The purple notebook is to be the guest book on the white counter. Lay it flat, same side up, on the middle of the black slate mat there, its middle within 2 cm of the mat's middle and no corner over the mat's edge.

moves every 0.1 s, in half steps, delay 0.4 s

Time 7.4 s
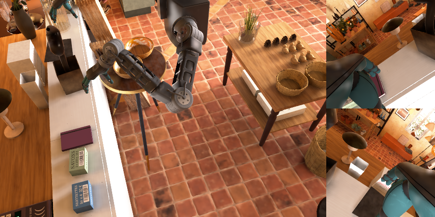C551 R355711587500600500404500472096t515488623i521606624m504606625r487607622e410700671 L414729477500600500596500529096t515512623i521394624m504394625r487393622e506730450

hold
Lt500501499i500498499
Lt500508497i500491496m500495498r500498499
Lt499515492i500485491m500486492r500491495
Lt501520487i500479486m500484489r500485490
Lt500517486i500482485m500485488r500483488
Li500489489m500491492
Lm500492493r500492494
Lr500494495
Li500499499
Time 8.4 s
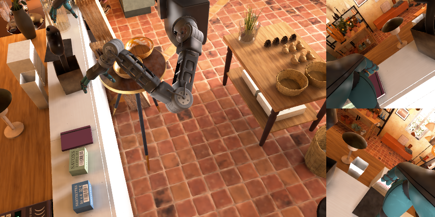C551 R355711587500600500404500472096t515488623i521606624m504606625r487607622e410700671 L414729477500600500596500529096t515526616i521382618m504382619r487385617e506730450

B505500500
B518500500
B532500500
B538501500
B531501500
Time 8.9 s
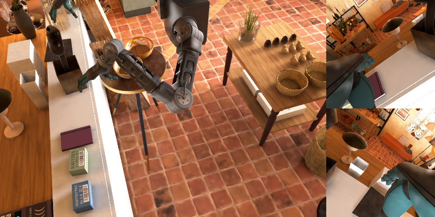C551 R355711587500600500404500472096t515488623i521606624m504606625r487607622e410700671 L414729477500600500596500529096t515536606i521371607m504370608r487370605e506730450

B516500500
hold
hold
hold
hold
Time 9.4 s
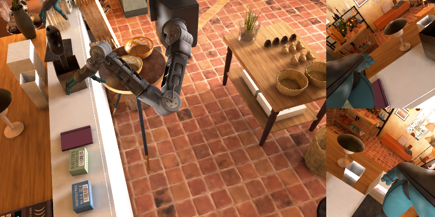C551 R341711583500600500404500472096t515488623i521606624m504606625r487607622e397700667 L400729473499600500596501529096t515536606i521370607m504370608r487369605e493730446

hold
hold
hold
L496506491500510500500t500497503i500505504m500504504r500505504
L491516480500520500500t500489509i500512510m500512510r500512510
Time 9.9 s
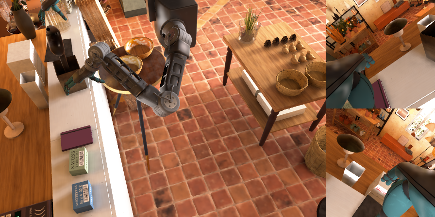C551 R341711583500600500404500472096t515488623i521606624m504606625r487607622e396700667 L400729473500600500596500529096t515536606i521370607m504370608r487369605e492730446

L485526467500532500500t500488510r500512510
L479534459500542500500i500505504m500505504r500505504
L475538452500552500500i500501500r500504502
L474542448501556502500t500498500i500506502m500502500r500502501
L473544446501556502500t500506496i500503503m500503503
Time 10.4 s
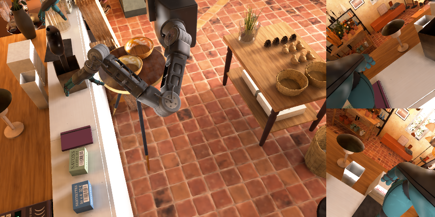C551 R340711583500600500404500472096t515488623i521606624m504606625r487607622e396700667 L399731471500600500598500522096t515533609i521375611m504374612r487374609e494730446

L472542445500556500500t500501499i500502502
L472542445498558501500t500495503m500501501
L473544446498558501500t501478508i500510503m500506501
L473544446498558501500t500499501i500499500m500501500
L471544447498558501500i500498499m500499500
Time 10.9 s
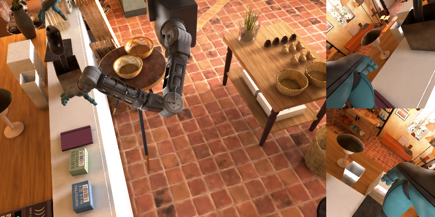C551 R341711583500600500404500472096t515488623i521606624m504606625r487607622e396700667 L393741459500600500597500476096t515524616i521384617m504382617r487382615e496732446

L474548448498558501500
L477554456498556501500t500504498
L483558468498552501500
L491560480498546501500
L495552489498534501500
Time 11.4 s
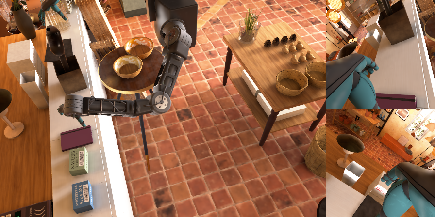C551 R341711583500600500404500472096t515488623i521606624m504606625r487607622e396700667 L386753444500600500571500430096t515519619i521385619m504384619r487383615e480733451

L498538496497522499500
L501520497499512498500
hold
hold
L500500500
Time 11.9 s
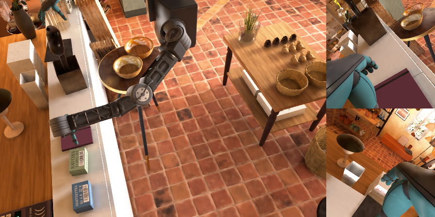C551 R340711583500600500404500472096t515488623i521606624m504606625r487607622e396700667 L382767437499600501535501406096t515523617i521384617m504383619r487383615e462727458

L500502500
L501516502
L502530504
L503540505
L502540504500502500500
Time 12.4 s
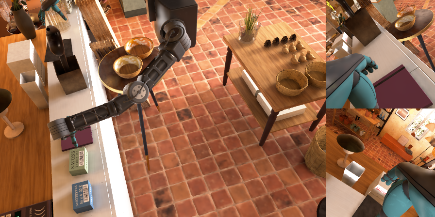C551 R340711583500600500404500472096t515488623i521606624m504606625r487607622e396700667 L382770437500600500530500404096t515523617i521384617m504383619r487383615e459725460

L501534502
L498526501
L498524501
L501526502
hold
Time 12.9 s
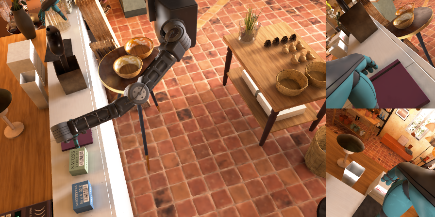C551 R341711583500600500404500472096t515488623i521606624m504606625r487607622e396700667 L383778437500600500529500404096t515523617i521384617m504383619r487383615e459728461

hold
L504504503502498499500t498496502i500501501m498501501r500504503
L504488503504498498500t498489504i500505502m498503501
L504484503t499480507i500510504m499505502
Lt501477507i500511504m500506502r500502501
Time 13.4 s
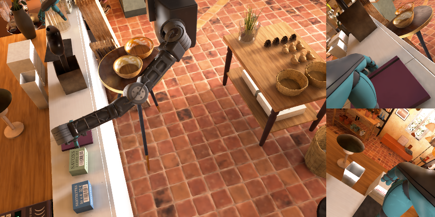C551 R340711582500600500404500472096t515488623i521606624m504606625r487607622e396700667 L382780437499600501529501404096t517523617i521384617m506381617r487383615e458728461

hold
L498500501t500489502i500506502m500503501
Lt500490501i499508502m500502500r500502501
Lt500488501i499511503m500504501r500503502
Li499511504m500504502r500503502
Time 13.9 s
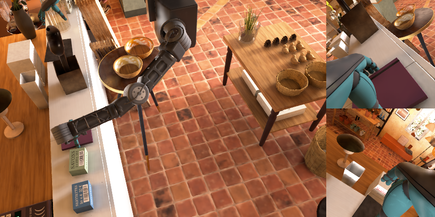C551 R340711583500600500404500472096t515488623i521606624m504606625r487607622e396700667 L382778437500600502529502404096t515507623i521391621m504387620r487387618e459728461

Lt500487502i499511504
Lt500486502i500512504r500502501
Lt500485502m500504501r500502501
L500500500r500503501
L500490500i499512503r500505501
L500476500t500484502m500503501
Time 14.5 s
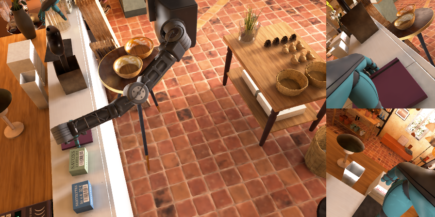C551 R340711583500600500404500472096t515488623i521606624m504606625r487607622e396700667 L382778437500600503529503404096t515507623i521391621m504390621r488390620e458728461

L500462500
L499456498r500502501
L499462498
L502472499
L502484499
Lt499483503r501504501
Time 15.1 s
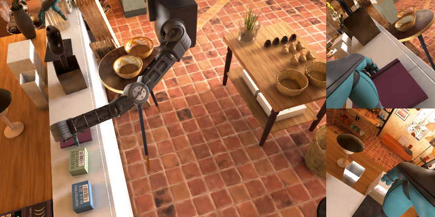C551 R340711583500600500404500472096t515488623i521606624m504606625r487607622e396700667 L382772438499600502529502404096t515507623i521392622m504391622r487392621e459727460

hold
hold
L505500515501498502500
L512500534501496502500
L523502558500494500500e564550477
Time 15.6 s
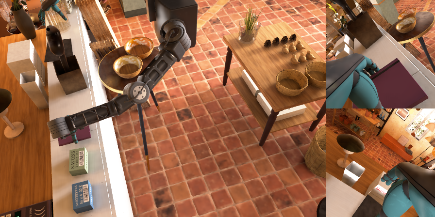C551 R340711583500600500404500472096t515488623i521606624m504606625r487607622e396700667 L382767437500600502529502404096t515507623i521392622m504391622r488392621e459725459

L528500575500490500500t499482502i500512504r500503501
L534500588502488499500t499476504i500518507m500508504
L536498596502488499500
L538498599502488499500
L538498599503488501500
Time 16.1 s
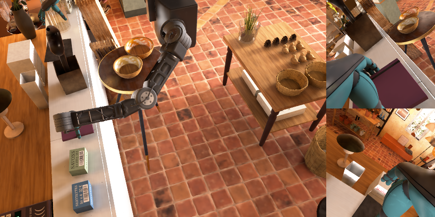C551 R340711583500600500404500472096t515488623i521606624m504606625r487607622e396700667 L385767446499600502533502406096t515507624i521392622m504391622r488392621e467732457

L538500599503488501500t501474504i499516505r500504501
L535500598502486499500
L535500598502486499500
L535498598502488499500
L537500598502488499500
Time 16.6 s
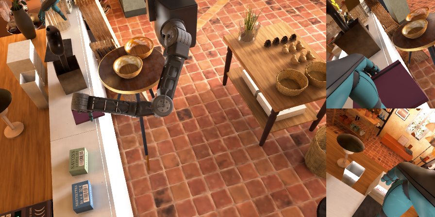C551 R341711583500600500404500472096t515488623i521606624m504606625r487607622e396700667 L394767472499600502543502410096t514509624i521393624m504392625r488393621e486743454

L537502598500488500500t501488500i500506501m500507500r500502500
L538502599501488502500r500502500
L529500581503490501500t500521496i501490497m500503499r500503499
L515500542t500521497i501488497m500504500r500503499
Lt500517497i500489497m500504500r500504500
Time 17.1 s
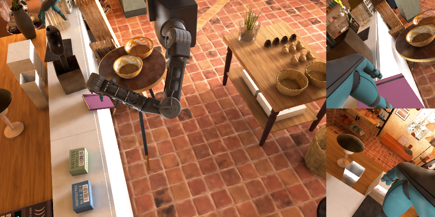C551 R340711583500600500404500472096t515488623i521606624m504606625r487607622e396700667 L403767498499600502554502416064t515484628i520410628m504399626r488396622e495747454

L499500498500500500500t500503499i500493498m500505500r500505500
L499500498t500498500m500504500r500505500
L500500500t500496500i500493498m500505500r500505500
Li500491498m500505500r500505500
Lm500505500r500505500
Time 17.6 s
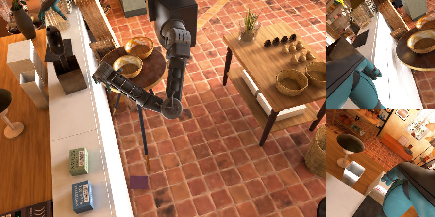C551 R340711583500600500404500472096t515488623i521606624m504606625r487607622e396700667 L408767511498600502559503419079t515500625i521406627m504407626r488401622e497750455

Lt500497499m500505499r500505500
Lt500497500m500505500r500505500
Lt500496500m500505500r500505500
Lt500495500m500505500r500505500
Lm500505500r500505500
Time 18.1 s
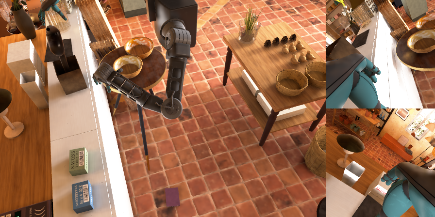C551 R340711583500600500404500472096t515488623i521606624m504606625r487607622e396700667 L408767511498600502559503419075t515496625i521398625m504414626r488409622e497750455

Lt500496500m500505500r500505500
Lt500496500m500505500r500505500
Lt500496500m500505500r500505500
Lm500505500r500505500
Lt500497500m500505500r500505500
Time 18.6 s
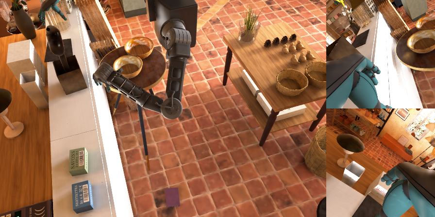C551 R340711583500600500404500472096t515488623i521606624m504606625r487607622e396700667 L408767511498600502559503419066t515490624i521397625m504422625r488417622e497750455

Lt500497500m500505500r500505500
Lt500497500m500505500r500505500
Lt500497500m500505500r500505500
Lt500497500m500505500r500505500
Lt500497500m500505500r500505500
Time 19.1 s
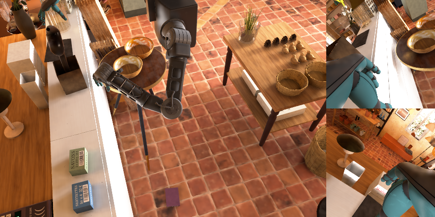C551 R340711583500600500404500472096t515488623i521606624m504606625r487607622e396700667 L408767511498600502559503419057t515485624i521397625m504430625r488425622e497750455

Lt500502500m500505500r500505500
Lm500505500r500505500
Lm500505500r500505500
Lm500505500r500505500
Lm500505500r500505500
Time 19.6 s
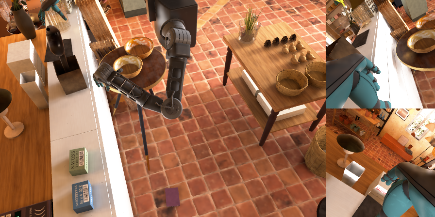C551 R340711583500600500404500472096t515488623i521606624m504606625r487607622e396700667 L408767511498600502559503419049t515481624i521397625m504437625r488432622e497750455

Lm500505500r500505500
Lm500505500r500505500
Lt500492499i500506502m500502499r500486500
Lt500497500i500504501m500503500r499491500
Lt500495500i500505500r500506500
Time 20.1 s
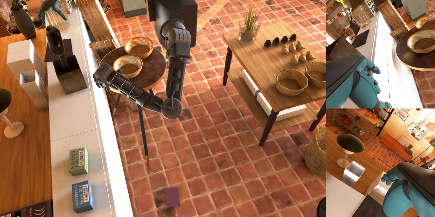C551 R340711583500600500404500472096t515488623i521606624m504606625r487607622e396700667 L408767511498600502559503419048t515484624i521397625m504445626r488440622e497750455

Lt500496500i500500499r500506500
Lr500506499
Lt500496500r500507499
Lt500496500r500505500
Li501491498r500505500
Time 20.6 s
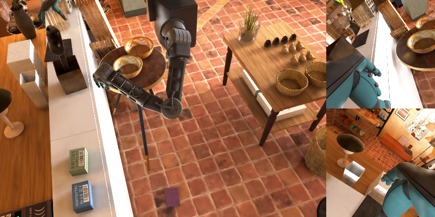C551 R340711583500600500404500472096t515488623i521606624m504606625r487607622e396700667 L408767511498600502559503419037t515479624i520405627m504450626r487439622e497750455

Lt499496501r500504500
Lt499496500
Lt500496500i500496499
Lt500494500
hold
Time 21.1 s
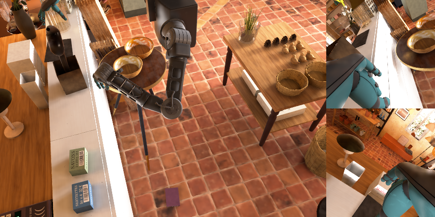C551 R340711583500600500404500472096t515488623i521606624m504606625r487607622e396700667 L408767511498600502559503419032t516473624i521402627m504450626r487446622e497750455

Lt500496500
Lt500495500
Lt500495500
Lt500495500
Lt500495500
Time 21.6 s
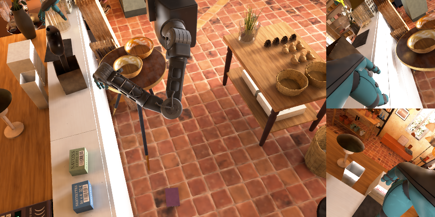C551 R340711583500600500404500472096t515488623i521606624m504606625r487607622e396700667 L408767511498600502559503419028t515467625i521396625m504450626r487449622e497750455

Lt500495500
Lt500493498i500506502m500502499r500481500
Lt501485493i500511503m500504497
Lt500499499i500504500m500500499r500503500
Lt499502501i500499499m500499500r500506500
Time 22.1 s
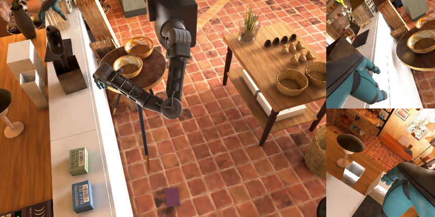C551 R340711583500600500404500472096t515488623i521606624m504606625r487607622e396700667 L408767511498600502559503419022t515460625i521396625m504450626r487449622e497750455

Li500496498
Li500496498r501506499
Li500496498
Lt499502500i500494498r500503500
Lt500493497i500497499m500502499r500481500
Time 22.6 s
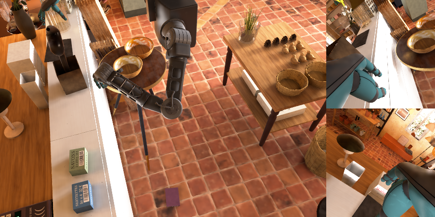C551 R340711583500600500404500472096t515488623i521606624m504606625r487607622e396700667 L408767511498600502559503419012t516454623i521405627m504450625r487443622e497750455

Lt501485493i500503501m500505498
Lt502480490i500507501m500507496
Lt501487494i500503500m500505497
Lt500495498i500502500r500499500
Lt500498500i500502501m501501500
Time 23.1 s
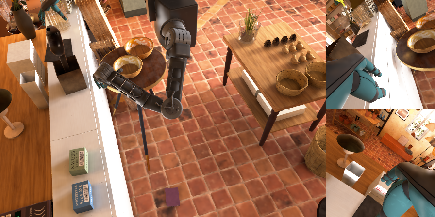C551 R340711583500600500404500472096t515488623i521606624m504606625r487607622e396700667 L408767511498600502559503419011t516453623i521405627m504450625r487438622e497750455

Lt499498499r500501500
Lt497519508i500493497m500494503r500505500
Lt497519508r500505500
Lr500505500
Li500501499r500505500
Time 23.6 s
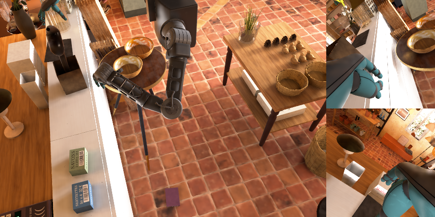C551 R340711583500600500404500472096t515488623i521606624m504606625r487607622e396700667 L408767511498600502559503419000t518438616i521411628m504455622r488428622e497750455

Li500505500r500505500
Lt498504501i500506500r500505500
Lt499504501i500505500r500505500
Li500505500r500505500
Li500505500r500506500
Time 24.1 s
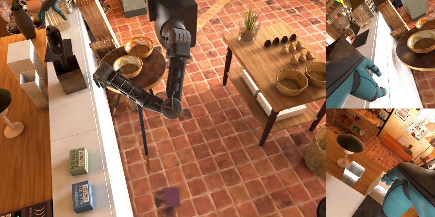C551 R340711583500600500404500472096t515488623i521606624m504606625r487607622e396700667 L408767511498600502559503419011t517454623i521406625m504450625r488435622e497750455

Li500505500r500506500
Lt499501500i500505500r500506500
Li500505500r500505500
Li500505500
Li500505500
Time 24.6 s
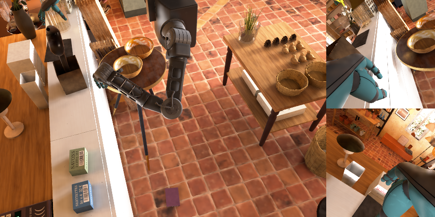C551 R340711583500600500404500472096t515488623i521606624m504606625r487607622e396700667 L408767511498600502559503419011t516458624i521414625m504449625r488443622e497750455

Li500505500
Li500505500
Li500505500
Li500505500
Li500505500
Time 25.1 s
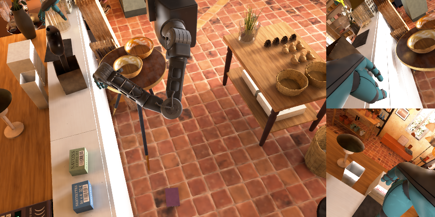C551 R340711583500600500404500472096t515488623i521606624m504606625r487607622e396700667 L408767511498600502559503419008t515458624i521422625m504449625r488449622e497750455

Li501505500
Li501505500
Li500505500 B495500501
Li500505500 B484500502
Li500505500 B470499503
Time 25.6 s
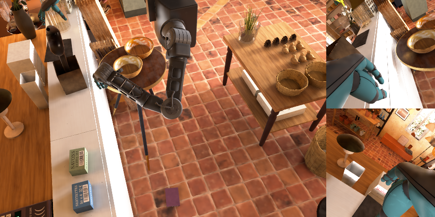C551 R340711583500600500404500472096t515488623i521606624m504606625r487607622e396700667 L408767511498600502559503419004t515458624i521429625m504449625r488449622e497750455

Li500505500 B458499504
Li500505500 B448500506
Li500505500 B441500507
Li500505500 B437500507
Li500505500 B435501507
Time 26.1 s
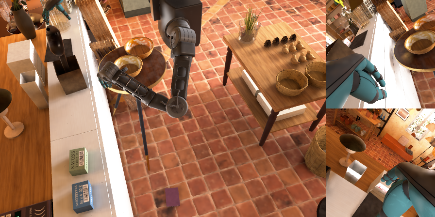C551 R348711584500600500404500471096t515488623i521606624m504606625r487607622e401700668 L416767513498600502559503419000t515458624i521437625m504449625r488449622e504750457

Li500505500 B437501507
Li500506500 B442501507
Lt500494498i500503498m500501499 B451501506
Lt501484494i499508496m500504498 B461501505
Lt502479492i499510495m500506498 B473501503
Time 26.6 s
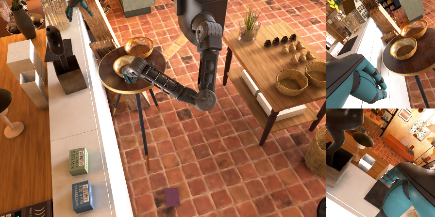C551 R376711589500600500405500469096t515488623i521606624m504606625r487607622e429700674 L446767520498600502561503421000t515458624i521444626m504449625r488449622e537750466

Lt501489496i499505498m500503499 B486501501
Lt501499500i500502500m500501500 B497500503
Li500501500 B502500508
Lt500499499 B503500517
Li500502499 B503500525
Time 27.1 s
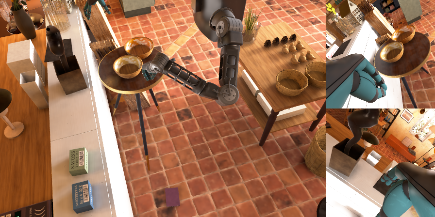C551 R401711593500600500406500467096t515488623i521606624m504606625r487607622e451700679 L472768525498600502563503422000t515454623i521446625m504450625r488449622e563750473

B504500534
Lt500497499 B505499541
Li499502499 B506499549
B507499556
B508499562
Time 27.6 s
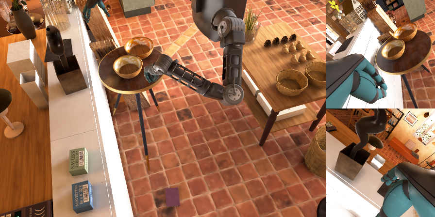C551 R400711584500600500408500462096t515488623i521606624m504606625r487607622e448700674 L475767520498600502567503426000t515456624i522446625m504450625r488449622e569750473

B509498567
B510497572
B511496577
B511496580
B511495582
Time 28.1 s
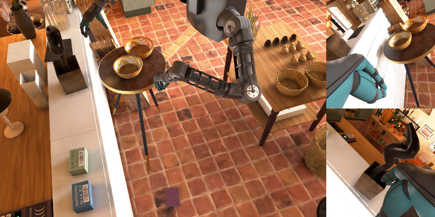C551 R403711551500600500417500444096t515488623i521606624m504606625r487607622e433700651 L489767504497600502580503441000t515456624i521446625m504450625r488449622e589750476

B511494584
B511493585
B510492585
B510492584
B509492582
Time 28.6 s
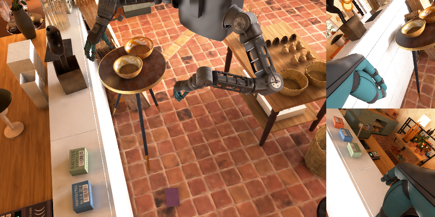C551 R418711508500600501437500423096t515488623i521606624m504606625r487607622e418700613 L514767487497600501594503466000t515456624i521446625m504450625r488449622e617750489

B508492579
B507492575
B506492571
B505492566
B504492561
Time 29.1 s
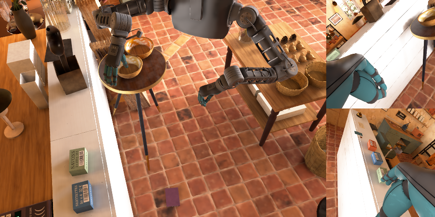C551 R443711473500600500461500408096t515488623i521606624m504606625r487607622e413700570 L541767480497600500600503494000t515456624i521446625m504450625r488449622e641750513

B504493554
B503495547
B502496539
B501496532
B501497524
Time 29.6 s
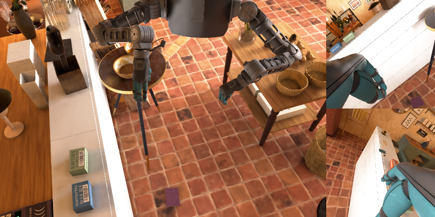C551 R475711449500600501487500401096t515488623i521606624m504606625r487607622e419700536 L567767482497600499598503521000t515456624i521446625m504450625r488449622e654750539

B501498515
B500499506
B500499504
B501499510
B501498519
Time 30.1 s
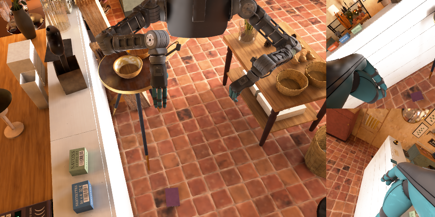C551 R491711442500600500500500400096t515488623i521606624m504606625r487607622e426700519 L579767486497600499594503533000t515456624i521446625m504450625r488449622e658750555

B500497527
B501496534
B502495542
B501494549
B501493555
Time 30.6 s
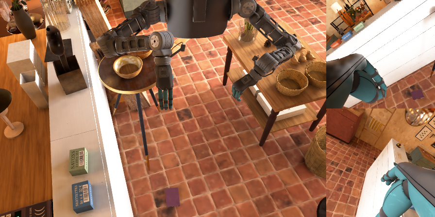C551 R496711440500600500503500400096t515488623i521606624m504606625r487607622e429700515 L582767487497600499593503536000t515456624i521446625m504450625r488449622e659750560

B502492561
B501491567
B500490572
B500489576
B500488579
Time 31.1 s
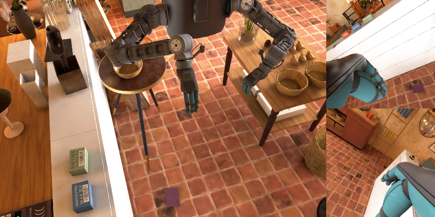C551 R522711435500600500521500402096t515488623i521606624m504606625r487607622e440700498 L598768497498600498585503553000t515456624i521446625m504450625r488449622e660750579

B499488582
B498488584
B497488585
B496488585
B496488584
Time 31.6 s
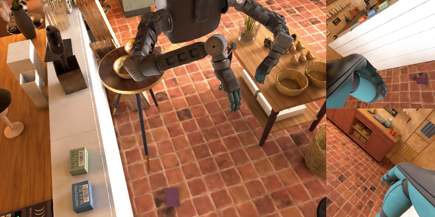C551 R560711436500600500547500412096t515488623i521606624m504606625r487607622e464700475 L616767516498600497567503574000t515456624i521446625m504450625r488449622e654750612

B495489583
B494490582
B494490579
B494491575
B494492571
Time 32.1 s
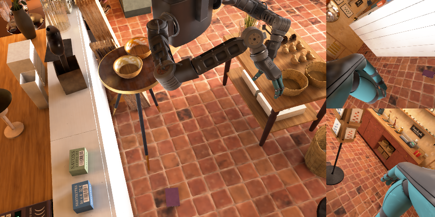C551 R597711450499600500570501429096t515488623i521606624m504606625r487607622e497700459 L628767543499600497544503590000t515456624i521446625m504450625r488449622e636750649

B494493566
B494494560
B495495554
B496496548
B496497541
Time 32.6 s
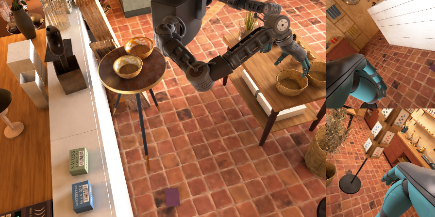C551 R630711478499600500589501454096t515488623i521606624m504606625r487607622e529700456 L631767577500600497514503599000t515456624i521446625m504450625r488449622e609750677

B496498533
B497498525
B498498518
B499499510
hold
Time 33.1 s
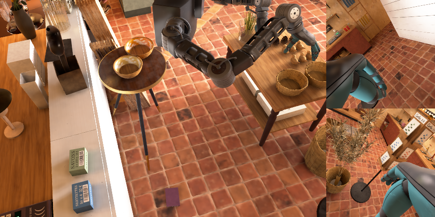C551 R645711500500600500595500470096t515488623i521606624m504606625r487607622e551700460 L628767597500600497496503600000t515456624i521446625m504450625r488449622e586750692

hold
hold
Rt505503501i500503499
Rt534524502i501513494m500508499r500503499
Rt557554489i503522488m500522494r499512496
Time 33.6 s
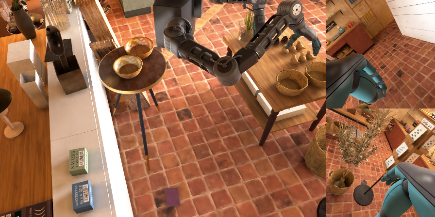C551 R648711506500600500597500475096t515488623i521606624m504606625r487607622e557700463 L627767602500600497492503600000t515456624i521446625m504450625r488449622e579750696

Rt554580469i505532477m500535486r497525488
Rt517589453i505526479m500532484r496528483
Rt486568461i503516485m501522486
Ri501505494m501513489r498510492
Rt484513493i500503496m500507493r499508492
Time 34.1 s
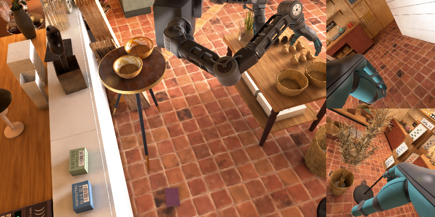C551 R648711506500600500597500475085t561521621i523621617m504621622r487614619e557700462 L627767602500600497492503600000t515456624i521446625m504450625r488449622e579750696

Rt492504498m500504496r499506493
Rt496502500
R501504502503502501500t499501500
R500512504507504501500
R502520508512506503500
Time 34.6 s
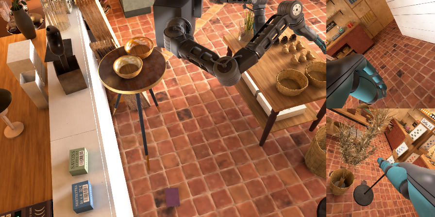C551 R648711506500600500597500475029t558602575i526640602m504653603r483642601e557700462 L627767602500600497492503600000t515456624i521446625m504450625r488449622e579750696

R502526510518508505500t501500500r500500501
R501532513525510506500
R500540515529514506500
R502546519533518509500e493520494
R501550522539522513500t498501500
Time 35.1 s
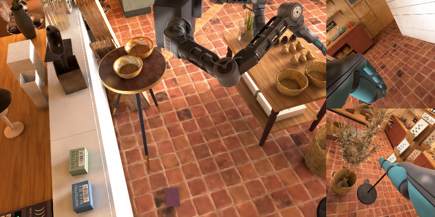C551 R648713507499600505596503472028t556604575i526640601m504654602r482644597e557702462 L627767602500600497492503600000t515456624i521446625m504450625r488449622e579750696

R499554522544526515500r500500499
R498558525548530517500
R497560526550534521500t500500499
R497562526554538526500t501500500r500501500e485540496
R496564524557544528500t500500499e480542494
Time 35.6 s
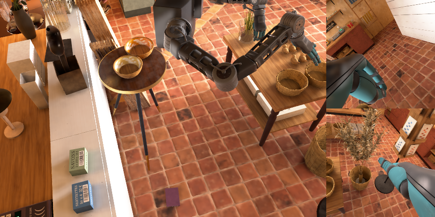C551 R648725513493593537589523460029t557603575i526640601m504654602r482644598e556708462 L627767602500600497492503600000t515456624i521446625m504450625r488449622e579751696

R495564522560548534500t499500500e479548497
R494566520561550540500t499500500e477550498
R494564516563554546500
R493568510563558550500
R493568503564562556500
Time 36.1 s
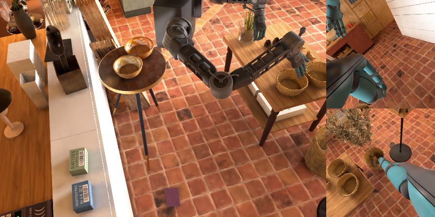C551 R647739521494567574567558453028t556604574i526640601m504654602r482646597e552719461 L627767602501600497492503600000t515456624i521446625m504450625r488449622e579750696

R492572497565564563500
R491576491565566569500
R488580484565566573500
R485584476565566578500
R479588470567566581500
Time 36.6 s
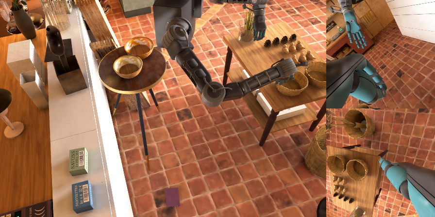C551 R646757525527514595504599484028t555604574i526640601m504654602r482645598e545733460 L627767602500600497492503600000t515456624i521446625m504450625r488449622e579750696

R473594466566566584500
R467600462567564586500
R461602459567564588500e444538508
R453604456570562589500
R444606456570562589500
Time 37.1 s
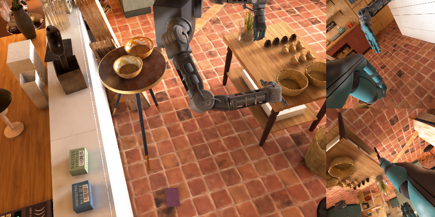C551 R644778518576502565451568555028t555604574i526640601m504654602r482645598e533745460 L627767602500600497492503600000t515456624i521446625m504450625r488449622e579750696

R439606454570562589500e441522506
R432604454571562586500e440522508
R424602456571562582500e440518508
R420600451570564580500e440512508
R417604446571570577500e442512512
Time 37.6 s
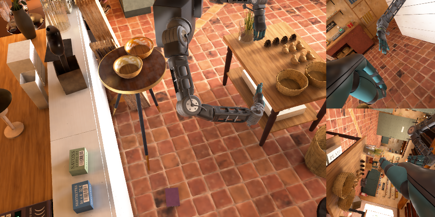C551 R633805507587540530472489595028t555604574i526640601m504654602r482645598e518754462 L627767602500600497492503600000t515456624i521446625m504450625r488449622e579750696

R415612436569578572500e440516517
R410624425560586567500e440520523
R400632419549590563500e444522531
R385636419539590559500
R366636426532588558500
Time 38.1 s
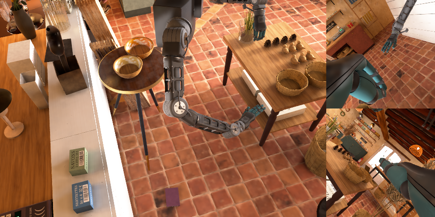C551 R609837491551581528563443553028t555604574i526640601m505654602r482645598e502758464 L627767602500600497492503600000t515456624i521446625m504450625r488449622e579750696

R350628438526582556500
R338616452523576553500
R331602464521572550500
R329586478519566546500
R332572490517560545500
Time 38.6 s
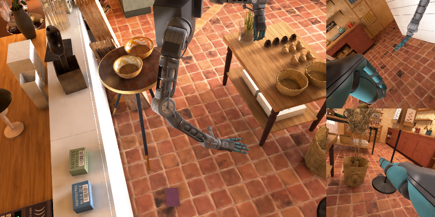C551 R577872471525591532593486466028t555604574i526640601m504654602r482645598e488763471 L627767602500600497492503600000t515456624i521446625m504450625r488449622e579750696

R343558499515552542500
R357544505512546536500
R374532510510540531500e467502529
R391524513508534527500e472502526
R411518513507528523500
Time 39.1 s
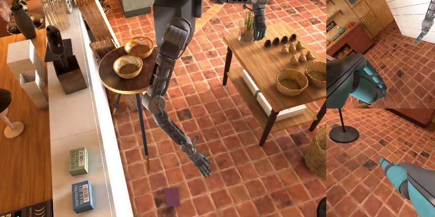C551 R531895464506592539551531420028t555604574i526640601m504654602r482645598e476765479 L627767602500600497492503600000t515456624i521446625m504450625r488449622e579750696

R434510509504520518500
R457506507502512510500
R476502505503506505500
hold
hold
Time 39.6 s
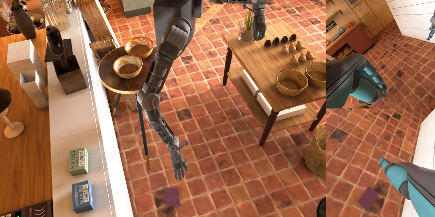C551 R503902467498589545516545412028t555604574i526641601m505654602r482645598e468765485 L627767602500600497492503600000t515456624i521446625m504450625r488449622e579750696

hold
hold
R500502500
R500506500i501503496 L500504500
R500510500e499512503 L500510500e500512500
R500518500e494518501 L500518500e500520500
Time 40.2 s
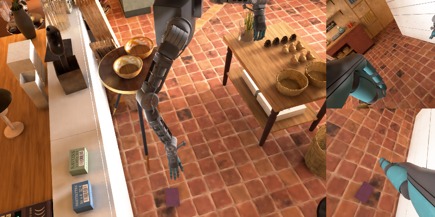C551 R496902468496588547508547412029t555604574i526641601m505654602r482645598e467765485 L627767602500600497492503600000t515456624i521446625m504450625r488449622e579750696

R498524501e496526500 L500524500e502528499
R500530500e497530499 L500530500e500530500
R502536499e500536500 L500536500e500536500
R502542499e502542499 L500542500e498542501
R500548500e505546502 L500548500e498544501
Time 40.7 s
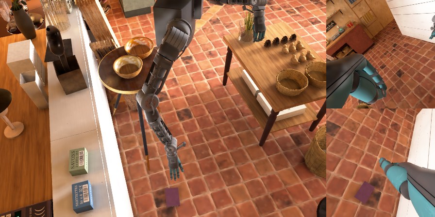C551 R496904468496588547508547412029t555604574i527641600m505654602r482645598e467767486 L627770602500600497492503600000t515456624i521446625m504450625r488449622e579752696

R500554500e511550504 L500554500e496546502
R498550501e508548503 L500550500e496544502
R500542500e501542502 L500542500e498542501
R499540498e498540501 L500540500e500540500
R500540500e497540499 L500540500e500542500
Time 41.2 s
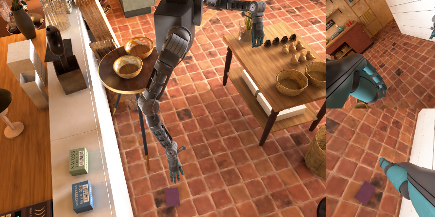C551 R496916467496588547508547412029t555604574i527641600m505654602r482645598e468777486 L627782602500600497492503600000t515456624i521446625m504450625r488449622e579762696

R500542500e499542498 L500540500e500542500
R500542500e500542500 L500542500e500542500
R500540500e498540501 L500540500e500542500
R500542500e500542500 L500542500e500542500
R500542500e499542498 L500540500e500542500
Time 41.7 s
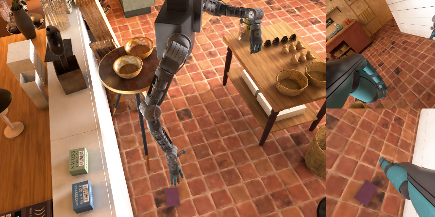C551 R496928468496588547508547412029t555604574i527641600m505654602r482645598e468789486 L627793602500600497492503600000t515456624i521446625m504450625r488449622e579773696

R502544499e500544500 L500544500e500542500
R500542500e498542501 L500542500e500542500
R500544500e501544502 L500544500e500542500
R500542500e500542500 L500542500e500542500
R500542500e499542498 L500542500e500542500
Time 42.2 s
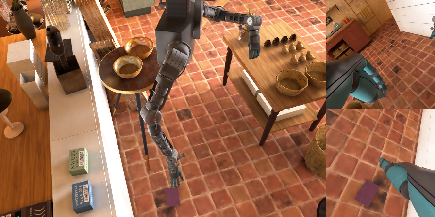C551 R496939468496588547508547412029t555604574i527641600m505654602r482645598e468800486 L627804602500600497492503600000t515456624i521446625m504450625r488449622e579785696

R500540500e497540499 L500540500e500542500
R500540500e497540499 L500540500e500542500
R500544500e500542500 L500544500e500542500
R500544500e500544500 L500544500e500544500
R500544500e501544502 L500544500e500544500
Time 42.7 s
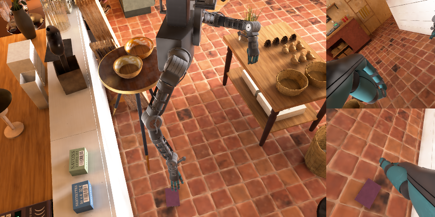C551 R496951468496588547508547412029t555604574i527641600m505654602r482645598e469812486 L627816602500600497492503600000t515456624i521446625m504450625r488449622e579796696

R499542498e500542500 L500542500e500542500
R500540500e498542501 L500542500e500542500
R500542500e500542500 L500542500e500542500
R500542500e500542500 L500542500e500542500
R500542500e500542500 L500542500e500542500
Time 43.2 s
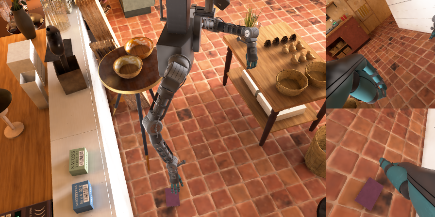C551 R496962468496588547508547412029t555604574i527641600m505654602r482645598e468823486 L627827602500600497492503600000t515456624i521446625m504450625r488449622e579807696

R500542500e500542500 L500542500e500542500
R500544500e502544499 L500544500e500542500
R500544500e500542500 L500542500e500544500
R500540500e497542499 L500540500e500544500
R500542500e498542501 L500542500e500542500
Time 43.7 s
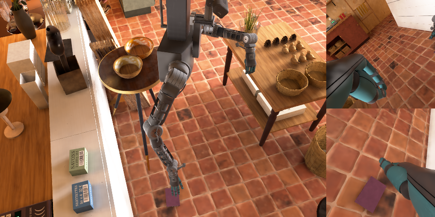C551 R496973468496588547508547412029t555604574i527641600m505654602r482645598e468834486 L627838602500600497492503600000t515456624i521446625m504450625r488449622e579819696

R500542500e500542500 L500544500e500542500
R500542500e500542500 L500542500e500542500
R500542500e500542500 L500540500e500542500
R500542500e500542500 L500542500e500542500
R500542500e500542500 L500542500e500542500
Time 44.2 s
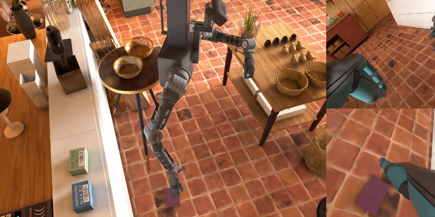C551 R496985468496588547508547412029t555604574i527641600m505654602r482645598e468846486 L627850602500600497492503600000t515456624i521446625m504450625r488449622e579830696

R500540500e497540499 L500540500e500542500
R500536500e493538499 L500534500e502542499
R500528500e488532497 L500528500e504538498
R500522500e492524497 L500522500e502528499
R499516498e497516499 L500516500e500518500
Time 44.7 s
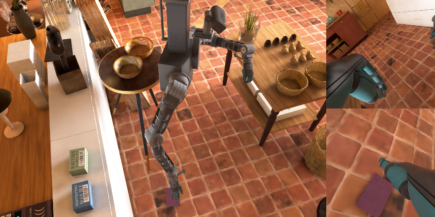C551 R496996468496588547508547412029t555604574i527641600m505654602r482645598e468857486 L627861602500600497492503600000t515456624i521446625m504450625r488449622e579841696

R500510500e502510499 L500510500
Re503504501
hold
hold
hold
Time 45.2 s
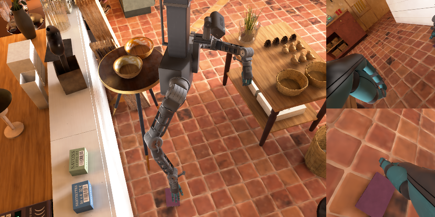C551 R496999467496588547508547412029t555604574i527641600m505654602r482645598e467864485 L627867602500600497492503600000t515456624i521446625m504450625r488449622e579850696

hold
R500504500 L500506500
R500516500e500516500 L500518500e500516500
R500534500e500534500 L500534500e500534500
R500546500e501546502 L500544500e500544500
R500546500e503546501 L500546500e500544500
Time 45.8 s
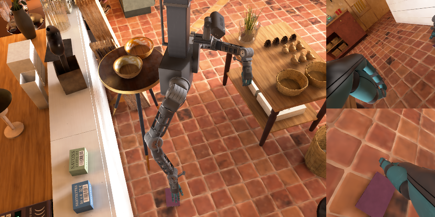C551 R496999468496588547508547412029t555604574i527641600m505654602r482645598e467865485 L627867602500600497492503600000t515456624i521446625m504450625r488449622e579850696

R500540500e497540499 L500540500e500542500
R500526500e494528496 L500526500e502530499
hold
hold
hold
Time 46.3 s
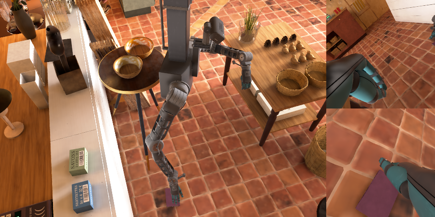C551 R496999468496588547508547412029t555604574i527641600m505654602r482645598e468873486 L627877602500600497492503600000t515456624i521446625m504450625r488449622e579858696

hold
hold
R494516492500506500500
R488532484502512499500
R487540482502514499500
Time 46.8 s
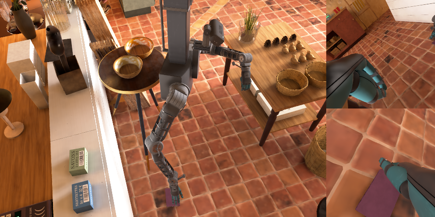C551 R496999468496588547508547412029t555604574i527641600m505654602r482645598e467877485 L627879602500600497492503600000t515456624i521446625m504450625r488449622e579862696

R490542483503514501500
R492538488501510502500
R498528490i500503496
R496524495
R497522499498500501500
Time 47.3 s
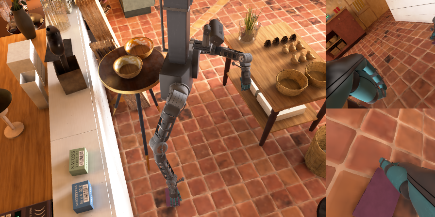C551 R494999465500587548501548413029t555604574i527641600m505654602r482645598e473881486 L627879602500600497492503600000t515456624i521446625m504450625r488449622e579862696

R499516507i500503496
R500510513
R498506514
R497506517
R497504526r500501499e485494496
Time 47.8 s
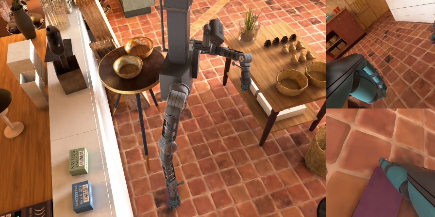C551 R494999464501587548498549413029t555604574i527642599m505654602r482645598e488888490 L627879602500600497492503600000t515456624i521446625m504450625r488449622e579862696

R497502537i500501498r499501499e472492497
R496502544e464494508
R497502546502502499500i500501498r499499501e462498518
R496500544i501501497r499498502e464498521
R496498539i500500499r499498502
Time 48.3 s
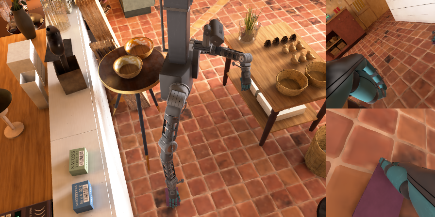C551 R493999468500588548499548412030t555604574i526643598m505654602r483647595e488889492 L627879601500600497492503600000t515456624i521446625m504450625r488449622e579862696

R498498534
R499500531i500499500r500497503
R499500521i501504495r500496504
hold
Rr500497503
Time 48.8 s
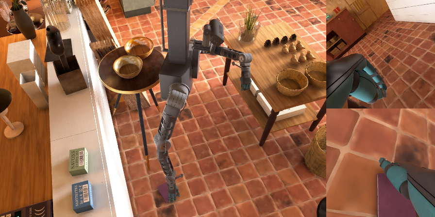C551 R492999478501588548498548412028t555604574i526640601m505654602r482647595e479888496 L627879602500600497492503600000t515456624i521446625m504450625r488449622e579862696

Rr501496504
Ri500503496
Rr501496504
R503500505
R503500505
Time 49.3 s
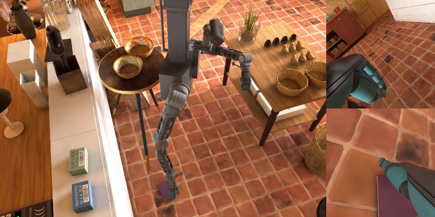C551 R492999481501588548498548412029t555604574i527641600m505654602r482644597e476888499 L627879602500600497492503600000t515456624i521446625m504450625r488449622e579862696

hold
hold
R498484501r500499502
R497466499502502499500
R488456493499514498500r499502498
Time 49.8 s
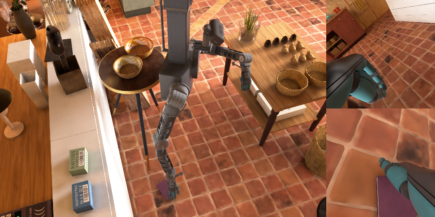C551 R492999482501588548498548412029t555604574i526641600m505654602r483642600e476888499 L627879602500600497492503600000t515456624i521446625m504450625r488449622e579862696

R478458486499528498500r499503496
R466474485498542496500r499503496
R461492487496554497500r500502498
R456502492496558497500
R455504493496558497500
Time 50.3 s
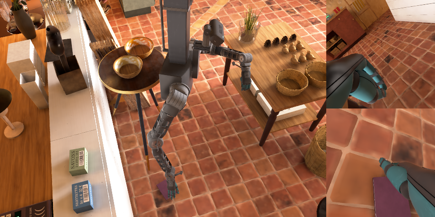C551 R491999481505588547492548412029t555604574i526641600m505654602r483642600e467884499 L627879602500600497492503600000t515456624i521446625m504450625r488449622e579862696

R454504491496558495500e495504527
R456504490496558495500
R460502490496554497500
R464502493496546497500
R474504497497534499500
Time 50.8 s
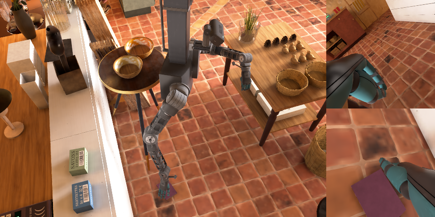C551 R482999478526589538456546423029t555604574i526641600m505654602r482645597e461882506 L627879602500600497492503600000t515456624i521446625m504450625r488449622e579862696

R483502497499524498500
R494500496499512498500
R496500497
hold
hold
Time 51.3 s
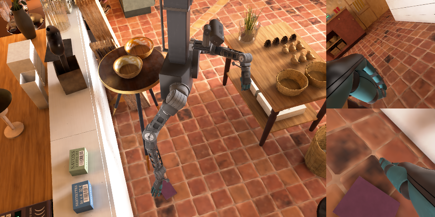C551 R472999475542589519427545449029t555604574i526641600m505654602r482645597e461884512 L627879602500600497492503600000t515456624i521446625m504450625r488449622e579862696

hold
hold
R501500497
R500500496
Ri500499500
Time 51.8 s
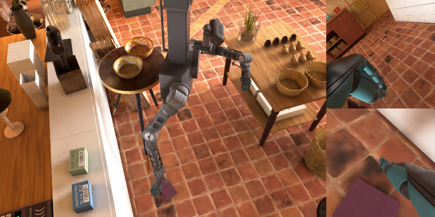C551 R472999475543589517425546451029t555604574i526641600m505654602r482645597e461884513 L627879602500600497492503600000t515456624i521446625m504450625r488449622e579862696

hold
hold
Rt504498501i500500499m500499500
Rt519481512i499494506m500493506r500498502
Rt522452530i497482514m500481515r502489511
Rt500424545i496477516m499467520r504478518
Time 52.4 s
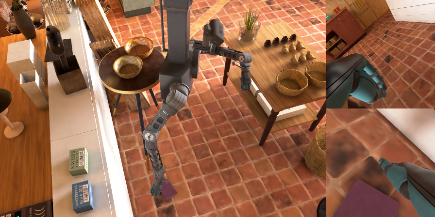C551 R472999474543589517426546451028t555604574i526639603m505654602r482645597e461884512 L627879602500600497492503600000t515456624i521446625m504450625r488449622e579862696

Rt457409540i496477513m499465516r504469520
Rt441428522i498484508m500475509r503480511
Rt457457505m500485503r502483507
Rt482480497
Rt491492498
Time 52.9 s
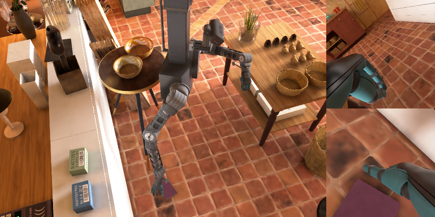C551 R472999474543589517426546451051t576562602i523622617m504635617r484634608e461884512 L627879602500600497492503600000t515456624i521446625m504450625r488449622e579862696

R500508500t494497499
R500522500
R502534499
R503540501
R504534500
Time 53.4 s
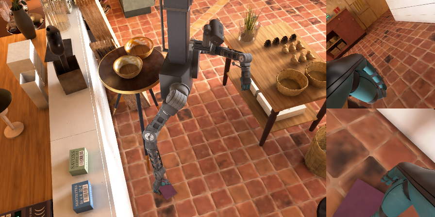C551 R472999474543589517426546451096t520488623i521604625m504607626r488607622e461884512 L627879602500600497492503600000t515456624i521446625m504450625r488449622e579862696

R510520502
R515510508
R519504518501502502500
R534502526
R544502532
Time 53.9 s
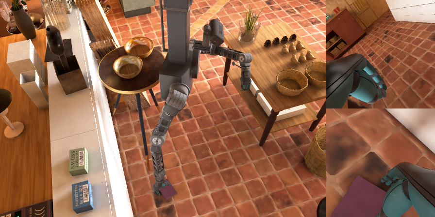C551 R472999475544588517426546451096t515488623i521604625m504607626r488607622e474889507 L627879602500600497492503600000t515456624i521446625m504450625r488449622e579862696

R553504537
R554504535m499494502
R554504535m499493502
R554502535m499492502
R552502535i499501500m500492502
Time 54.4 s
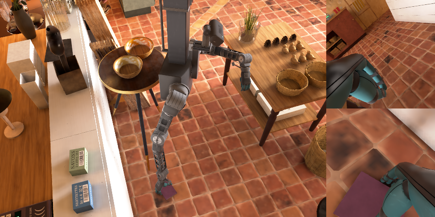C551 R476999477541590516424544451096t515488623i521605625m505611624r488607622e475891512 L626880601500600497492503600000t515456624i521446625m504450625r488449622e579862696

R548502533m500495501e503502516
R544502528m500495501
R544502528
R544502528
R541500527
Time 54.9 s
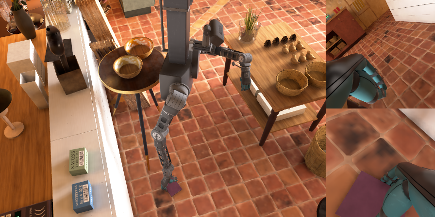C551 R488999484541589517425544451096t515488623i521605624m504607625r488607622e475892520 L627879602500600497492503600000t515456624i521446625m504450625r488449622e579862696

R531500519i501500500
R515500508
Rm500498500
Rm500499500
hold
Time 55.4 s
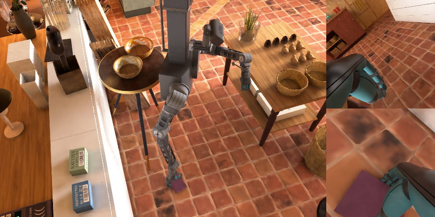C551 R497999491542589517425544451096t515488623i521606624m504605626r488607622e477893524 L627879602500600497492503600000t515456624i521446625m504450625r488449622e579862696

R509500505m500501500
R521500517
R534500526m501501500
R543502535
R546502536e517504517
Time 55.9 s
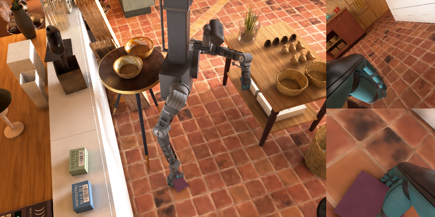C551 R499999492543589517425545452096t515488623i521606624m504603626r488607622e478893525 L627879602500600497492503600000t515456624i521446625m504450625r488449622e579862696

R547500535e513502509
R547500533e511502504
R547502533m499499500e512504501
R546502536502500499500e513504499
R548502537i499499501e514504498
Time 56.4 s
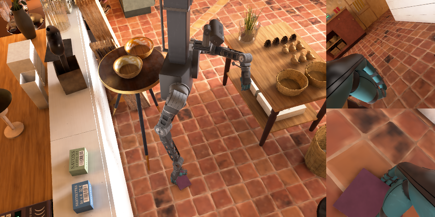C551 R506999498542589517425545452096t515488623i522606624m505606625r488607622e481894530 L627879602500600497492503600000t515456624i521446625m504450625r488449622e579862696

R548502537i499498501e519504502
R548502537e521504503
R546502538i500498501e522504501
R546502538e523504498
R546502538e526504494
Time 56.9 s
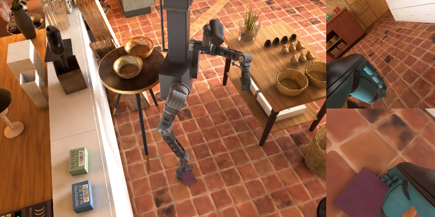C551 R519999507542589517425544451096t515488623i521607624m504607625r488607622e484895530 L626879601500600497492503600000t515456624i521446625m504450625r488449622e579862696

R548502537m500498501e528504494
R548502537e530504493
R548502537e532504498
R549502539m499496501e537504503
R552502540e538502502
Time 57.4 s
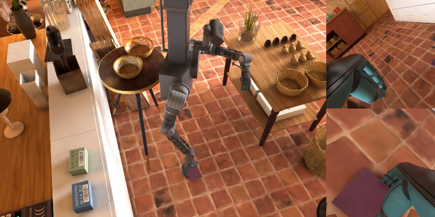C551 R529999515542589516425544451096t515488623i521605624m504607625r488607622e490896531 L626879601500600497492503600000t515456624i521446625m504450625r488449622e579862696

R549502539e541502498
R549502539e545502497
R546502538e548500499
R546500536504500498500i500501500m500498501e552498502
R545502534e555494510
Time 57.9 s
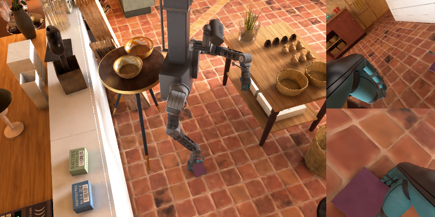C551 R542999525542589516425544451096t515488623i521605624m504607625r488607622e499897530 L626880602500600497492503600000t515456624i521446625m504450625r488449622e579862696

R540502530e551492516
R527500520m500501500e536494516
Re520496510
R512502512m500494501
Rm500493502
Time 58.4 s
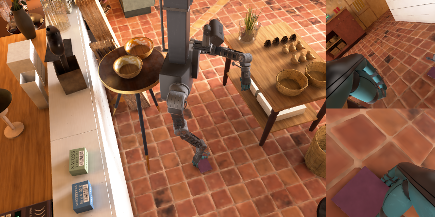C551 R553999534542589517425545451096t515488623i521606624m504604626r488607622e512897531 L627879602500600497492503600000t515456624i521446625m504450625r488449622e579862696

Ri500498501m499492502
Rm499493502
hold
Ri500498501
Rm500499500
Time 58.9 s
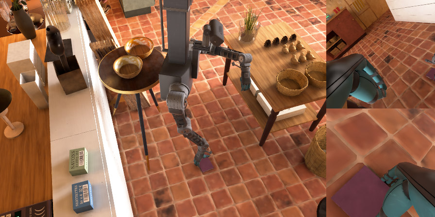C551 R556999536541590517425544451096t515488623i521607624m505609624r488607622e517896534 L626880601500600497492503600000t515456624i521446625m504450625r488449622e579862696

R497488499m500501500 L496512502503492501500
R495470498i500501500e422510488 L487530501506482504500
R486452504501494497500m500502499e396508476 L475554503509468509500
R479440516506484495500m500502499e391500476 L466572503512456512500
R478450537515472489500m500502499e405492480 L461586503516448515500
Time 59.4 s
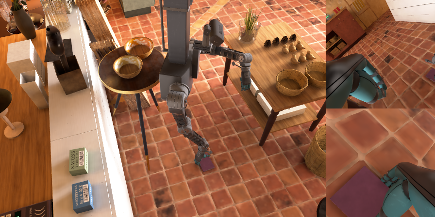C551 R557999537542589517425545451096t515488623i521605624m504603626r488607622e517896534 L627879602500600497492503600000t515456624i521446625m504450625r488449622e579862696

R482470557521458484500e430492478 L460592503518446514500
R487482568525450482500e452494463 L460596505518444516500
R487484568526450481500e467494458 L460596503517442517500
R487486561525452482500e480494461 L458598500512442516500
R486490555521456484500e491496467 L456602501512442516500
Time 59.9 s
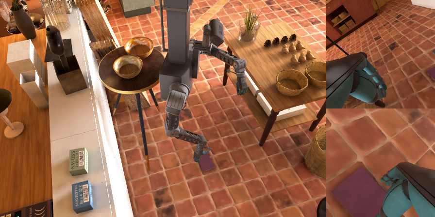C551 R554999541544586526432551447096t515488623i521604625m504606625r488607622e493896529 L620894602491599505461492592000t515456624i521446625m504450625r488449622e573865698

R490492544516466488500 L454604501511442519500
R495494531512478492500 L454602501508442518500
R499496516506488495500 L456602501506442517500
L453604498504442518500
L450604497502444519500
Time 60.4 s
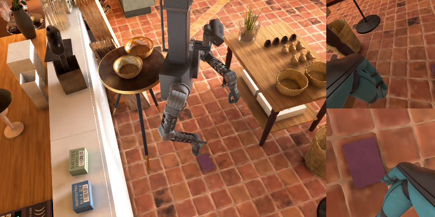C551 R550999559537570562468572438096t515488623i521604625m504606625r488607622e486895520 L608921603472596509424472558000t515456624i521446625m504450625r488449622e562875694

L450604497500444520500
L450602497498444519500
L451602494497446517500
L449602495494446516500
L448602493492446515500
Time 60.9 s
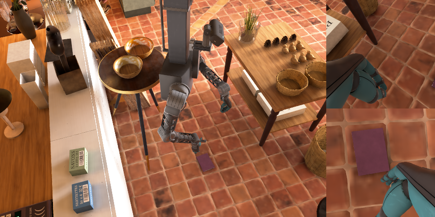C551 R549999564532565569477576439096t515488623i521604625m504606625r488607622e486895518 L595948602454589493411455511000t515456624i521446625m504450625r488449622e546885686

L446602492492446515500
L445602490491448513500
L447602490491448513500
L447602490489448514500e468510451
L447596490489450514500e492508464
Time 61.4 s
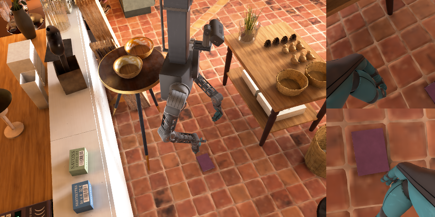C551 R549999564532565569477576439096t515488623i521604625m504606625r488607622e486895518 L581975600451579464425440471000t515456624i521446625m504450625r488449622e530891676

L452586492493454512500e514508478
L464566495495464509500e517506479
L476546496496474506500e507506477
L486526498497486504500
hold
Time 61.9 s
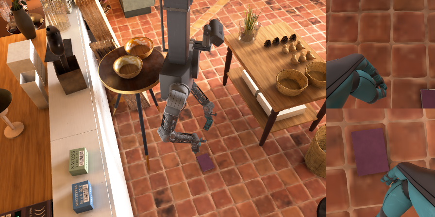C551 R549999563532565569477576439096t515488623i521604625m504606625r488607622e486895518 L567999596464568436454428449000t515456624i521446625m504450625r488449622e521894663

R500500500
hold
hold
hold
Rt502501501i500503499
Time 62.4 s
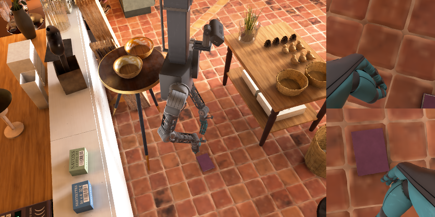C551 R549999563533565569477576439096t515488623i521604625m504606625r488607622e486895518 L561999594475564427469424444000t515456624i521446625m504450625r488449622e523895659

Rt527518503i501509496m500506500r500502499
Rt554548493i503525486m500518496r499511496
Rt557577473i505532478m500534488r497521490
Rt526589455i505529478m501534483r496530482
Rt492572458i503517485m501528482r496523485
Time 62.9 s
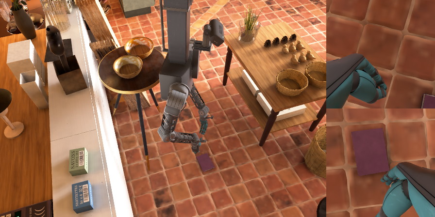C551 R549999564532565569477576439096t517488623i521605624m504606625r488607622e486895518 L561999594475564427469424443000t515456624i521446625m504450625r488449622e523895659

Rt479542474m500514489r498512490
Rt490514490m500506494r499503497
Rt493502502i501500500m500484512r500496503
Rt492492511i502490508m500429521r502457519
Rt484485516i503479515m501394488r506409501
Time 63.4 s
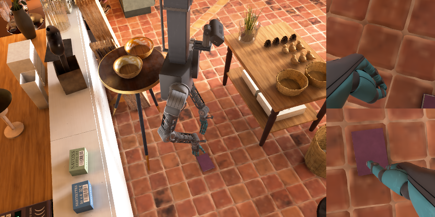C551 R549999564533565569477576440042t574585586i526637605m504646609r484637606e486895518 L561999594475564427469424443000t515456624i521446625m504450625r488449622e523895659

Rt477483514i503481512m501411449r506407461
Rt480487508i502488506m501457441r504442439
Rt487494502i501497501r502484457
Rt495497499i500499500r501499485
Rt499497501i500500499m500500496r500501494
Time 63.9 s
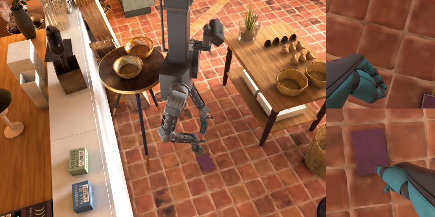C551 R549999564533565569477576439000t553593587i528625614m504583625r486595621e486895518 L561999594475564427469424443000t515456624i521446625m504450625r488449622e523895659

Rt500497501i500500499 Lt502498500i500499500
Rt500499501i500503498 Lt518489497i501482503m500492503r499496501
Rt500499500i500504498 Lt538477488i504445497m498460508r497478505
Ri500504498 Lt545465473i505427482m499420496r495445500
Lt530458462i504433470m501416481r496423484
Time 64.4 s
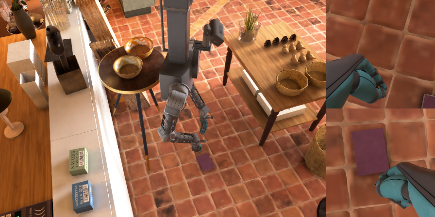C551 R549999564532565569477576439000t533580594i529608623m505540565r490537562e486895518 L561999594475564427469424443000t515456624i521446625m504450625r488449622e523895659

Lt505459461i502460473m502437470r498434476
Lt493473474i501483485m502471478
Lt495489489i501496496m501490491r501488490
Lt498502503i501506506m500516512r501503502
Lt497511513i502517515m500571520r503543518
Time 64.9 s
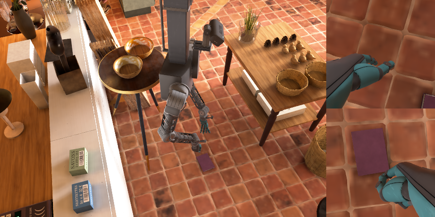C551 R549999564532565569477576439000t533578595i528606624m505540564r490538559e486895518 L561999594475564427469424443032t563423600i526374613m502377626r483398624e523895659

Lt486517517i502522518m501605487r506589500
Lt475517514i501525516m501587449r507593456
Lt476512507m501542441r504557439
Lt483505502i500508504
Lt492506497i500504502
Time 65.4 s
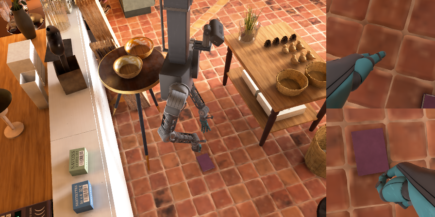C551 R549999564532565569477576439000t533578595i528606624m505540564r490538559e486895518 L561999594475564427469424443009t558405584i528368608m504394627r485386618e523895659

Lt501508497m500500496r500499495
Lt500503499 B500500499
Lt499503500 B501501492
B503502481
B505503468
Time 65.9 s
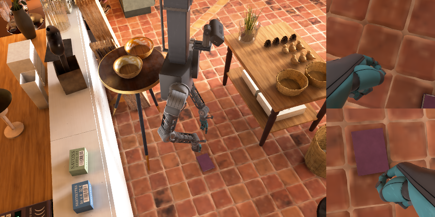C551 R549999564533565569477576439000t533578595i528606624m505540564r490538559e486895518 L561999594475564427469424443000t534418595i529389621m505460566r490463560e523895659

B506504457
B507505448
B508506440
B509507432
B510508426
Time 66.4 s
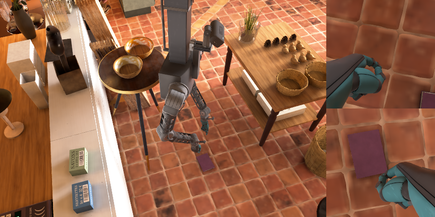C551 R549999562537565567473576441000t533578595i528606624m505540564r490538559e483895520 L563999592470564429465424446000t533422594i528390622m505460564r490462558e528895659

B510510422
B509511420
B509511420
B508511421
B507511424
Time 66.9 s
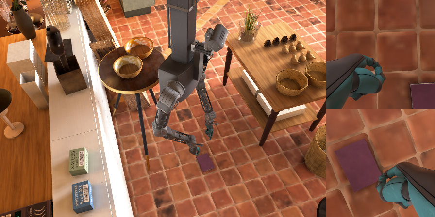C551 R547999555552565556460576449000t533578595i528606624m505540564r490538559e474895529 L568999581454564439453424456000t533422594i529390622m505460564r490462558e549895655

B506510429
B504510436
B503509444
B503507453
B502505464
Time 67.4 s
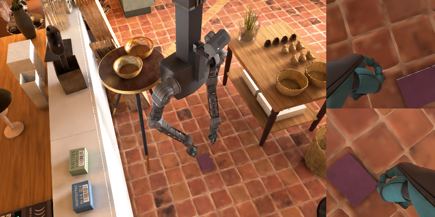C551 R543999550566565539447576463000t533578595i528606624m505540564r490538559e466895546 L571999569438564454442424471000t533422594i529390622m505460564r490462558e574895645

B501504475
B500502486
hold
hold
hold
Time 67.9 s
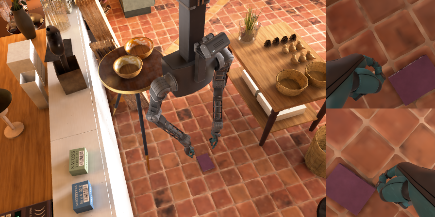C551 R540999549571565527441576473000t533578595i528606624m505540564r490538559e462895560 L570999563432564465438424481000t533422594i529390622m505460564r490462558e588895636

hold
hold
hold
hold
hold
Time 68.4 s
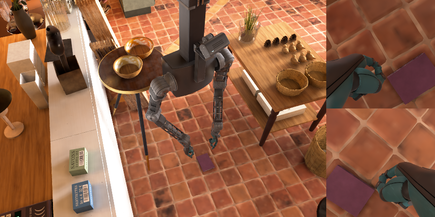C551 R539999549572565525441576474000t533578595i528606624m505540564r490538559e462895562 L569999562431564467438424483000t533422594i529390622m505460564r490462558e589895634

hold
hold
R511512504 L494512492
R521526508 L485526487
R530536508 L479536479
R532540507 L480540476
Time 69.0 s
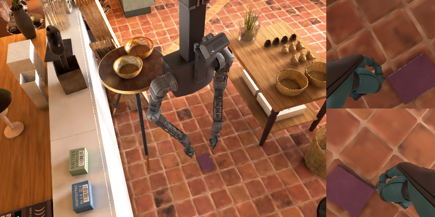C551 R539999549572565525441576474000t533578595i528606624m505540564r490538559e462895562 L570999562431564467438424483000t533422594i529390622m505460564r490462558e589895634

R528538507 L484538479
R518534505 L488534488
R506528504 L494526496
R502522504 L496520500
R501518502 L498518501
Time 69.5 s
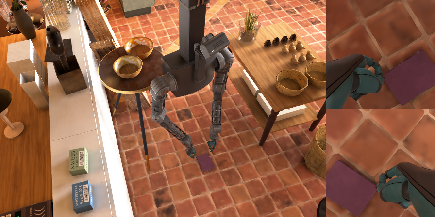C551 R544999551572564525441576474000t533578595i528606624m505540564r490538559e473897561 L566999558431564467438424483000t533422594i529390622m505460564r490462558e586897624

R502514499 L500516500
Ri501504498 L497512499
R503506501i502506497
R504504503503498496500i503508496 Li502491497
R504504503i503509495
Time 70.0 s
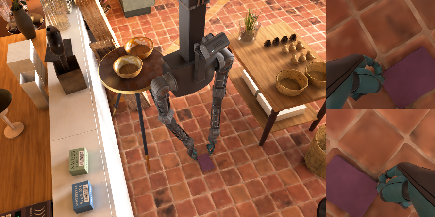C551 R547999552572564525441576474000t533578595i528606624m505540564r490538559e486897557 L564999556431564467438424483000t533422594i528392622m505460564r490462558e585897612

Ri504510494 Li503488496
Ri504511493 Li503487496
Ri505513492 L486500498i503486495
R511496504i504511493e498502490 L483496497i503487496
R511492504i504513494e490502493 L480492496i503486495
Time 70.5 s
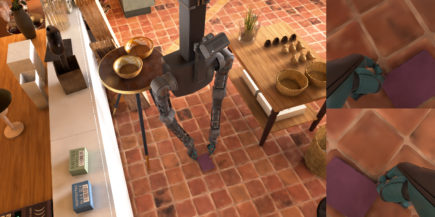C551 R546999551571566525439575473000t533577595i526601626m505540564r490538559e487897557 L566999557433566467435426482000t533422594i527400624m505460564r490462558e585897610

R511492504i504512494 L480492496i503485495
R510492502 L481496493i503487495
R509496500i502507497 L481498493i502489495
R508498498i502505499 L481500493i503489495
R509500500i501503500e510500489 L481502491
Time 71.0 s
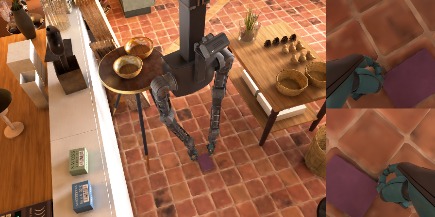C551 R548999552571566525440575473000t533578595i529608619m505540564r490538559e487897556 L564999557433566467436425482000t533422594i528394622m505460564r490462558e584897611

R512500501501500497500i501502501e511500486 L481504491i503491496
R513502500e513500490
R516500501i501500502e514500491 Li503494497
L485504496i504495498
R512502503i502499502
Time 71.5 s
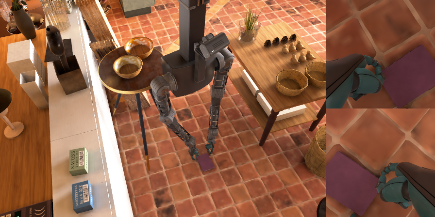C551 R550999553571566525440575474000t533578595i530617615m505540564r490538559e487897556 L562999556433567467435426482000t533422594i529386619m505460564r490462558e582897612

Ri502498502 Li503497498
Ri503498502 Li503497498
Ri503498502
R508500503i503495502 L493504499i502499499
R503498501i503495503 L498502501i502500500
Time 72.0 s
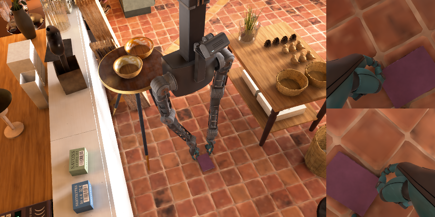C551 R550999553569568524437573473000t533578595i528617617m505540564r490538559e488897556 L562999555435567465436426478000t533422594i529384620m505460564r490462558e582897612

R497496499i503494503 L502500504i502501500
R496494497i503494502 L503496501i502502501
Ri500498500
R500496500i498502499 L498496496i500502501
R506498504i498501499 L493498499i498503501
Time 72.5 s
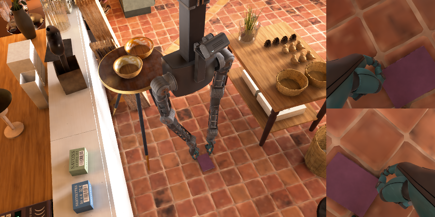C551 R550999553569568524437573473000t533578595i529615620m505540564r490538559e487897556 L562999556434567466436426479000t533422594i530386620m505460564r490462558e582897612

R507500506 L491498500
R510500507 L490498498i498501500
R511500504 L489500496
R511498504i499498501 L488500497i499502501
R512498503 L488498497
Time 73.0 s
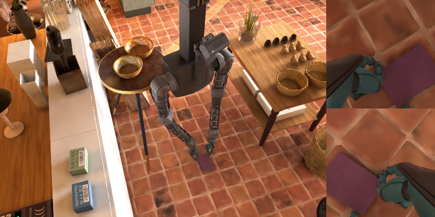C551 R550999553572565526441576474000t533578595i530611621m505540564r490538559e485897555 L562999555431564467437424482000t533422594i531389621m505460564r490462558e583897613

Li499504502
Ri499494502 L492500497i499506502
Li499507503
Ri499493503 Li499508503
hold
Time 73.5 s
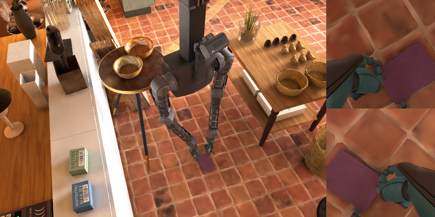C551 R552999554572565526440576474000t533578595i529614620m505540564r490538559e487897556 L560999555431565467437424482000t533422594i529385619m505460564r490462558e582897613

R509498505 L490500498i499509503
R511498506i499491504 L487500495i499509504
R513496505i499490504 L487496495i498509504
R511490504i499489504 L489490494
R511484504 L489484496i499512505
R512476501i500488505 L490476493
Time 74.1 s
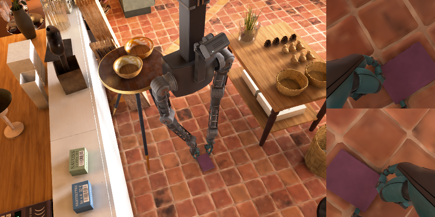C551 R552999553571565525440576474000t533578595i529614620m505540564r490538559e487897556 L560999555431565467437424482000t533422594i529386619m505460564r490462558e582897613

R513466499i500487505 L492468493i499514505
R513460494i499486505e458500500 L494464487i499515506e508498536
R515458491i499486505e460500494 L494458483i499516506
R518454487 L497456479i499517506
R520452482i499485505 L499454474
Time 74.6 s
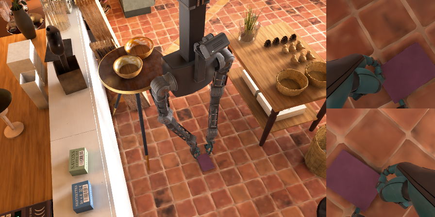C551 R552999553571566525440575474000t533578595i529615619m505540564r490538559e483897557 L560999554432565467437425482000t533422594i529384619m505460564r490462558e581897617

R523452478 L499454470
R525452473i499484505 L501454464i499517505e519500509
R527454468i499483505 L503454459i499518505e533500500
R530456464 L505458454e540502490
R532460461i499482505 L504462452i498519505e537502480
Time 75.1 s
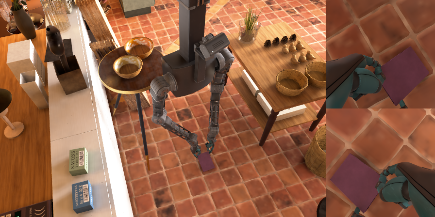C551 R553999550571566525439575474000t533578595i529614620m505540564r490538559e472897557 L561999551432566467437425482000t533422594i529386620m505460564r490462558e583897626

R532464459i499481505 L503468450i498520505e527502477
R532468459i499480505 L503472450
R530476460 L500476449i498520505
R532480461i499481504 L499480452
R532484465 L500484453i498520505
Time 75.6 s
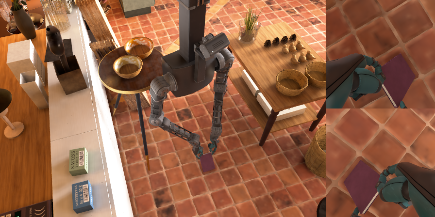C551 R557999540571566525439575474000t533578595i529613620m505540564r490538559e468897553 L565999542432566467436425481000t533422594i529388620m505460564r490462558e590897626

R532486470i499481505 L499488456
R528490476 L497492461
R526492479e514498478 L494496468i498521505
R523494487i499480505 L491496476
R519496493 L488496484
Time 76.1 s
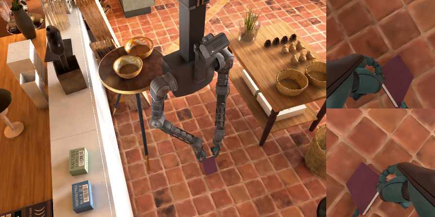C551 R561996529570567525439575474000t533578595i529611620m505540564r490538559e470897548 L570996531432566467436425481000t533422594i529389621m505460564r490462558e593897619

R518496500i499479506 L486496489
L486498493
Ri498479506 Li499521505
Ri498478505
Li499522505
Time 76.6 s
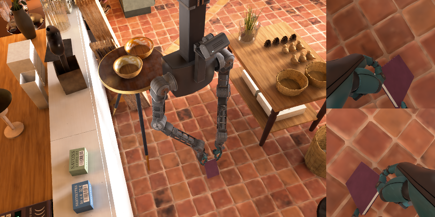C551 R563995523570567525439575474000t533578595i529611620m505540564r490538559e472896544 L572995525432566467436425481000t533422594i529389621m505460564r490462558e594897614

Ri497478505
hold
R518496509 L482498495i497522505
R517494512504498494500i498480505 L481496498499502507500
R516492515508498494500 L479494503503502507500
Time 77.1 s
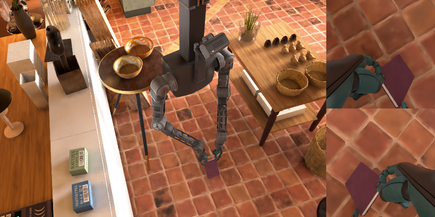C551 R563995523570567525439574474000t533578595i530610621m505540564r490538559e473896543 L572995524433566467436425481000t533422594i529389621m505460564r490462558e594897613

R513492518512498497500 L477492508509502509500i498522506
R511490524517498499500i499479505 L475490514512502512500
R510488531520498500500 L475488516515502513500i498522506
R507486534522498501500 L474488521518502514500
R505486540525498502500 L472488524520502515500
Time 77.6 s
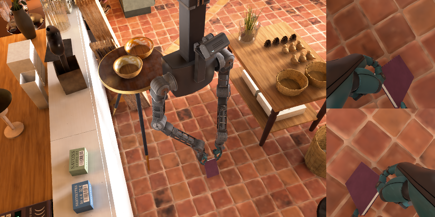C551 R563995524570566526438575476000t533578595i528610621m505540564r490538559e472896544 L572995525432566468436425480000t533422594i529390621m505460564r490462558e594897614

R505488540528498503500 L471490527523500516500i498522505
R506490541529498502500 L469492528526500517500e500500487
R505492540529500502500 L470494530524502518500
R506496541528500503500i498478505 L471496527523502516500
R506498541528500503500 L471498527523500516500i497523505
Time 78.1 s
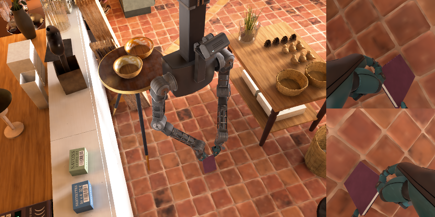C551 R560993531566566537433573488000t533578595i529610621m505540564r490538559e472896543 L569993532428566479441426467000t533422594i529390622m505460564r490462558e594897614

R505498540525500502500 L472498524521500517500
R507498534522500501500 L471498522518500516500
R507500530520500500500 L473498517515500513500
R512498525517500499500 L475500514512500512500
R514496520514500496500 L479500508510500511500
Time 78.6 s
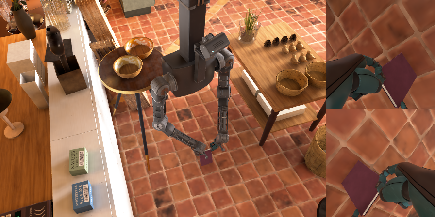C551 R556992540560561552427568505000t533578595i529610621m505540564r490538559e475897543 L566992542422562494448431450000t533422594i529390621m505460564r490462558e594897610

R516496515509500496500 L480498500i498522504
L480496496
hold
R517496508503502492500
Ri497478505
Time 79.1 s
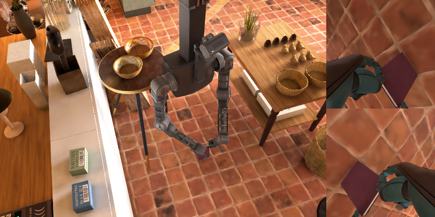C551 R554992546556556560423562515000t533578595i529610621m505540564r490538559e478897543 L563992548418558503452436440000t533422594i529390622m505460564r490462558e593897607

L482498495
Ri497477505
Ri498477505
Li497522505
L482498495499498507500
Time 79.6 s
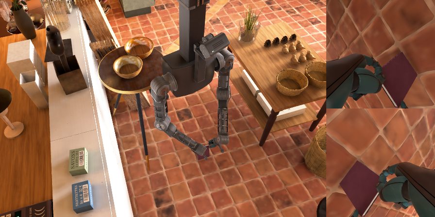C551 R554993547556556562422561515000t533578595i529610621m505540564r490538559e479897543 L563992548418558504452436440000t533422594i529391621m505460564r490462558e593897607

R517498508504502494500 L480500496502498508500
R517498508506502495500 L480500496504498509500i497521505
R518498509511502495500 L481500498504498509500
R518500509514502496500 L481502498507498510500
R517502512514502498500 L482502500510498511500
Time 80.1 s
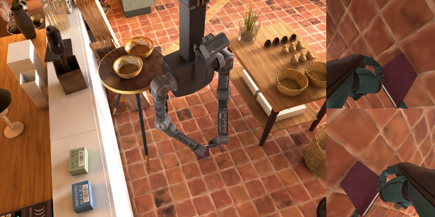C551 R554993547556556562422561515000t533578595i528610621m505540564r490538559e479897543 L563992548418557504452436439000t533422594i529391621m505460564r490462558e593897607

R517502512515502500500 L482502500511498510500
R515502513515502500500 L480504500511498510500
R515502513514502498500i498477505 L480504500510498511500
R515502513512502497500 L480502500510498511500i498523506
R517500512512502497500 L480502500507498510500e503492468
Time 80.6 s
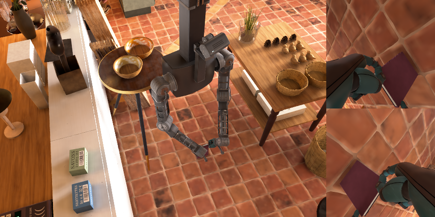C551 R553993548555552566421558520000t533578595i529610621m505540564r490538559e483897542 L562993550416554508454440434000t533422594i528390621m505460564r490462558e593896602

R516498510509504496500 L481500498504498509500e506492475
R519500507506504495500 L485502496e502494481
R519504507i498478505 L484504494e499496483
R519506507 L482508495e499496483
R517506508 L481508493i497523505e499496483
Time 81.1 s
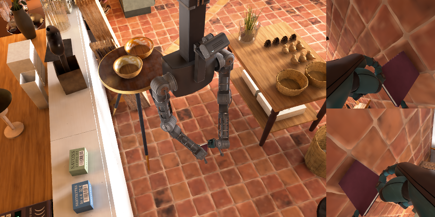C551 R552995550552547571418551526000t533578595i529610621m505540564r490538559e489896539 L561995552414549514457446428000t533422594i529389621m505460564r490462558e593895594

R519504507 L481506493e497496484
R518502505 L481504493e496498486
R516502506 Le498500492
hold
L478500495
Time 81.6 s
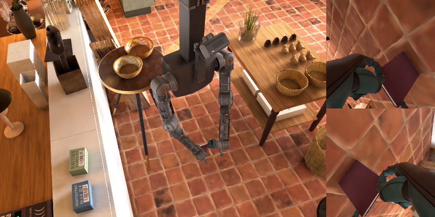C551 R552997550552546572418551527000t533578595i528609622m505540564r490538559e493895538 L562997552414549515457446428000t533422594i528390621m505460564r490462558e594893590

Ri501481504 L478500495497496508500i499522505
hold
Li500522504
Ri502482504
R516502510i502483504 L476502496i501521504
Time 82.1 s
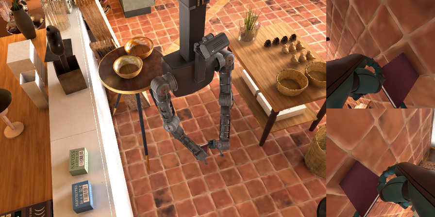C551 R552997550552546572418550527000t533578595i527608622m505540564r490538559e494894538 L562997552414549515456447428000t533422594i527391622m505460564r490462558e595893588

R515504508 L479504497
R512502507i502484504 L480502496i500521505
R510500507 L483500497i501519505e504500500
R506500508i502485504 L485500500e507502501
R503502507i503486503 L487500500i501518504e504502503
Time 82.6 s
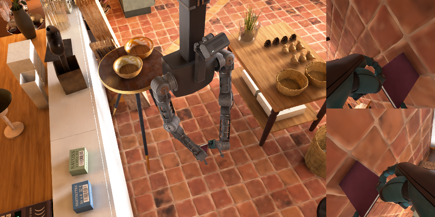C551 R552998550552546572418550527000t533578595i527607622m505540564r490538559e495894538 L562998552414549515457447427000t533422594i528392622m505460564r490462558e595892588

R503502505i503488503 L488500499
R500500504 L489500501
R499500503i502490503 L491500500i500514503
R498500501 L494500501
R496500500i501495501 L497500499
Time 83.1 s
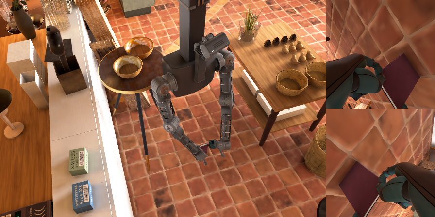C551 R551998549552546572418550527000t533578595i528604623m505540564r490538559e494894537 L564998552414549515457446427000t533422594i528396623m505460564r490462558e597892588

R492500497i501497500 L501500502i499509502
R488500497i500499500 L506500504i499506501
R482498495i500501500 L514498507i499502500
R475498494 L521496508i499499499
R473496490i499508498 L524496509i500496499
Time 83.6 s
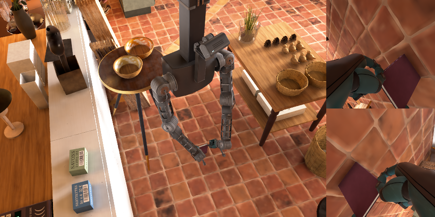C551 R550998549554545572419552528000t533578595i530600625m505540564r490538559e492895538 L565998553413548514458445427000t533422594i529403625m505460564r490462558e598893589

R478496490i498509497 L521496508i500490498
R486496493 L514496507i501488497
R495498498 L508498503i501489497
Li501493498
Li500496499
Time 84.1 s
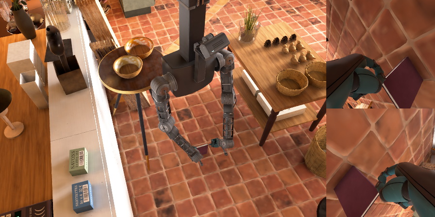C551 R545997547555544571420553529000t533578595i530604624m505540564r490538559e486896538 L569997555413547513459444428000t533422594i528404625m505460564r490462558e601893592

hold
R496490497 L508498503
R492476497 L526494508
R492458493e452500501 L547494507491506495500
R499440487 L564498499477514489500
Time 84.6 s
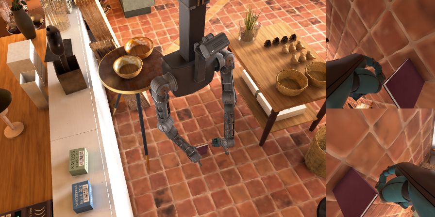C551 R544997547555544571420553529000t533578595i528610621m505540564r490538559e484896538 L571997555412547513460444428000t533422594i529390622m505460564r490462558e602893594

R503438483 L570506494464522484500
R507452486 L569510488455528479500
R506470493 L566514485452530478500
L566516485450530479500
R500498500 L562516486452528478500
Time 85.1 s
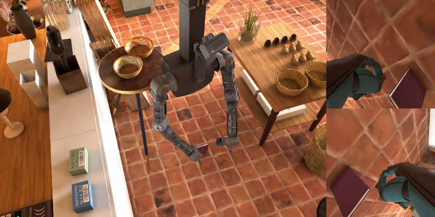C551 R542987544554545571420553528000t533578595i528610621m505540564r490538559e475896539 L581996556416553514452439437000t533422594i529390622m505460564r490462558e607894600

R500500500 L558514488455526479500e535486546
L548512489464520484500
L535508490473514489500
L519504493483508492500
hold
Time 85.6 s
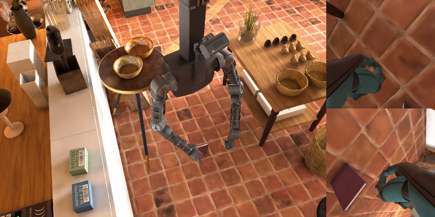C551 R543981543555544571420553529000t533578595i528610621m505540564r490538559e472896539 L600999552432573507427434482000t533422594i529390622m505460564r490462558e617892614

L500502500
hold
hold
Rt500499502m500500501
Rt499485515i498499501m500498512r500498505
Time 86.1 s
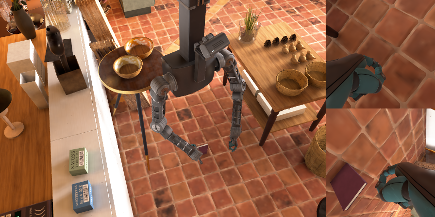C551 R543981543555544571420553529000t533578595i528610621m505540564r490538559e472896539 L606999550439579501421439501000t533422594i529390622m505460564r490462558e621890620

Rt493453531i495498502m500510541r500499528
Rt488426528i494497503m499541557r498520555
Rt486431515i495497502m499565547r498556556
Rt487451499i497497501m499557521r498569534
Rt492476495m499530503
Rt496489497m500511499r500523499
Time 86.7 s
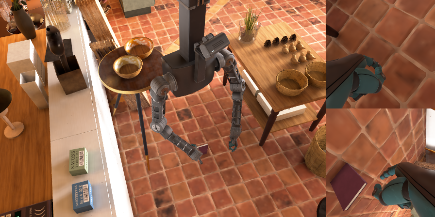C551 R543981543555544571420553529008t530552618i525609623m505540591r490534576e472896539 L607999550439579501421439500000t533422594i529390622m505460564r490462558e621890620

Rr500508499
hold
hold
B501501500
B501502500
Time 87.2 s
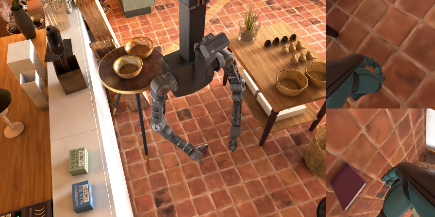C551 R543981543555544571420553529096t515489623i521605624m504604625r488604622e472896539 L607999550439579501421439500000t533422594i529390622m505460564r490462558e621890620

B500503500
B501505500
B502506500
B502507500
B501508500
B502509500
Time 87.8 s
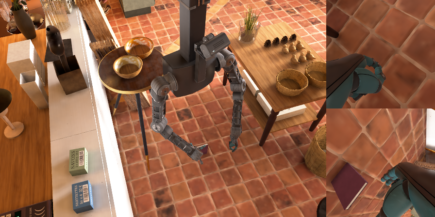C551 R544981543555544571420553529096t515488623i521606624m504606625r488607622e473896539 L607999550439579500421439500000t533422594i529390622m505460564r490462558e622890620

B502509500
B502509500
B502510500
B503511500
B503511500
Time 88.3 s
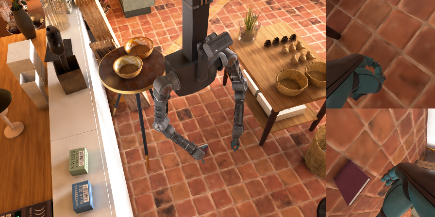C551 R548981544555544571420553529096t515488623i521606624m504606625r488607622e477896540 L611999552439579501421439500000t533422594i529390622m505460564r490462558e626890621

B502510500
B502510500
B502510500
B502509499
B502508499
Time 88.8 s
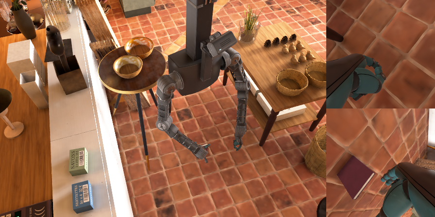C551 R554981546555544571420553529096t515488623i521606624m504606625r488607622e482896541 L617999553439579501421439500000t533422594i529390622m505460564r490462558e631890623

B502508500
B502507500
B501506500
B500504500
B501503500
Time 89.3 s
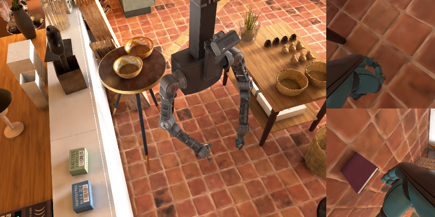C551 R558981547555544571420553529096t515488623i521606624m504606625r488607622e487896543 L622999555439579501421439501000t533422594i529390622m505460564r490462558e636890624

hold
hold
hold
hold
hold
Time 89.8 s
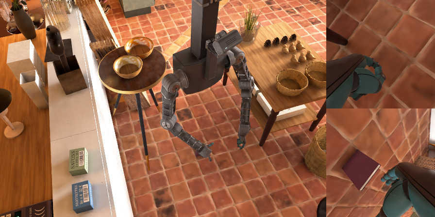C551 R561981548555544571420553529096t515488623i521606624m504606625r488607622e489896544 L624999556439579501421439500000t533422594i529390622m505460564r490462558e639890625

hold
hold
hold
hold
hold
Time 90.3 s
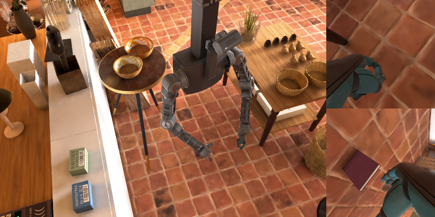C551 R561981548555544571420553529096t515488623i521606624m504606625r488607622e489896544 L624999555439579501421439500000t533422594i529390622m505460564r490462558e639890625

hold
hold
hold
hold
hold
hold
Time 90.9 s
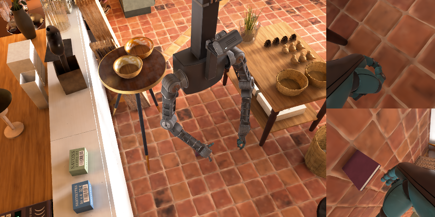C551 R561981548555544571420553529096t515488623i521606624m504606625r488607622e490896544 L624999555439579501421439501000t533422594i529390622m505460564r490462558e639890625

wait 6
R501500502495494498500t500506501i500490501m500493500r500493500
R499502503489486496500t500511501i500484501m500488500r500488500
R500504504482476495500t500515501i500485501m500488500
R499504507478468495500t500513500i500488500m500488500r500489500
R502504508474464492500t500512500i500487500m500488500r500489500
R500506509472462491500t500513500m500488500r500489500
R500506509470460492500t500506500i500495500m500489500r500489500
R498506510470460492500t500504500i500498500m500495500r500495500
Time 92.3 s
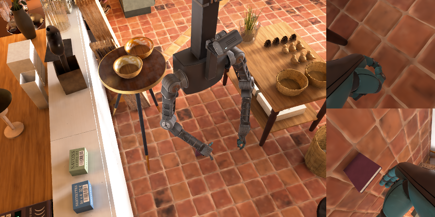C551 R560982549549548573419556517080t515498624i521591625m504595625r488596622e489895544 L624999555439579501421439501000t533422594i529390622m505460564r490462558e639890625

R498504510472460491500t500503500m500497500r500495500
R499504512472462491500i500497500
R499506512470462492500t501513498i500491499m500496499
R497506512470460492500t500504500i500497500m500498500
R497506512472460491500t500499500i500502500m499500500e491496491
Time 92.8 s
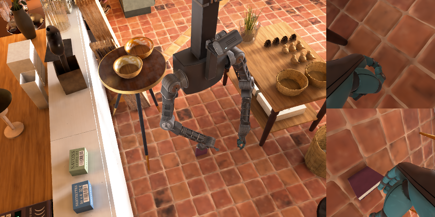C551 R559984551527564572426561473051t515513624i521579625m504579625r488581622e487895543 L624999555439579501421439501000t533422594i529390622m505460564r490462558e639890625

R497506512472460491500e493496490
R497506512470462492500m500501500
R497506512470462492500
R496506515472460491500
R496508515472460491500
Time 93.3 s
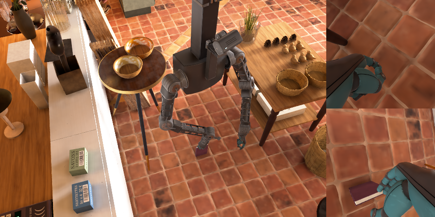C551 R558986553509580559448554434041t515520624i521574625m504577625r488579622e484894542 L624999555439579501421439500000t533422594i529390622m505460564r490462558e639890625

R495508513470462492500
R494508511470462492500e496500495
R493508514472460491500e497498495
R493508512472460491500e496498497
R493508514474464492500e498500501
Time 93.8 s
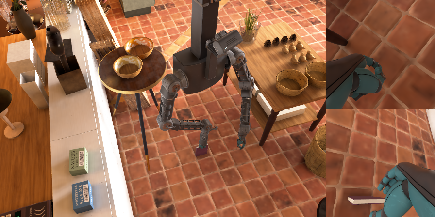C551 R557988555498593537482536408046t515516624i521577625m504578625r488579622e482894541 L624999555439579501421439501000t533422594i529390622m505460564r490462558e639890625

R494508511477468493500
R497504508482476495500
R498502505488484497500
R499502503494492496500
hold
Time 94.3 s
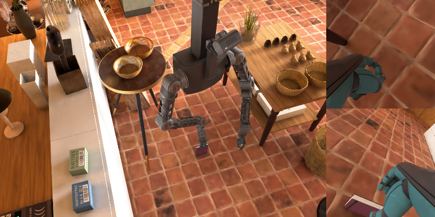C551 R555990558497599510518510402046t515516624i521577625m504578625r488579622e482894541 L624999555439579501421439501000t533422594i529390622m505460564r490462558e639890625

R500500500500500500500
hold
R502502499
R502516495
R500530491
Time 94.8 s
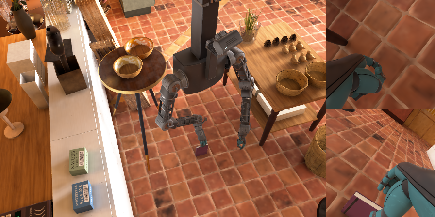C551 R555991559500600500531500405046t515516624i521577625m504578625r488579622e481894541 L624999555439579501421439501000t533422594i529390622m505460564r490462558e639890625

R500540491
R501542493
R501540497
R499538498
R500536500e527504510
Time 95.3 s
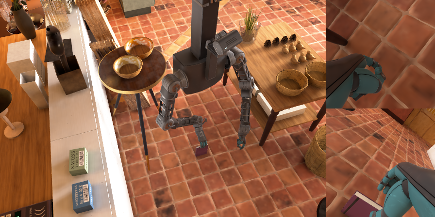C551 R555994558500600500531500405046t515516624i521577625m504578625r488579622e483894542 L624999555439579501421439501000t533422594i529390622m505460564r490462558e639890625

R500530500
R500516500
R500506500
hold
hold
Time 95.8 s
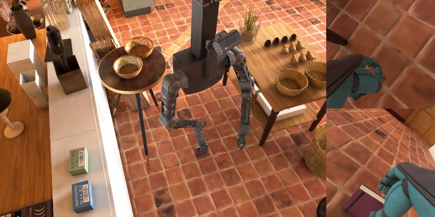C551 R555999557500600500531500405046t515516624i521577625m504578625r488579622e489896546 L624999555439579501421439500000t533422594i529390622m505460564r490462558e639890625

Rt500505500i500495500m500495500r499495500
hold
Rt500505500m500495500r500495500
Rt500504500i500496500m500495500r500494500
Rt500504500i500496500m500495500r500494500
Ri500496500m500495500r500494500
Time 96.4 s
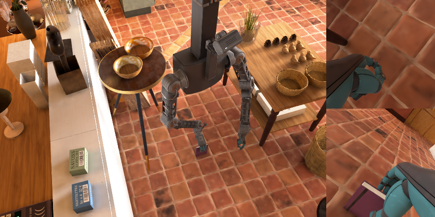C551 R555999557500600500531500405045t515517624i521576625m504577625r488578622e491896546 L624999555439579501421439501000t533422594i529390622m505460564r490462558e639890625

Rt500504500i500496500m500495500r500494500
Rt500504500i500496500m500495500r500494500
Rt500504500i500496500m500495500r500494500
Rt500504500i500496500m500495500r500494500
Rt500504500i500496500m500495500r500494500
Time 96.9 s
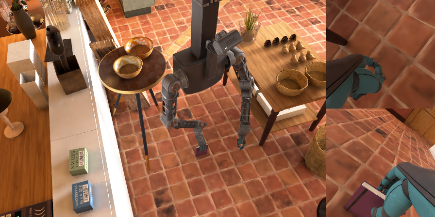C551 R555999557500600500531500405030t515524624i521569625m504568625r487568622e491896546 L624999555439579501421439501000t533422594i529390622m505460564r490462558e639890625

Rt500504500i500495500m500495500r500494499
Rt500504500i500495500m500495500r500494499
Rt500502500i500495500m500495500r500499500
Rt499500500i500495500m500495500
Ri500495500m500500499
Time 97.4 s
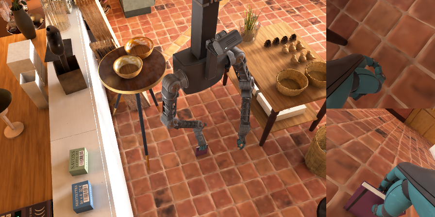C551 R555999557500600500531500405018t515529624i521563625m504561625r487559622e491896546 L624999555439579501421439501000t533422594i529390622m505460564r490462558e639890625

Ri500495500
Rt500504499i500498499m500498499r500499499
Rt501517495i499493496m500494498r500497499
Rt503530489i499486493m500490497r501496498
Rt505538483i499480491m501488495r501495498
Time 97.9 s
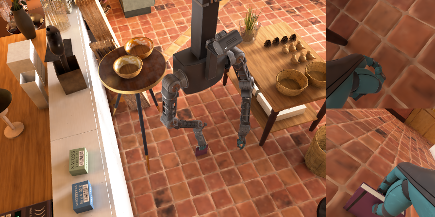C551 R555999557500600500531500405012t515529625i521556626m504556626r487556622e491896546 L624999555439579501421439501000t533422594i529390622m505460564r490462558e639890625

Ri499480491
Rt504536483i499479490m501488494
Ri502477489r500498499
Rt502534484r500499500
hold
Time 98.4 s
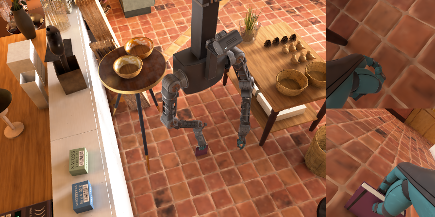C551 R555999557500600500531500405008t515532624i520555625m504555625r488554621e491896546 L624999555439579501421439501000t533422594i529390622m505460564r490462558e639890625

hold
hold
R501500502
Rt501534484
hold
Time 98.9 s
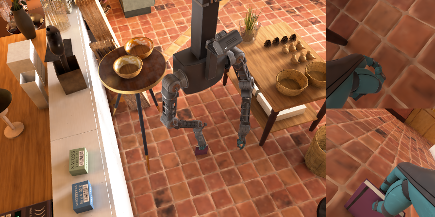C551 R555999557500600500531500405007t517533624i519556625m504554625r488553621e491896546 L624999555439579501421439501000t533422594i529390622m505460564r490462558e639890625

hold
R500482500
R500462500t500534484m501488493
R500448500
R499444498
R499450498
R500460500e484494481
R501476502
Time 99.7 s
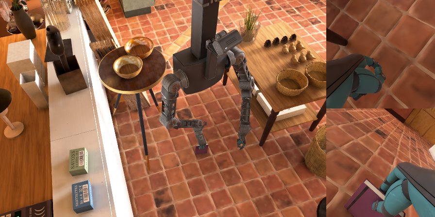C551 R555999557500600500531500405007t517533624i519556625m504554625r488552621e488895545 L624999555439579501421439501000t533422594i529390622m505460564r490462558e639890625

Rt499534484
hold
hold
hold
R500496500 L500496500
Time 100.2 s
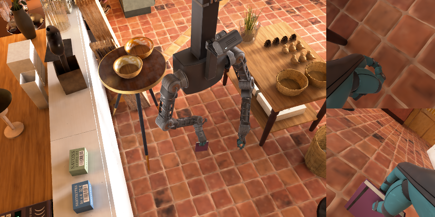C551 R555992557500600500531500405007t516533624i519556625m503554625r488552621e482894540 L624999555439579501421439501000t533422594i529390622m505460564r490462558e639890625

R502490499e501490502 L500490500e500490500
R502484499e501482502 L500484500e499482498
R500476500t498534484m501487492r500499500e501476502 L500478500e498476496
R500470500e500470500 L500472500e499472498
R500464500e500464500 L500464500e500464500
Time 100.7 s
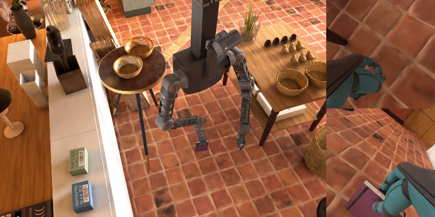C551 R555992557500600500531500405007t516533624i519556625m503554625r488553621e482894540 L624999555439579501421439501000t533422594i529390622m505460564r490462558e639890625

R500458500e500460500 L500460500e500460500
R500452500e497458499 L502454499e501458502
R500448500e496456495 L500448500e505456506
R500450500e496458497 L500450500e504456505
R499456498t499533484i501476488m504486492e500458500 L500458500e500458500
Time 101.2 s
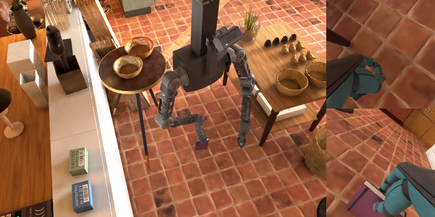C551 R555985557500600500531500405007t515533624i518556625m501554625r487553621e482887540 L624995555439579501421439501000t533422594i529390622m505460564r490462558e639883625

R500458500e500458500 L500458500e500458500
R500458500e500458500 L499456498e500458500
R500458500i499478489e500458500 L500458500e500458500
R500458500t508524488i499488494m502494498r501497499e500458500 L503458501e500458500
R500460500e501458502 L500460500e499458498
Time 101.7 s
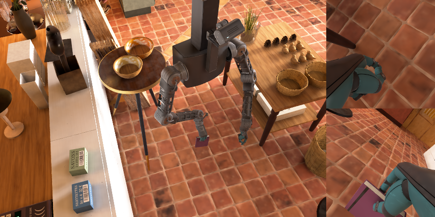C551 R555972557500600500531500405007t515533624i519556625m501554625r487553621e481875540 L624983555439579501421439500000t533422594i529390622m505460564r490462558e640872626

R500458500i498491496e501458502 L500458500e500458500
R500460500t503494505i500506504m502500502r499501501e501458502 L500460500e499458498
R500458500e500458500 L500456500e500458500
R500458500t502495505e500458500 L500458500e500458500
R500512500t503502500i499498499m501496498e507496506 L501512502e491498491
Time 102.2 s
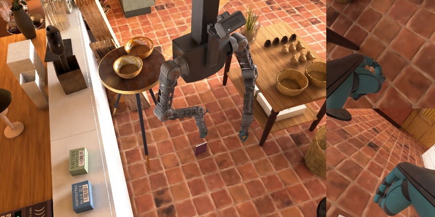C551 R555961557500600500531500405000t512548619i521545621m502550624r488550620e481864540 L624971555439579501421439501000t533422594i529390622m505460564r490462558e640860626

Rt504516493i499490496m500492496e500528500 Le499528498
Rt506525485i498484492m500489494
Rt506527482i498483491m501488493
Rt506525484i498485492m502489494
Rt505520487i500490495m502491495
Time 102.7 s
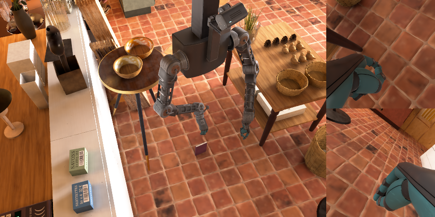C551 R555954557500600500531500405000t512546623i522550625m504552626r487551621e482855541 L625964555439579501421439501000t533422594i529390622m505460564r490462558e639852625

Rt504511494i503500501m501494497r500498499
Rt501488503i505524507m501513503r502489489
Rt500456505i508550504m500534504r504483468 L500500500
Rt499444503i508556499m502550501r503490453
Rt502450499i503539495m502541498r501501458
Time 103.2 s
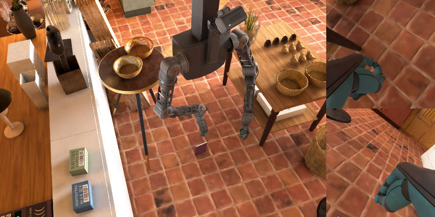C551 R555956557500600500531500405000t511549620i519545623m502553626r487551621e481859540 L624966556439579501421439500000t533422594i529390622m505460564r490462558e640855626

Rt503472496i500518495m504522496r498506477
Rt503487497i498508497m502509497
Rt502495499
Rt501499500i499502499m501502499
R500502500 L500502500
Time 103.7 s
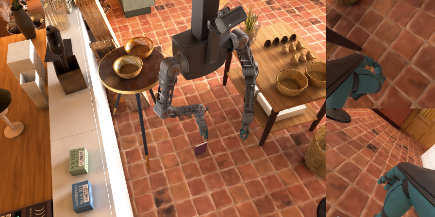C551 R555956557500600500531500405085t510499625i527599626m503598629r491536574e481859540 L624966555439579501421439501000t533422594i529390622m505460564r490462558e640855626

R500510500t501501501e499510498 L500510500e500512500
R500522500i500504499e497524499 L500522500e501524502
R500536500t501501501i499504499m500499500e498538501 L500536500e500538500
R500546500e501542502 L500548500e498544496
R500554500e504546503 L500554500e495546494
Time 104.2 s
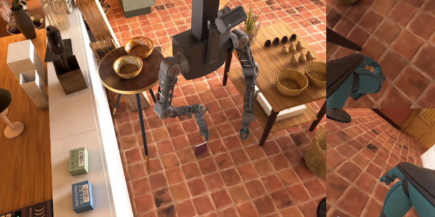C551 R555956557500600500531500405096t514487622i525602625m506607626r490540567e481859540 L624966555439579501421439500000t533422594i529390622m505460564r490462558e640855626

R500548500e503544501 L500548500e496544497
R500542500e500542500 L500542500e500542500
R500540500e499542498 L500540500e500542500
R500542500e500542500 L500540500e500542500
R500540500e500542500 L498540501e500542500
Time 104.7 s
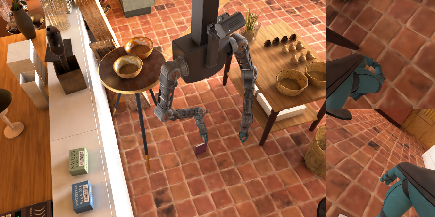C551 R555966557500600500531500405096t515488623i524605625m506606625r490540567e482868541 L624977555439579501421439501000t533422594i529390622m505460564r490462558e639864625

R500542500e500542500 L498542501e500542500
R500542500e500542500 L500544500e500542500
R500540500e499542498 L500542500e500542500
R500540500e497542499 L500540500e501542502
R499538498e497542499 L500536500e504542503
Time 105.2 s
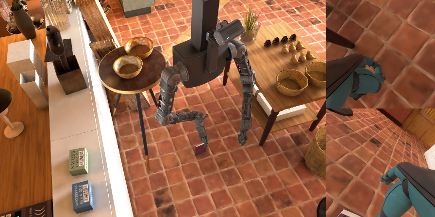C551 R555977557500600500531500405096t515488623i524605625m506606625r490540567e482879541 L624987555439579501421439501000t533422594i529390622m505460564r490462558e639875625

R500530500e494540496 L500528500e506538508
R500516500e496524495 L500516500e504524505
R500504500
hold
hold
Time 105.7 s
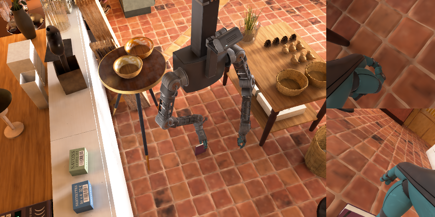C551 R555989557500600500531500405096t515488623i524605625m506606625r490540567e482890541 L624999555439579501421439501000t533422594i529390622m505460564r490462558e639887625

hold
R499504503t500502501i500498501m500499500
R494514507500494500500t500516502i500487501m500488500
R490526511500486500500t500513502
R487532510500484500500t500512501i500489500m500489500
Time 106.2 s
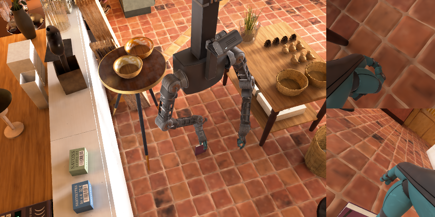C551 R555990557500600500531500405096t515488623i524605625m506606625r490540567e481893540 L624999555439579501421439501000t533422594i529390622m505460564r490462558e640890626

R489534510500486500500i500491500m500488500
R493536508500492500500i500490500m500488500
R498534505500496500500t500502498i500490500m500488500
R501532502t500506499i500491500m500490500
R500532500t500509500i500496500m500495500
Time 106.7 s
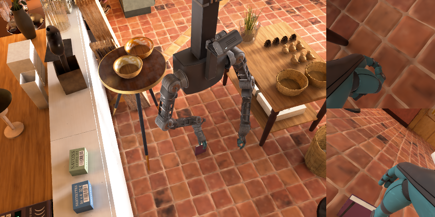C551 R553995558500600500538500408077t515501626i523591626m506595625r490540567e481894541 L624999555439579501421439501000t533422594i529390622m505460564r490462558e640890626

R499530498t500510500i500497500m500496500
R499526498t500503500i500496499m500497499r500500499
R500516500t501513498i500491498m500491498r500500497
Rt500502500i500498500m500499500r500500499
Rt501514498i500495499m500495499r500500499
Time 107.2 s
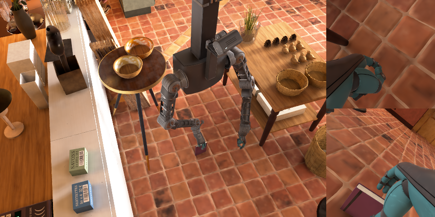C551 R553999560500600500542500409055t515509625i523578626m506578626r490540567e485895544 L624999555439579501421439501000t533422594i529390622m505460564r490462558e640890626

Rt500498501i500505501m500504501r500500502
Rt500503500i500496500m500496500
Rt499502501m500497501
hold
Rt500505500i500496500m500496500
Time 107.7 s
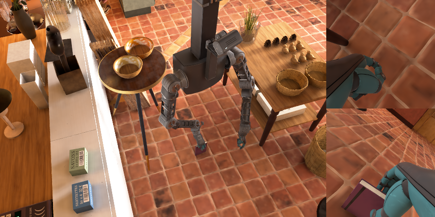C551 R553999560500600500542500409038t515520624i523572625m506573625r490540565e488896546 L624999555439579501421439501000t533422594i529390622m505460564r490462558e640890626

Rt500505500i500496500m500495500
Rt500505500i500496500m500495500
Rt500505500i500496500m500495500
Rt500505500i500496500m500495500
Rt500505500i500496500m500495500
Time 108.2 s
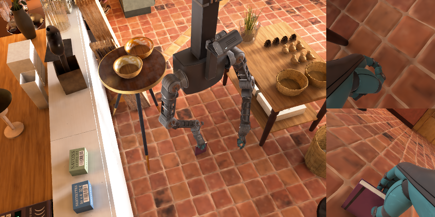C551 R552999560500600500542500409030t515525625i523569625m506569625r490540566e487896546 L624999555439579501421439501000t533422594i529390622m505460564r490462558e640890626

Rt500505500i500496500m500495500
Rt500505500i500496500m500495500
Rt500500499i500495500m500500499
Rt500503499i500499500m500499499
Rt501513495i499496498m500495497r500500498
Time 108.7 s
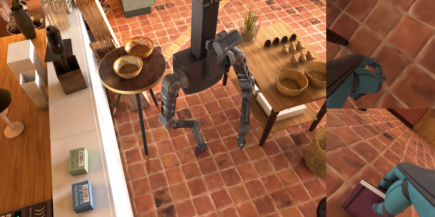C551 R552999559500600500542500409014t515532625i523562625m506561625r490540566e487896546 L624999555439579501421439501000t533422594i529390622m505460564r490462558e640890626

Rt502523492i498492497m500490496r500500497
Rt503528489i498488495m499487494
Rr500500497
Rt503525490r500500497
hold
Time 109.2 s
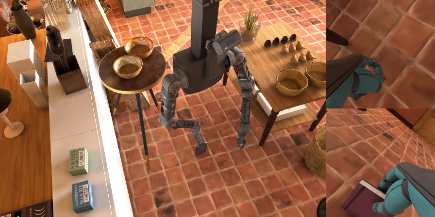C551 R552999559500600500542500409012t515532625i524559626m506559625r490540566e487896546 L624999555439579501421439501000t533422594i529390622m505460564r490462558e640890626

Rr500500497
hold
R500498500r500501497e503498492
R500486500
R500470500
R499458498r500501498
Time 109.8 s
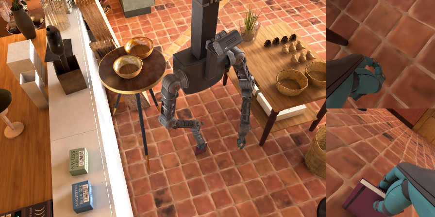C551 R552999559500600500542500409009t515535624i524559625m505559625r490540561e488896546 L624999555439579501421439501000t533422594i529390622m505460564r490462558e640890626

R499452498
R500456500
R500466500t502525490r500502499
R500482500
hold
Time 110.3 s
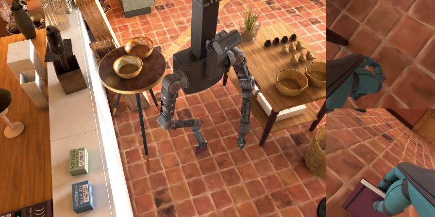C551 R552999560500600500542500409009t515535624i524559625m505558625r490541557e485895543 L624999555439579501421439501000t533422594i529390622m505460564r490462558e640890626

hold
hold
R500498500
R500490500e504492494 L500492500e500492500
R500478500e504478494 L500478500e500478500
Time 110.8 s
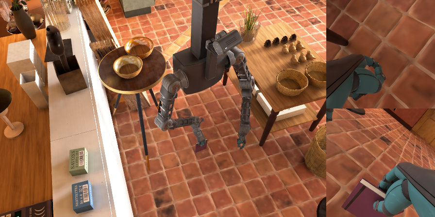C551 R552995559500600500542500409009t515535624i524559625m505559625r490544556e480893540 L624999555439579501421439501000t533422594i529390622m505460564r490462558e640890626

R502464499e501464497 L502464499e500464500
R501452502e497458499 L502454499e501458502
R500446500e494454496 L500448500e505454506
R500452500e495456498 L499452503e504456503
R500458500e498458501 L498458501e500458500
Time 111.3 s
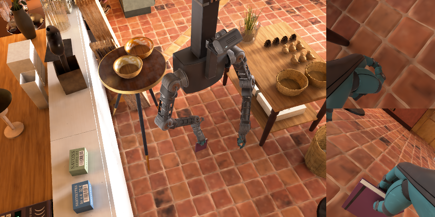C551 R552992559500600500542500409009t515535624i524559625m505559625r490544556e481891540 L624998555439579501421439501000t533422594i529390622m505460564r490462558e640888626

R500460500e500458500 L500460500e497460499
R500456500e499458498 L499458498e500458500
R500458500e499458498 L500458500e500458500
R500460500e500458500 L500460500e499458498
R500458500e500458500 L500458500e499458498
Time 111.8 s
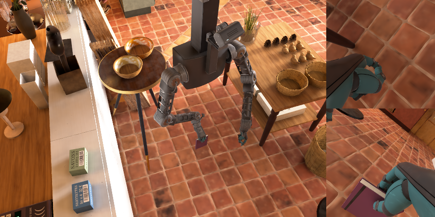C551 R552979560500600500542500409009t515535624i524559625m505559625r490544556e480880539 L624985555439579501421439500000t533422594i529390622m505460564r490462558e640876627

R500458500e500458500 L500460500e499458498
R500466500e504460503 L500466500e496460495
R500480500e506470504 L500482500e494472492
L499494498
hold
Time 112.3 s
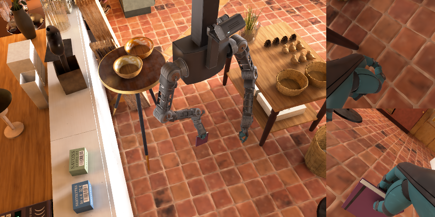C551 R552968560500600500542500409009t515535624i524559625m505559625r490544556e480869539 L624974555439579501421439501000t533422594i529390622m505460564r490462558e640865627

hold
hold
hold
L500498500
R500492500 L500492500
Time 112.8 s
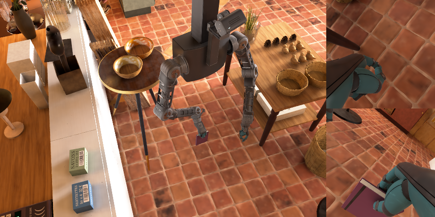C551 R552965560500600500542500409009t515535624i524559625m505559625r490544556e481863540 L624971555439579501421439501000t533422594i529390622m505460564r490462558e639859626

R500486500e499486498 L500486500e500486500
R500478500e500476500 L501480502e499478498
R500474500e501470502 L500474500e498472496
R500468500e500468500 L502468499e499468498
R500460500e500460500 L500462500e499462498
R500454500e497456499 L500456500e500456500
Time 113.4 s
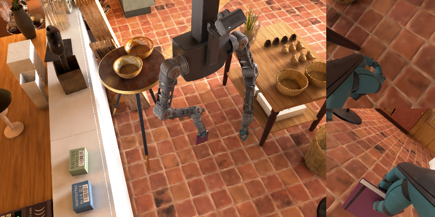C551 R552963560500600500542500409009t515535624i524559625m505559625r490544556e481862540 L624969555439579501421439500000t533422594i529390622m505460564r490462558e640858626

R500450500e496454497 L500450500e504454503
R500444500e494454496 L500444500e505454506
R502448499e494456496 L500448500e503456505
R500456500e497458499 L500456500e500458500
R500458500e500458500 L500460500e499458498
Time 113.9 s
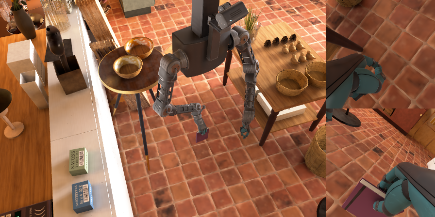C551 R552953560500600500542500409009t515535624i524559625m505559625r490544556e481852540 L624958555439579501421439501000t533422594i529390622m505460564r490462558e640849626

R500458500e500456500 L500460500e499458498
R500456500e500458500 L499458498e499458498
R500456500e499458498 L500456500e500458500
R500458500e500458500 L500458500e500458500
R500458500e500458500 L500458500e500458500
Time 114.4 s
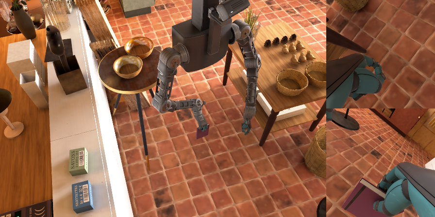C551 R552940559500600500542500409009t515535624i524559625m505559625r490544556e480841539 L624946555439579501421439500000t533422594i529390622m505460564r490462558e640837627

R501458502e500458500 L498460501e499458498
R500458500e500458500 L500460500e499458498
R500456500e497458499 L500458500e500458500
R500456500e497458499 L499456498e500458500
R500458500e499458498 L500458500e500458500
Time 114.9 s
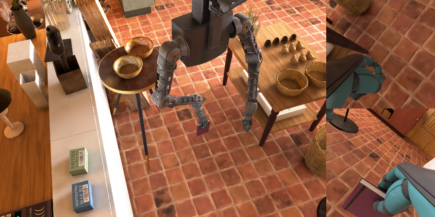C551 R552929560500600500542500409009t515535624i524559625m505559625r490544556e480830539 L624934555439579501421439501000t533422594i529390622m505460564r490462558e640826627

R500458500e500458500 L500460500e500458500
R502458499t502524491i498487495m500487494e500458500 L500460500e499458498
R500458500e500458500 L500460500e499458498
R500456500e499458498 L500456500e501458502
R500456500e497458499 L500456500e501458502
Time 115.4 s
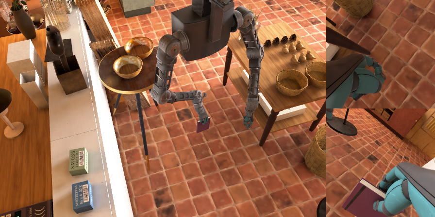C551 R552918560500600500542500409009t515535624i524559625m505559625r490544556e480818539 L624923555439579501421439500000t533422594i529390622m505460564r490462558e640815627

R500458500e498458501 L500458500e500458500
R500460500e500458500 L500460500e499458498
R500456500e499458498 L500458500e500458500
R500456500e499458498 L500458500e500458500
R500460500e500458500 L500460500e499458498
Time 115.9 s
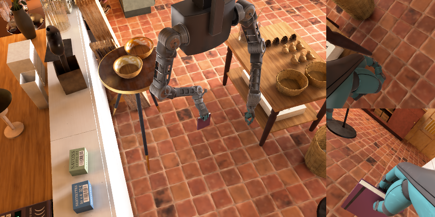C551 R552908559500600500542500409009t515535625i524558625m507558625r490544556e480807539 L624913555439579501421439501000t533422594i529390622m505460564r490462558e641803627

R500460500e500458500 L500460500e499458498
R500456500e497458499 L500456500e500458500
R500456500e497458499 L500456500e501458502
R500458500e499458498 L500458500e500458500
R500458500e500458500 L500460500e499458498
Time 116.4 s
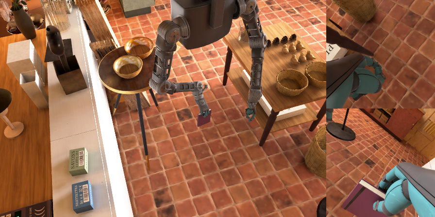C551 R552896560500600500542500409009t515535625i524558625m507558625r490544556e480796539 L624901555439579501421439500000t533422594i529390622m505460564r490462558e640792627

R500456500e500456500 L500458500e499458498
R500456500e500456500 L500458500e499458498
R500456500e499456498 L500456500e500458500
R502458499t503525490i497488495m499487493e500458500 L500458500e499458498
R500458500e500458500 L500458500e499458498
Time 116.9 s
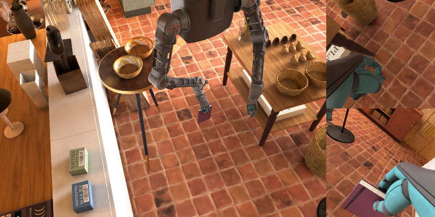C551 R552884559500600500542500409009t515535625i524558625m507558625r490544556e480785539 L624890555439579501421439500000t533422594i529390622m505460564r490462558e640781627

R500458500e500458500 L500458500e499458498
R500460500e500458500 L500460500e499458498
R500464500e503458501 L500466500e496460495
R500470500e504462503 L500472500e495464494
R500478500e503472501 L500478500e497474495
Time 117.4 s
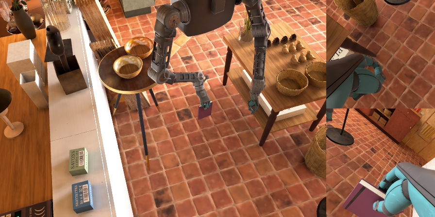C551 R552873560500600500542500409009t515535625i523558625m507558625r490544556e480774539 L624879555439579501421439500000t533422594i529390622m505460564r490462558e640770627

R500486500e500484500 L502486499e499484498
R500492500 L502492499
hold
R500496500
L500498500
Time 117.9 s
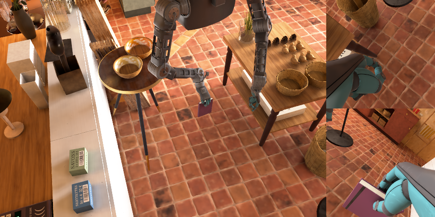C551 R552866560500600500542500409009t515535625i523558625m507558625r490544556e481764540 L624871556439579501421439501000t533422594i529390622m505460564r490462558e640760626

R500498500
hold
R499492494500496500500
R500480485500492500500
R497464470500488500500
R497450460500484500500
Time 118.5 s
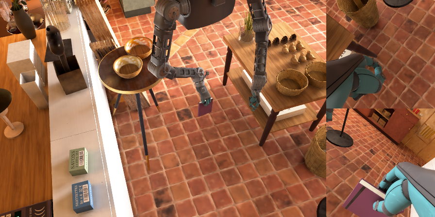C551 R552865560500600500542500409009t515535625i523558625m507558625r490544556e481763540 L624871555439579501421439501000t533422594i529390622m505460564r490462558e640759626

R494438445500478500500
R495426436499472498500e455450422
R493418428499470498500
R494412426500468500500
R495412427500468500500
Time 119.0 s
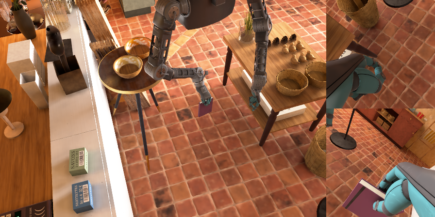C551 R552858554500600500550500413009t515535625i523558625m507558625r490544556e476760533 L624871556439579501421439501000t533422594i529390622m505460564r490462558e640759626

R494412426500468500500e455420433
R494412426500468500500e458414438
R494412426500468500500e457410450
R493412428502466499500e457406460
R491410429500464500500e457404469
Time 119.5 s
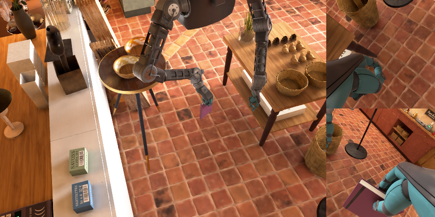C551 R551837536500600500571500430008t515535625i523558625m507558625r490544556e463744513 L624871555439579501421439501000t533422594i529390622m505460564r490462558e640759626

R488408431500460500500e459402477
R484406437500456500500e459398484
R483412449499458498500e466408494
R485424458499462498500
R487436467500464500500
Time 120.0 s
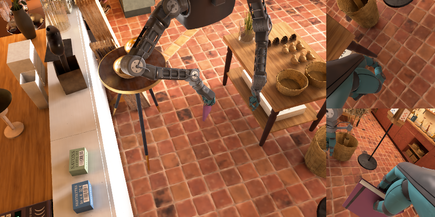C551 R549814516500600500590500455008t515535625i523558625m507558625r490544556e452720501 L624870555439579501421439500000t533422594i529390622m505460564r490462558e640759626

R486440469500464500500
R485440472500466500500
R483442473501466502500
R484442475501464502500
R480430472500456500500
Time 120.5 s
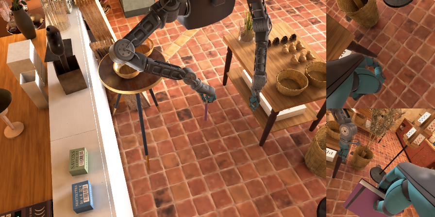C551 R545793503500600500600500491008t515535625i523558625m507558624r490544556e443697499 L624870556439579501421439501000t533422594i529390622m505460564r490462558e640759626

R476418467500450500500
R478420468500450500500
R484434475500458500500
R487452482501468502500
R490468487501478502500
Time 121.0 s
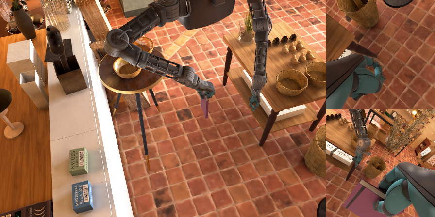C551 R541776495500600500597500525008t515535625i523558625m507558625r490544556e438689503 L624870555439579501421439501000t533422594i529390622m505460564r490462558e640759626

R494482492
hold
hold
hold
R500500500
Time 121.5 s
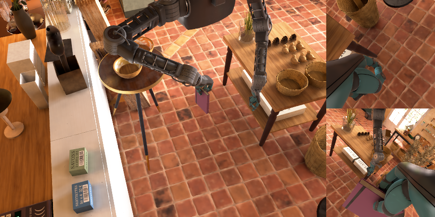C551 R537761489501600500584499554008t515535625i523558625m507558625r490544556e438686503 L624870555439579501421439501000t533422594i529390622m505460564r490462558e640759626

B500500497
B500499492
B500499486
B499498480
B499498474
B500497468
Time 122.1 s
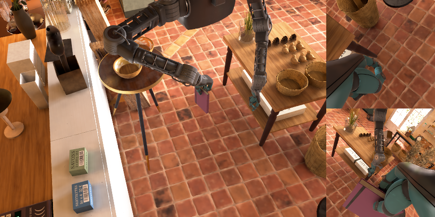C551 R536760489500600500583499556008t515535625i523558625m507558624r490544556e438686503 L624870555439579501421439501000t533422594i529390622m505460564r490462558e640759626

B500497462
Ri499489496 B499496457
B499496452
B500495447
B500494441
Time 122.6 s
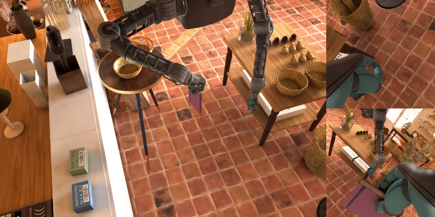C551 R528760490500600500586499550008t515535625i523558625m507558625r490544556e430686512 L620871550439579505421439506000t533422594i529390622m505460564r490462558e641759618

B500493437
B500493433
B501492429
R500500500500498500500 B501492425
B502491423
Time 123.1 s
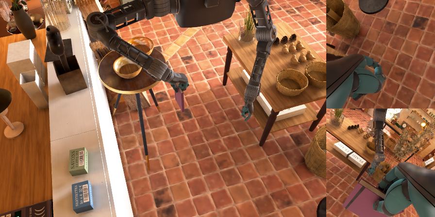C551 R504760494501600500595499532009t515535625i524558625m507558625r490544556e413686534 L607870535441579517424439521000t533422594i529390622m505460564r490462558e640759599

B503491420
B503490418
R500498500 B503490415
B504490414
B505491413
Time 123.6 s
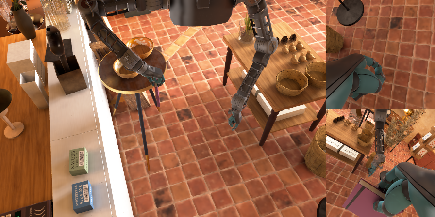C551 R474760507501600500600499507009t515535625i524558625m507558625r490544556e397686569 L584870520448579532432439541000t533422594i529390622m505460564r490462558e633759572

B506491413
B507491412
B507492412
B507492413
B508493415
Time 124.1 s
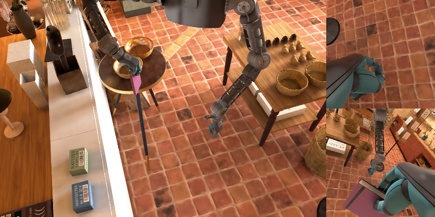C551 R445760530501600500597499476009t515535625i524558625m507558625r490544556e391686613 L553870508460579547448439560000t533422594i529390622m505460564r490462558e616759543

B508494416
B508494418
B508495421
B508496424
B507497426
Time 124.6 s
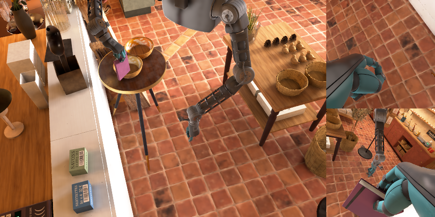C551 R424760560500600500584499446009t515535625i524558625m507558625r490544556e399686656 L519871505477579557470439573000t533422594i529390622m505460564r490462558e590759518

B506497429
B506498434
B506499439
B505499443
L500500500 B505499447
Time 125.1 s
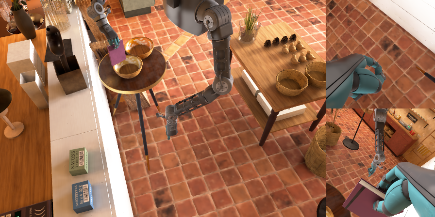C551 R414760590500600499565499424009t515535625i524558625m507558625r490544556e418686689 L489870509494579561492439579000t533422594i529390622m505460564r490462558e561759501

B504499452
B504499458
Rt504525490 B503500464
B502500470
B502500475
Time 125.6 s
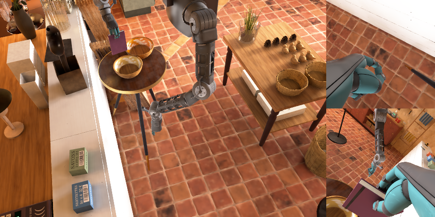C551 R413760612500600499548499413009t515535625i524558625m507558625r490544556e439686709 L471870517507579561508439579000t533422594i529390622m505460564r490462558e538759494

B501500481
B501500487
hold
hold
hold
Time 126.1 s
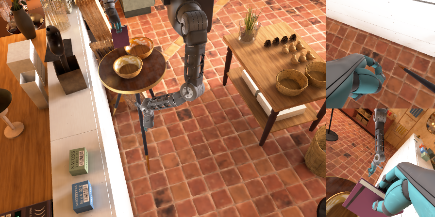C551 R416760627500600499535499406009t516535625i524558625m507558624r490544556e454686718 L459871525516579559520439576000t533422594i529390622m505460564r490462558e524759493

hold
hold
R497498499
R486492498
R472484497502498499500
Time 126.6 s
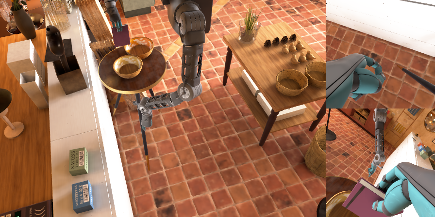C551 R417760629500600499533499406009t516535625i524558625m507558624r490544556e456686720 L457870526517579559522439576000t533422594i529390622m505460564r490462558e521759493

R454476495502496499500
R438468491502494499500
R422460488502494499500
R410454487503494501500
R404452488504494500500e435474446
R403454486504492500500
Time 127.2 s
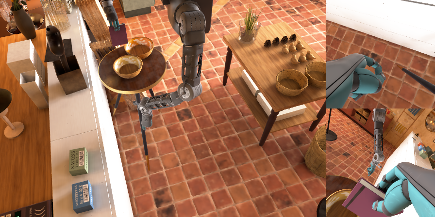C551 R411757628500600500534500406009t516535625i524558625m507558624r490544556e452685717 L457870526517579559522439576000t533422594i529390622m505460564r490462558e521759493

R398462481505490502500
R399474477505488502500
R397486473508484503500e429492405
R395496469510482507500e432494393
R400504465513478509500e437500379
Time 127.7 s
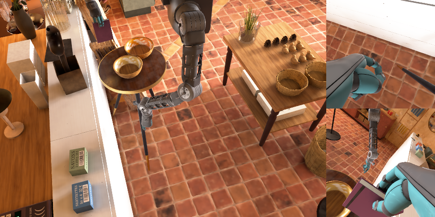C551 R388746625501600503540502408009t516535625i524558625m507558624r490544556e437680705 L457871526517579559522439576000t533422594i529390622m505460564r490462558e521759493

R408510464515472513500e447508372
R433510465517466517500e464502389
R457512469518460520500
R476512476519458522500
R485512476518460520500t502525490i497488495m499488494
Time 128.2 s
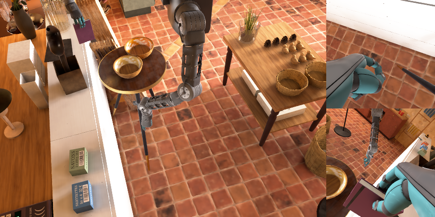C551 R361743617497599510554510416009t516535625i524558625m507558624r490544556e419679679 L457871526517579559522439576000t533422594i529390622m505460564r490462558e521759493

R488512479518460520500
R489512481516460521500
R496514486513462523500
R505514496511466524500e504480522
R514518507508470523500e507476539
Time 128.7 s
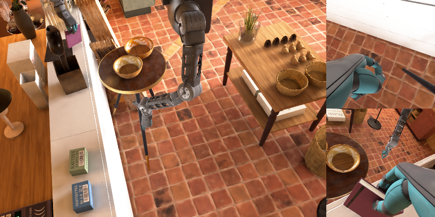C551 R349746609476595519576531442009t516535625i524558625m507558624r490544556e414679657 L457870526517579559522439576000t533422594i529390622m505460564r490462558e521759493

R518518511504472522500
R519518513504472522500
R519518513505472524500
R521520512504474522500
R521518512502474523500
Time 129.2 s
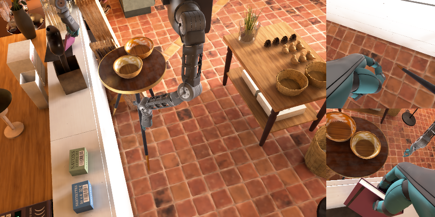C551 R348749607451585517581552474009t516535625i523558625m507558624r490544556e414676659 L457870526517579559522439576000t533422594i529390622m505460564r490462558e521759493

R519518513504474522500
R517518512503474521500e513492532
R513514509503480516500
R510508507501486513500
hold
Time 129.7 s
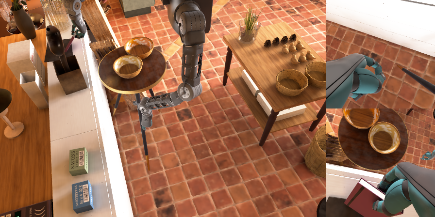C551 R352754610431572505572569495009t516535625i523558625m507558624r490544556e418673672 L457870526517579559522439576000t533422594i529390622m505460564r490462558e521759493

R501500502501498502500
hold
R500500500
hold
R504506503499498507500
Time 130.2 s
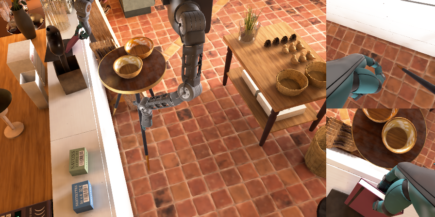C551 R355757612422562494562578507009t516535625i523558625m507558624r490544556e420672678 L457870526517579559522439576000t533422594i529390622m505460564r490462558e521759493

R507512506499496512500
R513518509497494517500e510512526
R513520509497494521500t501525490i498489496m498488495e512526534
R516522510498494523500
R515522508498494523500
R514524511498492523500
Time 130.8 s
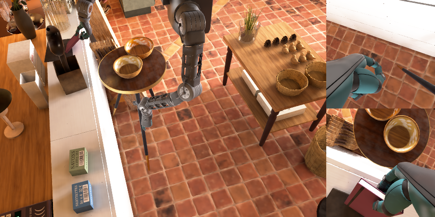C551 R355758612420559493558581508009t516535625i523558625m507558624r490544556e421672680 L457870526517579559522439576000t533422594i529390622m505460564r490462558e521759493

R514524511498492523500e514532529
R514524511498492523500e517544532 Le503504496
R513524509496494524500
R511522510495494522500
R509520509496494520500
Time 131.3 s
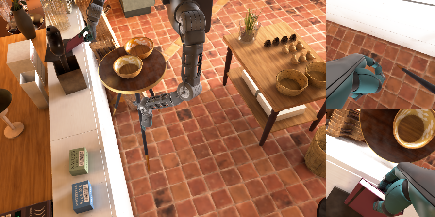C551 R358763615410541486540591509009t515535625i523558625m506558625r490544556e423678687 L457870526517579559522439576000t533422594i529390622m505460564r490462558e521759493

R507522510496494520500
R507522510496494520500
R507520510497494517500
R506520508497494517500
R505520506496494515500
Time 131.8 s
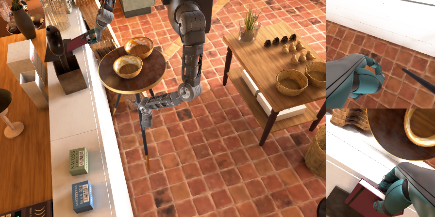C551 R361769617405522480521597507009t515535625i523558625m506558625r490544556e427687693 L457870526517579559522439576000t533422594i529390622m505460564r490462558e521759493

R503520505495496513500
R502516504496498511500
R502516499498500510500
R500514500498500510500
R500514500497500508500
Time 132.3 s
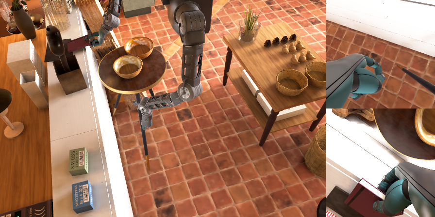C551 R363773619404508474507600505009t515535625i523558625m506558625r490544556e430694697 L457870526517579559522439576000t533422594i529390622m505460564r490462558e521759493

R501514502497500508500
R500514500499500507500
R500510500
hold
R500500500498500501500
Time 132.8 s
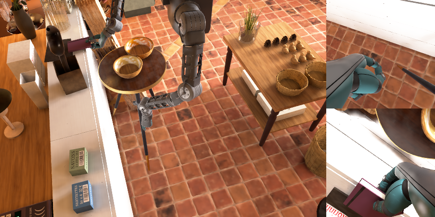C551 R363777619404498473497600502009t515535625i523558625m506558625r490544556e431699696 L457870526517579559522439576000t533422594i529390622m505460564r490462558e521759493

hold
hold
Rt501519493i499492497m500491496
Rt500507498i500497499m500497499
Rt500499500i500501500m500501500
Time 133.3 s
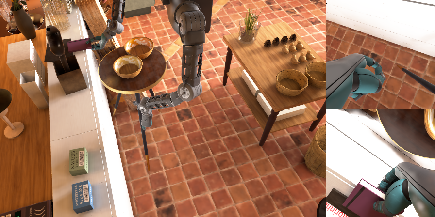C551 R363780619404494473493600501009t515535625i523558625m506558625r490544556e431701696 L457870526517579559522439576000t533422594i529390622m505460564r490462558e521759493

Rt500497500i500503500m499503500
Rt500495500i500505500m500505500
Rt500483499i501518500m500517500r500498504
Ri500521499m500520499r500499505
Rt500489499i500515499m500515499r500499505
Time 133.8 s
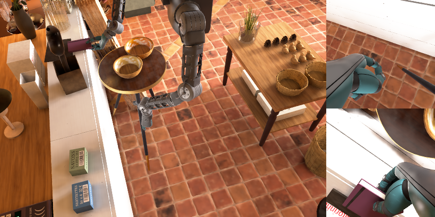C551 R364780619404494473493600500012t515533625i524560625m506559625r490544556e431701696 L457870526517579559522439576000t533422594i529390622m505460564r490462558e521759493

Rt500497500i499503500m500504500r500499505
Ri500497501m500498501r500499505
R503500501i500496501m500497501r500499504
R519500507r500499503
R538498511
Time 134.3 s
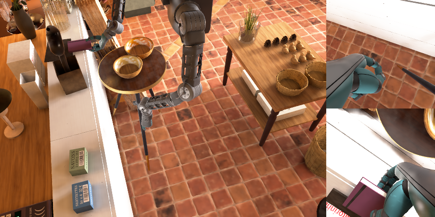C551 R363780619404493473493600500048t515517624i524581624m506580625r490542561e431701696 L457870526517579559522439576000t533422594i529390622m505460564r490462558e521759493

R556496516498502496500
R560492516496506491500e518488525
R543480511488518479500
R518464500479528465500
R505458496475532456500
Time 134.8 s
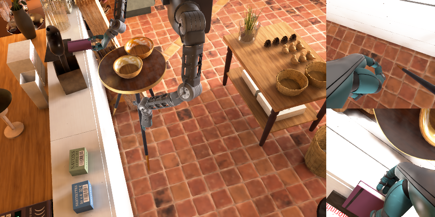C551 R369779621404494473494600500045t515517624i524576626m506577626r490540566e432702698 L457870526517579559522439576000t533422594i529390622m505460564r490462558e521759493

R501458497474534455500
R501458497474534455500
R498458496473534455500
R491462495473536455500
R485468496474536455500
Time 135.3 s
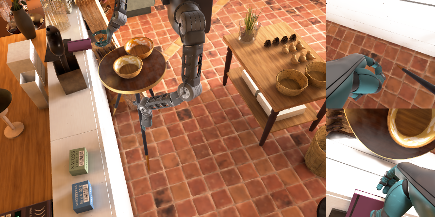C551 R377773623402518493519597484045t515517624i524576626m506577626r490540566e435695703 L457870526517579559522439576000t533422594i529390622m505460564r490462558e521759493

R474478492474534455500
R462486489473534455500
R455492488473534455500
R455494488474534455500
R456496490474534455500
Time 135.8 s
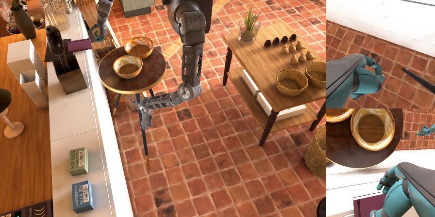C551 R375765623419557514545575453044t515517624i524576626m506577626r490540566e435688703 L457870526517579559522439576000t533422594i529390622m505460564r490462558e521759493

R454496491473534455500
R455498493473534455500
R455500493473534455500
R450506492476532458500
R447512491479528464500
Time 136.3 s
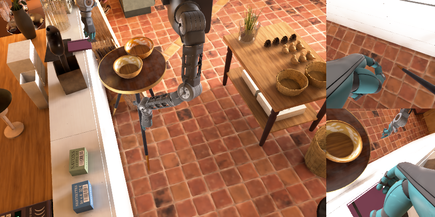C551 R365765621455588517550540423044t515517624i524576626m506577626r490540566e429688696 L457870526517579559522439576000t533422594i529390622m505460564r490462558e521759493

R456514492483522473500
R469514495490516483500e480516452
R481508498496508491500
hold
hold
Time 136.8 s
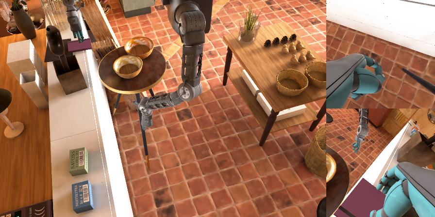C551 R354766617494600503534505406044t515517624i524576626m506577626r490540566e421696682 L457870526517579559522439576000t533422594i529390622m505460564r490462558e521759493

hold
hold
hold
hold
R499500503
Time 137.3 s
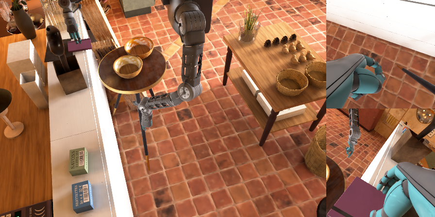C551 R351768617501600500529500404044t515517624i524576626m506577626r490540566e419698675 L457870526517579559522439576000t533422594i529390622m505460564r490462558e521759493

hold
R498500501
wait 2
Rt500498501i500503500
Rt500486501i500517498m500509499r500500506
Rt499468497i499531494m500522497r499509529
Rt500456487i498545484m499540490r497547548
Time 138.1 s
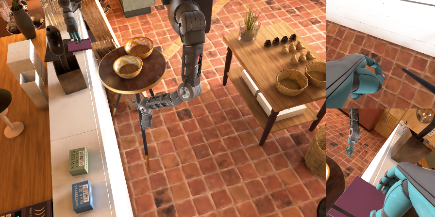C551 R351768617500600500529500404044t515517624i524576626m506577626r490540566e419698675 L457870526517579559522439576000t533422594i529390622m505460564r490462558e521759493

Rt500462484i497534486m498544484r498575537
Rt499476485i498523487r499575511
Rt501490491m499516491r500545493
Rt501496495
Rr500511494
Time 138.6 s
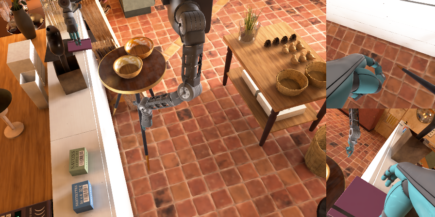C551 R351768617500600500529500404096t514480619i522615616m506607620r488563608e419698675 L457870526517579559522439576000t533422594i529390622m505460564r490462558e521759493

R500508500t500507507i500488510m500487510r500494507
R501520502t500512510i500488510m500487510
R503532501500498500500i500489509
R502540499i500497502m500498501
R499538498t500500499i500497501m500499500
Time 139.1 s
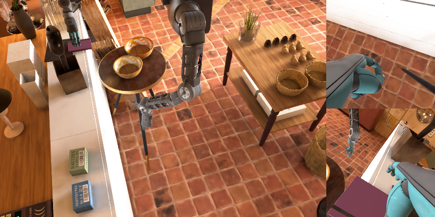C551 R351768617500600500529500404096t515464606i521629607m504630609r488627606e419698675 L457870526517579559522439576000t533422594i529390622m505460564r490462558e521759493

R500532500t500495497i500499501m500499501
R498526501t500499499
R500526500t500503502
R500520500t500507504i500495502m500498501
R500508500t500502501i500499500m499500500
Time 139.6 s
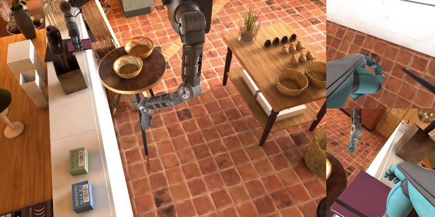C551 R351777617500600500530500405096t515475616i521617617m504618618r488617615e419702672 L457870526517579559522439576000t533422594i529390622m505460564r490462558e521759493

Ri500501499m499500500
Rt501499500
Rt502500500
R501500502500500500500t500505502i500495503m499495503r500495503
R501490502497500499500t499506503
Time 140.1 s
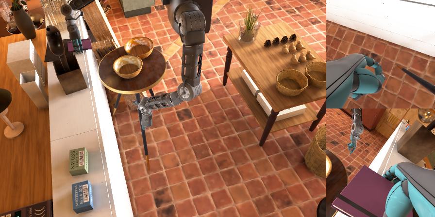C551 R351781617500600499530499405096t515477617i521614619m505618619r488617615e419705670 L457870526517579559522439576000t533422594i529390622m505460564r490462558e521759493

R501488502i500495503m500495503r500495503
R498492501497500499500i500495503m500495503r500495503
Ri500496503m500496503r500495503
Ri500495503m500495503r500495503
Rt500495498i500494503m500495502r500495501
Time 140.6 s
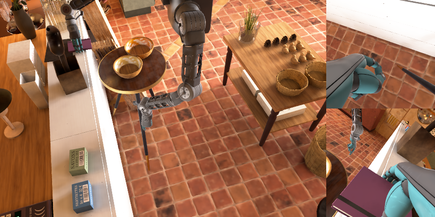C551 R351780617501600498530498405096t516480618i521613620m504614621r488614618e419705670 L457870526517579559522439576000t533422594i529390622m505460564r490462558e521759493

Ri500498501m500494501r500494500
Rt500496498m500495501
R501500502m500495500r500495500
Rm500495500r500500501
Rm500495500
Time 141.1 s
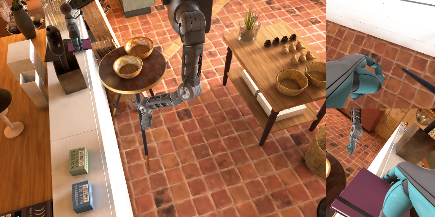C551 R351779617501600497530497405096t515480619i521607624m504607625r488605622e419705670 L457870526517579559522439576000t533422594i529390622m505460564r490462558e521759493

Rm500499500
Rt500510504i500494502m500498501
Rt500519505i500489503m500496500r500499500
Rt500526506i500485504m500492500r500498500
Rm500491500
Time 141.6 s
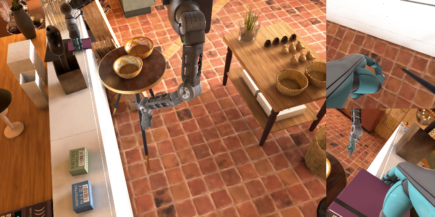C551 R351779617501600497530497405096t515478618i521607624m504600625r488603622e419705671 L457870526517579559522439576000t533422594i529390622m505460564r490462558e521759493

Rt500520504i499483504m500486500r500497500
hold
Rt499519503
Rt498520503i500483504r500497500
hold
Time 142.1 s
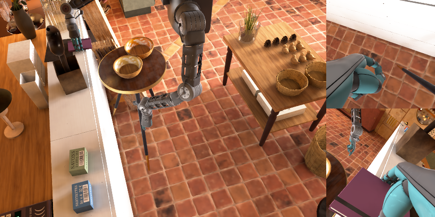C551 R351779617501600498530497405096t516487622i521604625m504601625r488602622e419705671 L457870526517579559522439576000t533422594i529390622m505460564r490462558e521759493

hold
R502494499
R502484499
R500476500t497520503m501487500r500496501e501482511
R497476499
R498484501
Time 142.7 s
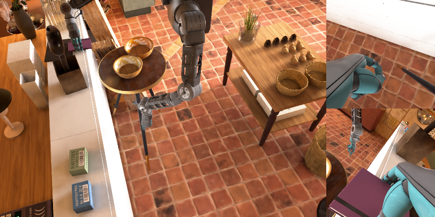C551 R351778617501600498530498405096t516486622i521604625m504601625r488601621e419704671 L457870526517579559522439576000t533422594i529390622m505460564r490462558e521759493

hold
Rt496519503
hold
R499498498500502500500
R495498498500506500500
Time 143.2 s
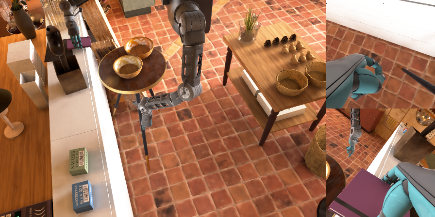C551 R351774617501600497530497405096t516486622i521604625m504601625r488601622e419702673 L457870526517579559522439576000t533422594i529390622m505460564r490462558e521759493

R488498497500512500500
R480498496499520498500t497518502
R477496493499526498500
R472496493499532498500
R468496493497534499500
R468496493497536499500
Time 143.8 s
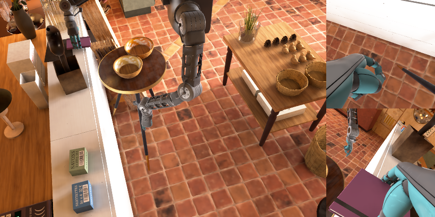C551 R350774617501600497526497403096t515486622i521603625m504601625r488601622e419702673 L457870526517579559522439576000t533422594i529390622m505460564r490462558e521759493

R467496491499536498500
R468496493499536498500t497516502m501486500
R467496491499536498500e499490498
R468496493497536499500e497488499
R470496492497536499500
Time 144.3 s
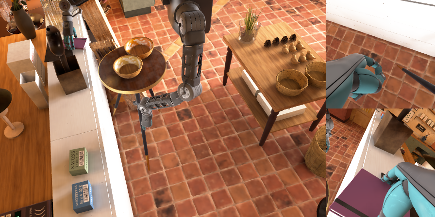C551 R343773615502600496497496400096t515486622i521604625m504601625r488601622e419702673 L457870526517579559522439576000t533422594i529390622m505460564r490462558e521759493

R472498493499536498500
R474498492499536498500
R474498492497536499500
R478502495499534498500
R478502495499534498500
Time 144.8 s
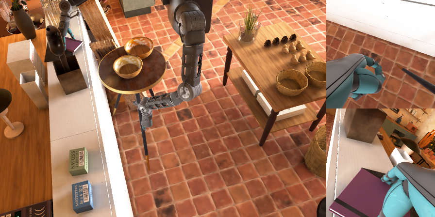C551 R335773613502600494467495406096t515486622i521603625m504601625r488601622e418700672 L457870526517579559522439576000t533422594i529390622m505460564r490462558e521759493

R477500493499536498500
R477500493499536498500
R477500493499536498500e491472480
R477500493499536498500i499482503m500486500r501495501
R477500493499536498500
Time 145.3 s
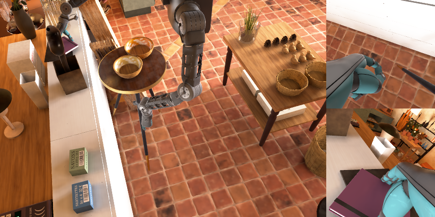C551 R328773611502600493436496423096t515486622i521603625m504601625r488601622e417698671 L457870526517579559522439576000t533422594i529390622m505460564r490462558e521759493

R478500495499536498500
R477500493499536498500
R478500495499532498500e495494469
R482498495498526501500e495504480
R488500497500520500500
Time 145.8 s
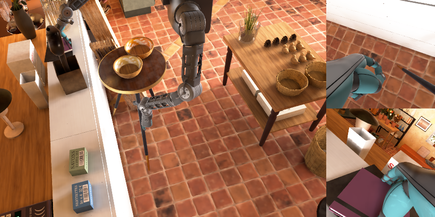C551 R322774609501600492414497449096t515486622i521603625m504601625r488601622e415692665 L457870526517579559522439576000t533422594i529390622m505460564r490462558e521759493

R489498496500514500500
hold
R498500501500502500500
hold
hold
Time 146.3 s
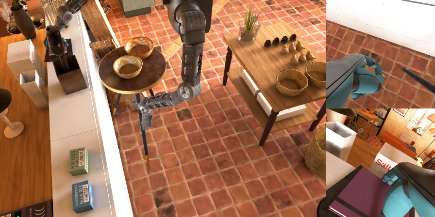C551 R317773607499600491404497473096t515486622i521602625m504601625r488601622e414690658 L458870526517579559522439576000t533422594i529390622m505460564r490462558e521759493

hold
hold
R502498499
R502500499
hold
hold
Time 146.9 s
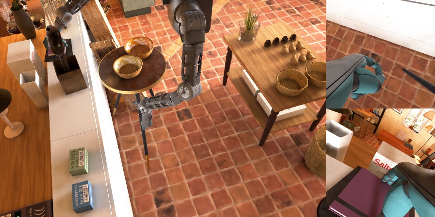C551 R316774607499600491403497476096t515486622i521602625m504601625r488601622e414691657 L457870526517579559522439576000t533422594i529390622m505460564r490462558e521759493

R500498500
hold
R500504500502500499500
R498518501505502497500
R499524498
R499522498t498516503i500484504r500495501
R498512501
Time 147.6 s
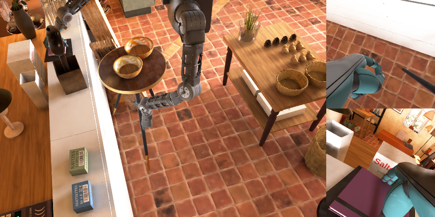C551 R317774607499600491403497476096t515486622i521602625m504601625r488601622e414690657 L457870526517579559522439576000t533422594i529390622m505460564r490462558e521759493

hold
R503510501
hold
hold
R503506501t498509502i500492502m500494501r500499500
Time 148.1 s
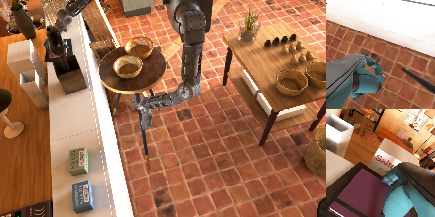C551 R316777607500600493403498477096t516484622i521602625m504600625r488600622e414693654 L457870526517579559522439576000t533422594i529390622m505460564r490462558e521759493

R503504501t500501500i500501500m500501500r500501500
R503502501t500498499i500502499m500502500r500502500
R503500501t500496499i500504499m500504500r500503500
R503488501t500494497i500511494m500513497r500511497
R503470501t498491494i500519488m500520492r500513495
R505448502t498495496i500514491m500513494r500512494e500470529
R513434500502500499500i500505496r500508496e503460539
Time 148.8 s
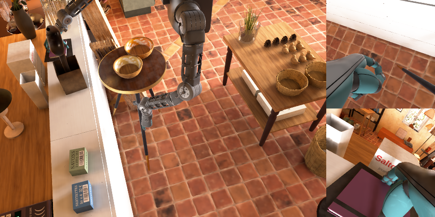C551 R316778607500600493403498477096t516482620i521603625m504601625r488601622e414693654 L457870526517579559522439576000t533422594i529390622m505460564r490462558e521759493

R538434502504500498500t500502501e510444555
R562438500504500498500m500499500e516442568
R578444501504502498500t501502500e521442568
R582450501506502499500
R576458502e524468555
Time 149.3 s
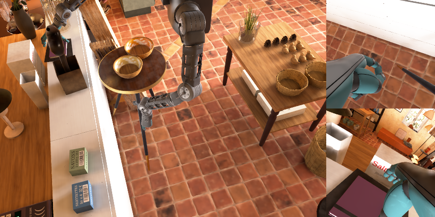C551 R318766607500600494403499477096t514474617i521618617m504618619r488617616e414687660 L457871526517579559522439576000t533422594i529390622m505460564r490462558e521759493

R565464503504500498500e521488550
R547472502e516492534
R531482501504500498500e510488517
R516492501
hold
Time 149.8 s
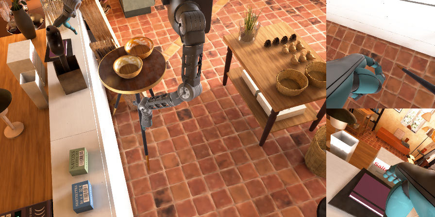C551 R337752608499600498402499478096t515477617i521617618m504617619r488618616e419673677 L457870526517579559522439576000t533422594i529390622m505460564r490462558e521759493

hold
hold
hold
hold
hold
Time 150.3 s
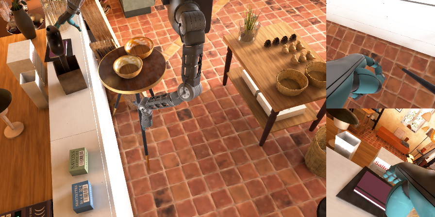C551 R343749609500600500402500479096t515477617i521617618m504617619r488618616e422671682 L457870526517579559522439576000t533422594i529390622m505460564r490462558e521759493

hold
hold
hold
hold
hold
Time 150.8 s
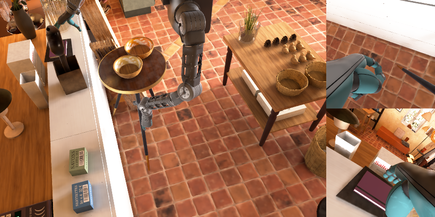C551 R343749609500600500402500478096t515477617i521617618m504617619r488618616e422671682 L457870526517579559522439576000t533422594i529390622m505460564r490462558e521759493

hold
hold
hold
hold
hold
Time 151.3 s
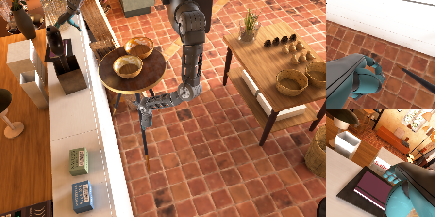C551 R343749609500600500402500478096t515477617i521617618m504617619r488618616e422671682 L457870526517579559522439576000t533422594i529390622m505460564r490462558e521759493

done
